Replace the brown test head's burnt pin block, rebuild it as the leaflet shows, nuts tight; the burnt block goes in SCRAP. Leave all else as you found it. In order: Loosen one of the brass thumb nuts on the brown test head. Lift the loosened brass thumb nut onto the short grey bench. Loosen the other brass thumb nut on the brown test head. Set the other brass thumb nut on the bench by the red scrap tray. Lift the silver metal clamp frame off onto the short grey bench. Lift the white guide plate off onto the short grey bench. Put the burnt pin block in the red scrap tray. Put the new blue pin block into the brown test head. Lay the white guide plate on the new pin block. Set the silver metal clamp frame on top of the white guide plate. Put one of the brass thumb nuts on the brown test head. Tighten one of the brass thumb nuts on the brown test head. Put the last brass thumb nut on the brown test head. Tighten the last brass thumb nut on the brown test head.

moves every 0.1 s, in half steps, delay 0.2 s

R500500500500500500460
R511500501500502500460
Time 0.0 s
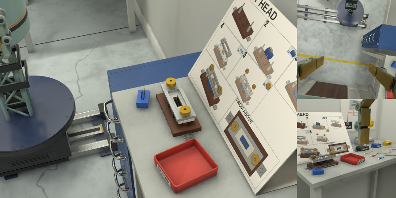C542 R393638439500600500596500527176e371459505

R527502506500504500460
R552504512500514500460
R576506517500528500460
R594506520500542500460
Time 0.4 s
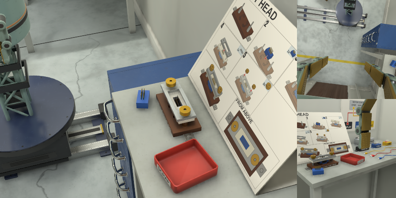C542 R398639440500600500597500523136e374459506

R603508523500554500460
R603508523499560498460
R605508522499562498460
R606508524501562496461
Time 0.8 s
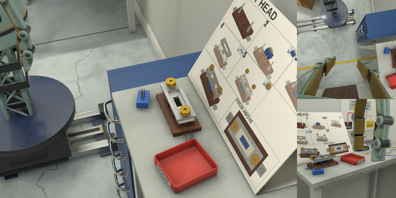C542 R419640444498600500599501485079e387462508

R606510524501560496500
R605512522501560496500
R605512522499562496500
R603512523499562496500
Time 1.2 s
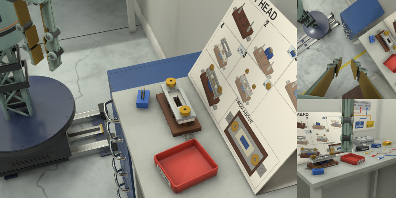C542 R442642449498600500582501443040e401466510

R605510522501562496500
R605512522501560496500
R606514524501562496500
R606516524499562496500
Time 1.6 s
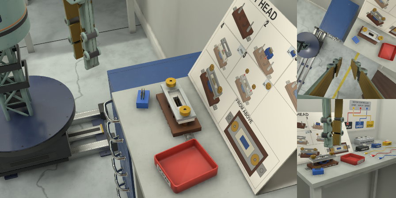C542 R464644453498600500549501413040e414471512

R603516521499560496500
R604518521499560496500
R604520521499562496500
R598522520499556496500
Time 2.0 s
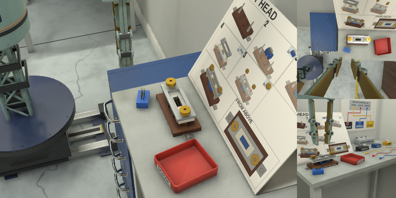C542 R486648458498600500505500400040e427479514

R589524519501546496500
R569524515500532494500
R547522509498518494500
R525518505
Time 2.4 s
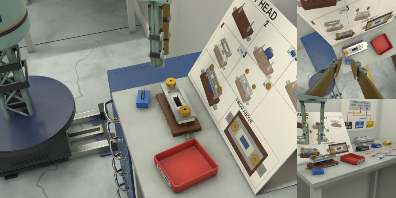C542 R505653461498600501470500404040e439487515

R513514502
R506510500501500498500
R502504499
R500504500
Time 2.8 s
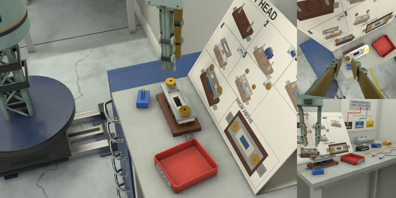C542 R508656462499600500467500405040e442490515

R500502500499500498500
hold
hold
R498502501
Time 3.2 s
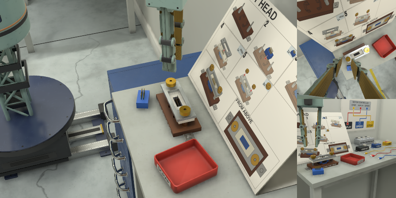C542 R509656462500600500467500406040e442490515

R498514499
R499530496
R499546490500502500500
R497554489
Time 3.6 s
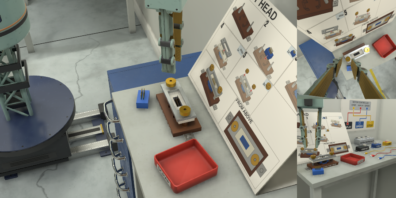C542 R508659462500600500467500406040e442491514

R495546491500502500500
R497532497
R500520500
R500512500
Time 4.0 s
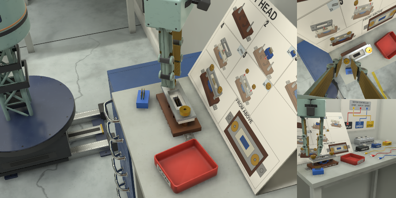C542 R508668460500600501466501406040e445498510

R500508500
hold
hold
R500500500
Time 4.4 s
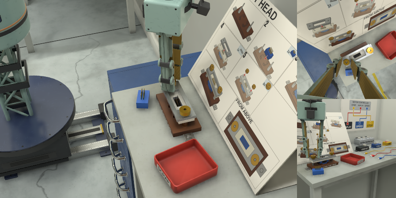C542 R508670460500600500466500406040e446499510

R500500500500500500472
hold
hold
hold
hold
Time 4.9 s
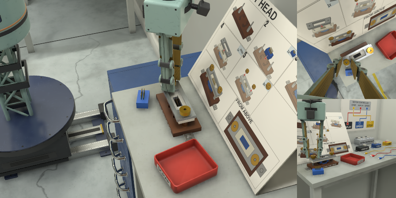C542 R508670460500600500466500406027e446499510

hold
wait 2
R500500500500466500500
R500500500500430500500
R500500500500416500500
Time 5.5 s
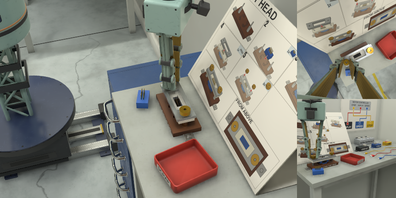C542 R508670460500600500468500405026e446499510

R500500500500416500500
R500500500500416500500
R499500498500416500500
R499500498500416500500
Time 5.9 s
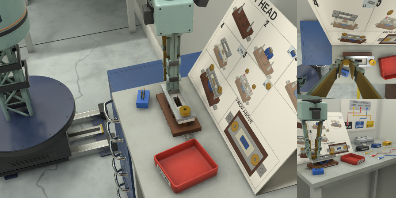C542 R508670460500600500529500404026e446499510

R499500498500416500500
R499500498500416500500
R499500498500416500500
R501500498500416500500
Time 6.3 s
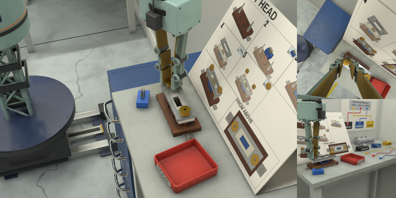C542 R508670460500600500580500439026e446498510

R501500498500416500500
R501500498500416500500
R501500498500416500500
R501500498498416499500
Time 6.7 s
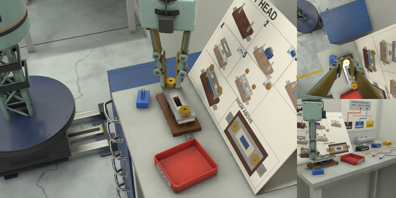C542 R507670460500600500600500497026e446498510

R501500498498416499500
R501500498500416500500
R503500497500416500500
R503500497500416500500
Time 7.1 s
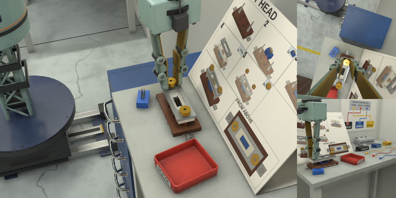C542 R507670460500600500583500556026e446498510

R501500498499416498500
R502500499499416498500
R502500499499416498500
R504500499500416500500
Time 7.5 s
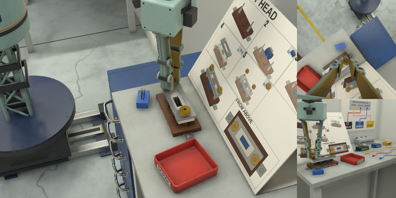C542 R507670460499600500534500594026e446498510

R504500499500416500500
R502500499500416500500
R502500499499416498500
R502500501499416498500
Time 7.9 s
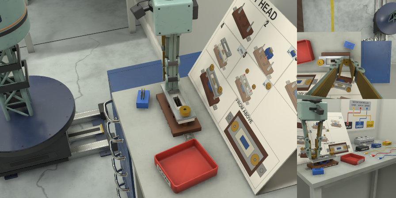C542 R507670460499600500473500596026e446498510

R502500501499416498500
R502500501500416500500
R502500501500416500500
R501500502500416500500
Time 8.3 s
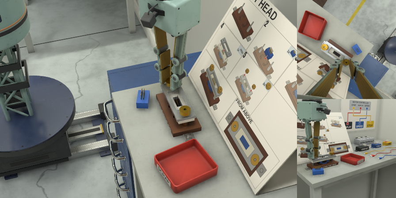C542 R507670460500600500422500562026e446498510

R501500502500416500500
R501500502500416500500
R501500502502416499500
R501500502502414499500
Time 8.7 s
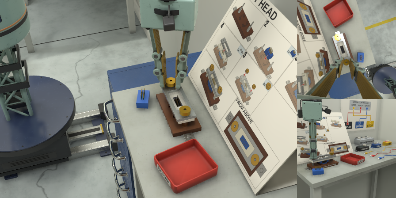C542 R507670460500600500400500505026e446498510

R501500502500426500510
R499500502500454500508
R499500502500480500500
R500500500500494500500
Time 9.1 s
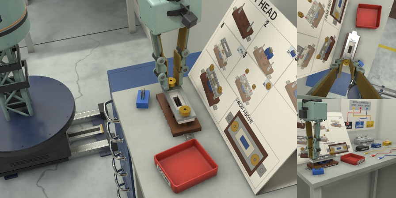C542 R507670460500600500413500450034e446498510

hold
hold
hold
hold
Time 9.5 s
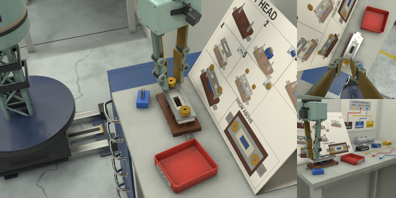C542 R507670460500600500416500446034e446498510

hold
R500500500500534500500
R500500500500570500500
R500500500500584500500
R500500500500584500500
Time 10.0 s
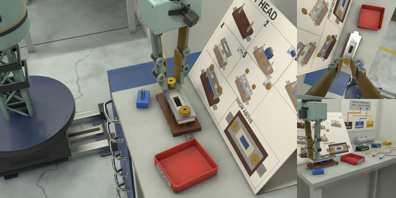C542 R507670460500600500405500468034e446498510

R500500500500584500500
R500500500500586500500
R500500500500586500500
R500500500500584500500
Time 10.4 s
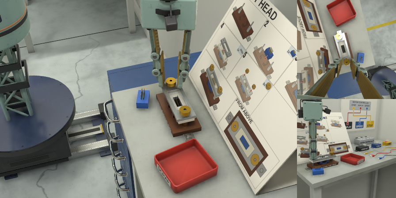C542 R507670460500600500404500530034e446498510

R500500500500584500500
R500500500500584500500
R500500500500584500500
R500500500500584500500
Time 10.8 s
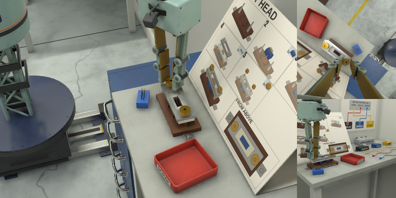C542 R507670460500600500440500580034e446498510

R500500500500584500500
R499500498500584500500
R499500498500584500500
R500500500500584500500
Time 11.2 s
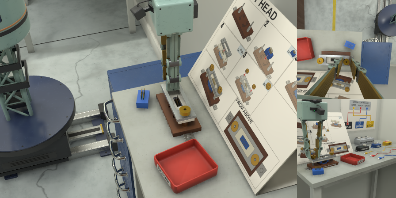C542 R507670460500600500499500600034e446498510

R501500502500584500500
R500500500500584500500
R500500500500584500500
R500500500500584500500
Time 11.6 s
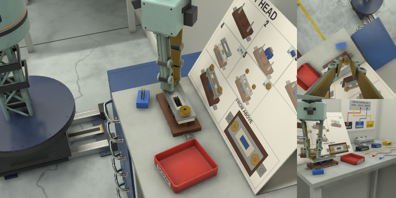C542 R507670460500600500557500582034e446498510

R500500500500584500500
R500500500500586500500
R500500500500584500500
R500500500500584500500
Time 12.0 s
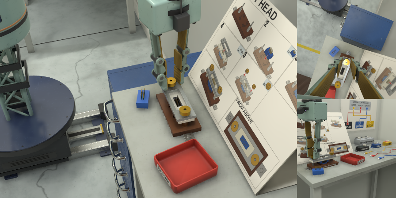C542 R507670460500600500595500532034e446498510

R500500500500584500500
R500500500500584500500
R500500500500584500500
R500500500500584500500
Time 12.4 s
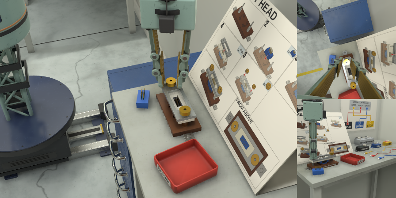C542 R507670460500600500596500471034e446498510

R500500500500584500500
R500500500500584500500
R500500500500586500500
R500500500500584500500
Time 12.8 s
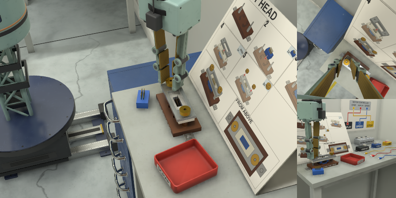C542 R507670460500600500560500420034e446498510

R500500500500584500500
R500500500500584500500
R500500500500584500500
R500500500500574500486
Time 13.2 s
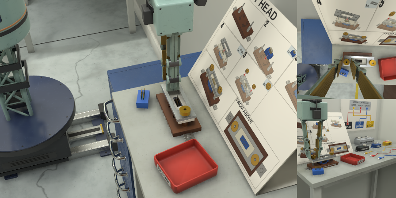C542 R507670460500600500502500400034e446498510

R500500500500546500500
R500500500500508500500
R500500500500462500500
R500500500500428500500
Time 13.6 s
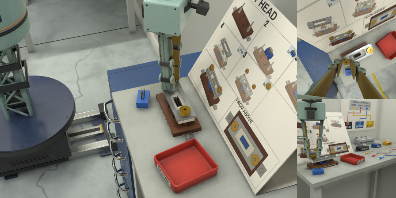C542 R507670460500600500468500405026e446498510

R500500500500416500500
R500500500500414500493
R500500500500414500500
R500500500500416500500
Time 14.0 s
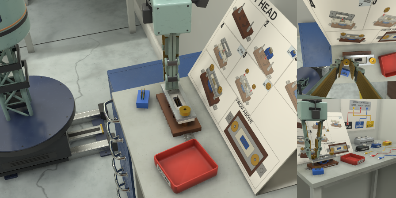C542 R507670460500600500524500403026e446498510

R500500500500416500500
R500500500500416500500
R500500500500416500500
R500500500500416500500
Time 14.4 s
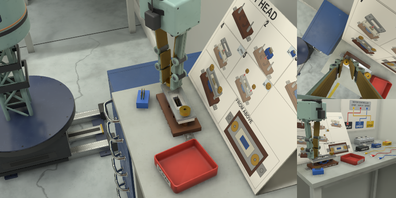C542 R507670460500600500576500436026e446498510

R500500500500414500500
R500500500500416500500
R500500500500416500500
R500500500500416500500
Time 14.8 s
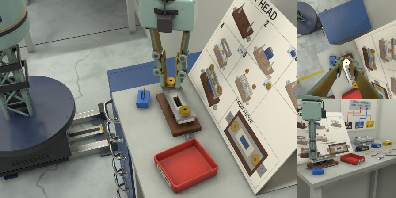C542 R507670460500600500600500493026e446498510

R500500500500414500500
R500500500500416500500
R500500500500416500500
R500500500500416500500
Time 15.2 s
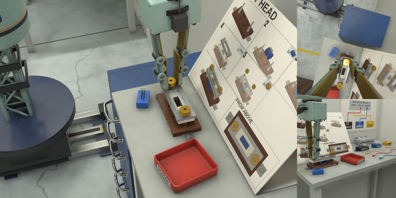C542 R507670460500600500585500553026e446498510

R500500500500416500500
R500500500500416500500
R500500500500416500500
R500500500500416500500
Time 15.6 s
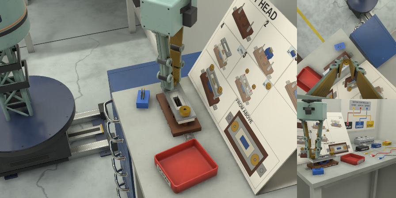C542 R507670460500600500538500593026e446498510

R500500500500416500500
R500500500500414500500
R500500500500416500500
R500500500500416500500
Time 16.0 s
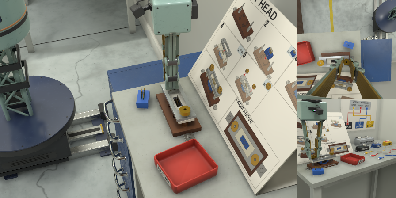C542 R507670460500600500476500597026e446498510

R500500500500416500500
R500500500500414500500
R500500500500416500500
R500500500500416500500
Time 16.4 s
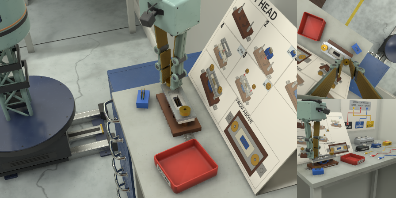C542 R507670460500600500423500564026e446498510

R500500500500416500500
R500500500500416500500
R500500500500416500500
R500500500500416500500
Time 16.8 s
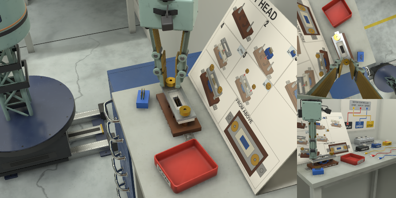C542 R507670460500600500400500508026e445498510

R500500500500416500510
R500500500500432500508
R500500500500460500500
R500500500500484500500
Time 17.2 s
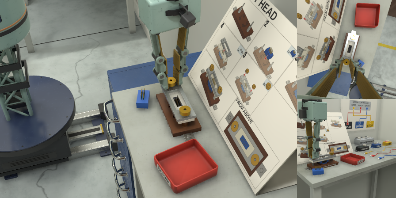C542 R507670460500600500413500451029e445498510

hold
hold
hold
hold
R500500500500536500500
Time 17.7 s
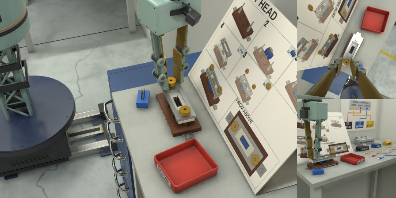C542 R507670460500600500416500445034e445498510

R500500500500570500500
R500500500500584500500
R500500500500584500500
R500500500500584500500
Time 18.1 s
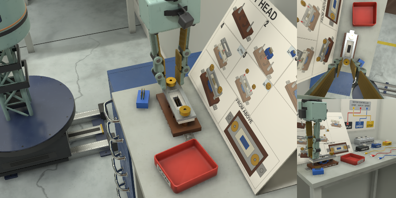C542 R507670460500600500402500483034e445498510

R500500500500582500500
R500500500500580500500
R500500500500580500500
R500500500500582500500
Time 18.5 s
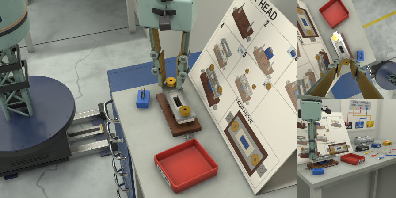C542 R507670460501600500410500543034e445498510

R500500500500584500500
R500500500500584500500
R500500500500584500500
R500500500500584500500
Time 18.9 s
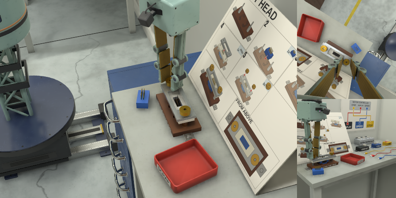C542 R507670460501600500451501587034e445498510

R500500500500584500500
R500500500500584500500
R502500499500584500500
R502500499502584499500
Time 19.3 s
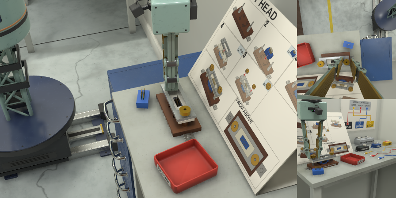C542 R507670460500600499511501599034e446498510

R500500500502584499500
R498500501500584500500
R500500500500584500500
R500500500500584500500
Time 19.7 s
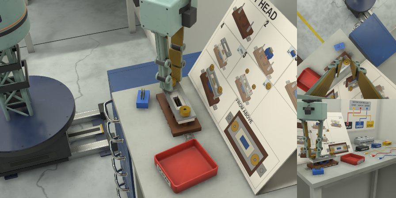C542 R507670460500600500567500574034e446498510

R500500500500584500500
R500500500500584500500
R500500500500584500500
R500500500500584500500
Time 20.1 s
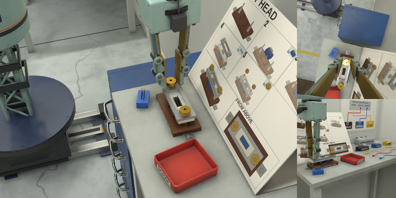C542 R507670460500600500598500520034e446498510

R500500500500584500500
R500500500500584500500
R500500500500584500500
R500500500500586500500
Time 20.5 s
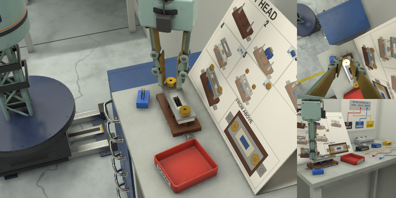C542 R507670460500600500591500459034e446498510

R500500500500584500500
R500500500500584500500
R500500500499584498500
R500500500499584498500
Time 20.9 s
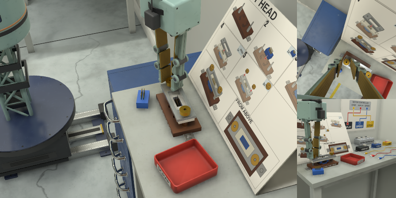C542 R507670460500600500550500413034e446498510

R500500500500584500500
R500500500500584500500
R500500500500578500486
R500500500500552500500
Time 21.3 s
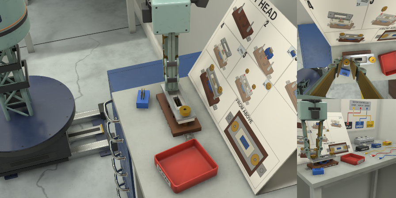C542 R507670460500600500489500401034e446498510

R502500499500518500500
R500500500500470500500
R500500500500432500500
R500500500500416500492
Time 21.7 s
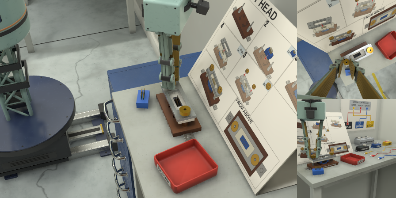C542 R507670460500600500475500403026e446498510

R500500500500414500500
R500500500500416500500
R500500500500416500500
R500500500500416500500
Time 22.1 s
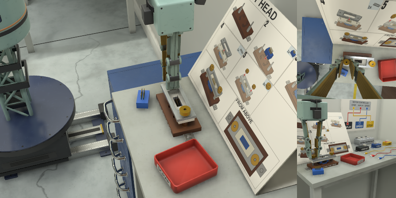C542 R507670460500600500536500407026e446498510

R500500500500416500500
R500500500500416500500
R500500500500416500500
R500500500500416500500
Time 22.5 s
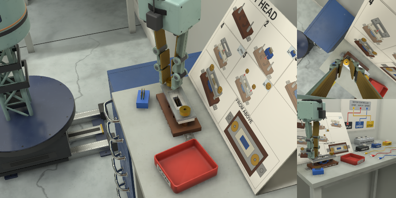C542 R507670460500600500584500446026e446498510

R500500500500416500500
R500500500500416500500
R500500500500416500500
R500500500500414500500
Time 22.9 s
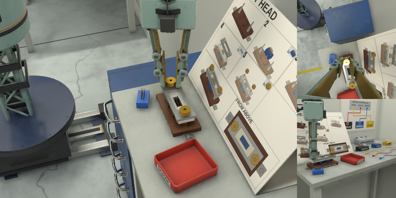C542 R507670460500600500600500505026e446498510

R500500500500416500500
R500500500500416500500
R500500500500416500500
R500500500500414500500
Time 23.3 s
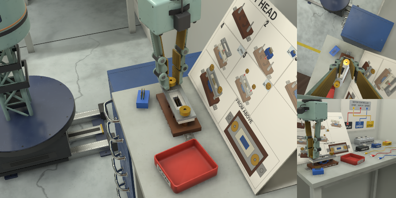C542 R507670460500600500578500563026e446498510

R500500500500416500500
R500500500500416500500
R500500500500416500500
R500500500500416500500
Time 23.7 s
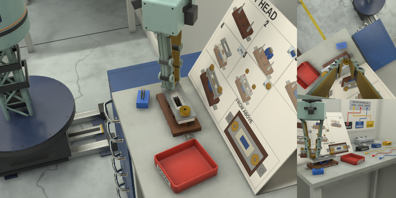C542 R507670460500600500526500597026e446498510

R500500500500416500500
R500500500500416500500
R500500500500416500500
R500500500500414500500
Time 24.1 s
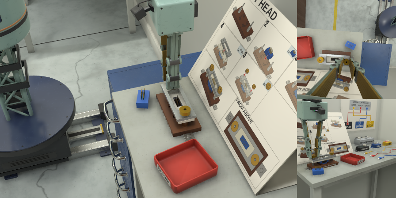C542 R507670460500600500465500594026e446498510

R500500500500416500500
R500500500500416500500
R500500500500416500500
R500500500500416500500
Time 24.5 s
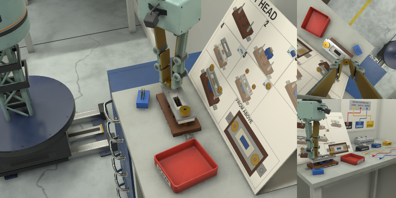C542 R507670460500600500416500555026e446498510

R500500500500416500500
R500500500500416500500
R500500500500414500500
R500500500500414500500
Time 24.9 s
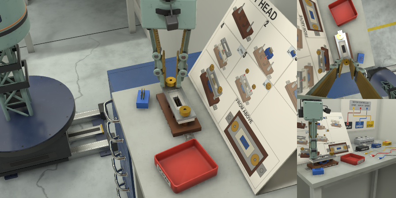C542 R507670460500600500400500495026e446498510

R500500500500428500510
R500500500500456500508
R500500500500482500500
hold
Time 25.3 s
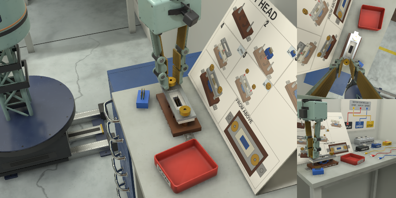C542 R507670460500600500415500447036e446498510

R500500500500500500500
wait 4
R500500500500534500500
R500500500500570500500
R500500500500584500500
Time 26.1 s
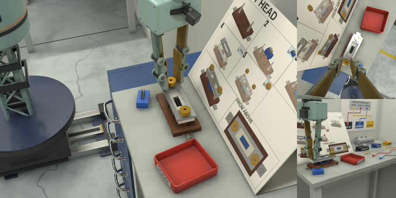C542 R507670460500600500415500448034e446498510

R500500500500584500500
R500500500500586500500
R500500500500586500500
R499500498500584500500
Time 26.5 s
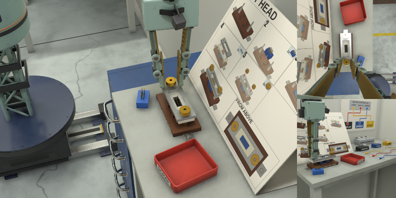C542 R507670460500600500400500506034e446498510

R499500498500584500500
R500500500500584500500
R501500502500584500500
R500500500500584500500
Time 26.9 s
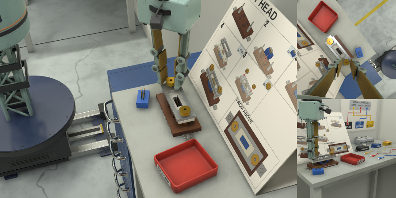C542 R507670460500600500423500564034e445498510

R502500499500584500500
R502500499500584500500
R500500500500584500500
R500500500500584500500
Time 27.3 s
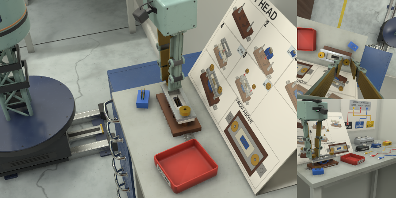C542 R507670460500600500476500597034e446498510

R500500500500584500500
R500500500500584500500
R500500500500584500500
R500500500500584500500
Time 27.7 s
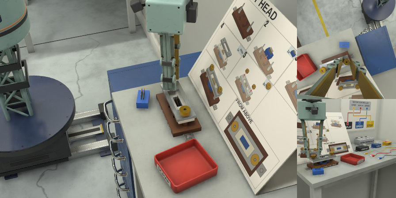C542 R507670460500600500537500593034e446498510

R500500500500584500500
R500500500500584500500
R500500500500584500500
R500500500500584500500
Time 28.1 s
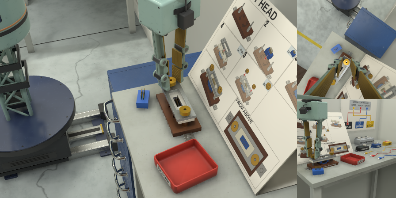C542 R507670460500600500585500553034e446498510

R500500500500584500500
R500500500500584500500
R500500500500584500500
R500500500500584500500
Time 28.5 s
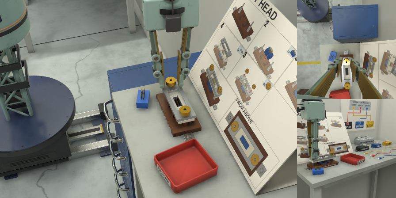C542 R507670460500600500600500494034e446498510

R500500500500584500500
R500500500499584498500
R500500500499584498500
R500500500500584500500
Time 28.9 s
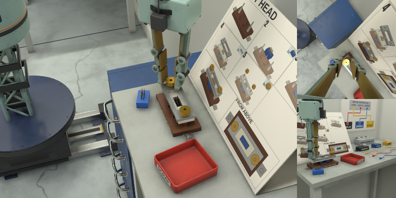C542 R507670460500600500577500436034e446498510

R500500500500586500500
R500500500500584500500
R500500500500584500500
R500500500500584500500
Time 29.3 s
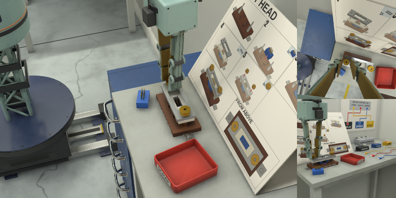C542 R507670460500600500525500403034e446498510

R500500500500572500486
R500500500500546500500
R500502500500510500500
R500500500500462500500
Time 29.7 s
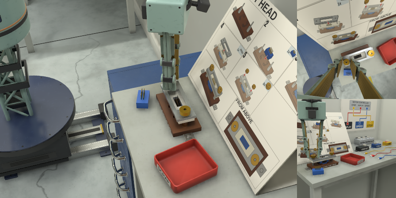C542 R507670460500600500469500405033e446498510

R500500500500428500500
R500500500500414500500
R500500500500414500492
R500500500500414500500
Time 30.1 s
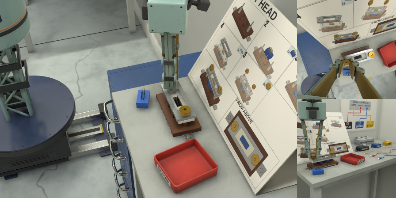C542 R507670460500600500500500400026e446498510

R499500498500416500500
R499500498500416500500
R499500498500416500500
R499500498500416500500
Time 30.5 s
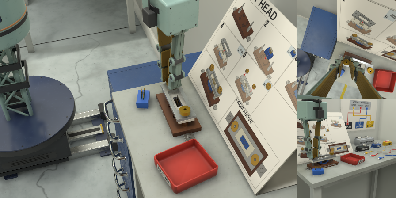C542 R507670460500600500559500420026e446498510

R499500498500416500500
R499500498498416501500
R499500498498416501500
R499500498498416501500
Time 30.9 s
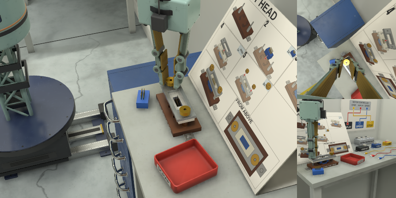C542 R507670460500600501595500470026e445498510

R501500498500416500500
R501500498500414500500
R501500498500414500500
R501500498498416501500
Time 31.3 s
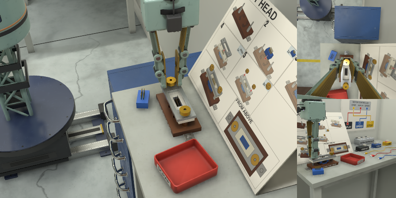C542 R507670460500600500595500531026e445498510

R501500498498416499500
R502500499498416499500
R502500499500416500500
R502500499500416500500
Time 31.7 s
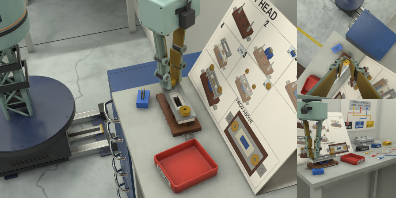C542 R507670460500600500558500581026e445498510

R501500498500416500500
R500500500498416499500
R502500499498416501500
R502500499500416500500
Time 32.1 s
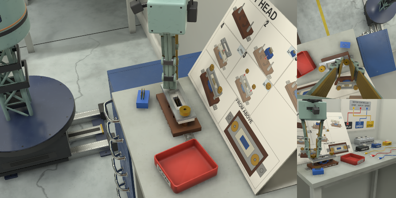C542 R507670460500600500500500600026e445498510

R502500499500416500500
R500500500499414498500
R500500500499414498504
R500500500500416500500
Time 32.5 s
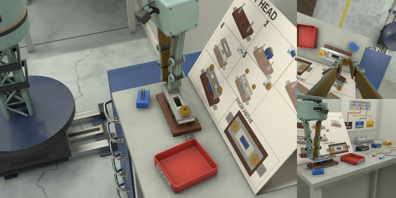C542 R507670460500600500441500581026e446498510

R500500500498416501500
R500500500498416501500
R500500500500416500500
R500500500502416499500
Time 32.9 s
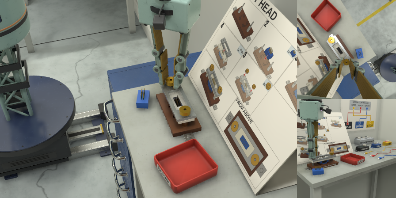C542 R507670460500600500405500530026e446498511

R500500500500416500500
R500500500498416501510
R500500500498434501508
R500500500500462500500
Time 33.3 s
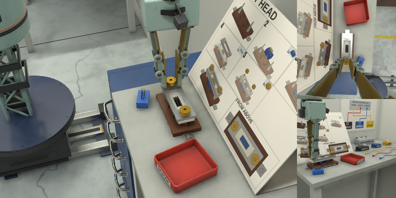C542 R507670460500600500405500469026e446498510

R500500500500484500500
hold
hold
hold
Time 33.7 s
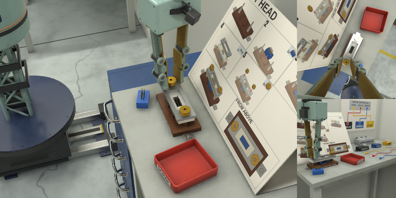C542 R507670460500600500416500445034e446498510

hold
R502500499500536500500
R502500499500570500500
R500500500500584500500
R498500501500584500500
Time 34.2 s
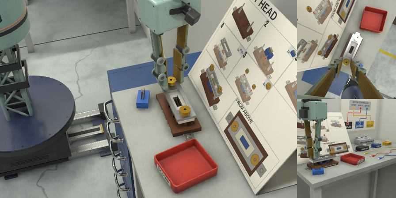C542 R507670460500600500408500461034e446498510

R500500500500584500500
R500500500500586500500
R500500500500584500500
R500500500500584500500
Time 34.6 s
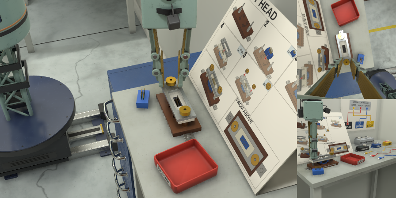C542 R507670460500600500402500522034e446498510

R500500500500584500500
R500500500500584500500
R500500500500584500500
R500500500500584500500
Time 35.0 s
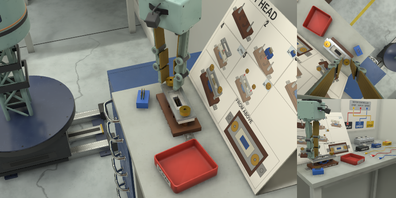C542 R507670460500600500434500575034e446498510

R500500500500586500500
R500500500500586500500
R500500500500584500500
R500500500500584500500
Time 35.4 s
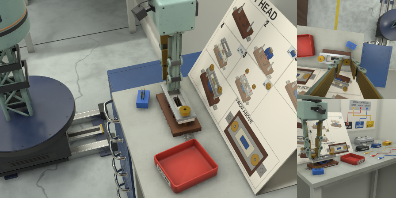C542 R507670460500600500491500600034e446498510

R500500500500584500500
R500500500500584500500
R500500500500584500500
R500500500500584500500
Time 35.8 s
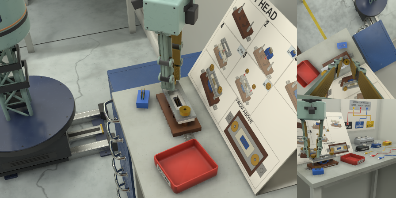C542 R507670460500600500551500586034e446498510

R500500500500584500500
R500500500500584500500
R500500500500584500500
R500500500500584500500
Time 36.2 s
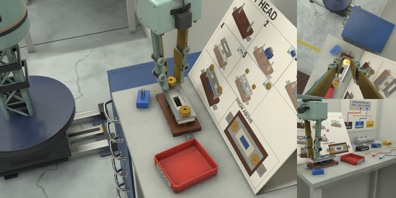C542 R507670460500600500592500539034e446498510

R500500500500584500500
R500500500500584500500
R500500500500584500500
R500500500500584500500
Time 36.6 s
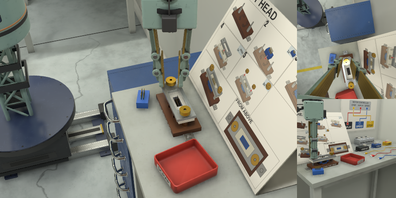C542 R507670460500600500598500478034e446498510

R500500500500584500500
R500500500500584500500
R500500500500584500500
R500500500500584500500
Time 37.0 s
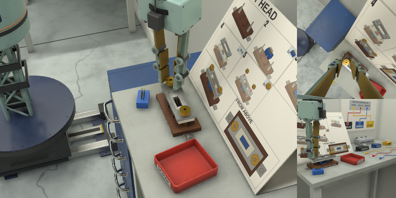C542 R507670460500600500566500425034e446498510

R500500500500584500500
R500500500500584500500
R500500500500584500500
R500500500500574500486
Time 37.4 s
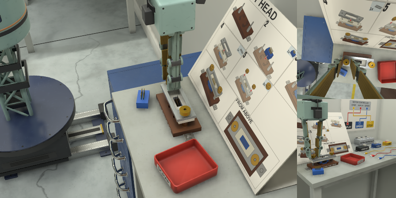C542 R508670460500600500509500400034e446498510

R500500500498546501500
R500500500498508501500
R500500500500462500500
R500500500500428500500
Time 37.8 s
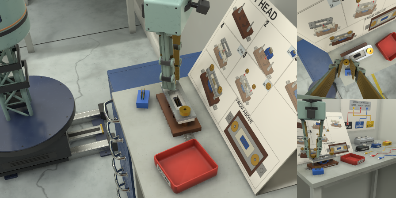C542 R507670460500600500466500406026e446498510

R500500500500414500492
R500500500500414500500
R500500500500416500500
R500500500500414500500
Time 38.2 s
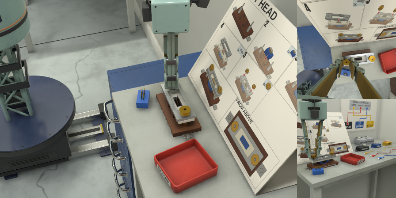C542 R507670460500600500516500401026e446498510

R499500498500414500500
R499500498500416500500
R499500498500416500500
R499500498498416501500
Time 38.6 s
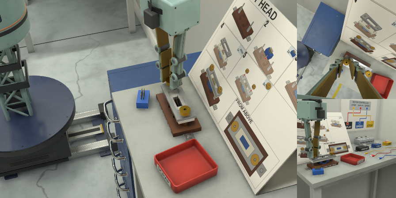C542 R507670460500600500571500430026e445498510

R499500498498416501500
R499500498500416500500
R501500498500414500500
R501500498498416501500
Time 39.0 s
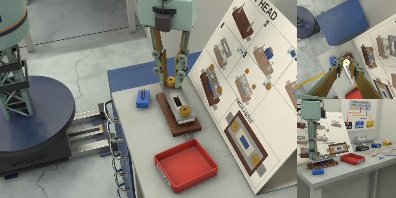C542 R507670460500600500599500485026e445498510

R501500498498416499500
R501500498500416500500
R501500498500416500500
R501500498498416499500
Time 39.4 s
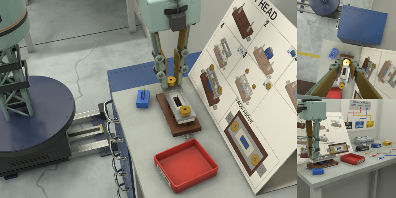C542 R507670460500600500589500546026e446498510

R501500498498416499500
R502500499500416500500
R502500499500414500500
R502500499499414498500
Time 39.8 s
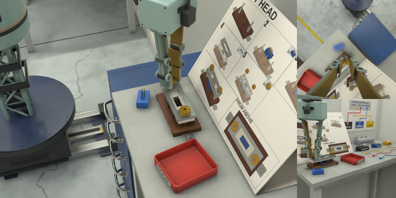C542 R507670460500600500545500589026e445498510

R502500499499416498500
R502500499498416501500
R502500499498416501500
R502500499500416500500
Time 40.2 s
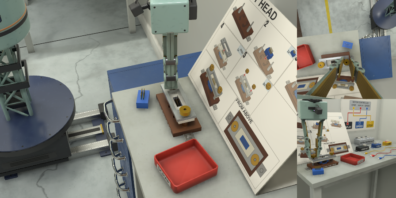C542 R507670460500600500484500599026e445498510

R502500499500414500500
R502500499500414500500
R502500499500416500500
R502500499499416498500
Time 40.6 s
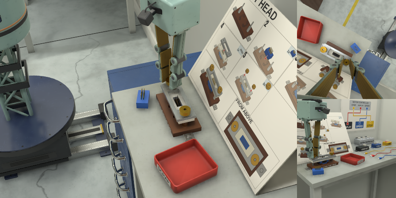C542 R507670460500600500429500570026e446498510

R500500500500416500500
R500500500500416500500
R500500500500416500500
R500500500500414500500
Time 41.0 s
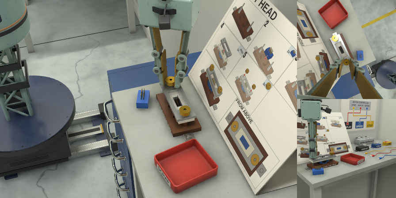C542 R507670460500600500401500516026e446498510

R500500500500416500510
R500500500500434500508
R500500500500462500500
R500500500500484500500
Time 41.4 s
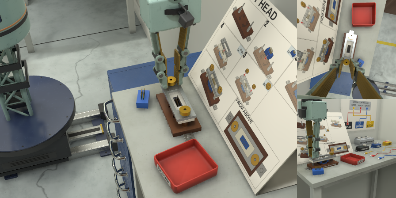C542 R507670460500600500410500456026e446498510

hold
hold
hold
hold
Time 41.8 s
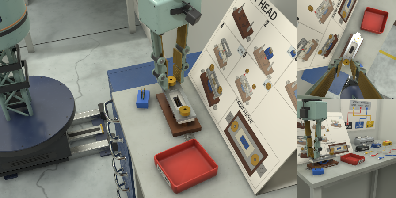C542 R507670460500600500416500445034e446498510

R500500500500536500500
R500500500500570500500
R500500500500584500500
R500500500500584500500
R500500500500584500500
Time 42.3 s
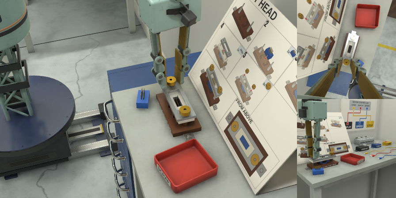C542 R507670460500600500403500475034e446498510

R500500500500586500500
R500500500500584500500
R500500500500584500500
R500500500500584500500
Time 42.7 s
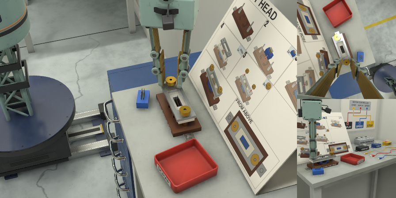C542 R507670460500600500407500537034e446498510

R500500500500584500500
R500500500500584500500
R500500500500584500500
R500500500500584500500
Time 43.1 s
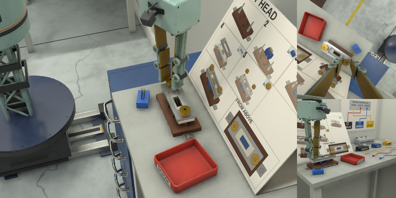C542 R507670460500600500447500585034e445498510

R500500500500584500500
R500500500500584500500
R500500500500584500500
R500500500500584500500
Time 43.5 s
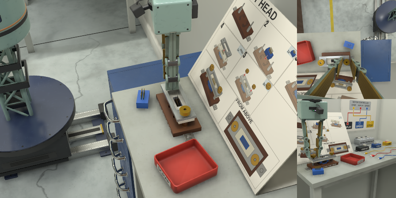C542 R507670460500600500506500600034e445498510

R500500500500584500500
R500500500500584500500
R500500500500584500500
R500498500500584500500
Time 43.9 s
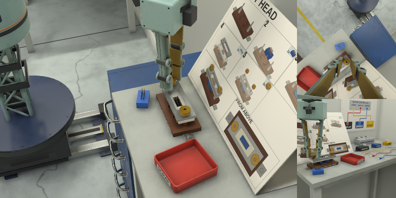C542 R507670460500600500564500577034e445498510

R500500500500584500500
R500500500500584500500
R502500499500584500500
R501500502500586500500
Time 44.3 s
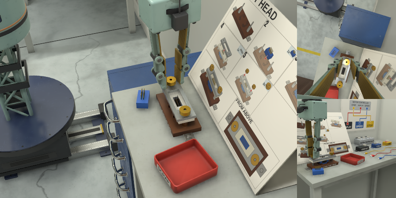C542 R507669460500600500597500525034e445498510

R501500502500586500500
R500500500500584500500
R500500500500582500500
R500500500500584500500
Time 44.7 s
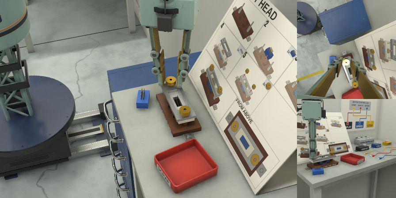C542 R507669460500600500593500463034e446498510

R500500500500584500500
R500500500500584500500
R500500500500568500486
R500500500500542500500
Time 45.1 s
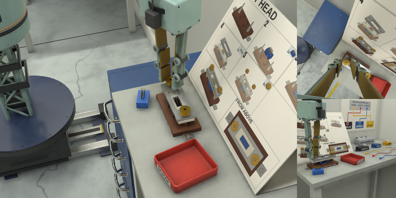C542 R507669460500600500554500416034e446498510

R500500500500498500500
R500500500500452500500
R500500500499424498500
R500500500500416500500
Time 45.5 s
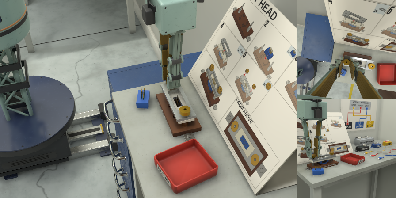C542 R507669460500600500538500408026e446498510

R499500498500414500493
R499498498500414500504
R499498498500416500500
R500498500498416501500
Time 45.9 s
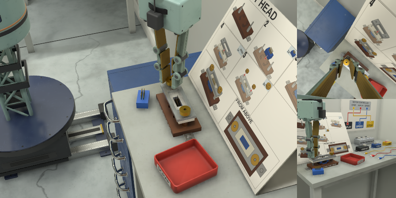C542 R507669460500600500585500447025e445498510

R500498500498416501500
R502498499500416500500
R501498498500416500500
R501498498500416500500
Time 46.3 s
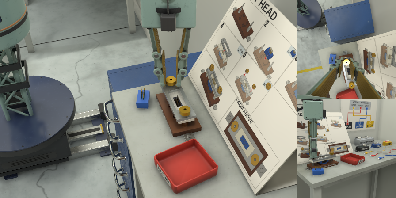C542 R507669460500600500600500507025e445498510

R501498498498416499500
R502498499499416498500
R502498499499416498500
R502498499500414500500
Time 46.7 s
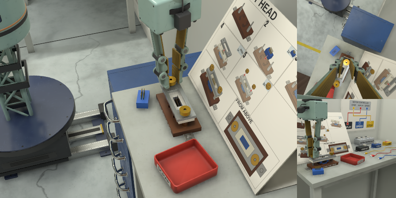C542 R507669460500600500577500564025e445498510

R502498499498414501500
R502498499500416500500
R502496499500416500500
R502496499499416498500
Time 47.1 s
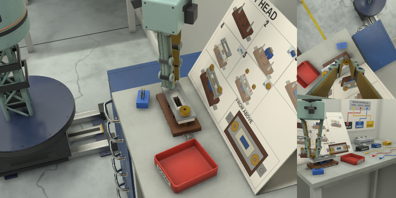C542 R507669460500600500524500597025e445498510

R502496499499416498500
R502496499500416500500
R502496499498416501500
R502496499499416498500
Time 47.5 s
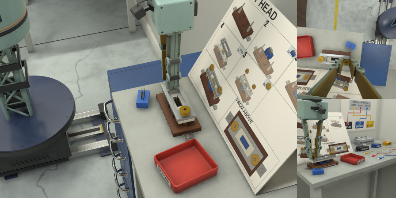C542 R507669460500600501463499593025e445498510

R502496499499416498500
R502496499500414500500
R502496499498416501500
R500496500499416498500
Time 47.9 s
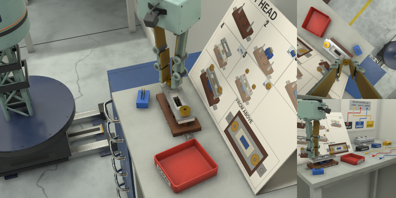C542 R507669460500600500415500553025e445498510

R501498502499416498500
R500498500500416500500
R500500500500416500500
R500500500500420500500
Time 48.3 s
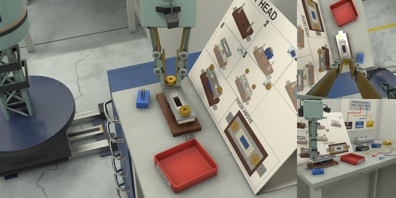C542 R507669460500600500400500493025e445497511

R500500500500444500500
R500500500500472500500
R500500500
R500500500500498500500
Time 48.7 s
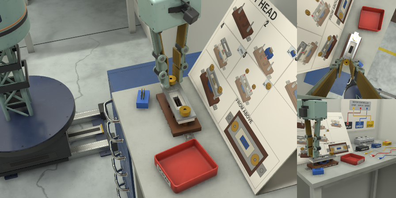C542 R507669460500600500415500448025e445497511

hold
hold
R500486500
R500474500500502500500
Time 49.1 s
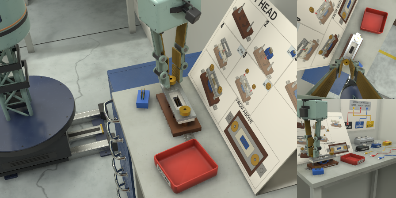C542 R507669460500600500416500446025e445497511

R497470497500514500500
R496480493501528502500
R494486487502548501500
R492488481500562500500
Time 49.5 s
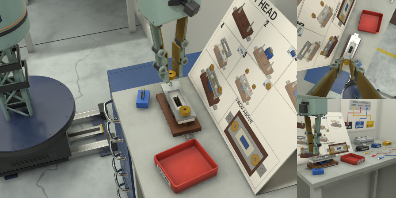C542 R507664459500600500411500455025e443494512

R487492477500570500500
R486494473500572500500
R484496467500572500500
R483498465500572500500
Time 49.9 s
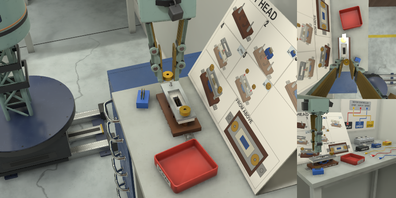C542 R505662455500600500400500503025e441494509

R481500464498574501500
R481502466498574501500
R484504467498574501500
R484506469500574500500
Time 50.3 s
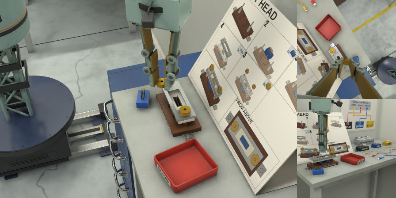C542 R501662447500600500416500554025e438495505

R486508475500574500500
R490508480498570501500
R493512483498560501500
R494516487498548501500
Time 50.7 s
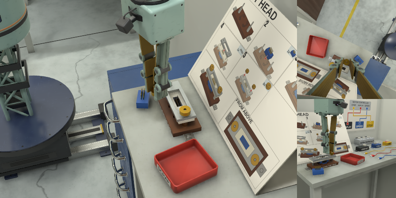C542 R498663442500600500456500590025e437497501

R496526493500530500500
R499536496500514500500
R499554498
R500566500498502499500
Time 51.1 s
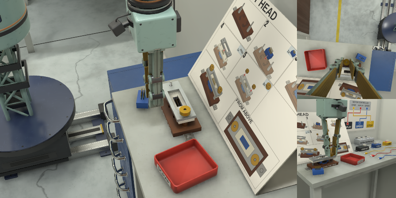C542 R497668440500600500480500598025e438501499

R500560500
R501544502
R500524500
R500516500
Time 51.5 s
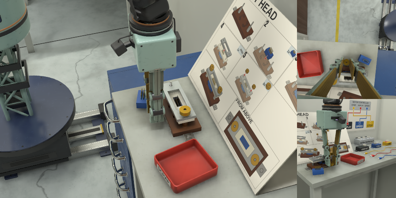C542 R497681440500600500481500598025e441508496

R498510501
R500506500502500499512
R500502500
hold
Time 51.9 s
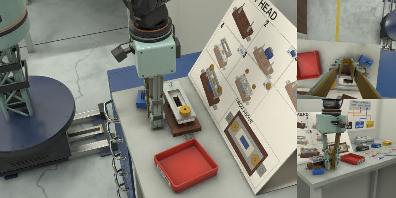C542 R497683440500600500481500598025e442509495

hold
hold
hold
R500482500
R500460500
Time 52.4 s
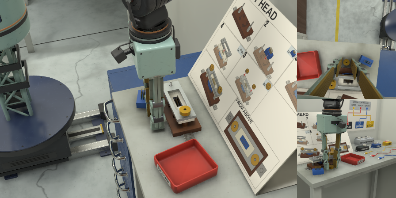C542 R497683440500600500481500598038e442510495

R500436500
R500428500
R502436499501504502500
R502454499501512502503
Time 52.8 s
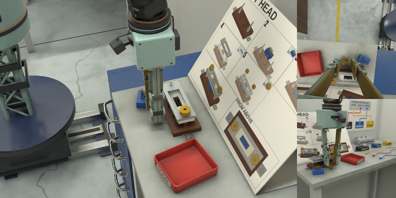C542 R497674440501600500481500598038e438502498

R504474499501528502500
R504482499502546501500
R506486498500562500500
R505488496500572500500
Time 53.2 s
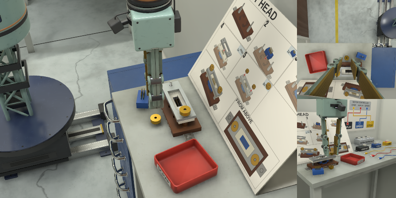C542 R497665440500600500495500600041e437498500

R508490498500576500500
R509492495500576500500
R510494497500576500500
R510492497500576500500
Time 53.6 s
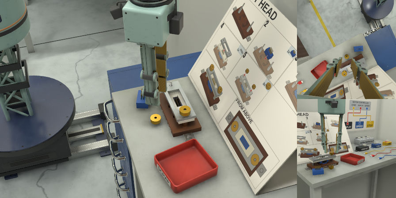C542 R499662439500600500547500589041e437498501

R511496497500576500500
R513496496500576500500
R513496496500576500500
R515496493500576500500
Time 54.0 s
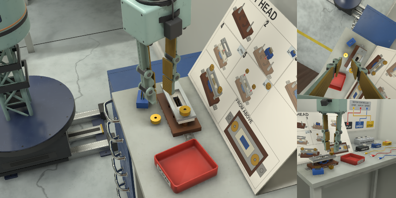C542 R501661439500600500587500549041e438499501

R515498495499576498500
R517500495499576498500
R519500494500576500500
R521500494500576500500
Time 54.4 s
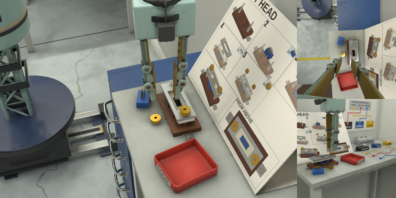C542 R504660438500600500600500495041e439500501

R519502494500576500500
R519500492499576498500
R519504492499576498500
R517504495499576498500
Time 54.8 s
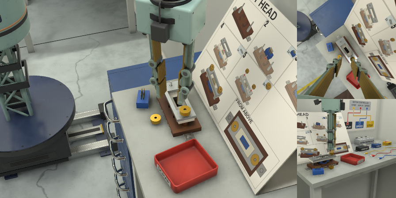C542 R508660436499600500582501442041e441503500

R515502495500576500500
R513504496500576500500
R513504494498576501500
R511504497498574499500
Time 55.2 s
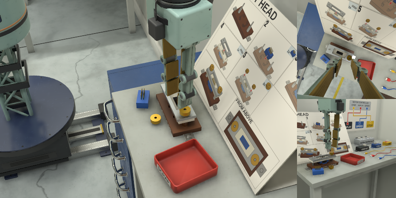C542 R512661435500600501537501407041e443506499

R510506497499570498500
R508508498500564500500
R505508496500550500500
R504508499500536500500
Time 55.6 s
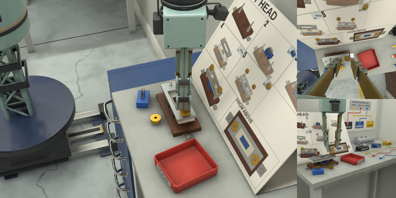C542 R514662434500600500485500401041e444508499

R502506499499522498500
R502506499499512498500
R500504500498506501500
R499504498
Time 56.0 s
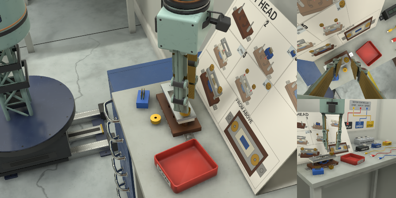C542 R515664434500600500461500408041e445509498

R502504499500500500500
hold
hold
hold
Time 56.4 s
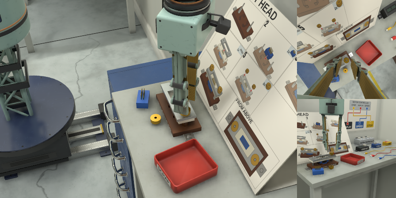C542 R515664433500600500459500409041e445510498

R500510500
R500522500
R500526500
R500520500
R500514500
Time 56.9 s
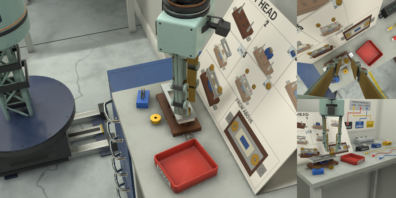C542 R515667434500600500460500409041e446512497

R500512500
hold
R500504500
R500502500500500500471
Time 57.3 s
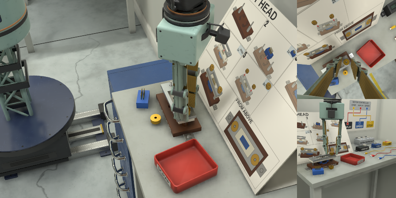C542 R515670434500600500460500409041e447513497

hold
hold
hold
hold
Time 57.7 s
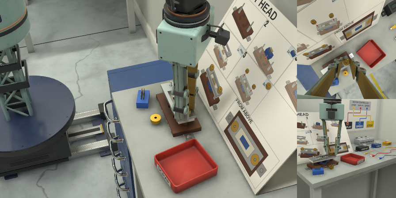C542 R515671434500600500460500409026e447513497

hold
R500500500500466500500
R500500500500432500500
R500500500500416500500
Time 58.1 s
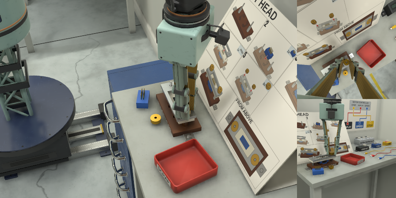C542 R515671434500600500468500405025e447513497

R500500500500416500500
R500500500500414500500
R500500500500416500500
R500500500500416500500
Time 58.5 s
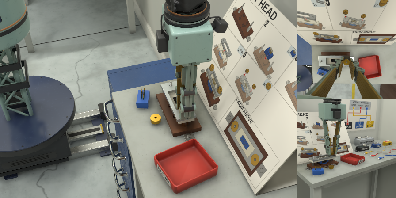C542 R515671434500600500530500404025e447513497

R500500500500416500500
R499500498500416500500
R499500498500416500500
R499500498500416500500
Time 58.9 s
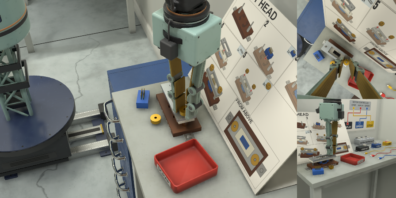C542 R515671434500600500580500440025e447513497

R500500500500416500500
R500500500500416500500
R499500498500416500500
R499500498500416500500
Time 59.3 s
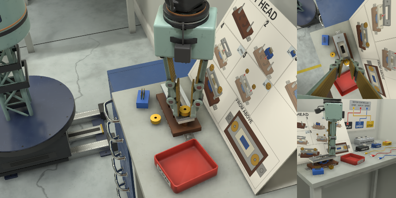C542 R515670434500600500600500498025e447513497

R499500498500416500500
R502500499500416500500
R502500499500416500500
R502500499500416500500
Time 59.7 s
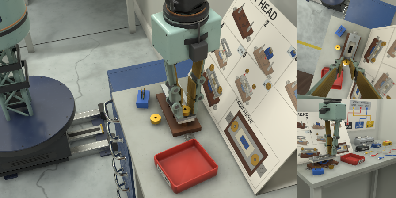C542 R515670434500600500582500557025e447513497

R500500500499416498500
R500500500499416498500
R502500499500416500500
R502500499501416502500
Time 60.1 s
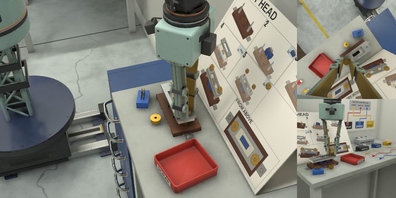C542 R514670434501600500533500594025e446513497

R502500499500416500500
R500500500499416498500
R502500499499416498500
R502500499498416501500
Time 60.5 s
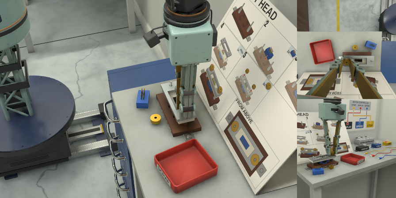C542 R514670434500600500472500596025e446513497

R500500500498416501500
R500500500500416500500
R500500500500414500500
R500500500500416500500
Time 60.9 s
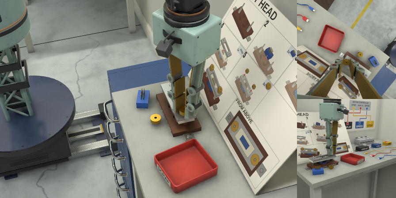C542 R515670434500600500421500561025e447513497

R501500502500416500500
R501500502500416500500
R500500500500416500500
R500500500500416500500
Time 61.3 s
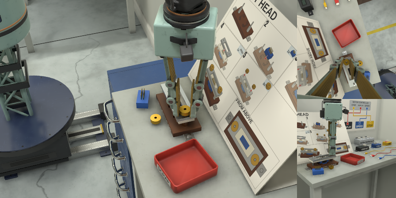C542 R515670434500600500400500503025e447513497

R500500500500426500510
R500500500500454500508
R500500500500480500500
R500498500500494500500
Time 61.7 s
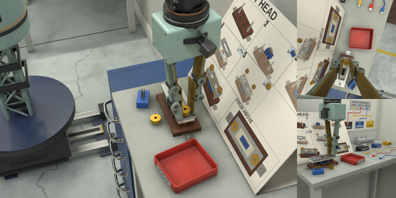C542 R515670434500600500411500454036e447513497

hold
R500500500
hold
hold
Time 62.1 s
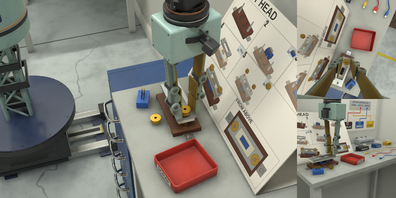C542 R515670434500600500412500452034e447513497

hold
R500500500500534500500
R500500500500570500500
R500500500500584500500
R500500500500584500500
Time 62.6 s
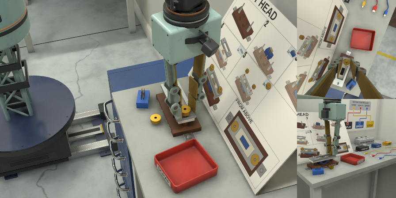C542 R515670434500600500406500467034e447513497

R500500500500584500500
R500500500500586500500
R500500500500584500500
R500500500500584500500
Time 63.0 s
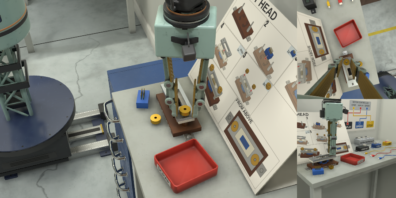C542 R515670434500600500404500529034e447513497

R500500500500584500500
R500500500500584500500
R500500500500584500500
R500500500500584500500
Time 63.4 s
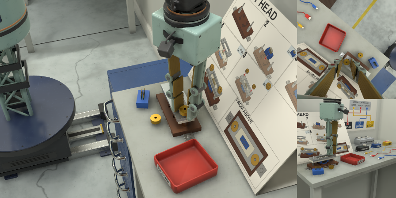C542 R515670434500600500439500580034e447513497

R500500500500584500500
R500500500500584500500
R500500500500584500500
R500500500500584500500
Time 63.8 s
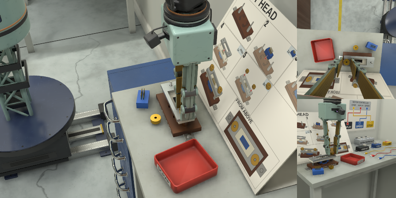C542 R515670434500600500498500600034e447513497

R500500500500584500500
R500500500500584500500
R500500500500584500500
R500500500500584500500
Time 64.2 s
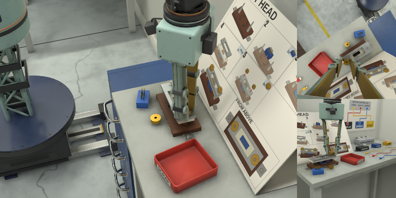C542 R515670434500600500557500583034e447513497

R500500500500584500500
R500500500500584500500
R500500500500584500500
R500500500500586500500
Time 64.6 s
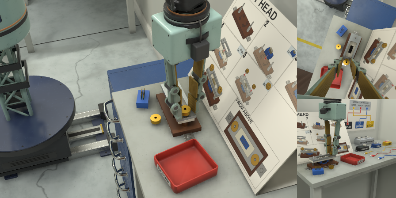C542 R515670434500600500594500533034e447513497

R500500500500584500500
R500500500500584500500
R500500500500584500500
R500500500500584500500
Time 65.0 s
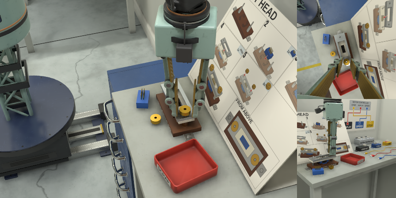C542 R515670434500600500596500472034e447513497

R500500500500584500500
R500500500500584500500
R500500500500584500500
R500500500500584500500
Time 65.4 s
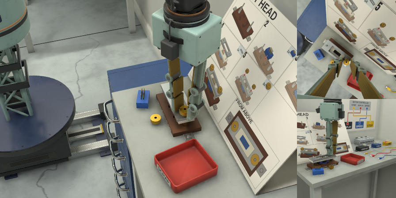C542 R515670434500600500561500421034e447513497

R500500500500584500500
R500500500500584500500
R500500500500584500500
R500500500500574500486
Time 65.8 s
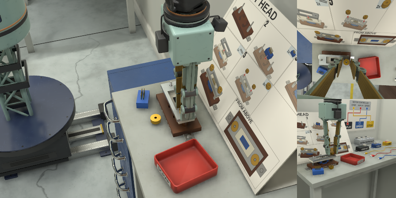C542 R515670434500600500503500400034e447513497

R500500500500546500500
R500500500498508501500
R500500500498462501500
R500500500500428500500
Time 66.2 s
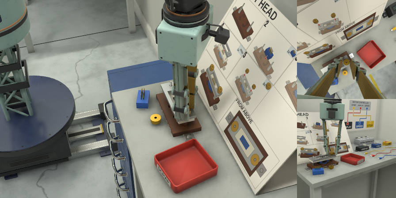C542 R515670434500600500460500408028e447513497

R500500500500414500500
R500500500500414500492
R500500500500414500500
R500500500500416500500
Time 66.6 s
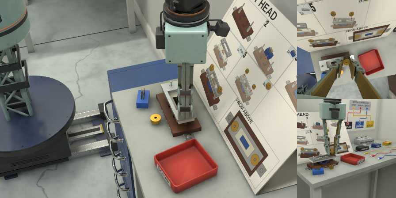C542 R515670434500600500510500400026e447513497

R500500500500416500500
R500500500500416500500
R500500500500416500500
R500500500500416500500
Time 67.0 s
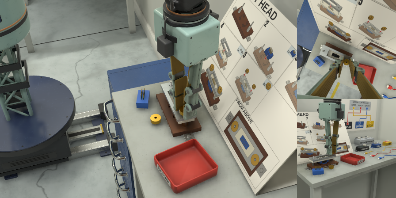C542 R515670434500600500566500425026e447513497

R500500500500416500500
R500500500500416500500
R500500500500416500500
R500500500500416500500
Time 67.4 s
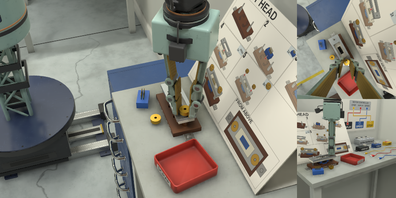C542 R515670434500600500598500478026e447513497

R500500500500414500500
R500500500500414500500
R500500500500416500500
R500500500500416500500
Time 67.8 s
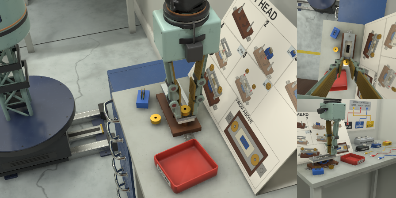C542 R515670434500600500592500540026e447513497

R502500499500416500500
R502500499500416500500
R502500499500416500500
R500500500499414498500
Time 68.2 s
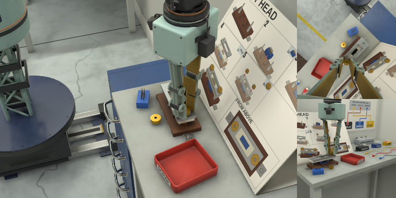C542 R515670434500600500551500586026e447513497

R500500500499416498500
R502500499500416500500
R502500499501416502500
R502500499500416500500
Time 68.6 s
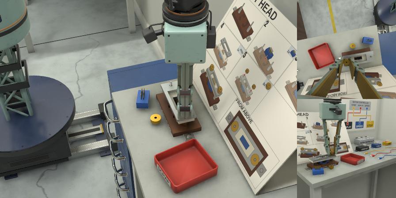C542 R514670434501600500491500600026e446513497

R500500500499416498500
R500500500499414498500
R500500500500416500500
R500500500500416500500
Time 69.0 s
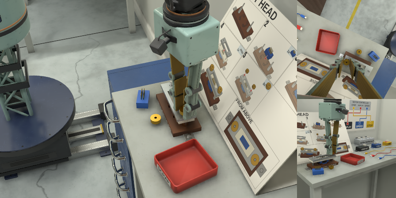C542 R515670434500600500434500575026e446513497

R501500502498416501500
R501500502500414500500
R501500502500414500500
R500500500502416499500
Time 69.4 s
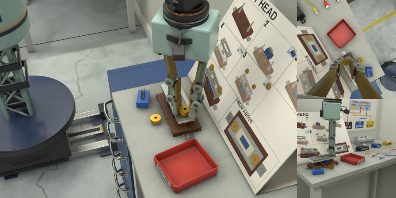C542 R515670434500600500402500522026e447513497

R500500500500418500510
R500500500500434500508
R500500500500462500500
R500500500500484500500
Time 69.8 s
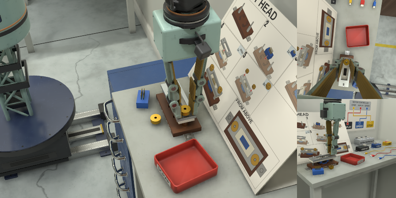C542 R515670434500600500408500462026e447513497

hold
hold
hold
hold
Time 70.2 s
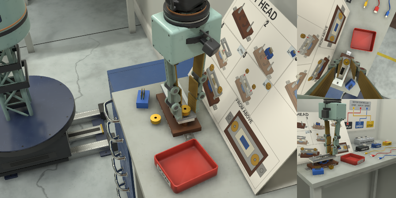C542 R515670434500600500413500451034e447513497

R500500500500536500500
R500500500500570500500
R500500500500584500500
R500500500500584500500
R500500500500584500500
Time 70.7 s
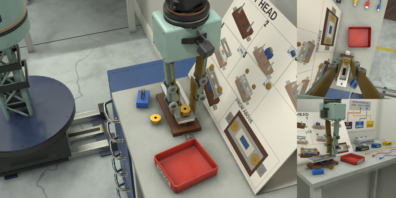C542 R515670434500600500402500482034e447513497

R500500500500586500500
R500500500500586500500
R500500500500584500500
R500500500500584500500
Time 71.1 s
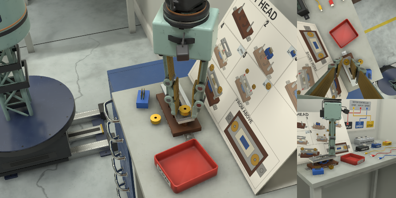C542 R515670434500600500410500544034e446513497

R500500500500584500500
R500500500500584500500
R500500500500584500500
R500500500500584500500
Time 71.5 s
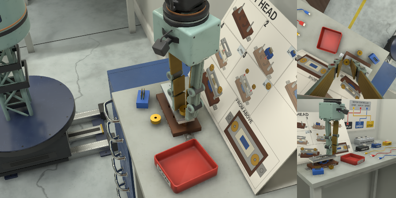C542 R515670434500600500453500588034e446513497

R500500500500584500500
R500500500500584500500
R500500500500584500500
R500500500500584500500
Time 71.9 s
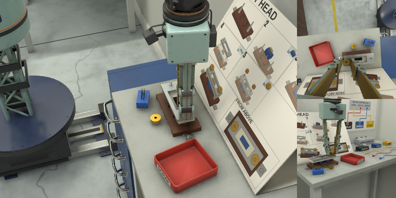C542 R515670434500600500513500599034e446513497

R500500500500584500500
R500500500500584500500
R500500500500584500500
R500500500500584500500
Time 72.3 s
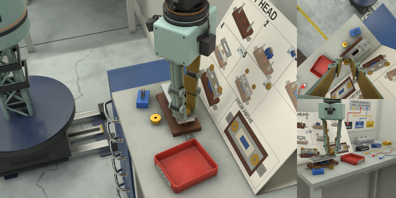C542 R515670434500600500569500572034e447513497

R500500500500584500500
R500500500500584500500
R500500500500584500500
R500500500500584500500
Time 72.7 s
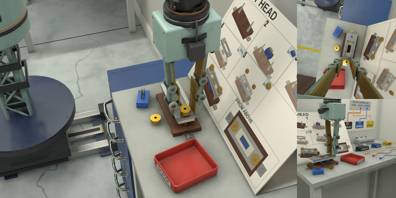C542 R515670434500600500598500518034e447513497

R500500500500584500500
R500500500500584500500
R500500500500584500500
R500500500499584498500
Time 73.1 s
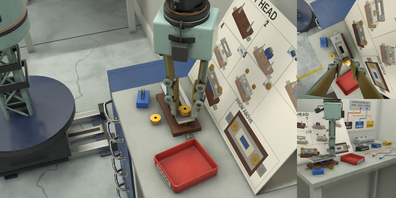C542 R515670434500600500590500457034e447513497

R500500500499584498500
R500500500500584500500
R500500500500586500500
R500500500500586500500
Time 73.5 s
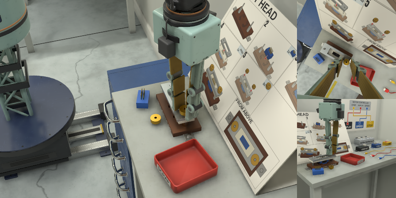C542 R515670434500600500548500412034e447513497

R500500500500584500500
R500500500500584500500
R500500500500574500486
R500498500500546500500
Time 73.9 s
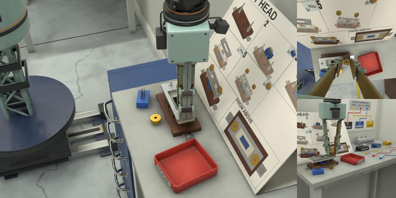C542 R515670434500600500487500401034e447513497

R500500500500508500500
R500502500500460500500
R500502500500428500500
R500502500500416500493
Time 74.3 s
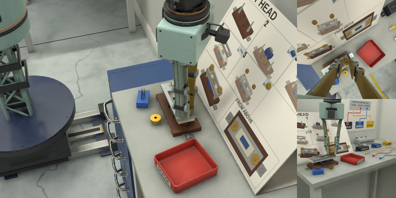C542 R515670434500600500464500407026e447513497

R500502500500414500504
R500502500500414500500
R500502500500416500500
R500502500500416500500
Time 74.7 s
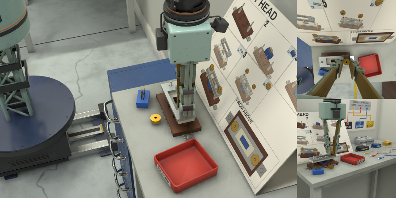C542 R515670434500600500525500403025e447513497

R500502500500416500500
R500502500500414500500
R500502500500416500500
R500502500500416500500
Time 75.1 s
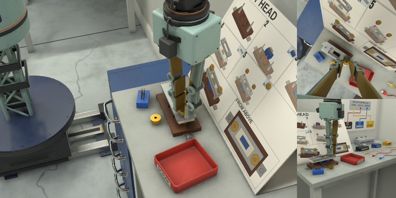C542 R515670434500600500577500436025e446513497

R500502500500416500500
R500502500500416500500
R500502500500416500500
R500502500500416500500
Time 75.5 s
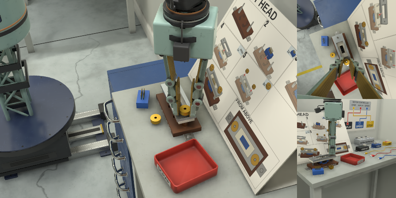C542 R515670434500600500600500494025e446512497

R500502500500414500500
R500502500500416500500
R500502500500416500500
R500502500500416500500
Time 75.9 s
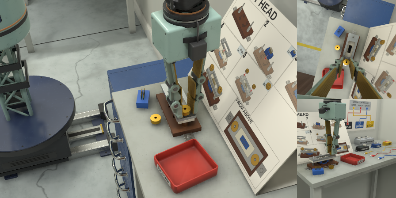C542 R515670434500600500584500554025e446512497

R500502500500416500500
R500502500500416500500
R500502500500416500500
R500502500500414500500
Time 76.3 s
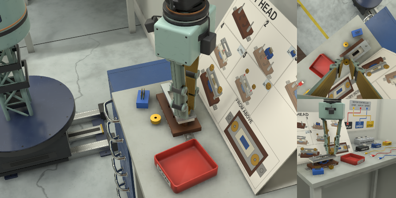C542 R515670434500600500537500593025e446512497

R500502500500414500500
R500502500500416500500
R500502500500416500500
R500502500500416500500
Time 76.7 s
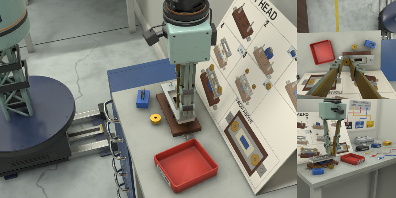C542 R515670434500600500475500597025e446513497

R500502500500416500500
R500502500500416500500
R500502500500416500500
R500502500500416500500
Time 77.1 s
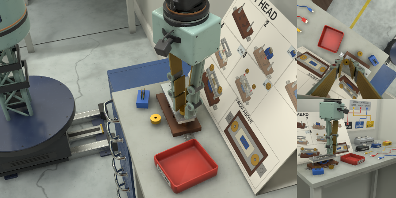C542 R515670434500600500423500564025e446513497

R500502500500416500500
R500502500500414500500
R500502500500414500500
R500502500500416500510
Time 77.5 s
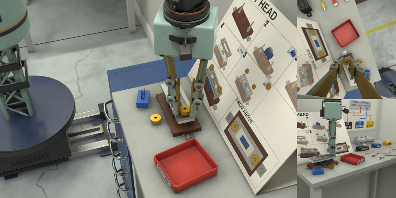C542 R515670434500600500400500507025e446513497

R500502500500434500508
R500502500500462500500
R500500500500486500500
hold
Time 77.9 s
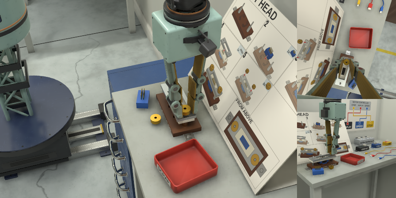C542 R515670434500600500411500454033e447513497

hold
R500502500500500500500
hold
R500500500
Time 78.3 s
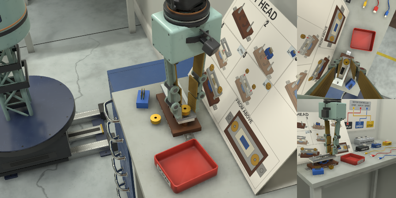C542 R515670434500600500412500452034e447513497

hold
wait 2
R500500500500534500500
R500500500500570500500
R500500500500586500500
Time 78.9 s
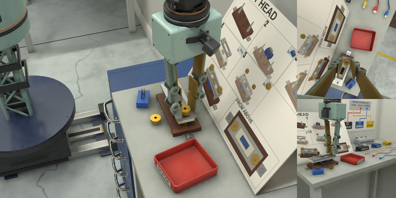C542 R515670434500600500412500453034e447513497

R500500500500586500500
R500500500500584500500
R500500500500584500500
R500500500500584500500
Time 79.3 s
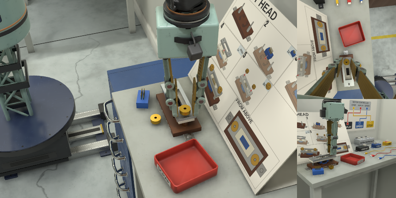C542 R515670434500600500401500514034e446513497

R500500500500584500500
R500500500500584500500
R500500500500584500500
R500500500500584500500
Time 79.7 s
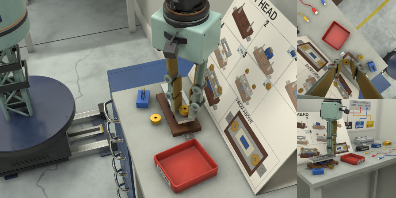C542 R515670434500600500428500569034e446513497

R500500500500584500500
R500500500500584500500
R500500500500584500500
R500500500500584500500
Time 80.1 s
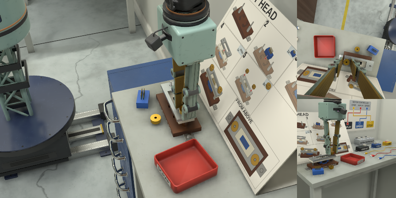C542 R515670434500600500482500598034e446512497

R500500500500584500500
R500500500500584500500
R500500500500584500500
R500500500500584500500
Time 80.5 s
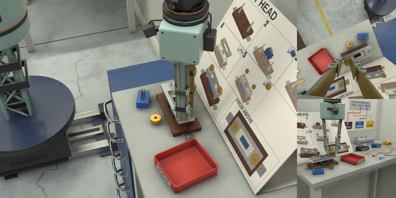C542 R515670434500600500543500590034e446512497

R500500500500586500500
R500500500500584500500
R500500500500584500500
R500500500500584500500
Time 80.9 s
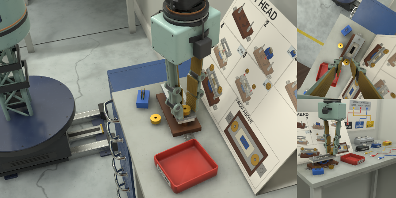C542 R515670434500600500588500547034e446512497

R500500500500584500500
R500500500502584499500
R500500500502584499500
R500500500500584500500
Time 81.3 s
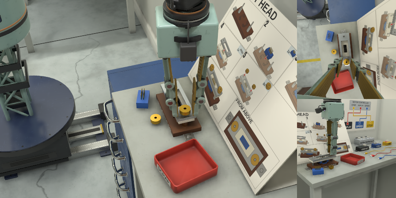C542 R515670434500600500599500487034e446512497

R502500499500584500500
R502500499500584500500
R500502500500584500500
R499500502500584500500
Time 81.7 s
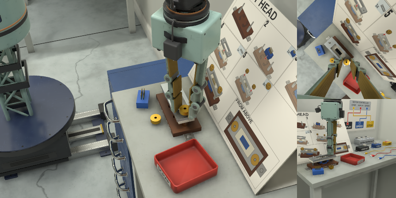C542 R515670434500600500572500431034e446513497

R500500500500584500500
R500500500500584500500
R500500500500584500500
R500500500500584500500
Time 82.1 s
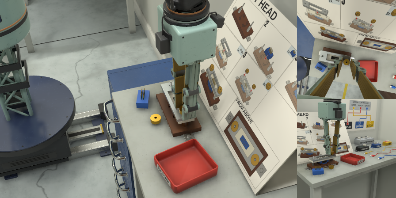C542 R515670434500600500518500402034e446513497

R500500500500574500486
R500500500500546500500
R500500500500508500500
R500500500500462500500
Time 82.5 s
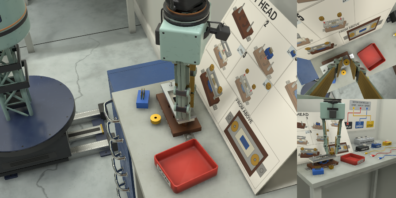C542 R515670434500600500463500407034e446513497

R500500500500430500500
R500500500498416501500
R500500500500414500492
R500500500500414500500
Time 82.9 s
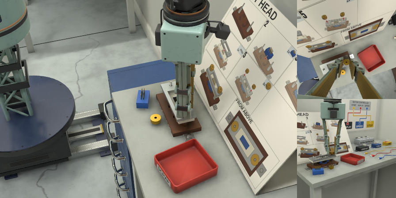C542 R515670434500600500493500400026e446513497

R500500500500416500500
R500500500500416500500
R500500500500416500500
R500500500500414500500
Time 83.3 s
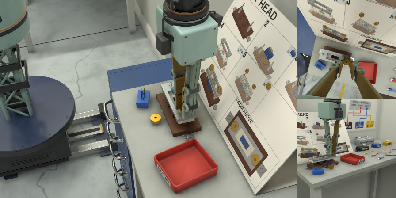C542 R515670434500600500553500415026e446513497

R500500500500416500500
R500500500500416500500
R500500500500416500500
R500500500500416500500
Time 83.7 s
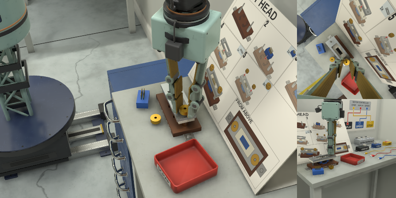C542 R515670434500600500593500463026e446513497

R500500500500416500500
R500500500500414500500
R500500500499414498500
R502500499500416500500
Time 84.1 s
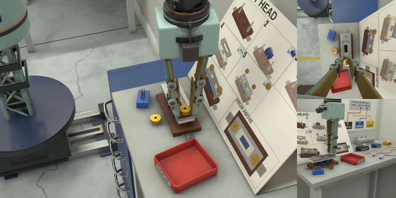C542 R515670434500600500597500525026e446513497

R502500499500416500500
R502500499500416500500
R500500500499416498500
R502500499499416498500
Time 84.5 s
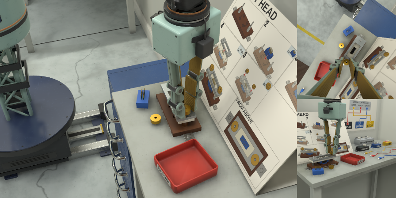C542 R515670434499600501564500577026e447513497

R502500499500416500500
R502500499500416500500
R502500499500416500500
R502500499499416498500
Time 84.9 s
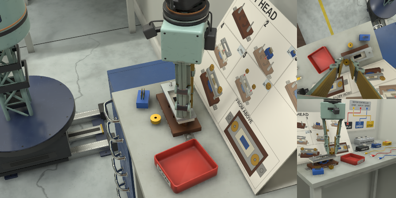C542 R515670434499600500506500600026e447513497

R502500499499416498500
R502500499499416498500
R502500499500416500500
R502500499500416500500
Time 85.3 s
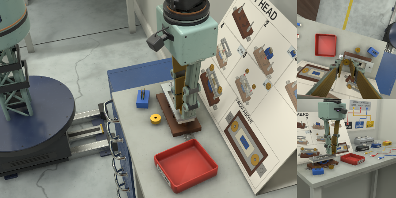C542 R515670434500600500447500584026e446512497

R500500500500416500500
R500500500500416500500
R501500502500414500500
R501500502500416500500
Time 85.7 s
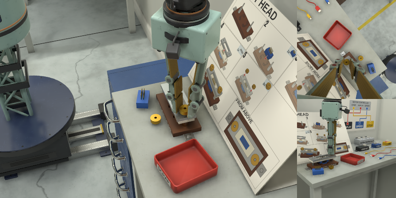C542 R515670434500600500407500537026e446513497

R500500500500416500500
R500500500500416500510
R500500500500434500508
R500500500500462500500
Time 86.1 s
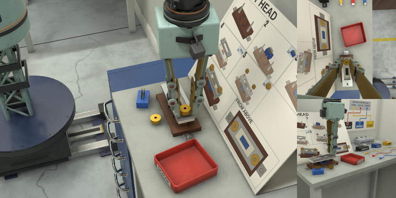C542 R515670434500600500403500476026e446513497

R500500500500484500500
hold
hold
hold
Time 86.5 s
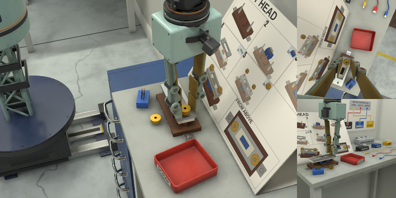C542 R515670434500600500413500451034e446512497

hold
R500500500500534500500
R500500500500570500500
R500500500500586500500
R500500500500584500500
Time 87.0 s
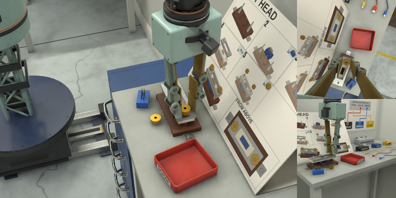C542 R515670434500600500406500467034e446512497

R500500500500584500500
R500500500500586500500
R500500500500584500500
R500500500500584500500
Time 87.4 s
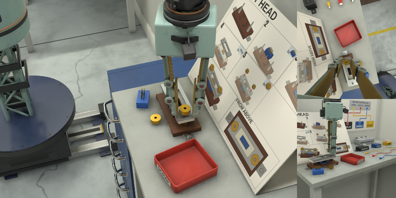C542 R515670434500600500404500529034e446512497

R500500500500584500500
R500500500500584500500
R500500500500584500500
R500500500500584500500
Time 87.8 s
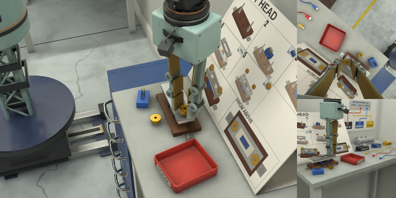C542 R515670434500600500439500580034e446512497

R500500500500584500500
R500500500500584500500
R500500500500584500500
R500500500500584500500
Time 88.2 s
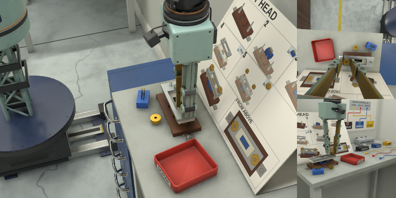C542 R515670434500600500498500600034e446512497

R500500500500584500500
R500500500500584500500
R500500500500584500500
R500500500500584500500
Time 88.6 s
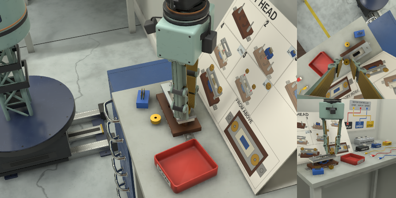C542 R515670434500600500557500582034e446512497

R500500500500584500500
R500500500500584500500
R500502500500584500500
R500502500500584500500
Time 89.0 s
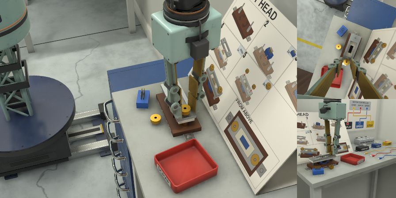C542 R515669434500600500594500533034e446512497

R500500500500584500500
R500498500500584500500
R500500500500584500500
R500500500500584500500
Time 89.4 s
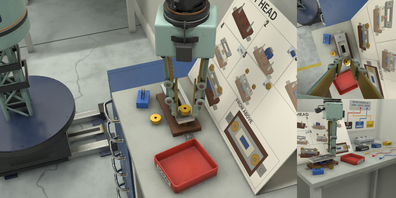C542 R515670434500600500596500472034e446513497

R500500500500584500500
R500500500499584498500
R500500500499586498500
R500500500500584500500
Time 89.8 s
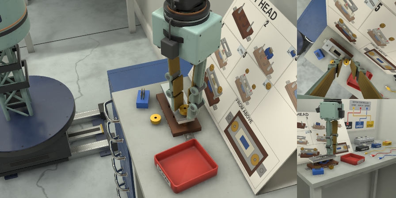C542 R515669434500600500561500421034e446512497

R500500500500584500500
R501502502500584500500
R501500502500584500500
R502498499500574500486
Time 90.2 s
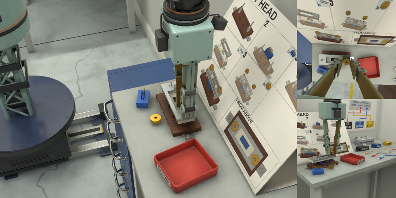C542 R515670434500600500502500400034e446512497

R500500500500546500500
R500500500500508500500
R500500500500462500500
R500500500500428500500
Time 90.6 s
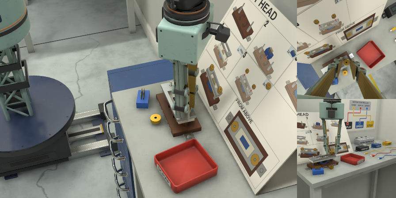C542 R515670434500600500460500408026e446512497

R500500500500414500500
R500500500500414500493
R500500500500416500504
R500500500500416500500
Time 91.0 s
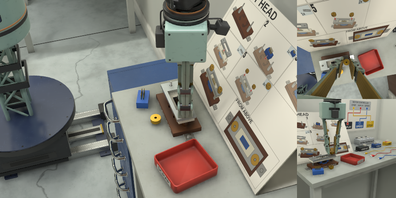C542 R515670434500600500510500400025e446512497

R500500500500416500500
R500500500500416500500
R500500500500416500500
R500500500500414500500
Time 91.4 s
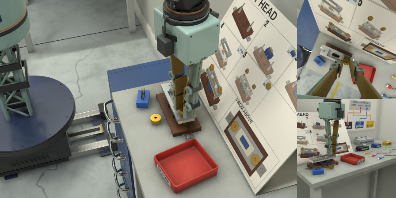C542 R515670434500600500566500425025e446512497

R500500500500416500500
R500500500500416500500
R502500499500416500500
R502500499500416500500
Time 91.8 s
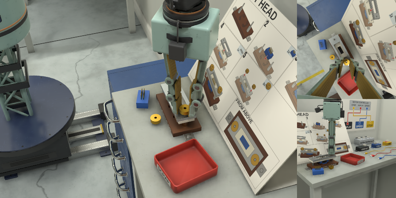C542 R515670434500600500598500478025e446512497

R502500499500416500500
R500500500498416499500
R502500499498414499500
R502500499500414500500
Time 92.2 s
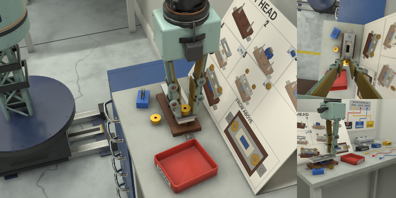C542 R515669434500600501592500539025e446512497

R502500499501416502500
R502500499500416500500
R502500499498416499500
R502500499499416498500
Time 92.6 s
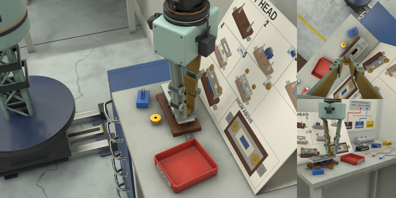C542 R515669434499600501551500586025e446513497

R502500499500416500500
R502500499500416500500
R502500499500416500500
R502500499499416498500
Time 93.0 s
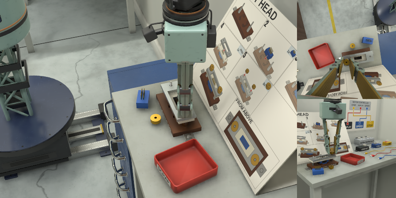C542 R515669434500600500491500600025e446513497

R502500499499416498500
R502500499500416500500
R502500499500416500500
R502500499500416500500
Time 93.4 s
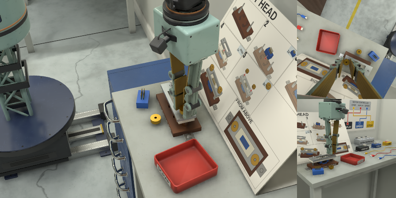C542 R515669434500600500434500575025e446513497

R500500500499414498500
R501500502499414498500
R500500500500416500500
R502500499500416500500
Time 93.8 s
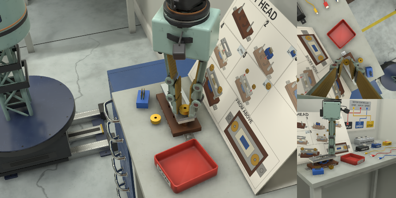C542 R515669434500600500402500522025e446512497

R500500500500416500510
R500500500500434500508
R500500500500462500500
R500500500500484500500
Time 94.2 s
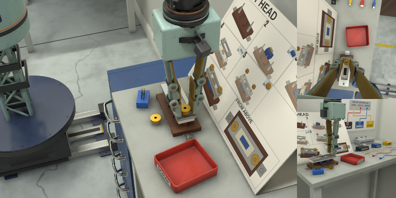C542 R515669434500600500408500462030e446513497

hold
hold
hold
hold
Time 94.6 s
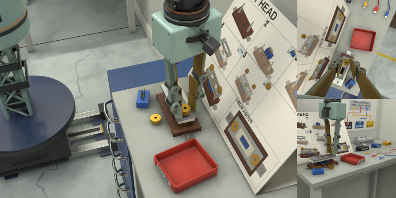C542 R515669434500600500413500451034e446513497

R500500500500536500500
R500500500500570500500
R500500500500584500500
R500500500500584500500
R500500500500586500500
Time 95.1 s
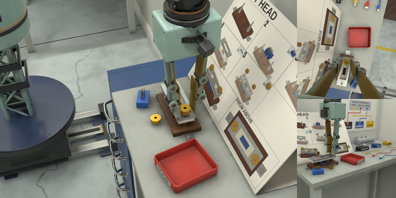C542 R515669434500600500402500482034e446513497

R500500500500584500500
R500500500500584500500
R500500500500584500500
R500500500500584500500
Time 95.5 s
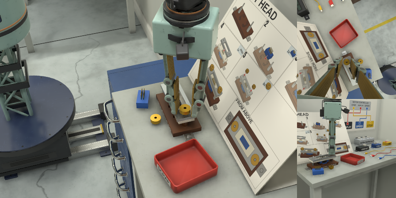C542 R515669434500600500410500543034e446512497

R500500500500584500500
R500500500500584500500
R500500500500584500500
R500500500500584500500
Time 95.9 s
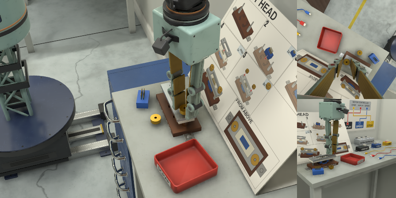C542 R515669434500600500453500588034e446512497

R500500500500584500500
R500500500500584500500
R500500500500584500500
R500500500500584500500
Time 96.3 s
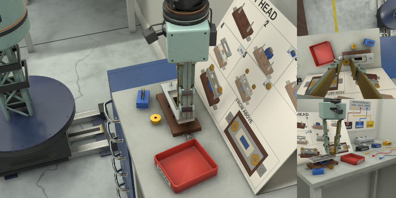C542 R515669434500600500513500599034e446512497

R500500500500584500500
R500500500500584500500
R500500500500584500500
R500500500502584499500
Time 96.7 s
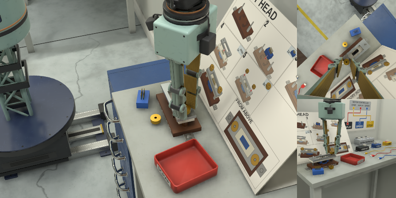C542 R515669434500600499569500573034e446512497

R500500500502584499500
R500500500500584500500
R500500500500584500500
R500500500500584500500
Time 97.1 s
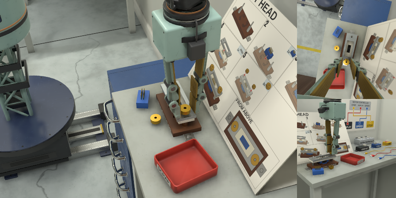C542 R515669434500600500598500518034e446512497

R500500500500584500500
R501500502500584500500
R500500500500584500500
R500500500500584500500
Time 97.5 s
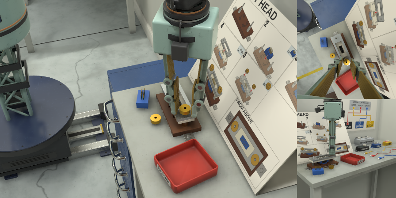C542 R515669434500600500590500457034e446512497

R500500500500584500500
R500500500500584500500
R500500500500568500486
R500500500500542500500
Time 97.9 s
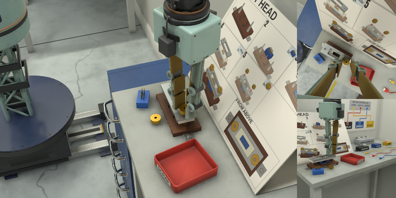C542 R515669434500600500548500412034e446512497

R500500500500500500500
R500500500500452500500
R500500500499424498500
R500500500500414500493
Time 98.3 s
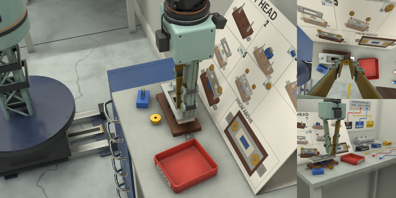C542 R515669434500600500531500405026e446512497

R500500500500414500500
R500500500498416501500
R500498500500416500500
R500498500500416500500
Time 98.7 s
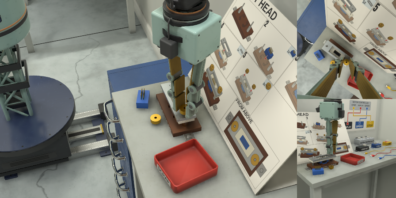C542 R515669434500600500581500442026e446512497

R499498498500416500500
R499498498498416501500
R502498499498416501500
R502498499500414500500
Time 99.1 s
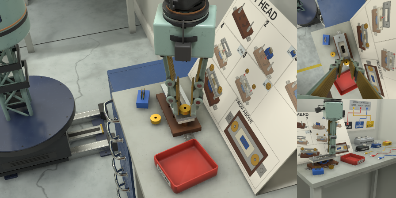C542 R515669434500600500600500500026e446512497

R502498499500416500500
R502498499500416500500
R500498500498416499500
R502498499499416498500
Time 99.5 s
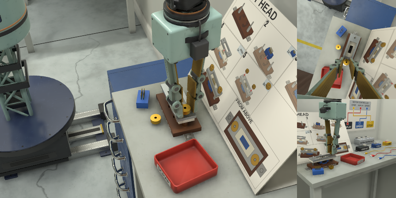C542 R515669434500600501581500559025e446513497

R502498499500416500500
R502498499500416500500
R502496499499416498500
R502496499499414498500
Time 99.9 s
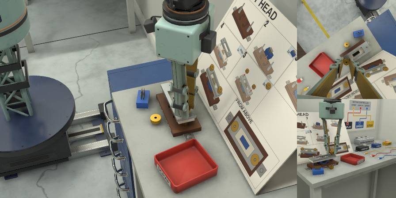C542 R515669434499600500531500595025e446513497

R502496499498416501500
R502496499498416501500
R502496499500416500500
R502496499500416500500
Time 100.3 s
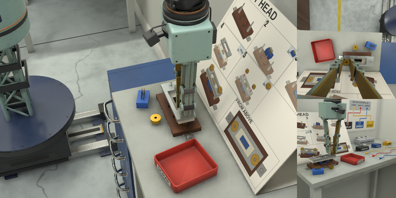C542 R515669434500600500469500595025e446512497

R502496499500416500500
R500496500499416498500
R500496500499416498500
R500496500500414500500
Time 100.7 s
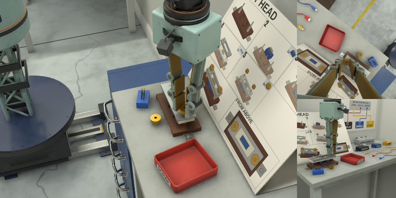C542 R515669434500600500419500559025e446512497

R500498500501416502500
R500500500501416502500
R500500500500416500500
R500500500499420498500
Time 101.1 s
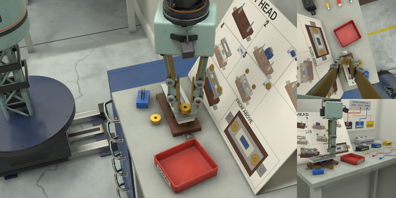C542 R515669434500600500400500500025e446512497

R500500500500446500500
R500498500500472500500
R500500500500490500500
hold
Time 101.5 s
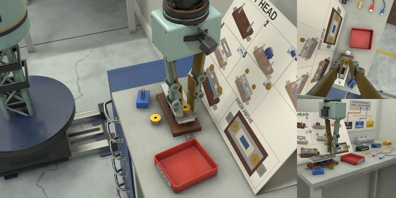C542 R515669434500600500411500454025e446512497

hold
hold
R500486500
R502472499500502500500
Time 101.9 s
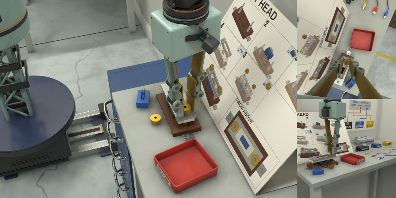C542 R515669434500600500412500452025e446512497

R506466494500516500500
R516472485500534500500
R528484475501554502500
R534492467501568502500
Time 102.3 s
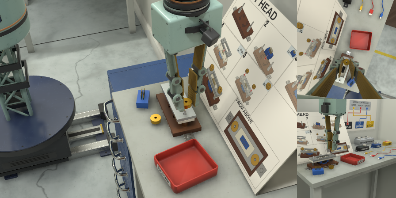C542 R516663432501600500407500463025e445510498

R537500464500576500500
R535506464499578498500
R532512469498578499500
R529518472498578499500
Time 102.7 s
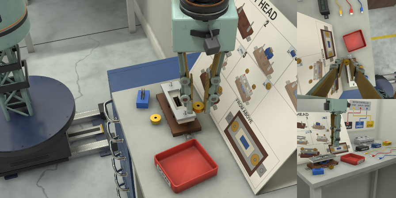C542 R523662425499600501401499516025e449519494

R525522478498578499500
R519524482497578497500
R514530485498574499500
R513536488498568499500
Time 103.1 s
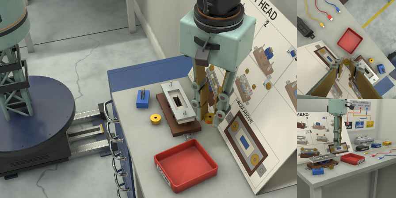C542 R529666420499600501426499567025e452529491

R508544493499550498500
R505552496499530498500
R501548498498512499500
R500546500
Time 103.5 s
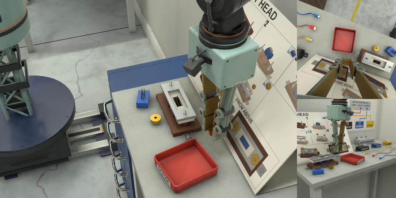C542 R530675418500600501457499590025e454536489

R500532500
R502520499499500498500
R500510500
R498506501500500500512
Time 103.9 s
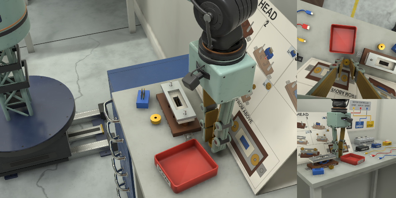C542 R531682418500600500458500591025e455540488

hold
R500502500
hold
hold
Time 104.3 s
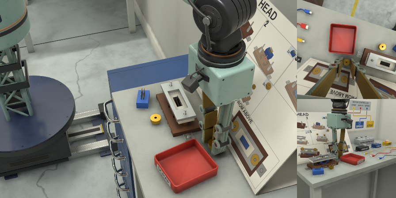C542 R530683418500600500458500591038e455541488

hold
R500482500
R500462500500500500526
R499442502500496500500
R497438505500488500500
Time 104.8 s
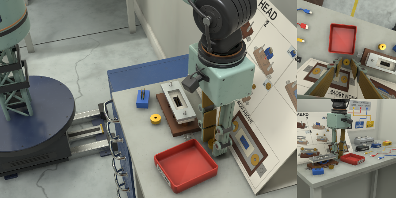C542 R530681418500600500458500591038e455538489

R493444511500468500500
R487452519500448500500
R480464529501434502500
R472470540501428502500
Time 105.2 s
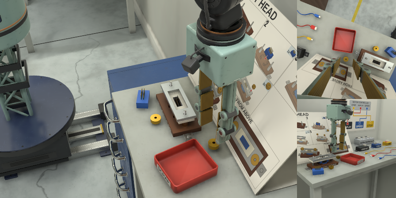C542 R529669420501600499443501582064e452528492

R465480550501426502500
R459486558502424501500
R460492560502426501500
R460498560501432504500
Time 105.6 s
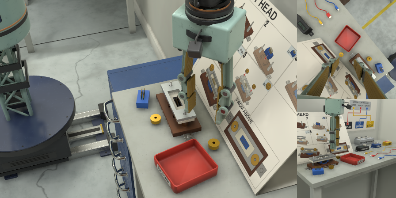C542 R523664429501600499409502542064e448514498

R461502558501440504500
R466504552503446503500
R470508540503458503500
R480512529503470503500
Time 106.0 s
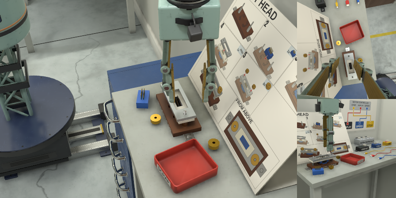C542 R515664441501600498400501494064e445503504

R488516516502482501500
R494512506502492501500
R497510503
hold
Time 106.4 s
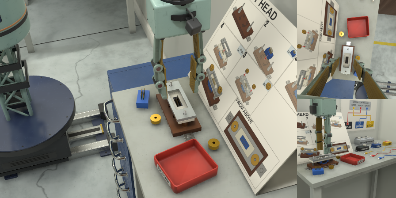C542 R511666447501600499403501474064e445502505

R500502500500500500500
hold
hold
hold
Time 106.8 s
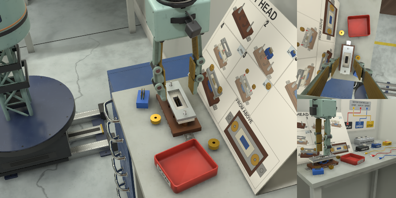C542 R511667447500600500403500474064e445503505

R500512500
R500522500
R502526499
R500520500
R500512500500498500500
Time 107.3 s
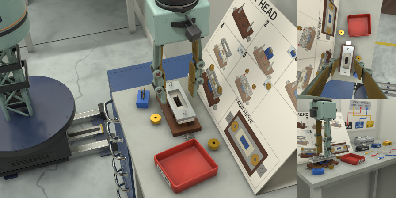C542 R511671447500600500403500474064e446505504

R500508500
R500504500500500500500
R500504500
R500502500500500500477
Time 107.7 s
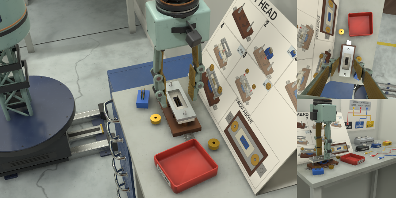C542 R511673447500600500404500473064e447506503

hold
hold
hold
hold
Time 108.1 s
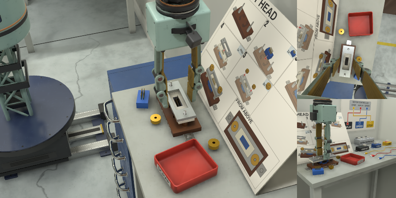C542 R511673447500600500404500473047e447506503

hold
R500500500500500500492
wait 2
R500486500
R500470500
R500458500
R495458497
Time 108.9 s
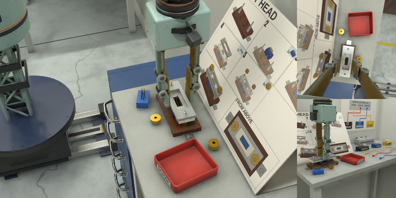C542 R511671447500600500404500473047e446505504

R477466480
R454472460
R434488441
R425504433
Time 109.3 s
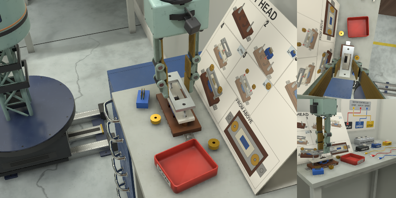C542 R508663444500600499404500473047e441500503

R426528435
R434548443
R454568460
R477574478
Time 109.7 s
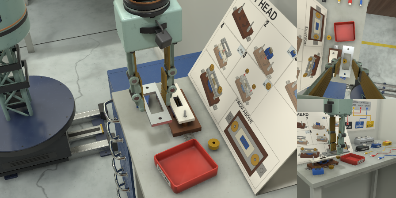C542 R492666431501600501404501473047e433502493

R491564492
R498546499
R501528502
R502518501
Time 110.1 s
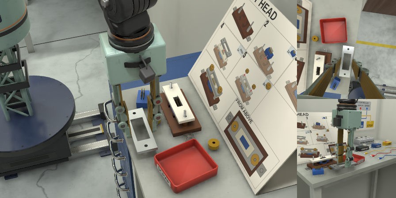C542 R488680427500600501404500473047e435510487

R501508502
R501504502500500500515
R500502500
R500502500
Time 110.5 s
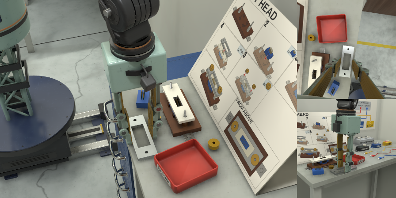C542 R488683427500600500404500473047e435512487

hold
hold
hold
R500482500
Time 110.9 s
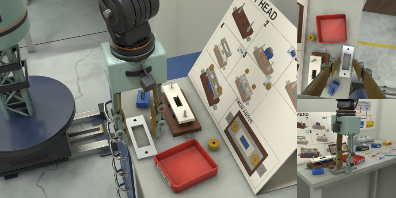C542 R488683427500600500404500473062e435512487

R502460501500500500494
R512430511
R526416523
R549424544
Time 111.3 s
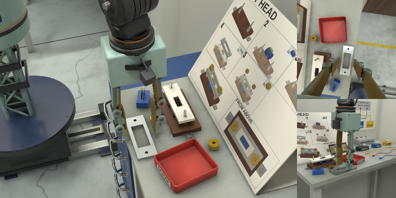C542 R489676428500600500404500473061e434506490

R566446559
R577474567
R574492565
R559508549
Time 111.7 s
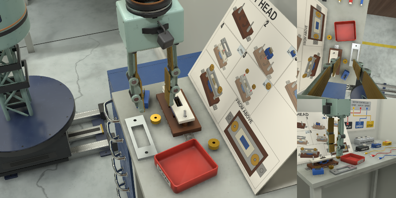C542 R501663439500600499404500473056e438500500

R540514534
R520514519
R509512508
R502510501
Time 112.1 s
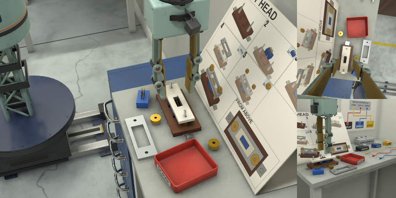C542 R511665447499600500404499473056e445502505

R500508500
hold
hold
hold
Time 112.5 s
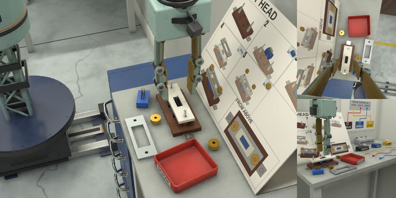C542 R511667447500600500404500473056e445503504

R500514500
R500528500
R500534500
R500526500
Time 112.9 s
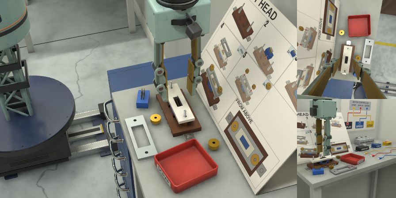C542 R511670447500600500404500473056e446505504

R500516500
R500512500
R500508500
R500506500
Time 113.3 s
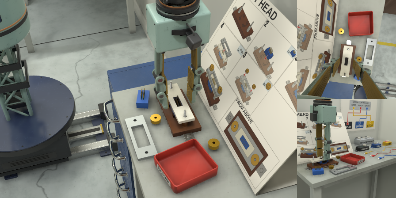C542 R511674447500600500404500473056e447507502

hold
R500500500500500500477
hold
hold
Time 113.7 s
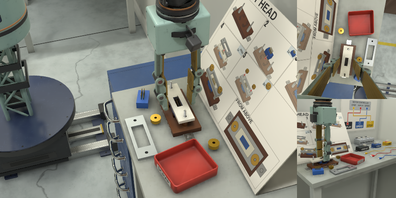C542 R511675447500600500404500473056e447508502

hold
hold
hold
R500502500500500500492
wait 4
R500486500
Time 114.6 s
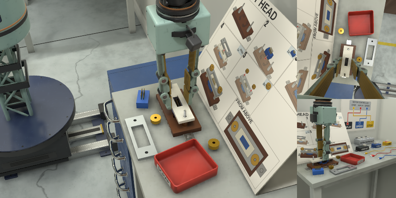C542 R511675447500600500404500473039e447508502

R500470500
R500456500
R498454499
R486458490
R473464475
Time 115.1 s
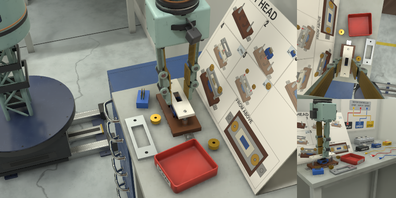C542 R511668447500600500404500473039e445503504

R451478454
R431492439
R420516430
R425534433
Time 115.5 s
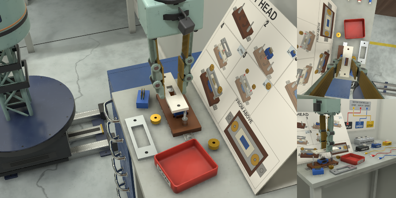C542 R503662440500600500404500473039e438499500

R443558450
R463570467
R483566484
R494550495
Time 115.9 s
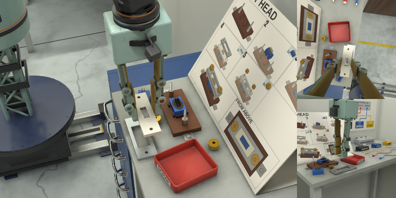C542 R489671428501600502404501473039e433505490

R501528502
R501518502
R500510500
R500506500500500500515
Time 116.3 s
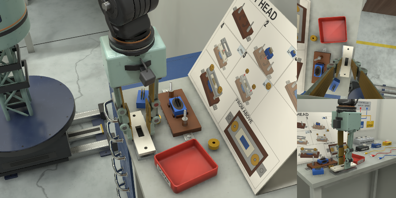C542 R488680427500600500404500473039e435510488

hold
hold
hold
hold
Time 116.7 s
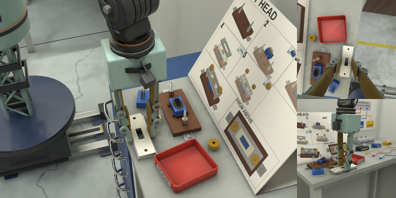C542 R488681427500600500404500473054e435510488

hold
R502482499
R503460503500500500492
R514434512
R528426525
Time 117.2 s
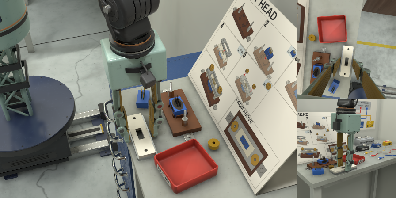C542 R488679427500600500404500473054e434508489

R551434543
R568454559
R577480567
R572496564500500500500
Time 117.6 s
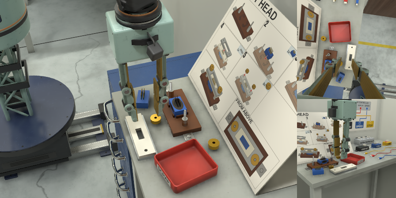C542 R495665434500600500404500473046e436500498

R555508550
R537514533
R520516517
R509514508
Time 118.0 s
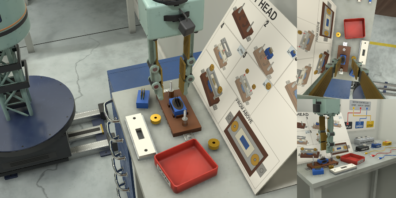C542 R509664445499600499404499473046e444501505

R502508501
R500506500
R500504500
hold
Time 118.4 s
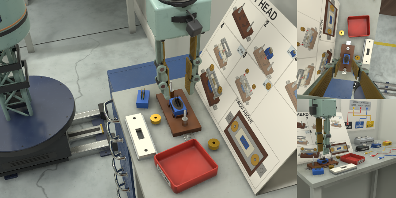C542 R511667447500600499404500473046e445503505

hold
hold
R500518500
R500536500
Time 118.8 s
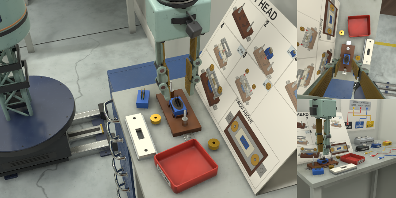C542 R511667447500600500404500473046e445503504

R500548500
R500540500
R500528500
R500520500
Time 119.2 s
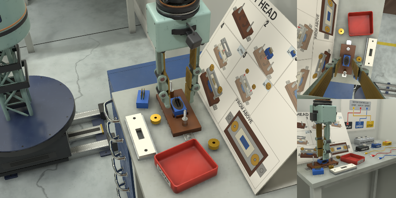C542 R511675447500600500404500473046e448508502

R500512500
R500506500
hold
R500500500500500500478
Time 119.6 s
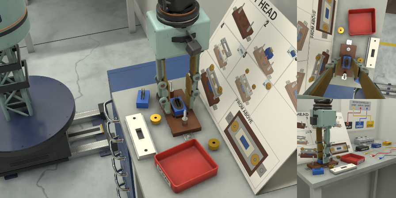C542 R511678447500600500404500473046e448510502

hold
hold
hold
hold
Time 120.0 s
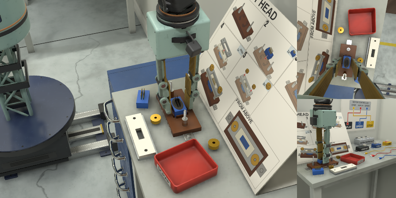C542 R511678447500600500404500473030e448510502

hold
R500498500500500500493
R500498500500500500504
hold
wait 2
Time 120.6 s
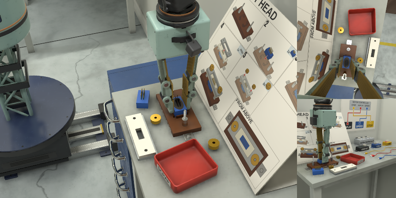C542 R511678447500600500404500473029e448510502

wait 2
R500484500
R500466500
R498450501
R500448500
R501446496
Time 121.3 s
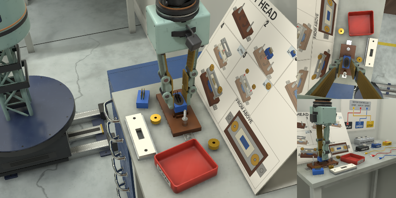C542 R511672447500600499404500473029e447506503

R502450485502502501500
R501464456502506501500
R503478426502508499500
R506492402502510499500
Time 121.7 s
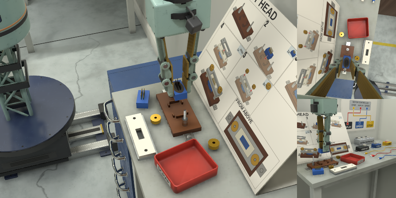C542 R511662443500600500403500475029e443502503

R507500391500510500500
R507506385498512499500
R507508385495512497500
R506522396495514497500
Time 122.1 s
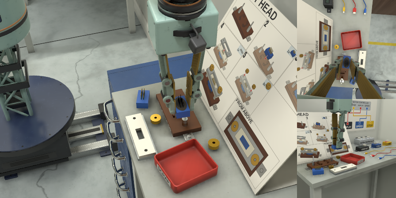C542 R512661421499600502402499483029e442514491

R504538411496512499500
R505548440495508497500
R503544470495506497500
R501532489
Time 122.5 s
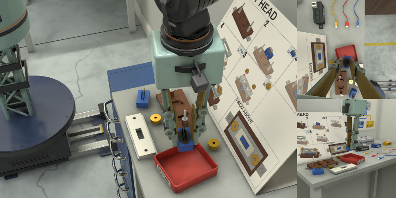C542 R513667403499600503400500491029e443531481

R501520496
R499512498
R500506500
hold
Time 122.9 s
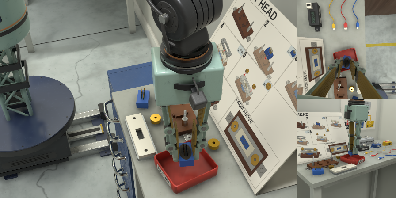C542 R513672402500600500400500492029e443533480

hold
R502516499
R501532498
R501538498
R500530500
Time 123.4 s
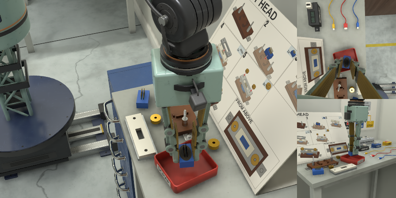C542 R513674402500600500400500492029e444536479

R500520500
R500514500
R500508500
R500506500500500500511
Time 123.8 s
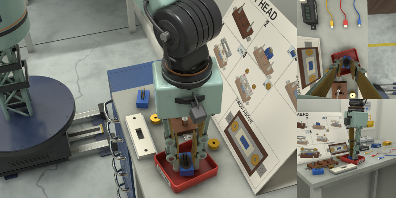C542 R513680401500600500400500492029e444539478

hold
hold
hold
hold
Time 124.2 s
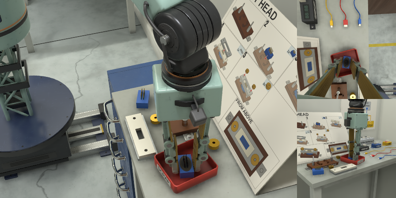C542 R513681401500600500400500492040e444539478

hold
R500480500
R500460500500500500497
R497436505
R494432514
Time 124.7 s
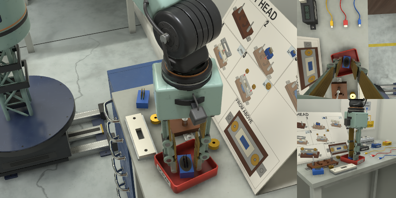C542 R513677401500600500400500492040e444537479

R481444539500504500500
R470462566501508502500
R460482589501508502500
R457494599501510502500
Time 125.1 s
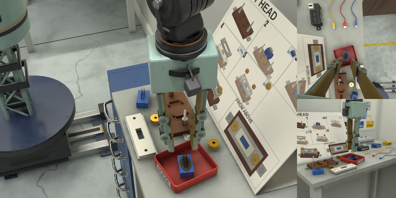C542 R509666409501600499400501495037e441521485

R454498604502510501500
R454500604503510503500
R452500602505510503500
R454500602505510503500
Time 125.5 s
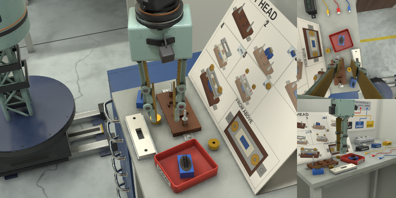C542 R500665431502600498400502502037e437503496

R456502597506510505500
R462508589504508505500
R473518563
R483524539505502503500
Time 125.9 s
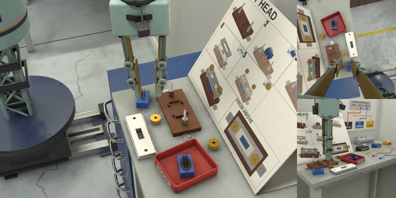C542 R491666451501600498400501509037e435491506

R493524517505502503500
R498518507
R501512502
hold
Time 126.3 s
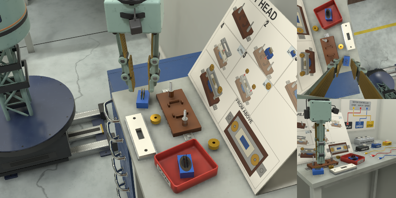C542 R489670456500600499401500510037e436492506

R499504498
hold
R500500500
hold
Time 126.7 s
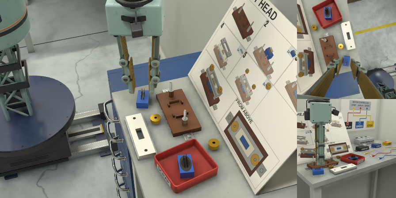C542 R489671456500600500401500510037e437493506

hold
hold
R499518502
R499534502
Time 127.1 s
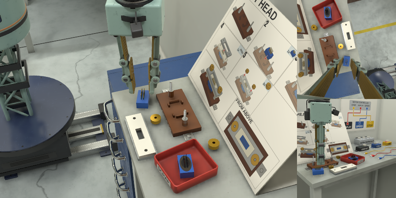C542 R489671456500600500401500510037e437493506

R499542502
R500536500
R500528500
R500518500
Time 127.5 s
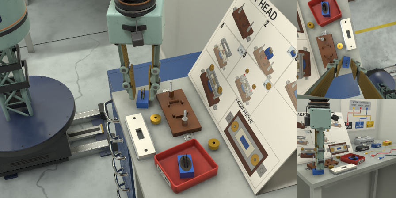C542 R489678457500600500401500510037e439498503

R500508500
R500506500
hold
hold
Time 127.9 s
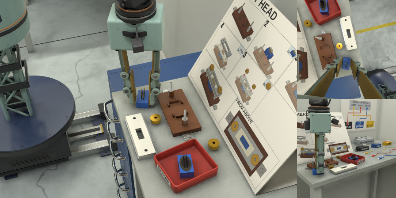C542 R489681457500600500401500510037e440499502

R500500500500500500487
R500500500
hold
hold
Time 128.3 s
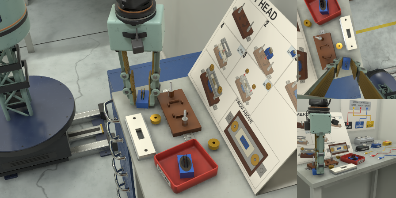C542 R489681457500600500401500510030e440499502

hold
R500500500500500500493
R500500500500500500504
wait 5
R500482500
R500464500500498500500
R504440499500494500500
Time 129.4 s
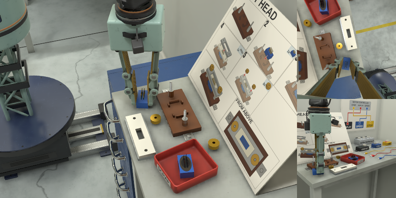C542 R489681457500600500401500510029e440499503

R513428494500490500500
R531426484502478501500
R552436472502468501500
R572462461501466502500
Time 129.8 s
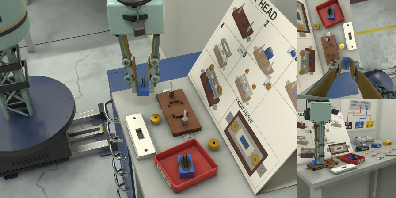C542 R492666455501600499400501501029e436491507

R583484456500468500500
R578508460499474498500
R562524469499480496500
R537540483496488495500
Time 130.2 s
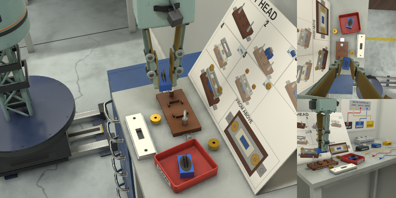C542 R507661447498600502402499479029e442499505

R515552493
R502552499
R500540500
R500524500
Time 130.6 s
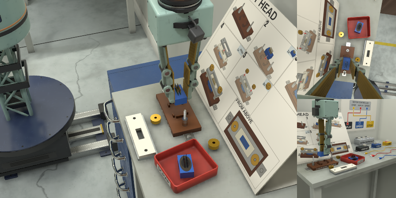C542 R512671444500600500404500474029e446507502

R500516500
R500510500
R500506500
R500504500
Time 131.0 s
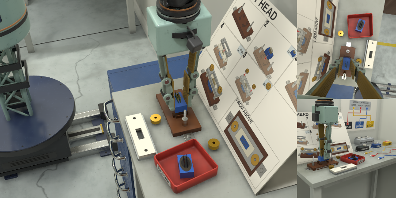C542 R512674444500600500404500474029e447509501

hold
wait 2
R501500502
R501502502500498500500
R499504502
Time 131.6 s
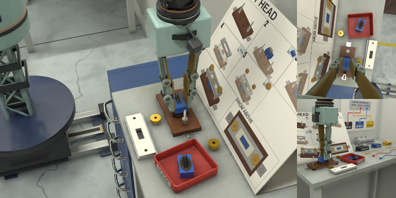C542 R512675444500600500404500474029e447509501

R499508502
R500510500
R502510499
R500510500
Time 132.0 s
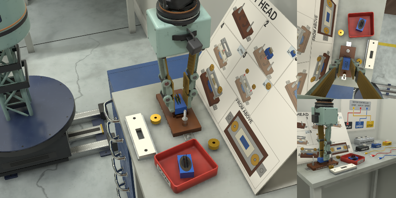C542 R511676445500600500404500473029e448510501

R500510500
R500508500
hold
hold
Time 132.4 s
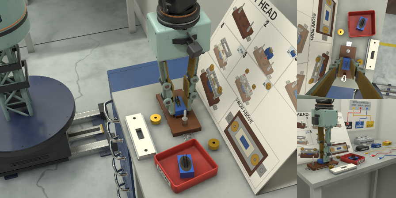C542 R512678445500600500404500473029e448511501

R500500500
hold
hold
hold
R500500500500500500515
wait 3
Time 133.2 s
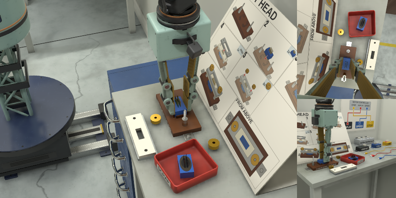C542 R512678445500600500404500473033e448511501

hold
hold
R500494500
R500478500
R500458500
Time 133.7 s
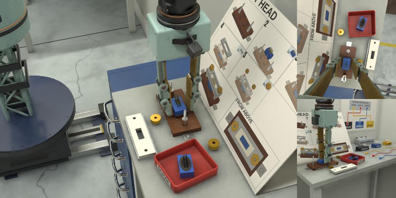C542 R512678445500600500404500473044e448510501

R499440498
R489440493501500502512
R470452478
R448472459
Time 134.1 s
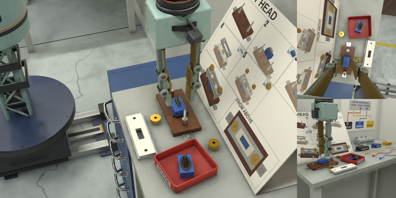C542 R511667444500600499404500473044e445503503

R426492443
R416510436
R421534440
R438550454
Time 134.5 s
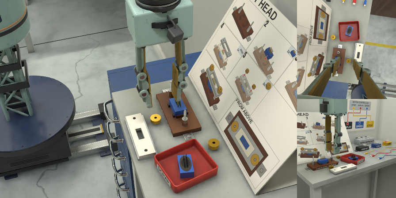C542 R497664434500600500404500473056e436500497

R464552471
R484540488
R495528497
R498518501
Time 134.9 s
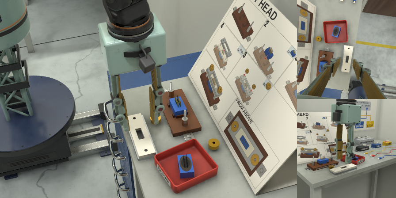C542 R488674427500600501404501473056e433506489

R500510500
hold
R500502500
hold
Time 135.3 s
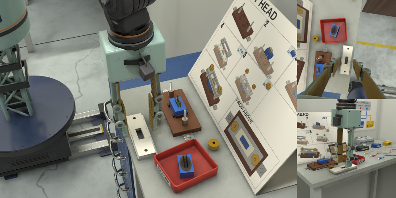C542 R487676427500600500404500473056e434507489

hold
hold
R500510500500502500500
R500522500
R500524500
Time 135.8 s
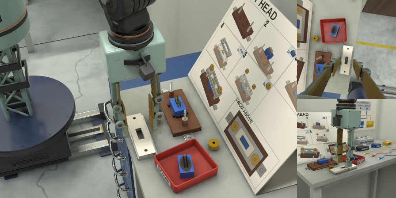C542 R487677427500600500404500473056e434508489

R500516500
R500508500
R500506500
hold
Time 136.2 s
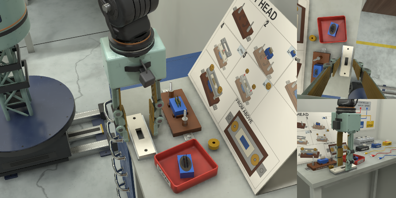C542 R487681427500600500404500474056e435510488

hold
R500500500500500500477
hold
hold
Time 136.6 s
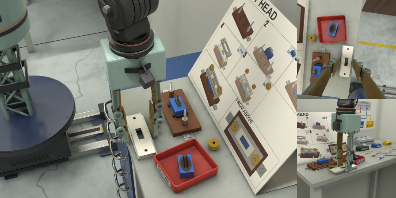C542 R487681427500600500404500474056e435510488

hold
hold
hold
R500500500500500500492
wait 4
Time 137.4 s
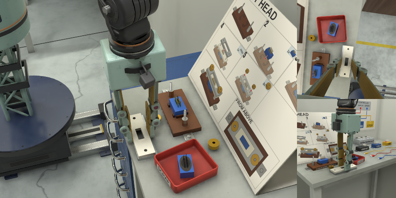C542 R487682427500600500404500474039e435510488

R500480500
R502458501
R511430509
R525422522
R548432542
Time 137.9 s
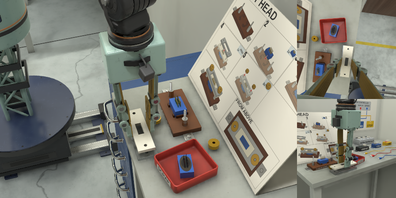C542 R488674428500600500404500474039e433505490

R568452559
R579480568
R575496567
R559510551
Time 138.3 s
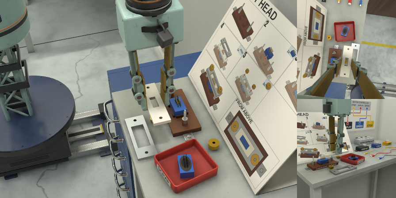C542 R501663439499600500403499474039e438500500

R540514534
R522516518
R509514508
R502510501
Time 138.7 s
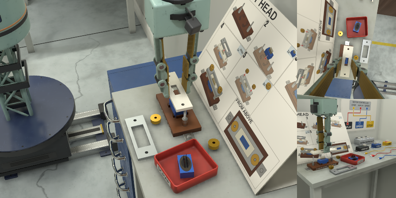C542 R511665447499600500404499474039e445502505

R500506500
hold
hold
hold
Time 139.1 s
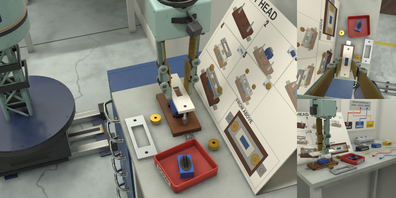C542 R511667447500600500404500474039e445503504

hold
R498502501
R498504501
R500508500
R500510500
R500512500
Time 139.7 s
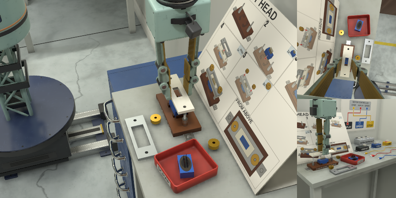C542 R511668447500600500404500474039e445503504

R500512500
R500512500499498498500
R500512500
R500510500
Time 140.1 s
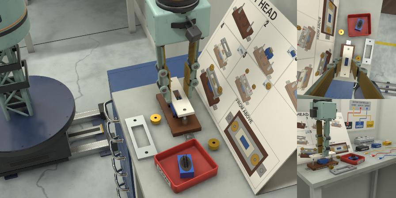C542 R511670447500600500404500473039e446505503

R500510500
R500510500
R500510500
R500510500
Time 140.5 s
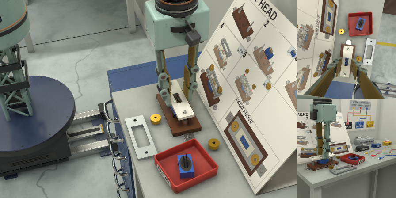C542 R511673447500600500404500473039e446506503

R500510500
R500512500
R500510500
hold
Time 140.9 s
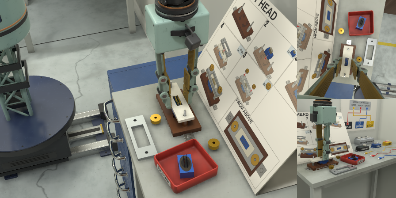C542 R511675447500600500404500473039e447507502

R500500500
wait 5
R500500500500500500515
hold
hold
hold
hold
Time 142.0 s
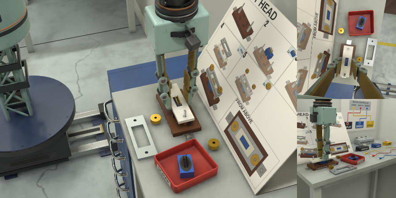C542 R511675447500600500404500473044e447507502

hold
R500492500
R500474500
R499458498500500500510
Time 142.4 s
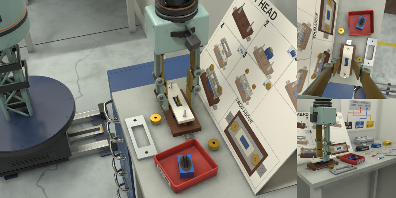C542 R511675447500600500404500473054e447507502

R496448495
R480454483
R455468461
R436488440
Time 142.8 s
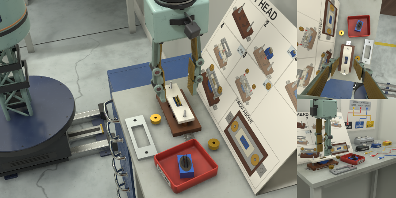C542 R509665446501600500404500473064e443501504

R425508431502502501500
R426528435
R437548444
R455556461
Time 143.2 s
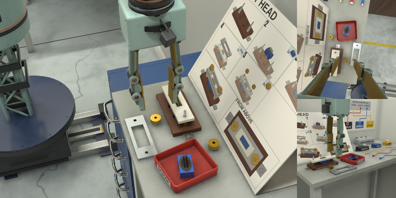C542 R494666433501600501404501474064e435501495

R475552480
R489538493
R499524498
R500516500
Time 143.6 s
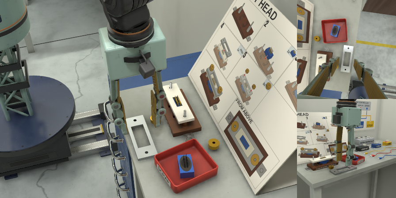C542 R488676427500600501404501474064e433507489

R500510500
R500504500498500501500
hold
R501500502
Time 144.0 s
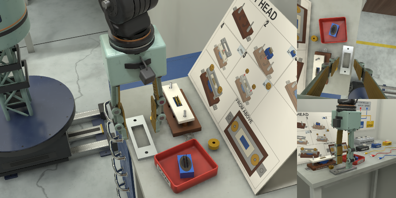C542 R488678427500600500404500474064e434509488

hold
hold
R500512500
R501522502
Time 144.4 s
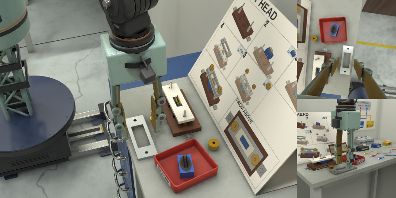C542 R488678427500600500404500474064e434509489

R501524502
R500514500
R500508500
R500508500
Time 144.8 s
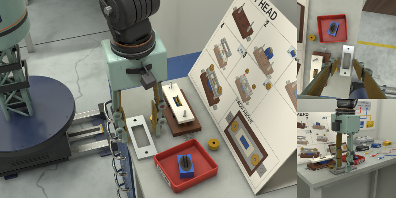C542 R488682427500600500404500474064e435511487

hold
hold
R500500500500500500477
hold
hold
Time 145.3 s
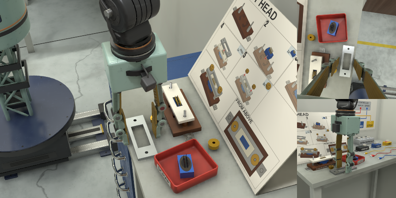C542 R488683427500600500404500474064e436512487

hold
hold
hold
R500500500500500500492
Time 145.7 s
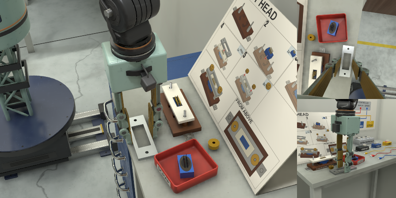C542 R488683427500600500404500474047e436512487

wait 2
R500484500
R500464500
R503438503
R511424509
R528424525
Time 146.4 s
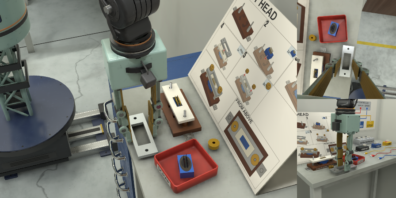C542 R488679427500600500404500474047e434507490

R548436540
R564462554
R571480562
R568498559
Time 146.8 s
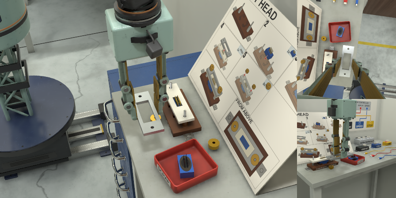C542 R495664433500600500404500474047e436500498

R557506550
R540512534
R525514522
R512512511
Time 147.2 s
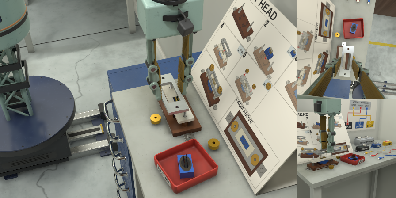C542 R509664445499600499404498474047e444502504

R506510505
R501508502
hold
hold
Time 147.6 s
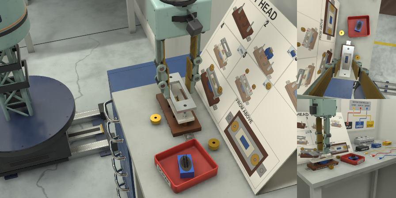C542 R511666447500600500404500474047e445503505

R500500500
hold
hold
hold
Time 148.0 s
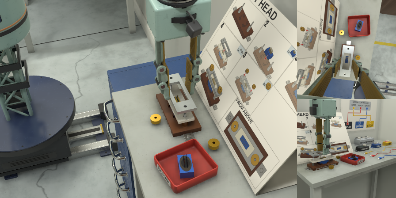C542 R511667447500600500404500474047e445503504

hold
R498502501
R498506501
R500508500
R500510500
R500510500
R500510500
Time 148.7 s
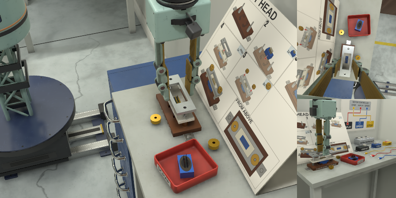C542 R511668447500600500404500474047e446504504

R500508500
R500508500
R500510500
R500510500
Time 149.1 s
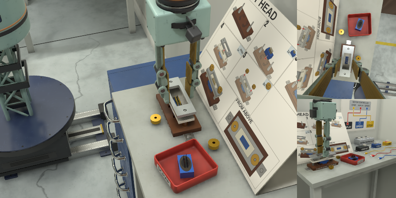C542 R511670447500600500404500474047e446505504

R500508500
R500508500
R500508500
R500506500
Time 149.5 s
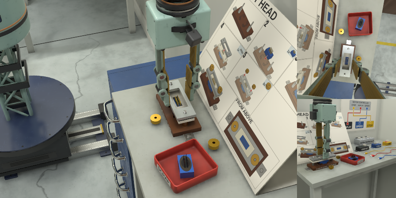C542 R511672447500600500404500474047e447506503

hold
hold
R500504500500500500515
hold
hold
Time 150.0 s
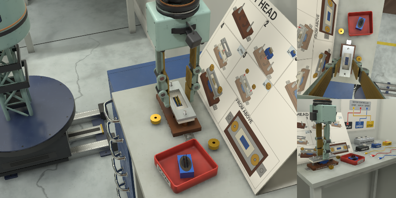C542 R511673447500600500404500474047e447507503

hold
hold
hold
R500490500
R500474500
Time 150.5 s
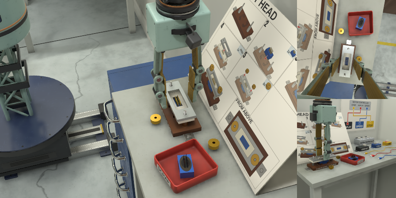C542 R511673447500600500404500474062e447507503

R500462500500502500478
R498464499500508500500
R495472497500520500500
R493482496500538500500
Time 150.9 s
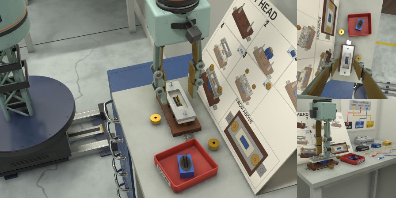C542 R511668447500600500403500475057e445503504

R488486493500556500500
R482490489500570500500
R475492487500576500500
R471494486502576499500
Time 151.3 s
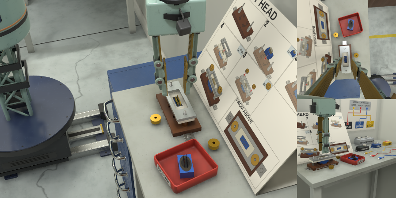C542 R509664446500600500400500507040e443500504

R468498485502576501500
R468502483501576502500
R472506483501576502500
R476508489500574500500
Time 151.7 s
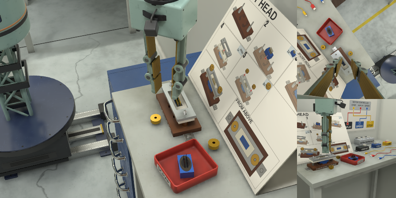C542 R502663443500600500420500560040e439498502

R481510491500568500500
R486512494499556502500
R493520496499540502500
R498532499500520500500
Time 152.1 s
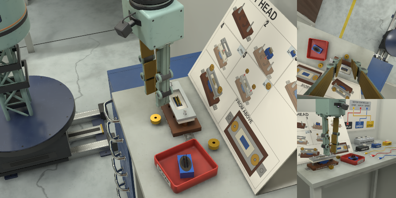C542 R498665441501600500461500592040e437498500

R498540499500506500500
R498542499
R500534500
R501524502
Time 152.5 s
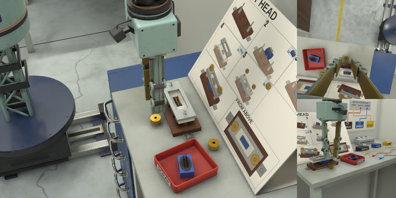C542 R497672440500600500474499597040e439503498

R501514502
R500508500
hold
R500502500
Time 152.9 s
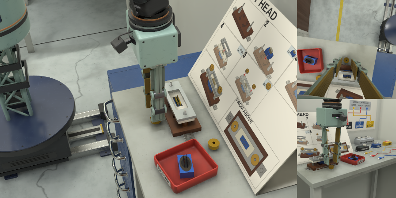C542 R497676440500600500474500596040e440505497

hold
hold
hold
R500510500
R502522499
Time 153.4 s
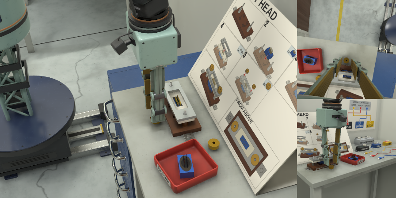C542 R497677440500600500474500596040e440505497

R502526499
R500520500
R500514500
R500512500
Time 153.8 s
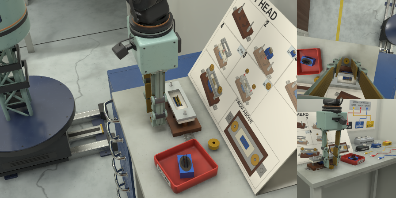C542 R497681440500600500474500596040e442508495

R500508500
hold
hold
R500500500500500500481
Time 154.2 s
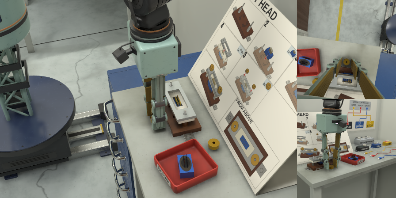C542 R497683440500600500474500596040e442510495

hold
hold
hold
hold
hold
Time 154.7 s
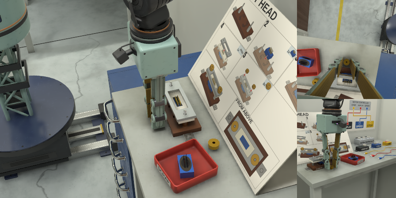C542 R497683440500600500474500596026e442510495

R500500500500502500494
hold
R500500500500500500500
hold
hold
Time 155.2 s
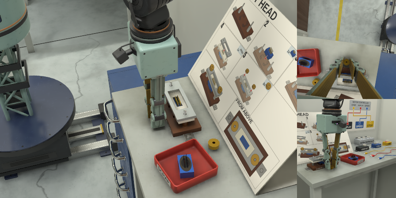C542 R497683440500600500474500597026e442510495

R500482500
R500462500
R501438502
R500430500
R500434500501498502500
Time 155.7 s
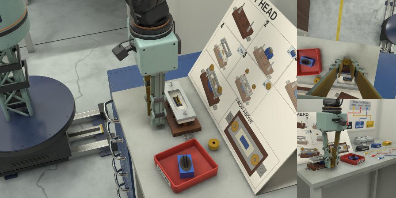C542 R497678440500600500474500597026e440505497

R500450500501494502500
R504472505502482501500
R505482509502466501500
R508488514500448500500
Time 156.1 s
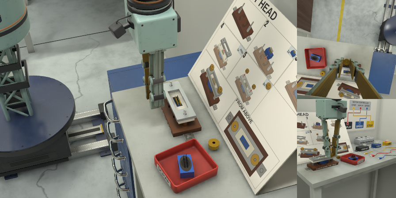C542 R497665440500600500471500596026e437498500

R510488520500434500500
R512492526500428500500
R515494529500428500500
R516498533500428500500
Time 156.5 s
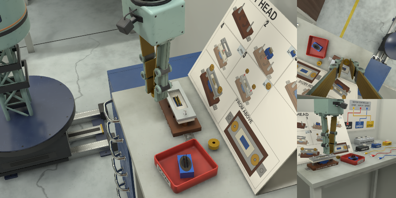C542 R499663444500600500435500576026e438496503

R517498535500426500500
R517500537502426499500
R518502538502428499500
R517504535502428499500
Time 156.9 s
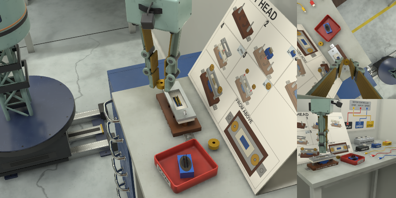C542 R502662451500600499405500531026e440495508

R515506529502428499500
R513506523502432499500
R510508518502440499500
R505508511500454500500
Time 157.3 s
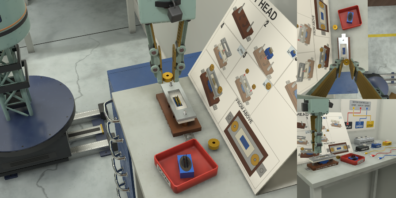C542 R506663458500600500402500478026e443495511

R502510508500468500500
R502508506500482500500
R501508502500490500500
R500506500500494500500
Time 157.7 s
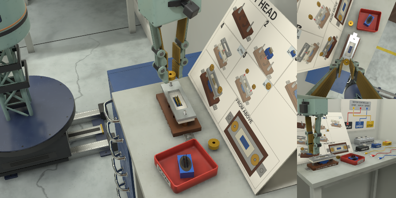C542 R507665460500600500414500449026e444495511

R500506500
hold
hold
hold
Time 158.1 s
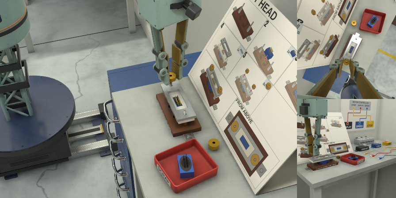C542 R507666460500600500416500446026e445496511

hold
R500500500500498500500
R500502500
R500506500
R500508500
R500508500
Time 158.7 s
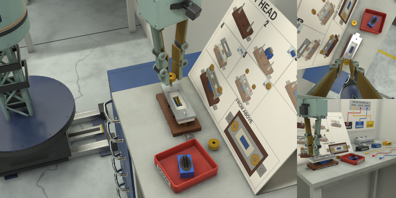C542 R507667460500600500416500445026e445496511

R500508500
R500510500
R500510500
hold
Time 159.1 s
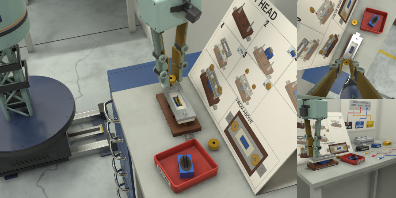C542 R507669460500600500416500445026e445498510

R500500500
hold
hold
hold
hold
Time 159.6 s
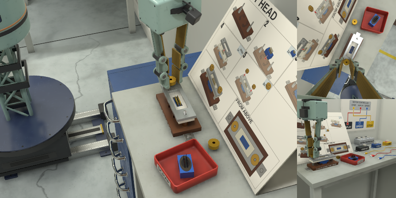C542 R507669460500600500416500445026e446498510

hold
R500500500500536500500
R500500500500570500500
R500500500499584498500
R500500500499584498500
R500500500502584499500
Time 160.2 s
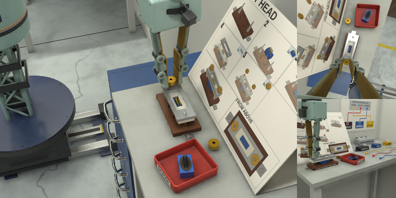C542 R507669460500600500403500475026e445498510

R502500499502582501500
R502500499502584499500
R500500500500584500500
R500500500500584500500
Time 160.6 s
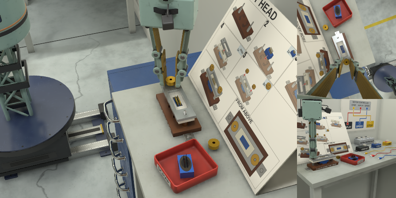C542 R507669460500600501407499536026e445498510

R500500500500584500500
R500500500500584500500
R500500500500584500500
R500500500500584500500
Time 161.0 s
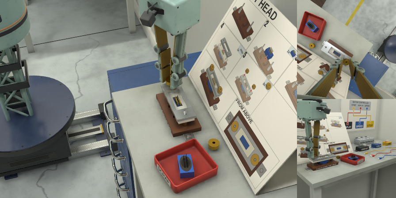C542 R507669460500600500446500584025e445498510

R500500500500582500500
R500500500500580500500
R500500500500580500500
R500500500502580499500
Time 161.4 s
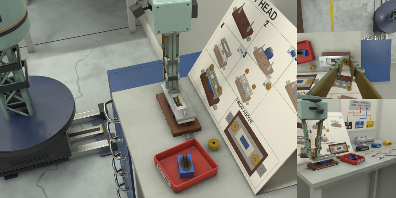C542 R507669460501600500505500600025e445498510

R500500500500580500500
R500500500502580499500
R500500500502580499500
R500500500502582499500
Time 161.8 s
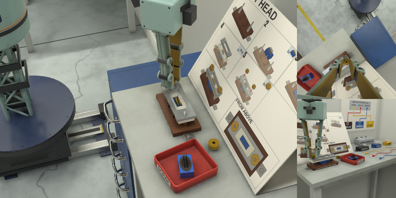C542 R507669460501600500560500580025e445497510

R500500500500582500500
R500500500500580500500
R500500500500580500500
R502500499502580499500
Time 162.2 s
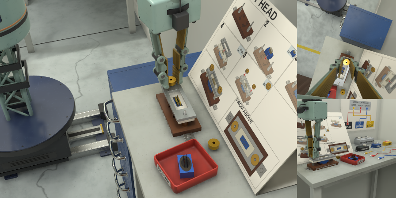C542 R507670460501600500595500532025e445497510

R502500499502580499500
R500500500500580500500
R500500500500582500500
R502500499500582500500
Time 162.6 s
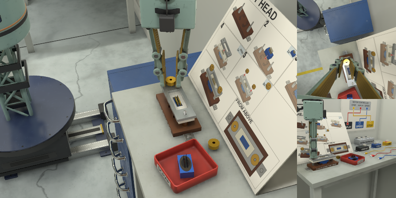C542 R507670460500600500596500473025e445498510

R502500499502584499500
R502500499500584500500
R502500499500584500500
R502500499501584498500
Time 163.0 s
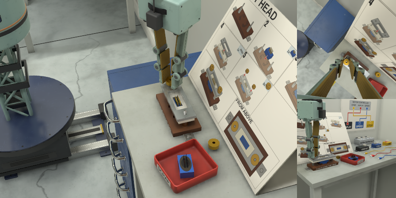C542 R507670460500600500563500422025e446498510

R502500499501586498500
R502500499500584500500
R502500499501584502510
R502502499500568500508
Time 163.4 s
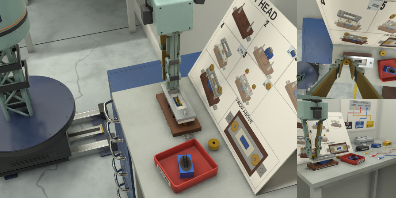C542 R507670460501600500505500400025e445498510

R502502499499540498500
R502502499499516498500
hold
hold
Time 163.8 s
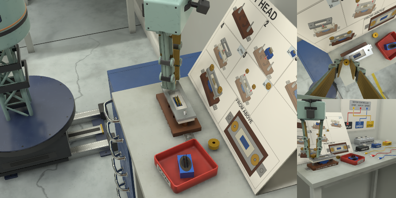C542 R508670460500600500465500406034e446498510

hold
hold
hold
R500498500500466500500
R500498500500434500500
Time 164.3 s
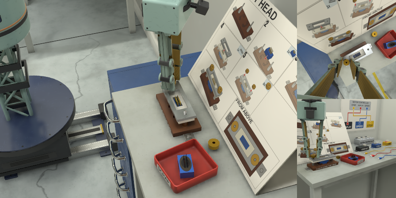C542 R508670460501600500464500407034e445498510

R500500500500418500500
R500502500500416500500
R500500500500416500500
R500498500500416500500
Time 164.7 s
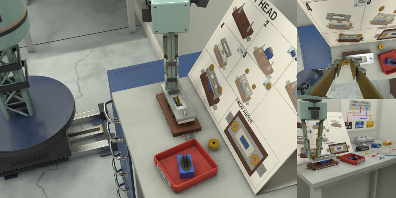C542 R508670460501600500518500402034e445498510

R500500500500416500500
R500500500500416500500
R500500500498416501500
R500500500498416501500
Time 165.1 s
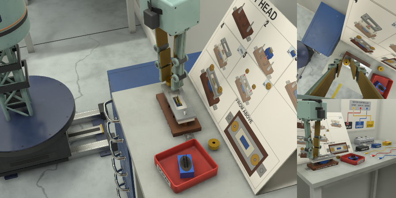C542 R508670460501600500572500431034e445498510

R500500500500416500500
R500500500500416500500
R500500500500416500500
R500500500500416500500
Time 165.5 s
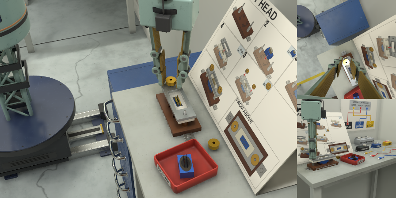C542 R507670460500600500599500486034e445498510

R499500498500416500500
R498500501500416500500
R500500500500416500500
R500500500500416500500
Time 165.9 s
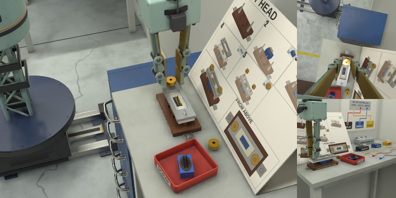C542 R507670460501600500588499547034e445498510

R500500500498416501500
R500500500498416501500
R500500500500416500500
R500500500500416500500
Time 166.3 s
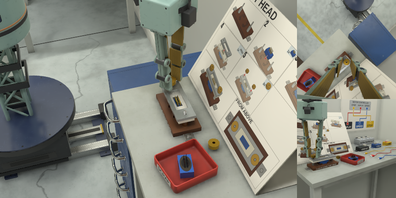C542 R507670460500600500544500590034e445498510

R500500500500414500500
R500498500500414500500
R500500500500416500500
R500500500500416500500
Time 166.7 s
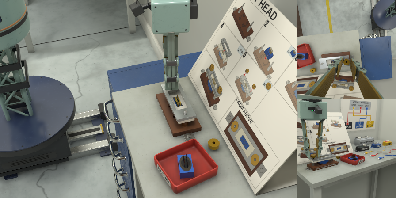C542 R507670460500600500482500598034e445498510

R500500500500416500500
R500500500500416500500
R500500500500416500500
R500500500500416500500
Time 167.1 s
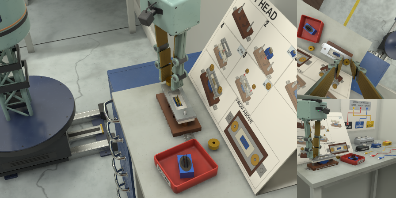C542 R507669460500600500428500569034e445498510

R500500500500416500500
R500500500500416500500
R500500500499416498500
R498500501499416498500
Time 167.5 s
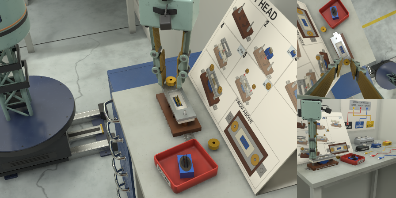C542 R508670460500600500401500514034e446498510

R498498501500416500500
R502500499500424500486
R502500499500450500500
R500500500500488500500
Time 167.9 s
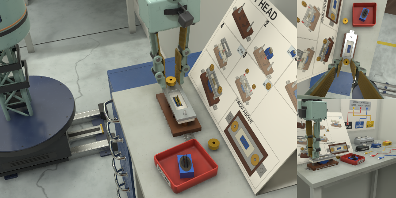C542 R507669460500600500411500455034e445498510

R500500500500534500500
R500500500500570500500
R500500500500584500500
R500500500500586500492
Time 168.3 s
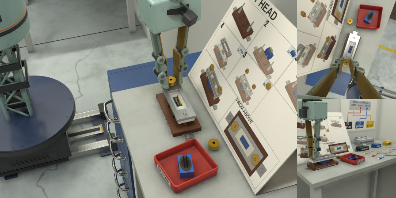C542 R507670460500600500404500470026e445498510

R500500500500586500500
R500500500500584500500
R500500500500584500500
R500500500500584500500
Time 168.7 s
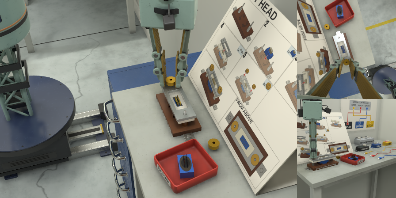C542 R507670460500600500405500533026e445498510

R502500499500584500500
R502500499500584500500
R502500499500584500500
R502500499500586500500
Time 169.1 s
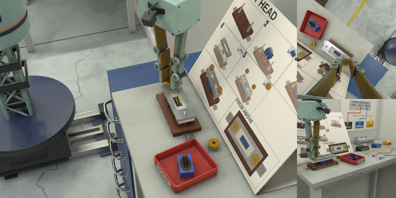C542 R507670460500600500443500582026e445498510

R502500499502586499500
R502500499501584498500
R502500499499584498500
R502500499500584500500
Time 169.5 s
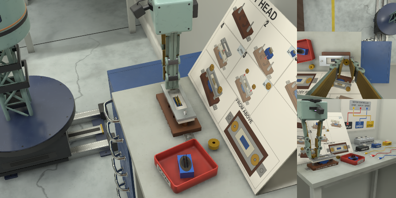C542 R507670460500600500502500600026e445498510

R502500499500584500500
R502500499500584500500
R502500499499584498500
R502500499502584499500
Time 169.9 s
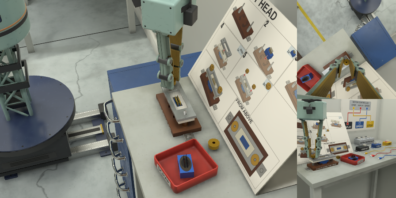C542 R507670460500600500560500580026e446498510

R502500499499584498500
R501500498499586498500
R502500499499584498500
R501500498502584499500
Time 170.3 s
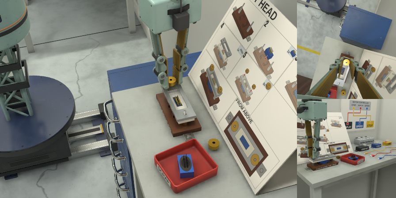C542 R507670460500600499596500529026e446498511

R502500499502584499500
R499500498499584498500
R499500498498584501500
R499500498500584500500
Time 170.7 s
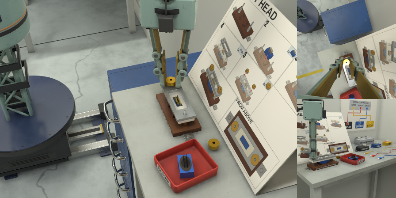C542 R507670460500600500595500468026e445498510

R502500499502584499500
R500500500499584498500
R500500500500586500500
R499500498500584500500
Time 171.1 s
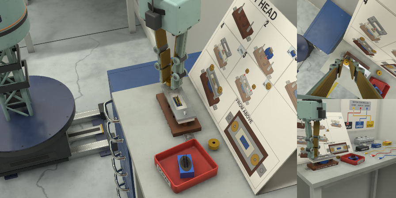C542 R507670460500600500558500418026e445498510

R499500498500584500500
R500500500500584500500
R500500500500586500500
R500500500500570500510
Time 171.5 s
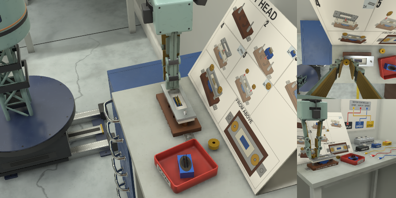C542 R507670460500600500499500400026e446498510

R500500500500542500508
R500500500500518500500
hold
R500500500
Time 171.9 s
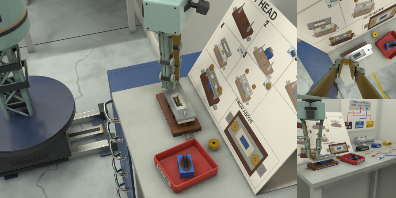C542 R507670460500600500464500407036e446498510

hold
hold
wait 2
R500500500500464500500
R500500500500430500500
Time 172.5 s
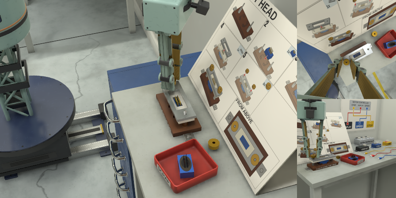C542 R507670460500600500464500407034e446498510

R500500500500416500500
R500500500500416500500
R500500500500414500500
R500500500500414500500
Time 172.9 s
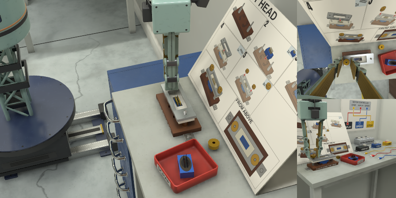C542 R507670460500600500519500402034e446498510

R500500500500416500500
R500500500500416500500
R500500500500416500500
R500500500500416500500
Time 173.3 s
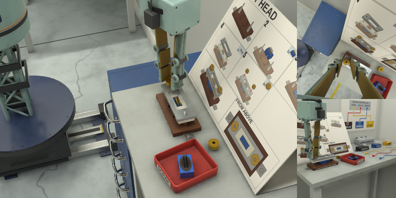C542 R507670460500600500573500432034e446498510

R500500500500416500500
R500500500500416500500
R500500500500416500500
R500500500500416500500
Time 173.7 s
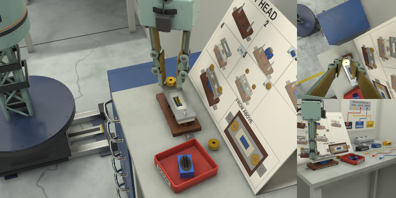C542 R507670460500600500599500488034e445498510

R500500500500416500500
R500500500500416500500
R499500498500416500500
R499500498500416500500
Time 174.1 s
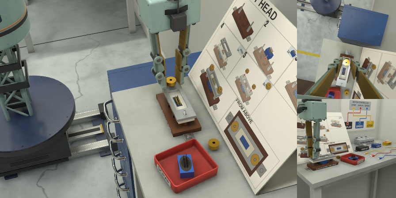C542 R507670460500600500587500549034e445498510

R500500500500416500500
R501500502500416500500
R500500500500416500500
R500500500500416500500
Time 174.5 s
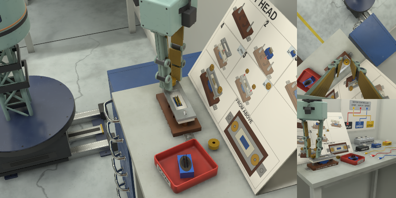C542 R507670460500600500542500591034e445498510

R500500500500416500500
R500500500498416501500
R500500500498416501500
R500500500500416500500
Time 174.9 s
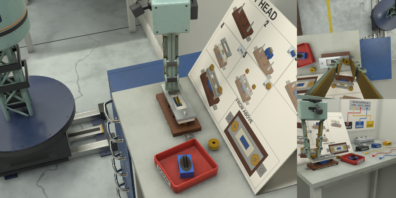C542 R507670460500600500481500598034e446498510

R500500500500416500500
R500500500500416500500
R500498500500416500500
R500500500500416500500
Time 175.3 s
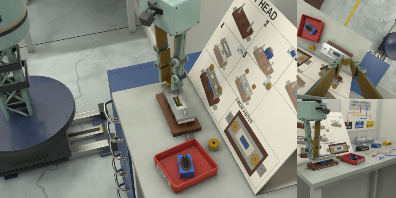C542 R507670460500600500427500568034e446498510

R500500500500416500500
R500500500500416500500
R500500500500416500500
R500500500500416500500
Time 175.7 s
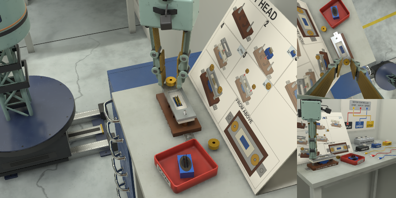C542 R507670460500600500401500512034e446498510

R500500500500416500500
R500500500500426500486
R500500500500452500500
R500500500500492500500
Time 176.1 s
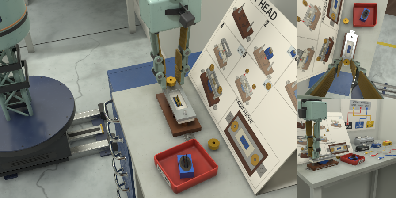C542 R507670460500600500411500454034e446498510

R500500500500538500500
R500500500500572500500
R500500500500586500500
R500500500500586500492
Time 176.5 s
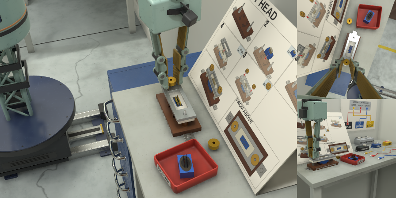C542 R507670460500600500404500472026e446498510

R500500500500584500500
R500500500499584498500
R500500500499586498500
R500500500502586499500
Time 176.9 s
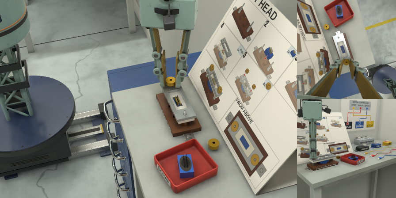C542 R507670460500600500406500534026e446498510

R502500499502584499500
R502500499500584500500
R502500499500584500500
R500500500500584500500
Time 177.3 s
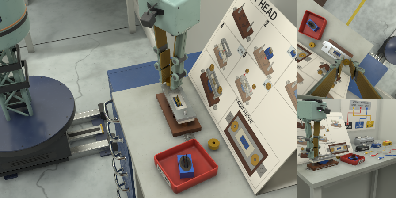C542 R507670460500600500444500583026e445498510

R502500499501584498500
R502500499500584500500
R502500499500584500500
R502500499500584500500
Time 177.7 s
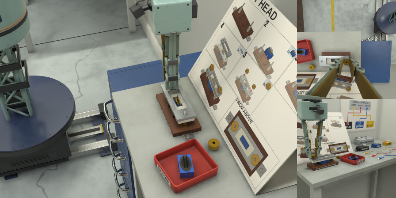C542 R507670460500600500503500600026e445498510

R502500499501584498500
R502500499499584498500
R502500499500584500500
R502500499502584499500
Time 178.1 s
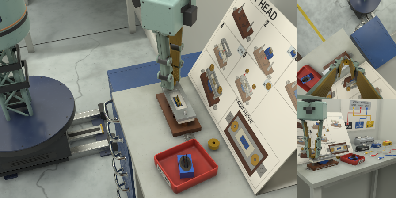C542 R507670460500600500561500579026e445498510

R502500499502584499500
R500500500499584498500
R500500500500584500500
R502500499500584500500
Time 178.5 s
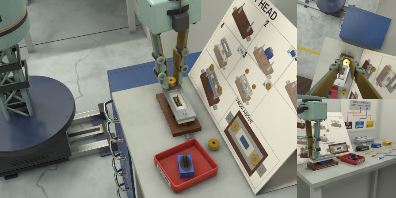C542 R507670460500600500596500528026e445498510

R502500499500584500500
R500500500499584498500
R500500500500584500500
R500500500500584500500
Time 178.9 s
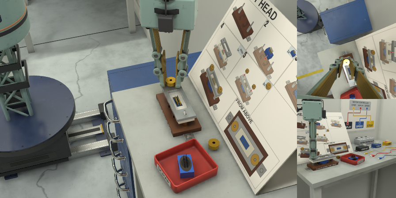C542 R507670460500600500594500466026e446498510

R500500500500584500500
R500500500499584498500
R500500500500584500500
R500500500500586500500
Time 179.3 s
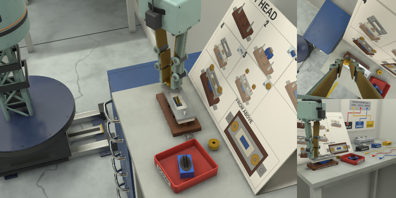C542 R507670460500600500557500418026e446498510

R500500500502586499500
R500500500499584498500
R500500500500584500510
R500500500500566500508
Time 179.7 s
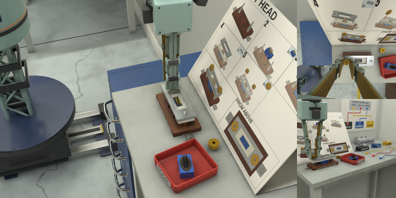C542 R507670460501600500497500400026e445498510

R499500498500538500500
R500498500500516500500
hold
hold
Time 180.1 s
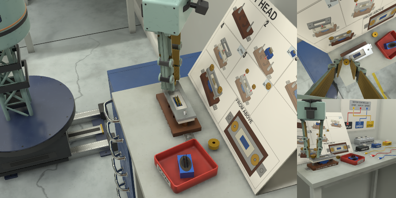C542 R507670460500600500464500407034e445498510

hold
hold
R500500500500466500500
R500500500500432500500
R500500500500418500500
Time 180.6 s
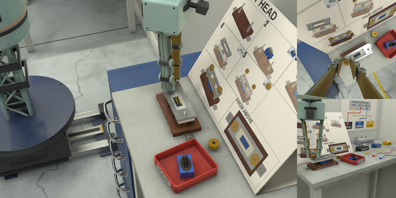C542 R507670460500600500472500404034e445498510

R500500500500416500500
R500500500500416500500
R500500500500416500500
R500500500500416500500
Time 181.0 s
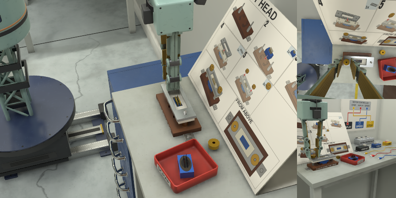C542 R507670460500600500533500406034e445498510

R500502500500416500500
R500502500500416500500
R500500500500416500500
R500498500500416500500
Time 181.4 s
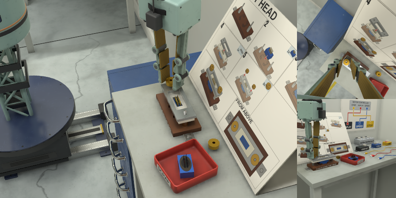C542 R507670460500600500582500443034e446498510

R500500500500416500500
R500500500500416500500
R500500500500416500500
R500500500500416500500
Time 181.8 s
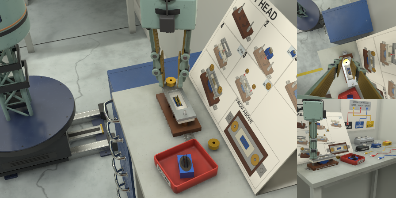C542 R507670460500600500600500502034e446498510

R500500500500416500500
R500500500500416500500
R500500500500414500500
R500500500500416500500
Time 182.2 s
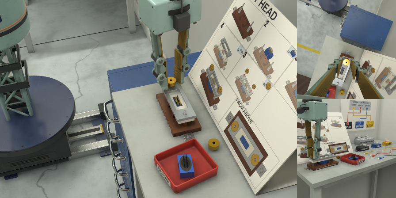C542 R508670460500600500580500560034e446498510

R500500500500416500500
R498500501500416500500
R500500500500416500500
R500500500499416498500
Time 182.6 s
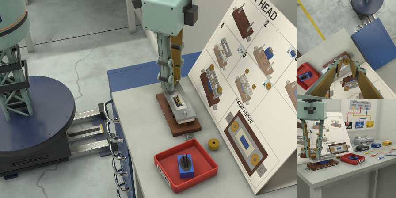C542 R507670460500600500529500596034e446498510

R500500500499416498500
R498500501500416500500
R499500498500416500500
R502500499500416500500
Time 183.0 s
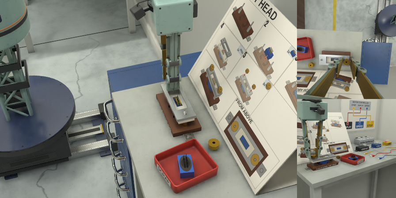C542 R507670460500600500467500594034e445498510

R500500500500416500500
R500500500498416501500
R500500500500414500500
R500500500500416500500
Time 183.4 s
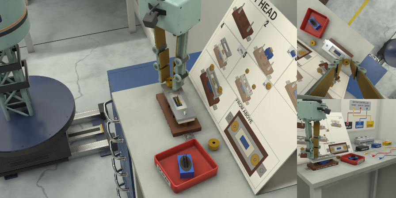C542 R507670460500600500418500557034e446498510

R500502500500416500500
R500500500499416498500
R500500500500416500500
R500500500500416500500
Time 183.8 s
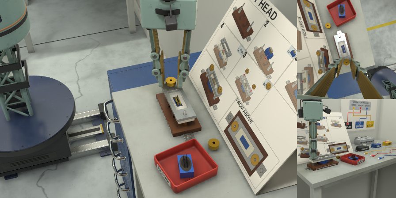C542 R507670460500600500400500498034e446498510

R500500500500424500486
R500500500500450500500
R500500500500486500500
R500500500500534500500
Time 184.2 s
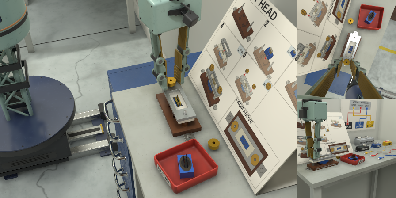C542 R507670460500600500415500448029e446498510

R500500500500570500500
R500500500500586500500
R500500500500586500492
R500500500500586500500
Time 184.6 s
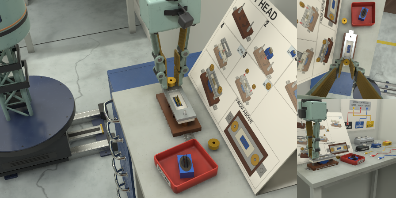C542 R507670460500600500401500486026e446498510

R500500500500584500500
R500500500500584500500
R500500500500584500500
R500500500500584500500
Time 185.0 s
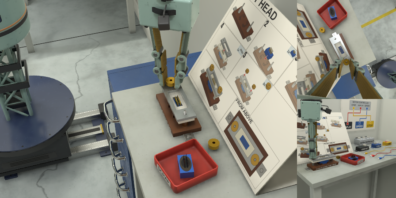C542 R507670460500600500412500547026e446498510

R500500500500586500500
R502500499500584500500
R502500499500584500500
R502500499500584500500
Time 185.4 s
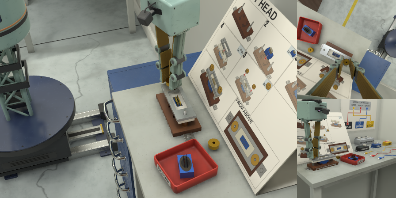C542 R507670460500600500456500590026e446498510

R502500499500584500500
R502500499499584498500
R502500499499584498500
R502500499500584500500
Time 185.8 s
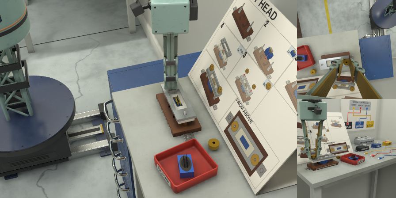C542 R507670460500600500517500599026e446498510

R502500499500586500500
R502500499500586500500
R500500500499584498500
R502500499500584500500
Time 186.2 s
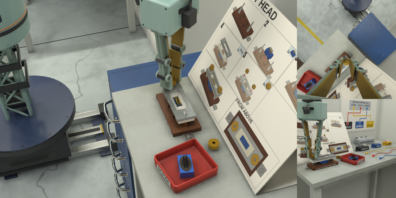C542 R507670460500600500572500569026e446498510

R502500499500584500500
R502500499499584498500
R500500500499584498500
R500500500499584498500
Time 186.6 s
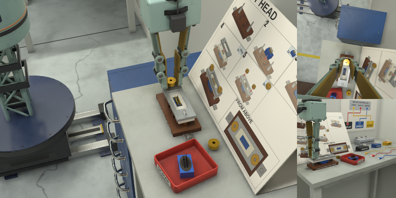C542 R507670460500600500599500514026e446498510

R500500500502584499500
R500500500502584499500
R500500500499584498500
R500500500500584500500
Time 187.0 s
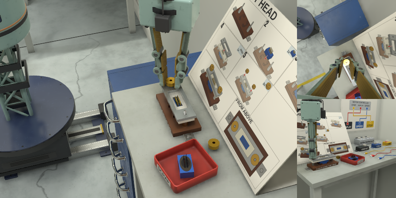C542 R507670460500600501588500453026e446498510

R500500500500584500500
R500500500500586500500
R500500500500584500500
R500500500500584500500
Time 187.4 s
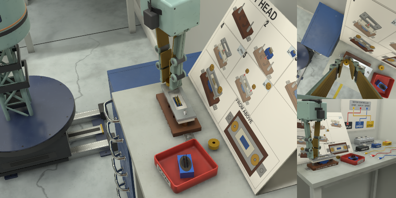C542 R507670460500600500544500410026e446498510

R500500500499584498500
R500500500500584500500
R500500500500568500510
R500500500500542500508
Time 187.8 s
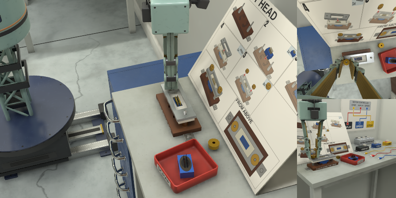C542 R507670460500600500483500401026e446498510

R500500500500518500500
hold
hold
hold
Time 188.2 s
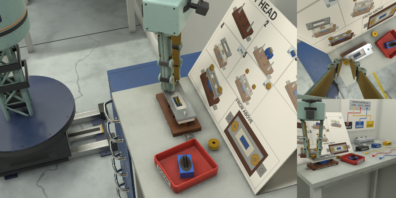C542 R507670460500600500464500407034e446498510

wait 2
R500500500500466500500
R500500500500430500500
R500500500500416500500
R500500500500416500500
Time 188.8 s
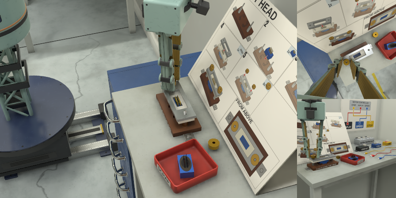C542 R507670460500600500480500402034e446498510

R500500500500416500500
R500500500500414500500
R500500500500416500500
R500500500500416500500
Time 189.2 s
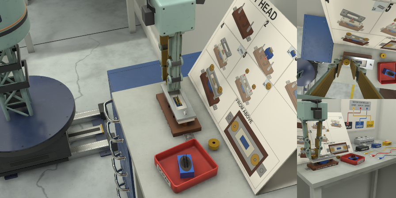C542 R507670460500600500542500409034e446498510

R500500500500416500500
R500500500500416500500
R500500500500416500500
R500500500500416500500
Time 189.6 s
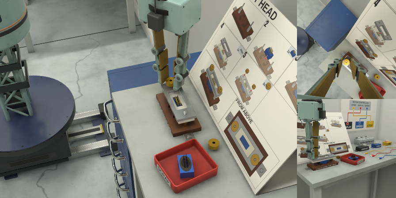C542 R507670460500600500587500451034e446498510

R500500500500416500500
R499500498500416500500
R499500498500416500500
R500500500500416500500
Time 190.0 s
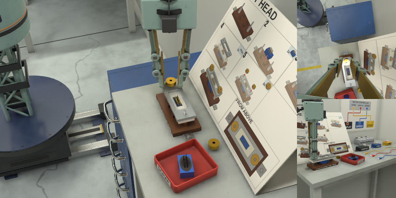C542 R507670460500600500599500512034e446498510

R500500500500416500500
R500500500500416500500
R500500500500416500500
R500500500500416500500
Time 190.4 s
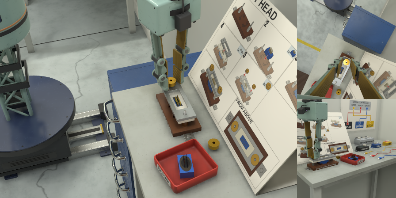C542 R507670460500600500574500568034e446498510

R500500500500416500500
R500500500500414500500
R500500500500416500500
R500500500500416500500
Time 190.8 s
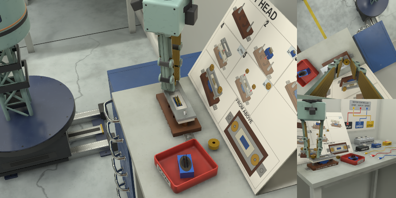C542 R507670460500600500520500598034e446498510

R500500500500416500500
R500500500500416500500
R500500500499416498500
R500500500499416498500
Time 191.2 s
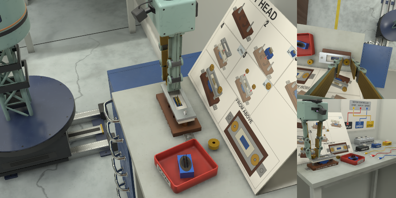C542 R507670460500600501458500591034e446498510

R500500500498416501500
R500500500498416501500
R500500500500416500500
R500500500500416500500
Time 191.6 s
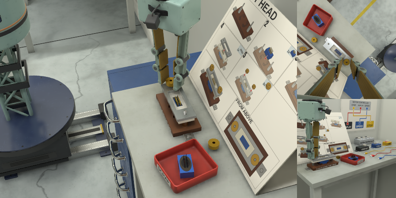C542 R507670460500600500413500549034e446498510

R500500500500416500500
R500500500500416500500
R500500500500416500500
R500500500500426500486
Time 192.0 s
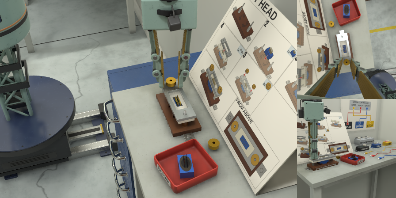C542 R507670460500600500401500489034e446498510

R500500500500454500500
R500500500500492500500
R500500500500538500500
R500500500500572500500
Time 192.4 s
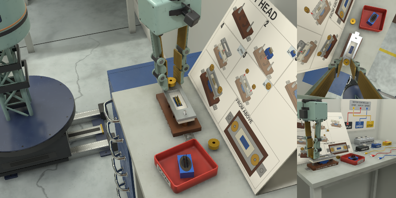C542 R507670460500600500415500447026e446498510

R500500500500586500500
R500500500500586500492
R500500500500584500500
R500500500500584500500
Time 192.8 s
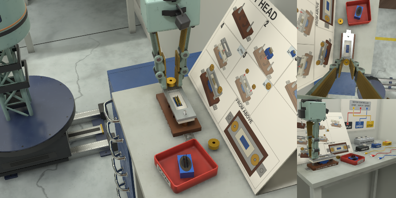C542 R507670460500600500400500496026e446498510

R500500500500584500500
R500500500500584500500
R500500500500584500500
R500500500500586500500
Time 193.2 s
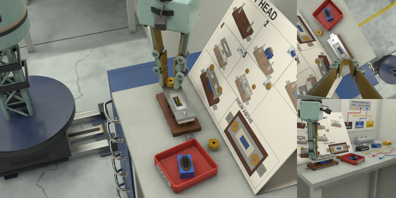C542 R507670460500600500416500555026e446498510

R502500499500586500500
R502500499500584500500
R502500499499584498500
R502500499499584498500
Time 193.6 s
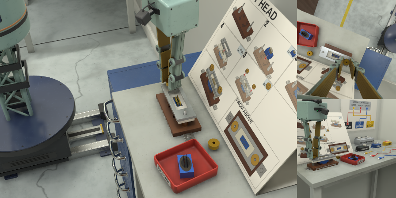C542 R507670460500600500465500594026e446498510

R502500499500584500500
R502500499500584500500
R502500499500584500500
R502500499499584498500
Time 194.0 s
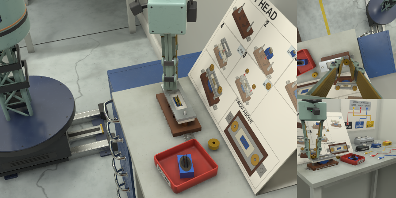C542 R507670460500600500526500596026e446498510

R502500499499584498500
R502500499500586500500
R502500499500584500500
R502500499500584500500
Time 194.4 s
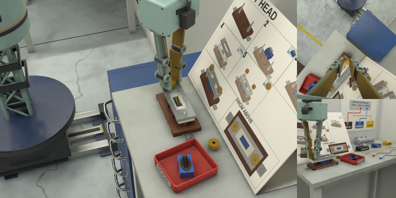C542 R507670460500600500578500563026e446498510

R500500500499584498500
R501500498499584498500
R501500498500584500500
R502500499502586499500
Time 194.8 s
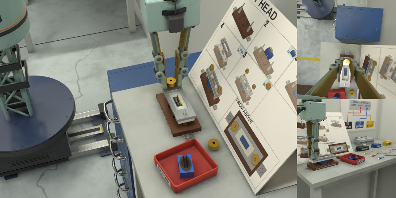C542 R507670460500600500600500505026e446498510

R500500500499586498500
R500500500500584500500
R500500500500584500500
R499500498502584499500
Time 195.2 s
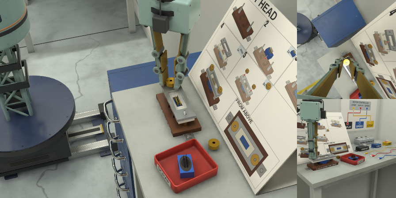C542 R507670460500600500583500445026e446498510

R500500500500584500500
R500500500500584500500
R500500500500584500500
R500500500500584500500
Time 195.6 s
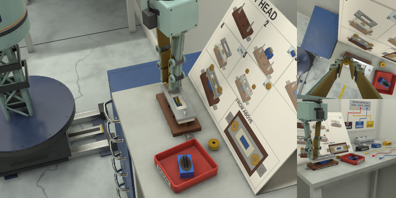C542 R507670460500600500536500407026e446498510

R500500500500584500510
R500500500500566500508
R500500500500540500500
R500500500500516500500
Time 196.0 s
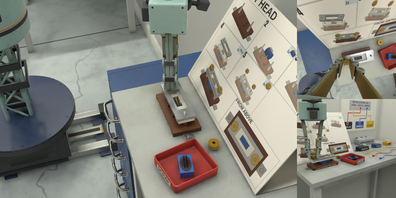C542 R507670460500600500475500403031e446498510

hold
hold
hold
hold
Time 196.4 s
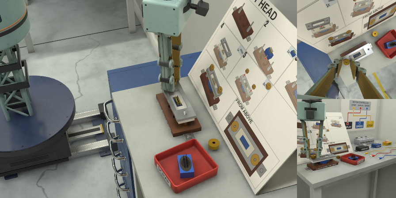C542 R507670460500600500464500407034e446498510

hold
R500500500500466500500
R500500500500432500500
R500500500500416500500
R500500500500416500500
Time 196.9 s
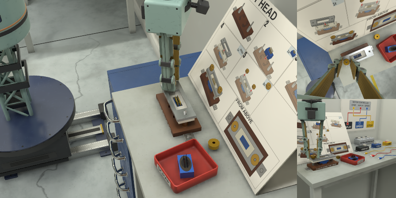C542 R507670460500600500488500401034e446498510

R500500500500418500500
R500500500500418500500
R500500500500416500500
R500500500500416500500
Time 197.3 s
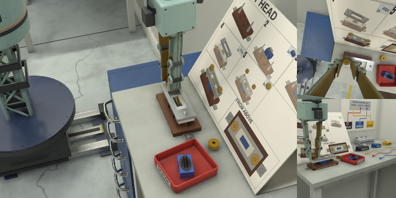C542 R507670460500600500548500412034e446498510

R500500500500416500500
R500500500500418500500
R500500500500418500500
R500500500500418500500
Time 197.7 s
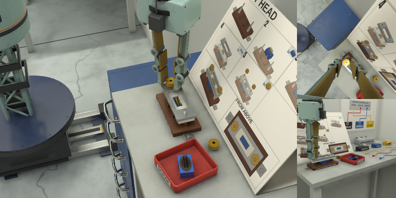C542 R507670460500600500590500457034e446498510

R500500500500416500500
R500500500500416500500
R500500500500418500500
R500500500500418500500
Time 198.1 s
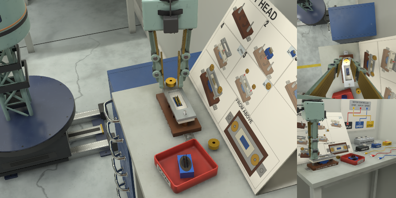C542 R507670460500600500599500517034e446498510

R500500500500416500500
R500500500500416500500
R500500500500416500500
R500500500500418500500
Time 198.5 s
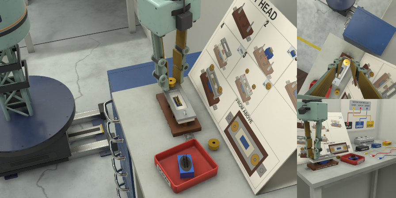C542 R507670460500600500570500571034e446498510

R500500500500418500500
R500500500500416500500
R500500500500416500500
R500500500500418500500
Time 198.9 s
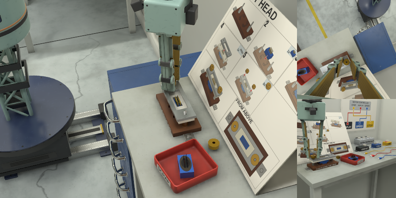C542 R507670460500600500516500599034e446498510

R500500500499418498500
R500500500499418498500
R500500500500416500500
R502500499500416500500
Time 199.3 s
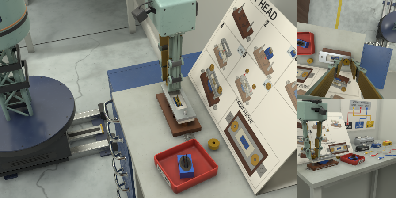C542 R507670460501600500456500590034e446498510

R500500500500418500500
R499500498500418500500
R500500500500416500500
R500500500500416500500
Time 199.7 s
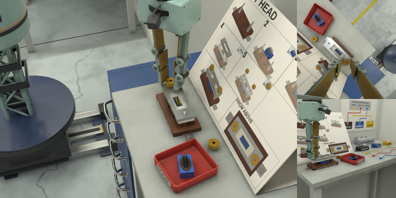C542 R507670460500600500412500548034e446498510

R500500500500418500500
R500500500500418500500
R500502500500416500500
R498500501499428498476
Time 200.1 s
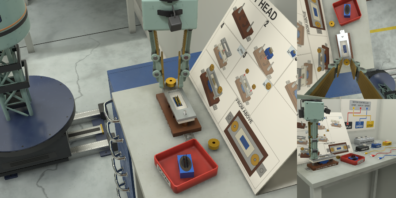C542 R508670460500600500401500488034e446499510

R500500500499454498500
R500500500500492500500
R502500499500538500500
R500500500500570500500
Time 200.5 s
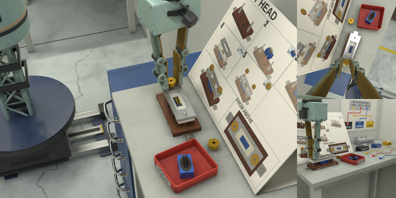C542 R507670460500600500411500455026e446498510

R500500500500584500500
R500500500500586500500
R500500500500584500500
R502500499500582500500
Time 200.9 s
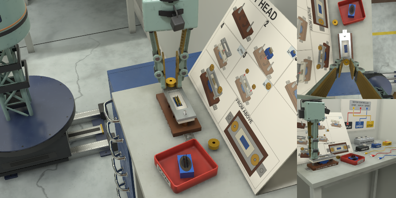C542 R507670460500600500400500510026e446498510

R502500499500582500500
R502500499500584500500
R502500499500584500500
R502500499500582500500
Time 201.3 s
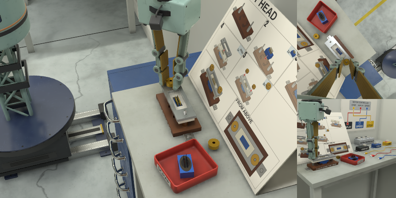C542 R507670460500600500424500565026e446498510

R502500499500582500500
R502500499502584499500
R502500499502584499500
R502500499500582500500
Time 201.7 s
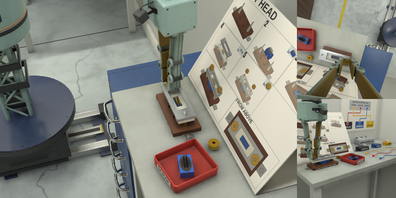C542 R507671460500600500476500597026e446498510

R502500499500582500500
R502500499500582500500
R500500500499582498500
R500500500499582498500
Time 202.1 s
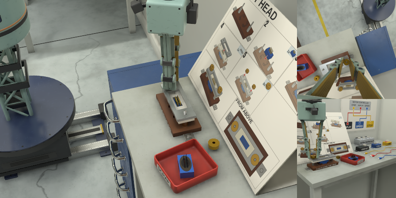C542 R507671460500600500537500593026e446499510

R502500499500584500500
R502500499502584501500
R502500499502584499500
R500500500499582498500
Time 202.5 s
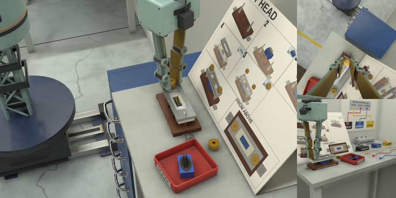C542 R507671460499600501584500555026e446499510

R500500500498582499500
R500500500500584500500
R502500499502584499500
R502500499502582499500
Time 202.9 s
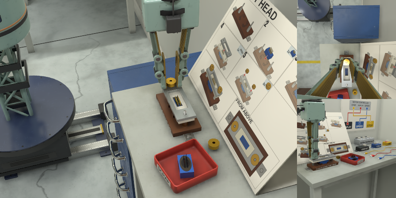C542 R507671460500600500600500496026e446498510

R500500500500582500500
R500500500498584501500
R500500500500584500500
R500500500501584498500
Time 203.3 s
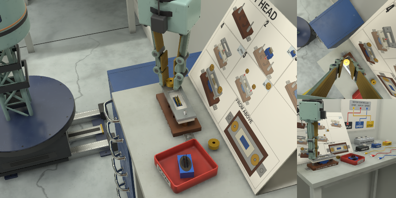C542 R507671460500600500580500440026e446498510

R500500500499586498500
R500500500500584500500
R502500499501584502500
R500500500500566500500
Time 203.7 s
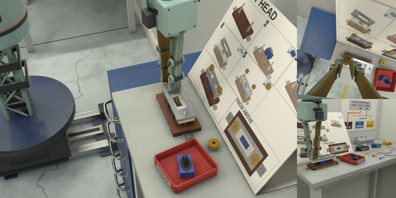C542 R507671460501600500531500405026e446498510

R500500500499538498500
hold
R500500500501504502500
hold
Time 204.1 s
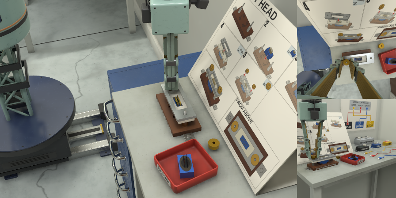C542 R507671460501600500499500400025e446498510

hold
R500498500501518498500
R499498498501536498500
R499498498500530500500
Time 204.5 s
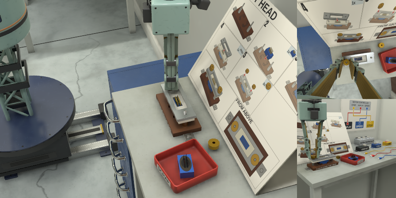C542 R507671460500600500494500400025e446498510

hold
R500500500500504500500
hold
hold
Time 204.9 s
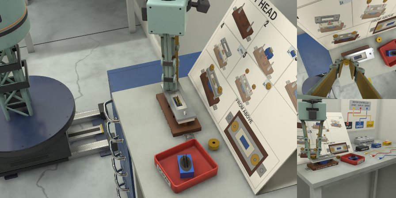C542 R507671460500600500482500402026e446498510

R500500500500502500512
hold
hold
hold
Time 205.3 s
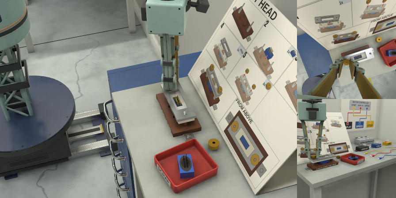C542 R507671460501600500481500402030e446498510

R500496500
R500482500
R499468498500498500500
R504464493500488500500
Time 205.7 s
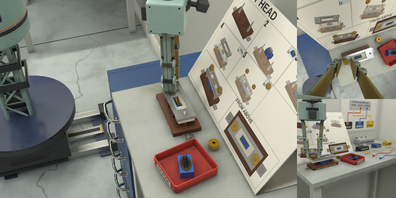C542 R507669460500600500481500402038e445497510

R510472484500474500503
R517482472501454502500
R520490463501438502500
R523496458500428500500
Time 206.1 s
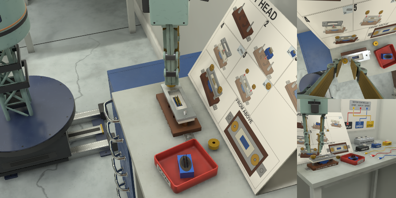C542 R509663457500600500500500400040e444496510

R523500460499424498500
R522498462499422498500
R521502464498422499500
R519500465498422499500
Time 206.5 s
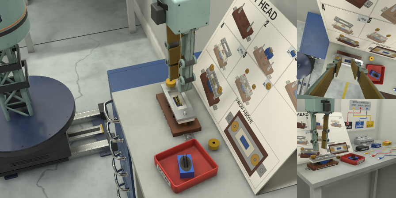C542 R514662448500600501552501415041e445501506

R519500467498422499500
R519502465499422498500
R519502467499422498500
R519498465498422499500
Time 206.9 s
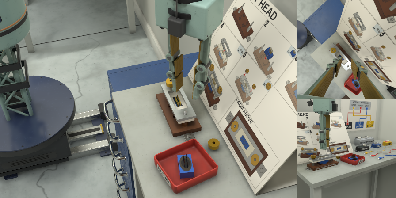C542 R518662441500600501591500458041e447507502

R521500464498422499500
R521502464498422499500
R521502464499422498500
R519504467499424498500
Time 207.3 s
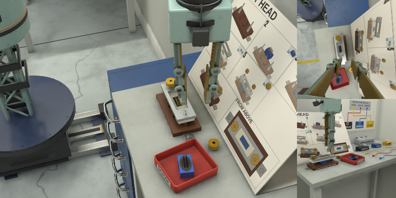C542 R522662433500600501599500515041e448513499

R519506467498424499500
R516508470498422499500
R517508472498422499500
R515512473498422499500
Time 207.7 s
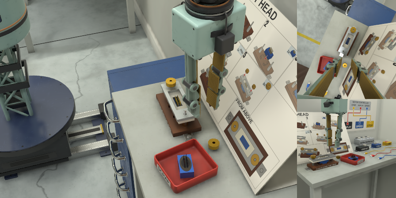C542 R526663427500600501575500566041e450520495

R514514477499422498500
R512518478499424498500
R511518480498424499500
R510524484498426499500
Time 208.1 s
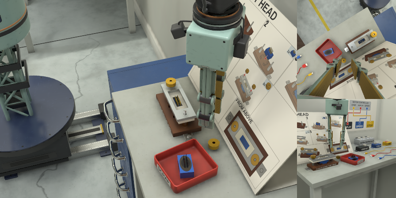C542 R528666421500600501527499596041e452527492

R508530485499432498500
R505534488499448498500
R504536493498466499500
R503526497498484499500
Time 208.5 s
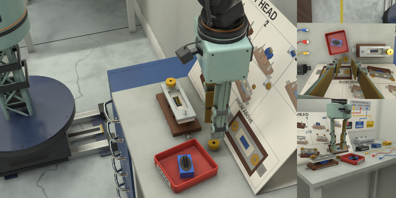C542 R530672418500600501478499598041e453534490

R502518499
R500512500
R500508500
hold
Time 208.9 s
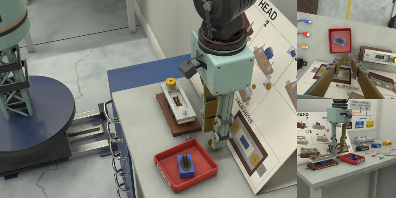C542 R530676418500600500471500596041e454537489

R500500500
hold
hold
R500512500
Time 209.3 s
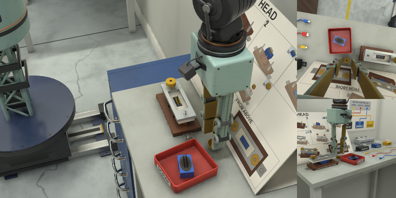C542 R530677418500600500471500596041e454537489

R501522502
R501526502
R500520500
R500514500
R500512500
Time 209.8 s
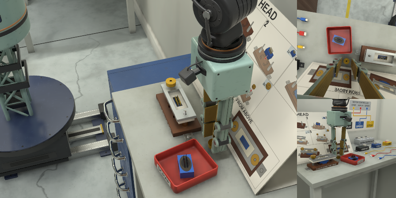C542 R530681418500600500471500596041e455539489

R500506500
hold
R500502500500500500480
hold
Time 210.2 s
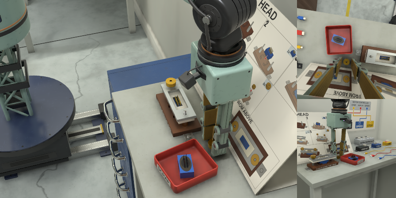C542 R531683418500600500471500596041e455540488

hold
hold
hold
hold
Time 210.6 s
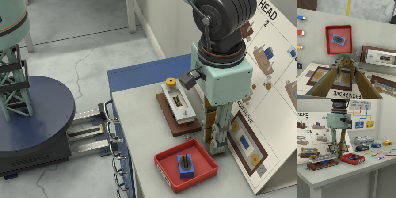C542 R531683418500600500471500596026e455540488

R500500500500500500493
R500500500500500500504
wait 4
R500482500
R500462500500498500500
R498444501500496500500
R498444501500490500500
R495450504501470502500
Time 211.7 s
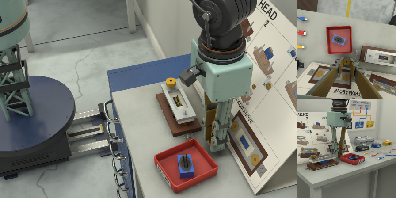C542 R531678418501600500470500596026e454536489

R494460506501452502500
R490468509501436502500
R487472512502428501500
R484476517502424501500
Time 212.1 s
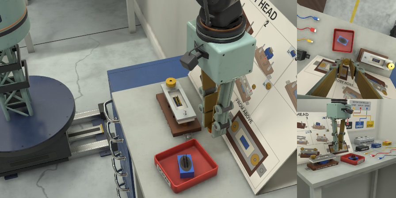C542 R529668419500600499447501585026e452529491

R481478518500424500500
R476486524500424500500
R472488525501424502500
R468494531501422502500
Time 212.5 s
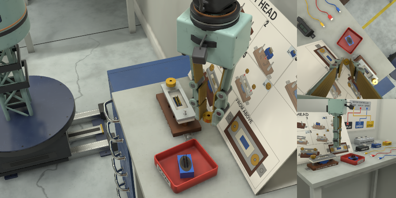C542 R526663423501600499410501543026e449520494

R466496533501422502500
R466500531502428501500
R471506528502436501500
R477512520503448503500
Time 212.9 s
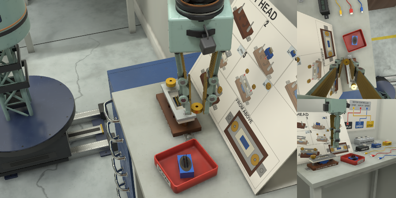C542 R519662429501600499401501487026e446512497

R485510513501464502500
R492510507501478502500
R495510506501488502500
R501510502
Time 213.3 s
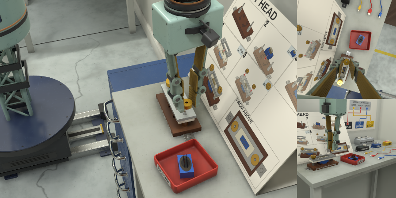C542 R515664433500600500411500455026e445510498

R500506500
R500502500
R500500500499500498500
R500500500
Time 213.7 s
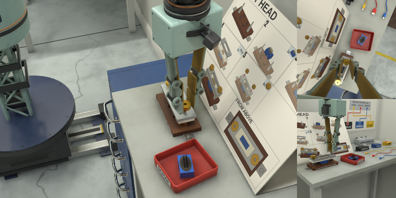C542 R515666434499600500413500452026e446511498

hold
hold
R500500500
R500502500
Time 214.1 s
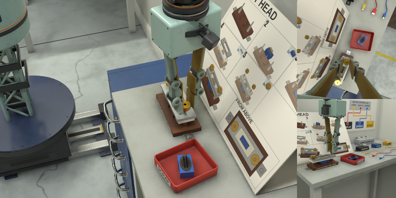C542 R515666434500600500413500452026e445510498

R500506500
R500508500
R500508500
R501508502
R500510500
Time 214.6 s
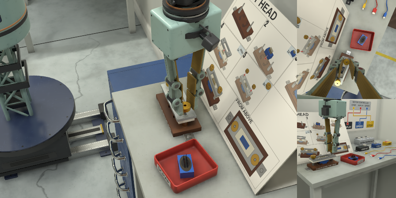C542 R515668434500600500413500452026e446511498

R500510500
R500506500
R500500500
hold
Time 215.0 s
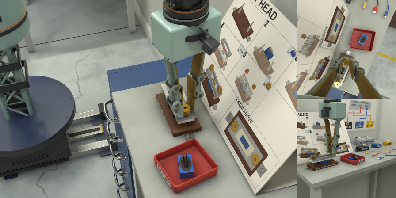C542 R515669434500600500413500452026e446512497

hold
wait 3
R500500500500532500500
R500500500500566500500
R500500500500580500500
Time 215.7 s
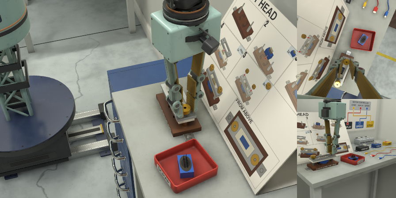C542 R515669434500600500409500459026e446512497

R500500500500580500500
R500500500500580500500
R500500500500582500500
R500500500500584500500
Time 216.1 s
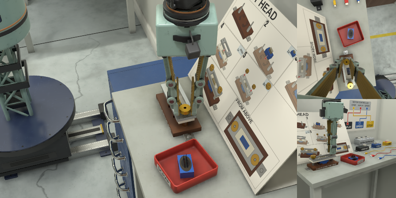C542 R515669434500600500402500518026e446512497

R500500500500584500500
R500500500502584499500
R500500500500584500500
R500500500500584500500
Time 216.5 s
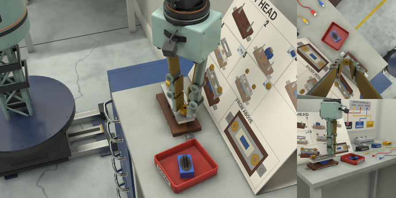C542 R515669434500600500430500572026e446512497

R500500500501584502500
R498500501502584499500
R498500501500584500500
R498502501500584500500
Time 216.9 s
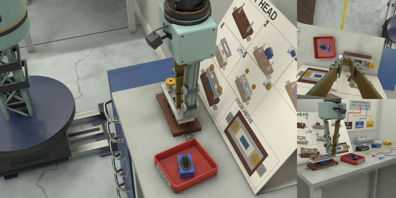C542 R515669434500600500486500599026e446512497

R500502500501584502500
R500502500501584502500
R500502500500584500500
R498502501500584500500
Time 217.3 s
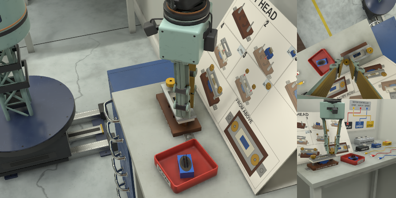C542 R515669434499600500546500589026e447513497

R500502500500584500500
R500502500501586502500
R500502500500586500500
R500500500500584500500
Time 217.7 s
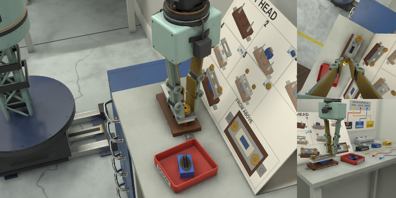C542 R515669434499600501590500544026e447513497

R500500500500584500500
R500500500502584499500
R500500500500584500500
R500502500500584500500
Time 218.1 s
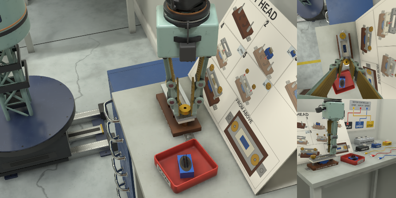C542 R515669434500600501599500483026e446513497

R500500500500584500500
R500500500500584500500
R500500500500586500500
R500500500500584500500
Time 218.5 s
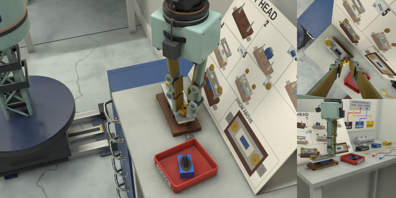C542 R515669434500600500570500429026e446512497

R500500500502584499500
R500500500500584500500
R500500500500584500500
R500500500501584502500
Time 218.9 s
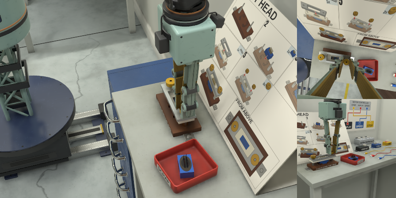C542 R515669434500600500515500401026e446512497

R500502500500580500510
R500502500500554500508
R500502500500526500500
R500500500500508500500
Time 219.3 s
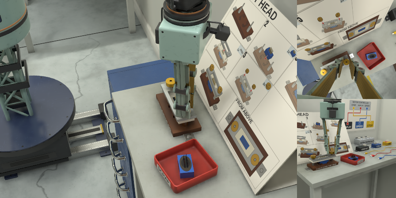C542 R515669434500600500462500408027e446512497

R500498500500502500500
hold
hold
hold
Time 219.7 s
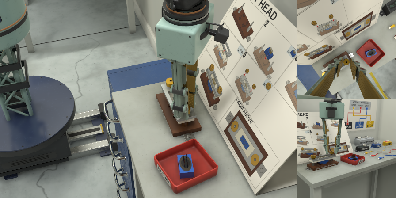C542 R515669434500600500458500409034e446513497

hold
R500500500500494500500
R500500500500466500500
R500500500500434500500
R500500500500416500500
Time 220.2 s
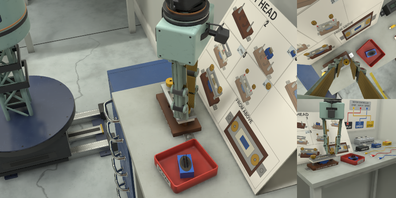C542 R514669434500600500462500408034e446513497

R500500500500414500500
R502500499500416500500
R500500500500416500500
R500500500500416500500
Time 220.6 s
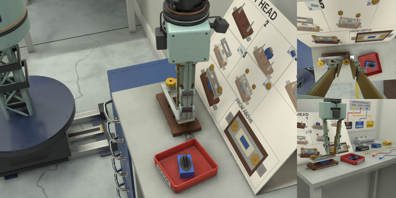C542 R515669434500600500521500402034e446513497

R500500500500416500500
R500500500500416500500
R500500500500416500500
R500500500502416499500
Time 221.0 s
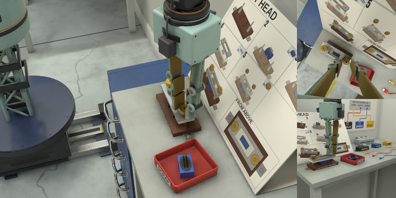C542 R515669434500600500574500433034e446513497

R500500500502416499500
R500502500500416500500
R500500500500416500500
R500500500500416500500
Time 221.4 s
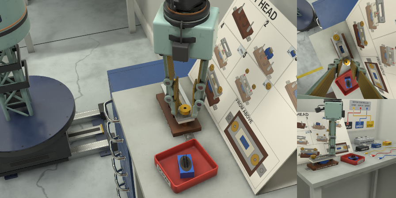C542 R515670433500600501599500489034e446513497

R500500500500416500500
R501500502500416500500
R500500500500416500500
R500500500500416500500
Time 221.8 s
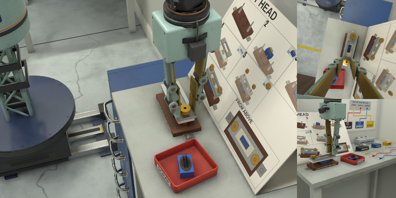C542 R515670434500600500587500550034e447513497

R500500500499416498500
R500500500500416500500
R500500500500416500500
R500500500500416500500
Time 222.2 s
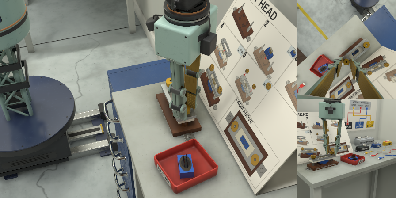C542 R515670434500600500541500591034e446513497

R500500500500416500500
R500500500500416500500
R500500500500416500500
R500500500500416500500
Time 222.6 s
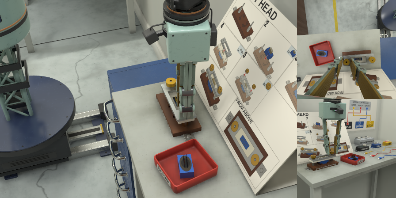C542 R515669434500600500480500598034e446513497

R500500500500416500500
R500500500500416500500
R500500500500416500500
R500500500500416500500
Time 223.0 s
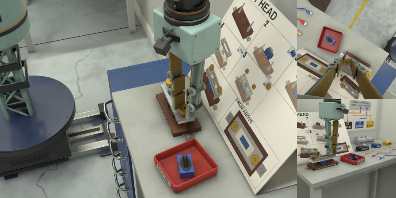C542 R515670434500600500426500567034e447513497

R500500500500416500500
R500500500500416500500
R500500500500416500500
R500500500502414499500
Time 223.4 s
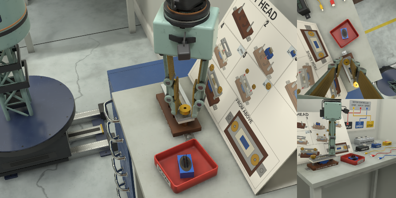C542 R515669434500600500401500511034e447513497

R500500500502426499486
R499500498500454500500
R500500500500492500500
R500500500500538500500
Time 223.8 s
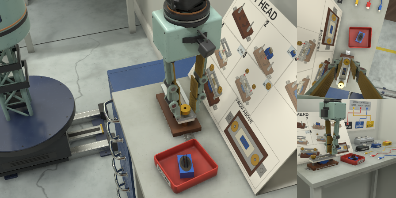C542 R515670434500600501410500456030e446513497

R500500500500572500500
R500500500500586500492
R500500500500586500500
R500500500500584500500
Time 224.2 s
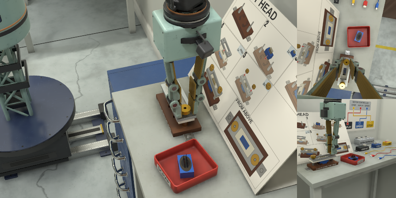C542 R515670434500600500401500486026e446513497

R500500500500584500500
R500500500500584500500
R500500500500584500500
R500500500500584500500
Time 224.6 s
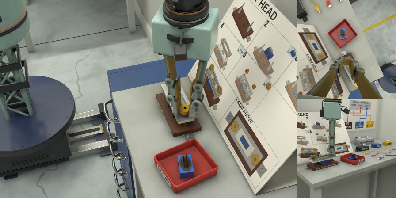C542 R515670434500600500412500547026e446513497

R502500499500584500500
R502500499500584500500
R502500499500586500500
R502500499500586500500
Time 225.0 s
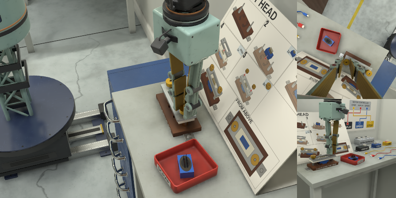C542 R515670434500600500456500590026e446513497

R502500499500584500500
R502500499500584500500
R502500499500584500500
R502500499500584500500
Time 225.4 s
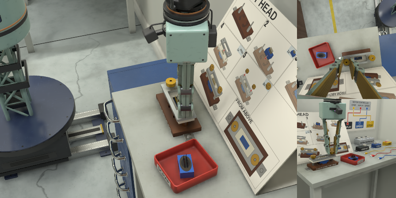C542 R515670434500600500518500598026e446513497

R502500499500584500500
R500500500499584498500
R500500500499584498500
R502500499500584500500
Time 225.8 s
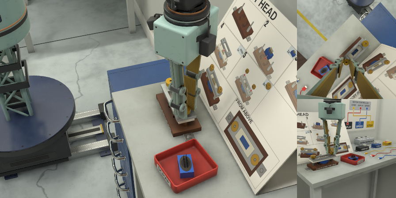C542 R515670434499600500572500569026e446513497

R502500499502584501500
R502500499502584499500
R500500500499584498500
R500500500498584501500
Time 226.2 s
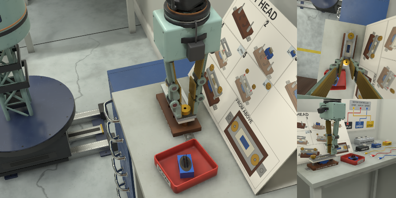C542 R515670434499600501599501514026e447513497

R500500500500586500500
R500500500500586500500
R500500500500584500500
R500500500500584500500
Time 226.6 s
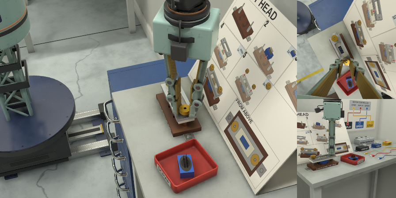C542 R515670434500600500588500453026e447513497

R500500500500584500500
R500500500500584500500
R500500500500584500500
R500500500500584500500
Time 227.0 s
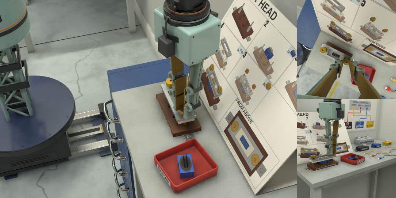C542 R515670434499600500544500410026e447513497

R500500500500584500500
R500500500500584500510
R500500500500566500508
R500500500500538500500
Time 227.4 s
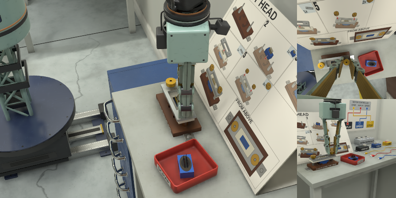C542 R515670434500600500483500401026e447513497

R500500500500516500500
hold
hold
hold
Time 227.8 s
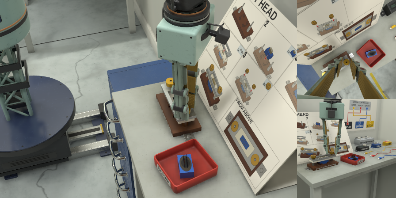C542 R515670434500600501458500409034e447513497

hold
R500500500500466500500
R500500500500430500500
R500500500500414500500
R500500500500416500500
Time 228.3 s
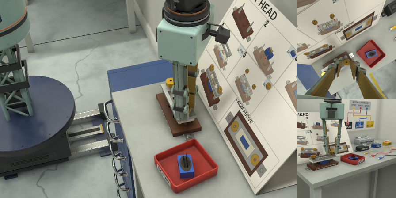C542 R515670434500600500474500404034e447513497

R500500500499416498500
R500500500499416498500
R500498500500416500500
R500500500500416500500
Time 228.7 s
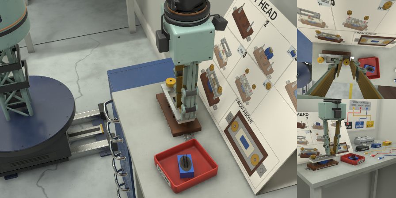C542 R515670434500600500536500407034e446512497

R500500500500414500500
R500500500500416500500
R500500500500416500500
R500500500500416500500
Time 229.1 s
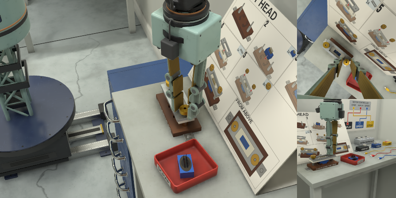C542 R515670434500600500584500446034e446512497

R500500500500416500500
R500500500500416500500
R500500500500416500500
R500500500500416500500
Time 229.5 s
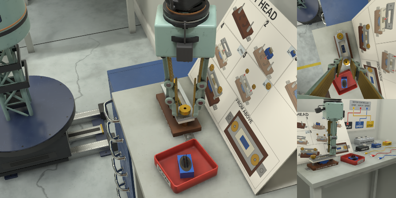C542 R515670434500600500600500505034e446513497

R500500500500416500500
R500500500500416500500
R500500500500416500500
R500500500500416500500
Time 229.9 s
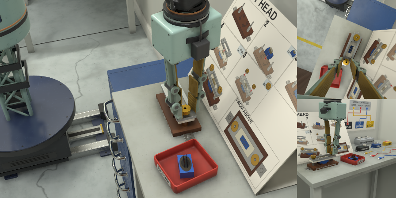C542 R515670434500600500578500563034e446513497

R500500500500416500500
R500500500500416500500
R500500500500416500500
R500500500500416500500
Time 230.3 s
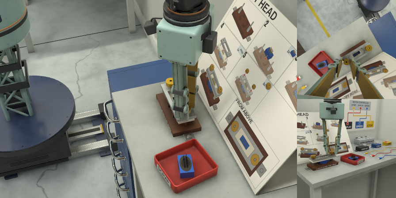C542 R515670434500600501526499597034e446513497

R500500500499416498500
R500500500499416498500
R498500499500416500500
R499500498500416500500
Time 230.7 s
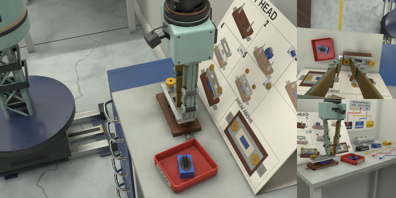C542 R515670434500600500464500593034e446513497

R500500500500416500500
R500500500500416500500
R500500500500416500500
R500500500500416500500
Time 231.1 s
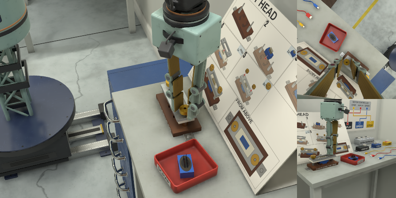C542 R515670434500600501416500555034e446513497

R500500500499416498500
R500500500499416498500
R500500500500416500500
R500500500500426500486
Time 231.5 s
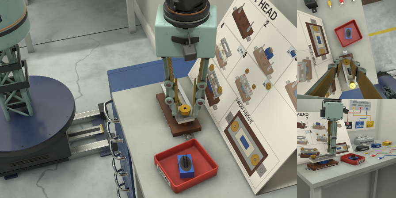C542 R515670434500600500400500496034e446513497

R500500500500452500500
R500500500500492500500
R500500500500540500500
R500500500500572500500
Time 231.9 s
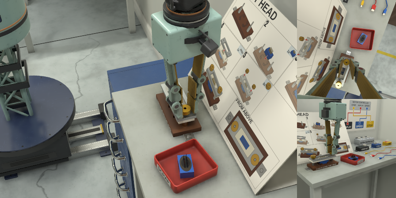C542 R515670434500600500412500453026e446513497

R500500500500584500492
R500500500500586500500
R500500500500584500500
R500500500500584500500
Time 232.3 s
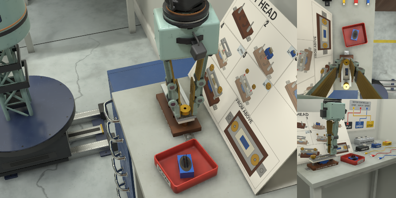C542 R515670434500600500400500502026e446512497

R500500500500584500500
R500500500500584500500
R502500499500584500500
R502500499500586500500
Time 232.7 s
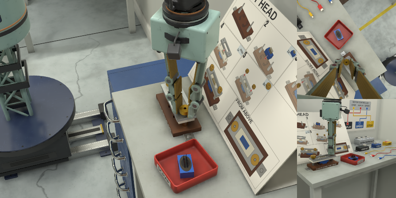C542 R515670434500600500420500560026e446512497

R502500499502586499500
R500500500500584500500
R502500499500584500500
R502500499500584500500
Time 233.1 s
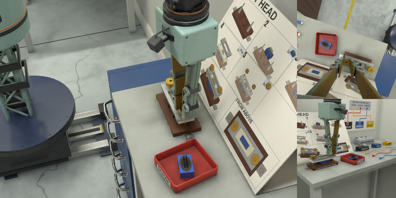C542 R515670434500600500471500596026e446512497

R502500499502584499500
R502500499500584500500
R500500500500584500500
R500500500499584498500
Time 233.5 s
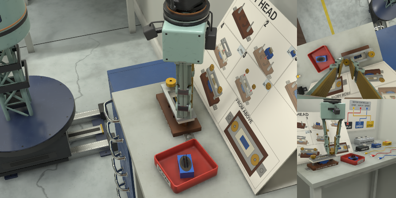C542 R515670434500600500533500594026e447513497

R500500500499584498500
R502500499500586500500
R502500499502586499500
R502500499502584499500
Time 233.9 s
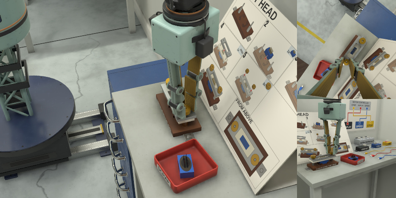C542 R515670434500600500582500557026e447513497

R500500500500584500500
R500500500500584500500
R500500500500584500500
R500500500500584500500
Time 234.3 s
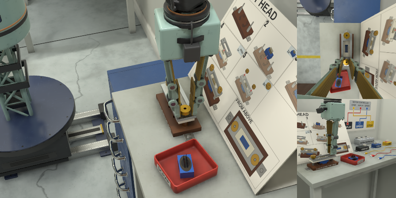C542 R515670434500600500600500498026e446513497

R500500500500584500500
R500500500500584500500
R500500500500584500500
R500500500500586500500
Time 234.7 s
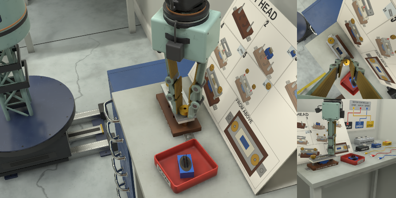C542 R515670434500600500580500440026e446513497

R500500500500586500500
R500500500500584500500
R500500500500584500500
R500500500500584500500
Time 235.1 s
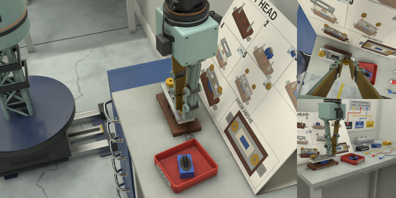C542 R515670434500600500529500404026e446513497

R500500500500584500510
R500500500500566500508
R500500500500538500500
R500500500500516500500
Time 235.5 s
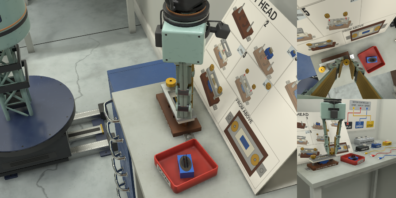C542 R515670434500600500469500405027e446513497

hold
hold
hold
hold
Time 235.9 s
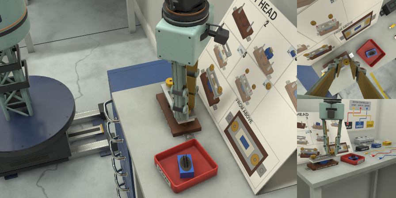C542 R515670434500600500458500409034e446513497

R500500500500464500500
R500500500500430500500
R500500500500416500500
R500500500500416500500
R500500500500416500500
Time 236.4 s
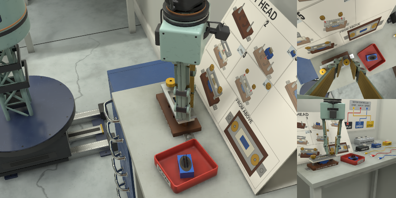C542 R515670434500600500489500401034e446513497

R500500500500416500500
R500500500500414500500
R500500500500416500500
R500500500500416500500
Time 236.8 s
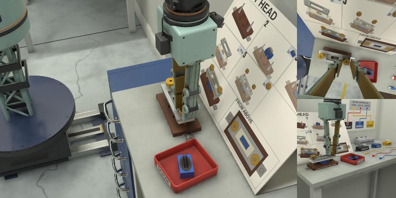C542 R515670434500600500550500413034e446513497

R500500500500416500500
R500500500500416500500
R500500500500416500500
R500500500500416500500
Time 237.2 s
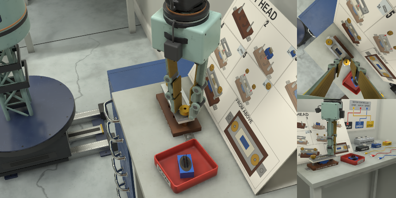C542 R515670434500600500591500459034e446513497

R500500500500416500500
R500500500500416500500
R500500500500416500500
R500500500500416500500
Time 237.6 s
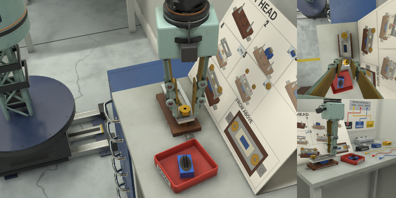C542 R515670434500600500598500521034e446513497

R500500500500416500500
R500500500500416500500
R500500500500416500500
R500500500500416500500
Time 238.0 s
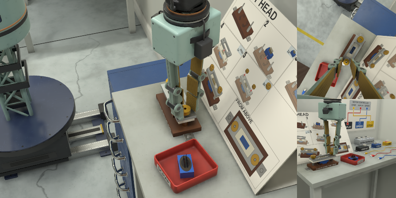C542 R515670434500600500567500574034e447513497

R500500500500416500500
R500500500500416500500
R500500500500416500500
R500500500500416500500
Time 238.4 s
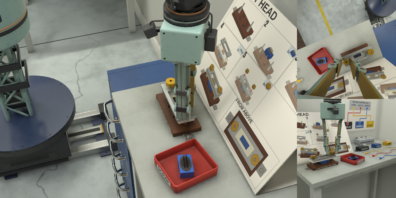C542 R515670434500600500511500599034e447513497

R500500500500416500500
R500500500500416500500
R500500500500416500500
R500500500500416500500
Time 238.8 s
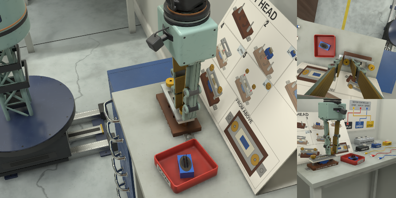C542 R515670434500600500450500587034e447513497

R500500500499416498500
R500500500499416498500
R499500498500416500500
R499500498500416500500
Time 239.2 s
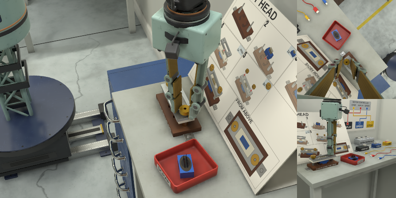C542 R515670434500600500409500541034e446512497

R500500500500416500500
R500498500500416500500
R500500500500426500486
R500502500500454500500
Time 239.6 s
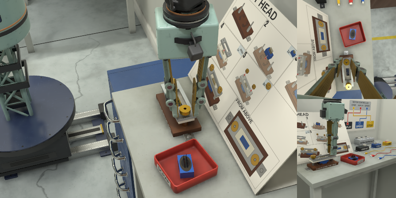C542 R515670434500600500402500480034e446513497

R500500500500492500500
R500500500500538500500
R500500500500570500500
R500500500500584500500
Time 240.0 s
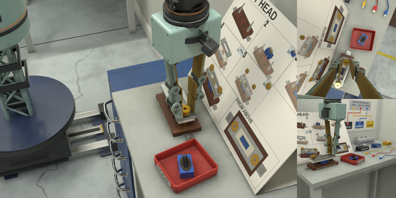C542 R515670434500600500409500458026e446513497

R500500500500586500493
R500500500500586500500
R500500500500584500500
R500500500500584500500
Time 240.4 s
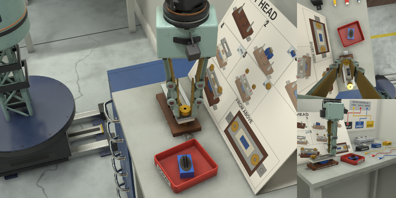C542 R515670434500600500402500518026e446513497

R500500500500584500500
R500500500500584500500
R502500499500584500500
R502500499500584500500
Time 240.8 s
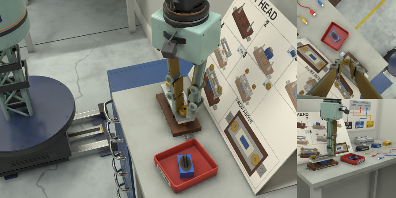C542 R515670434500600500431500572026e446513497

R502500499500584500500
R502500499500584500500
R502500499500584500500
R502500499500586500500
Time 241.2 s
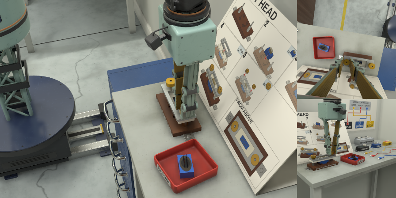C542 R514670434500600500486500599026e447513497

R502500499499584498500
R502500499499584498500
R502500499499584498500
R502500499500584500500
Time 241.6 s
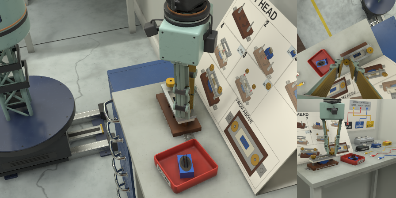C542 R515670434500600500547500588026e447513497

R500500500500584500500
R500500500500584500500
R500500500500584500500
R500500500500584500500
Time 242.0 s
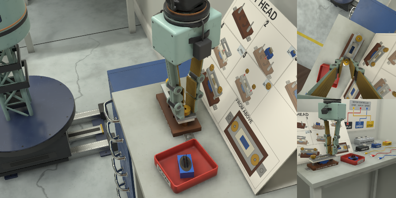C542 R515670434500600500590500544025e447513497

R500500500500586500500
R500500500500584500500
R500500500500584500500
R500500500500584500500
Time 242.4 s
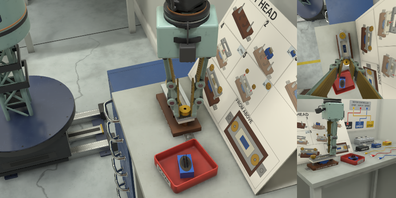C542 R515670434500600500598500482025e447513497

R500500500500586500500
R500500500500584500500
R500500500500584500500
R500500500500584500500
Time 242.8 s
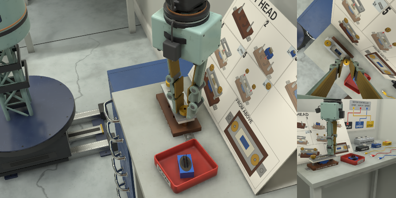C542 R515670434500600500569500428025e447513497

R500500500500584500500
R500500500500584500500
R500500500500586500500
R500500500500584500510
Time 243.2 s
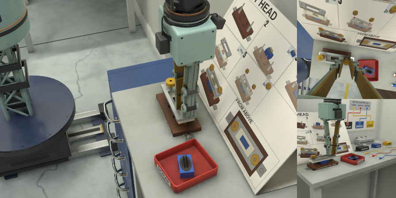C542 R515670434500600500514500401025e447513497

R500500500500566500508
R500500500500538500500
R500500500500516500500
hold
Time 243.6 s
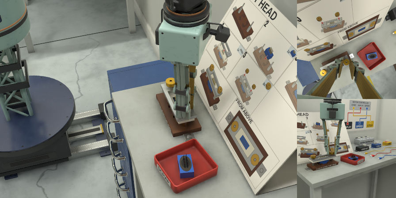C542 R515670434500600500461500408030e447513497

hold
hold
hold
R500500500500466500500
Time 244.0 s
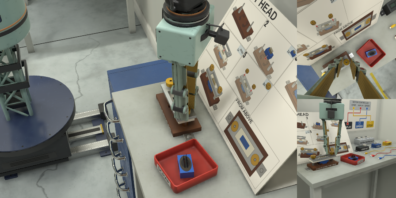C542 R515670434500600500458500409034e447513497

R500500500500430500500
R500500500500414500500
R500500500500414500500
R500500500500416500500
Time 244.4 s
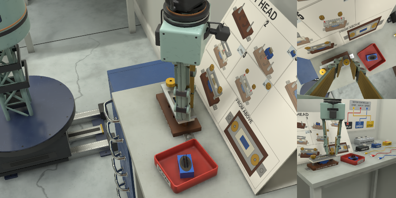C542 R515670434500600500489500401034e447513497

R500500500500416500500
R500500500500416500500
R500500500500416500500
R500500500500416500500
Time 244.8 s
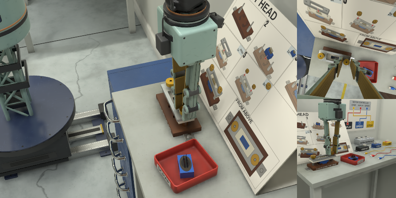C542 R515670434500600500550500414034e447513497

R500500500500416500500
R500500500500416500500
R500500500500416500500
R500500500500416500500
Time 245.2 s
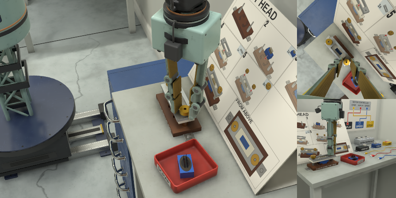C542 R515670434500600500591500459034e447513497

R500500500500416500500
R500500500500416500500
R500500500500416500500
R500500500500416500500
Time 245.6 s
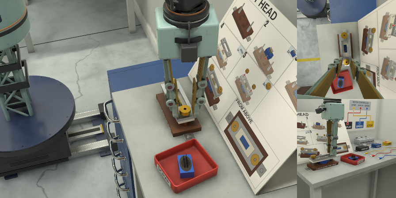C542 R515670434500600500598500521034e447513497

R500500500500416500500
R500500500500416500500
R500500500500416500500
R500500500500416500500
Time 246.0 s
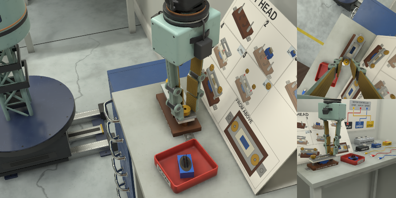C542 R515670434500600500567500574034e446513497

R500500500500416500500
R500500500500416500500
R500500500500416500500
R500500500500416500500
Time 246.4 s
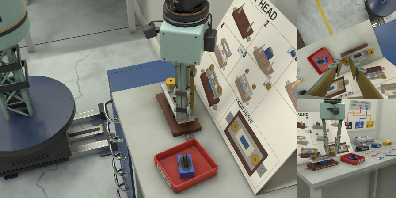C542 R515670434500600500511500599034e446513497

R500500500500416500500
R500500500500416500500
R500500500500416500500
R500500500500416500500
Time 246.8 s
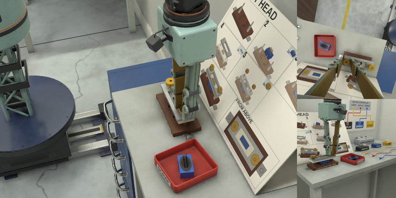C542 R515670434500600500450500587034e447513497

R500500500500416500500
R500500500500416500500
R500500500499416498500
R500500500499416498500
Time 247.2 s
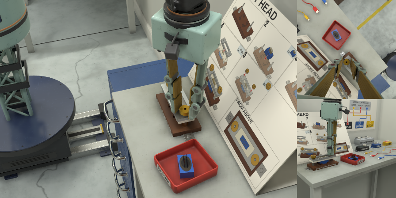C542 R515670434500600500409500541034e447513497

R499500498500416500500
R499500498500416500500
R500500500500426500486
R500498500500454500500
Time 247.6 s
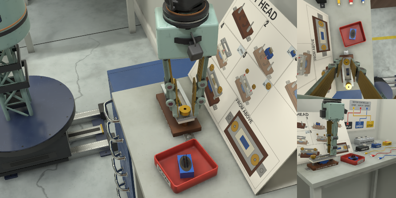C542 R515670434500600500402500480034e446513497

R500500500500492500500
R500502500500538500500
R500502500500570500500
R500502500500584500500
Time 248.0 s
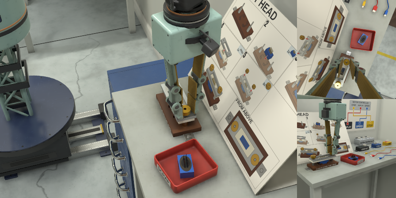C542 R515670433500600500409500458026e446513497

R500502500500586500492
R501500502500586500500
R501500502500584500500
R500500500500584500500
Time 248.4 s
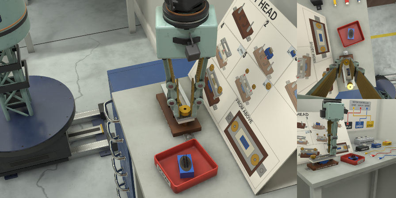C542 R515670433500600500402500518026e446513497

R500500500502584499500
R502500499502584499500
R502500499500586500500
R502500499500586500500
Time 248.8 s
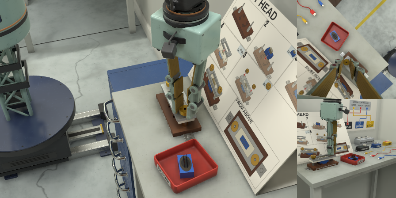C542 R514670434500600500431500572026e446513497

R502500499500584500500
R502500499500584500500
R502500499500584500500
R502500499499584498500
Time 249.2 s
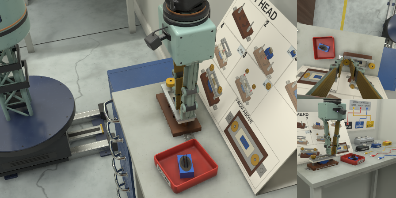C542 R514670434500600500486500599026e447513497

R502500499499584498500
R502500499500584500500
R502500499502584499500
R502502499499584498500
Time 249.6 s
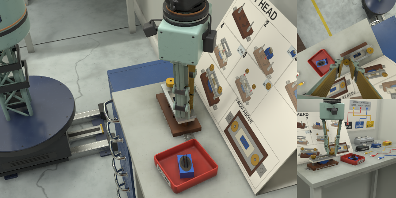C542 R514670434500600500547500588026e447513497

R502500499499584498500
R502500499500584500500
R501500498502584499500
R501500498499586498500
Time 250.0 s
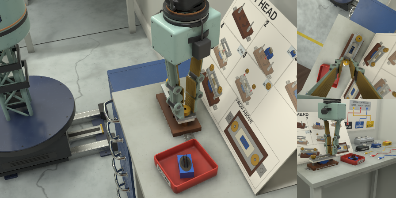C542 R515670434500600500590500544026e447513497

R501500498499586498500
R502500499500584500500
R501500498500584500500
R499500498500584500500
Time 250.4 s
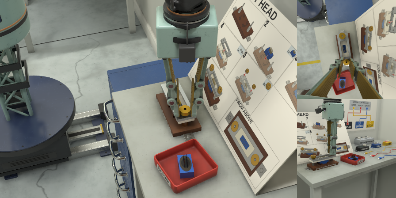C542 R515670434500600500598500482026e447513497

R499500498500584500500
R499500498498584501500
R500500500498584501500
R500500500500584500500
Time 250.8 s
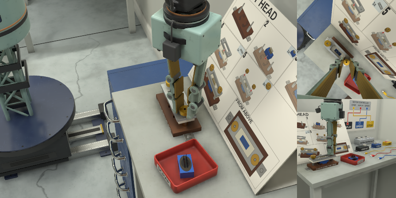C542 R515670434500600501569500428026e447513497

R499500498499584498500
R499500498500584500500
R500500500500584500500
R500500500500584500510
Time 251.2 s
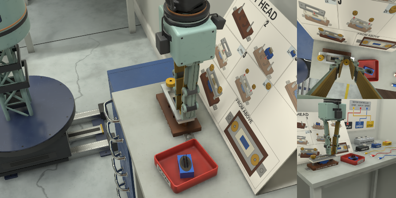C542 R515670434500600500514500401026e447513497

R500500500500566500508
R500500500500538500500
R500500500500516500500
hold
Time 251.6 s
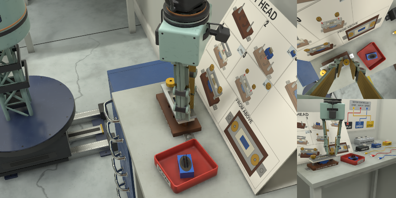C542 R515670433500600500462500408034e447513497

hold
hold
hold
hold
R500500500500466500500
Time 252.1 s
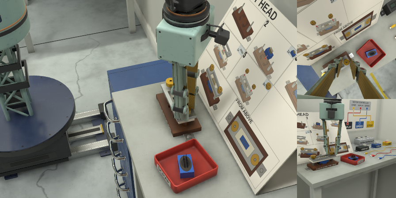C542 R515670434500600500458500409034e447513497

R500500500500432500500
R500500500500416500500
R500500500500416500500
R500500500500416500500
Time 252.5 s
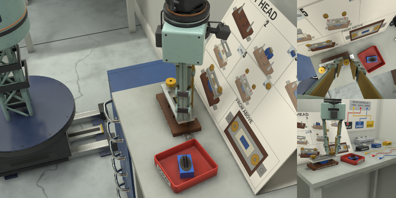C542 R515670434500600500497500400034e447513497

R500500500500416500500
R500500500500418500500
R500500500500418500500
R500500500500416500500
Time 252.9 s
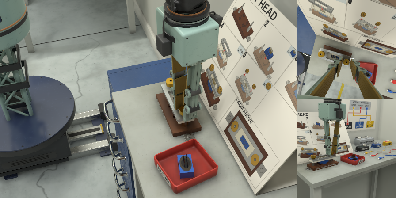C542 R515670434500600500555500417034e447513497

R500500500500416500500
R500500500500416500500
R500500500500416500500
R500500500500416500500
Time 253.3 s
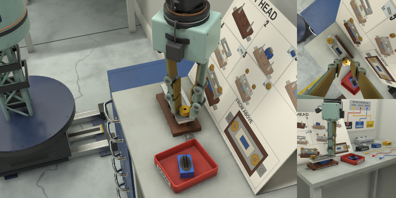C542 R515670434500600500594500465034e447513497

R500500500500418500500
R500500500500418500500
R500500500500418500500
R500502500500416500500
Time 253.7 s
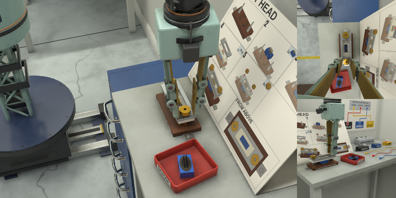C542 R515670434500600500597500525034e447513497

R500500500500416500500
R500500500500416500500
R500500500500418500500
R500500500500418500500
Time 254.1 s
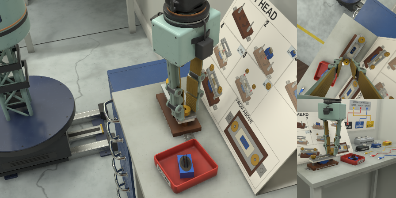C542 R515670434500600500564500577034e447513497

R500500500500416500500
R498500501500416500500
R500500500500418500500
R500500500500418500500
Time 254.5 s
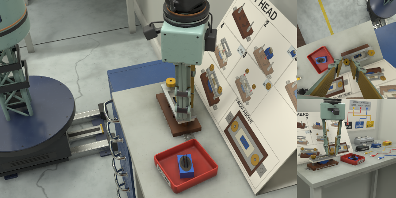C542 R515670434500600500507500600034e447513497

R500500500500416500500
R500500500500416500500
R500500500500418500500
R500500500500418500500
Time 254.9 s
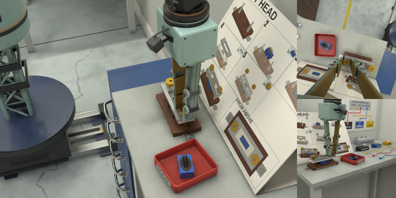C542 R515670434500600500448500585034e447513497

R500500500500418500500
R500500500500416500500
R500500500500416500500
R500500500500418500500
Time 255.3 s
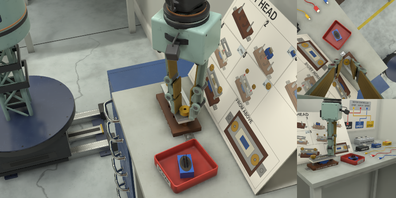C542 R515670434500600500408500539034e447513497

R500500500500418500500
R500500500499416498500
R500500500499426498476
R500500500500454500500
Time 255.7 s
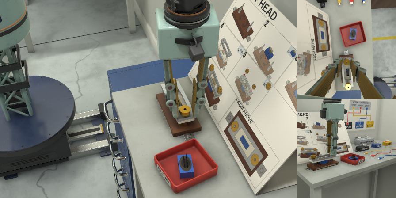C542 R515670434500600500402500478034e447513497

R500500500500492500500
R500502500500538500500
R500500500500572500500
R500500500500584500500
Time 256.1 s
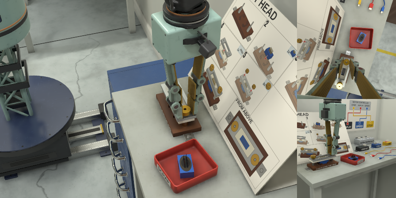C542 R515670434500600500405500470025e447513497

R500500500500584500500
R500500500500584500500
R500500500500584500500
R500500500500584500500
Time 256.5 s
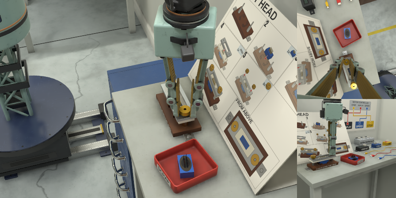C542 R515670434500600500405500531025e447513497

R500500500500582500500
R500500500500582500500
R500500500500582500500
R502500499500584500500
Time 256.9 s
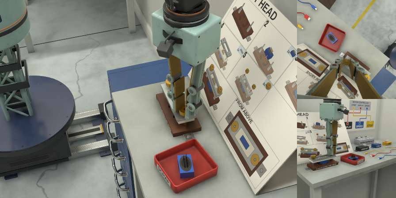C542 R515670434500600500440500580025e447513497

R502500499500582500500
R502500499500582500500
R500500500500584500500
R500500500499584498500
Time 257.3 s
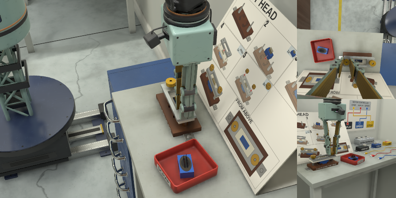C542 R515670434500600500497500600025e447513497

R502500499499584498500
R502500499500582500500
R502500499502582499500
R502500499500582500500
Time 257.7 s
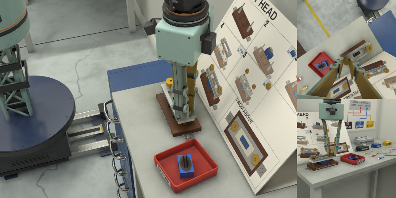C542 R515670434500600500556500583025e447513497

R500500500499582498500
R500500500499584498500
R500500500500584500500
R502500499502584499500
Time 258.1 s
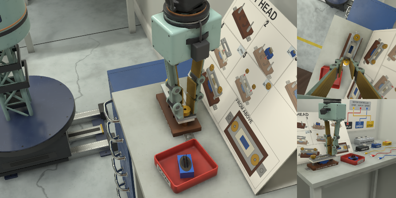C542 R515670434500600500594500535025e447513497

R502500499502582499500
R500500500500582500500
R500500500500584500500
R500500500500584500500
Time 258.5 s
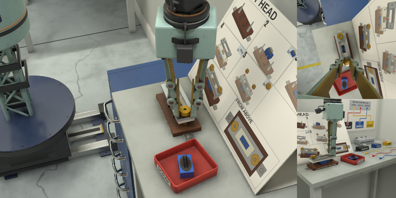C542 R515670434500600500597500475025e447513497

R500500500500582500500
R500500500500582500500
R500500500500584500500
R500500500500586500500
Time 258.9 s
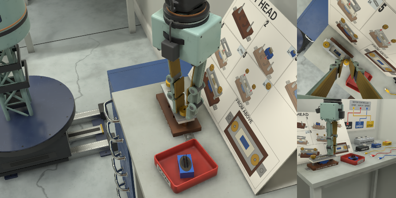C542 R515671434500600500565500424025e447513497

R500500500500586500500
R500500500500584500500
R500500500500564500500
R500500500500536500500
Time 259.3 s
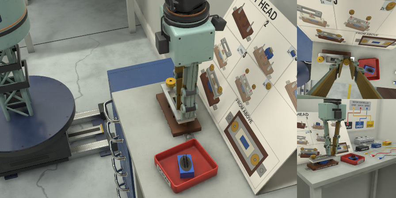C542 R515671434500600500509500400026e447513497

R500500500500518500500
hold
hold
R500500500500502500512
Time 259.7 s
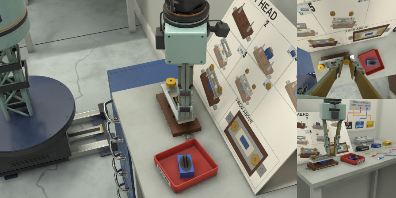C542 R515671434500600500492500400026e447513497

hold
hold
R500500500500500500500
hold
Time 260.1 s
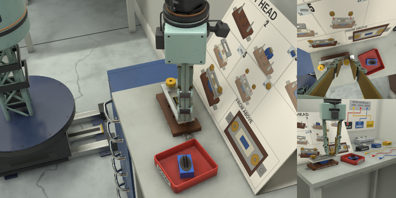C542 R515671434500600500492500400038e447513497

R500490500
R500474500500500500540
R493450498500500500540
R484434494500500500540
R461428489500500500539
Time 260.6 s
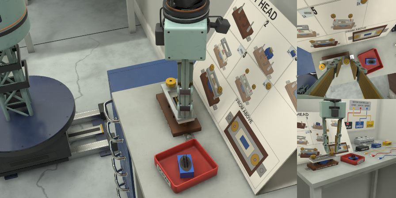C542 R514665434500600500492500400041e445510498

R438436483
R429454480
R433470480
R447484485
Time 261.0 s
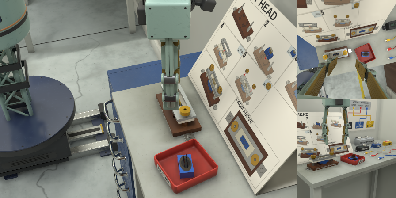C542 R503652430501600499492499400080e435498499

R463490488
R475496493
R486500496
R491498498
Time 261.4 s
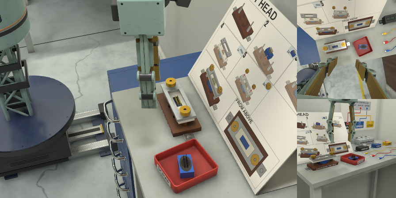C542 R494650428501600500492500400080e430494498

R495498497
hold
R499500498
hold
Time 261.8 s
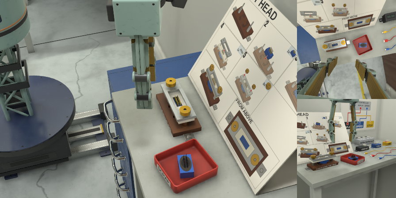C542 R493649428500600500492500400080e429494498

hold
hold
hold
hold
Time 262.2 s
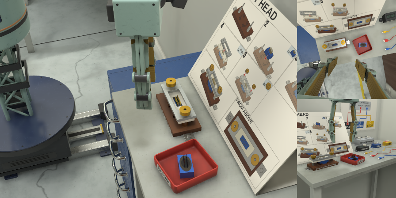C542 R493649428500600500492500400080e429494498

hold
hold
hold
hold
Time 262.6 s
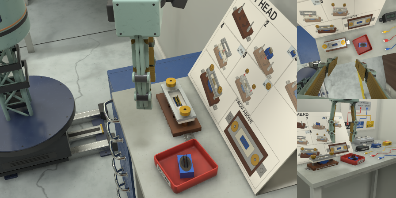C542 R493649428500600500492500400080e429494498

done
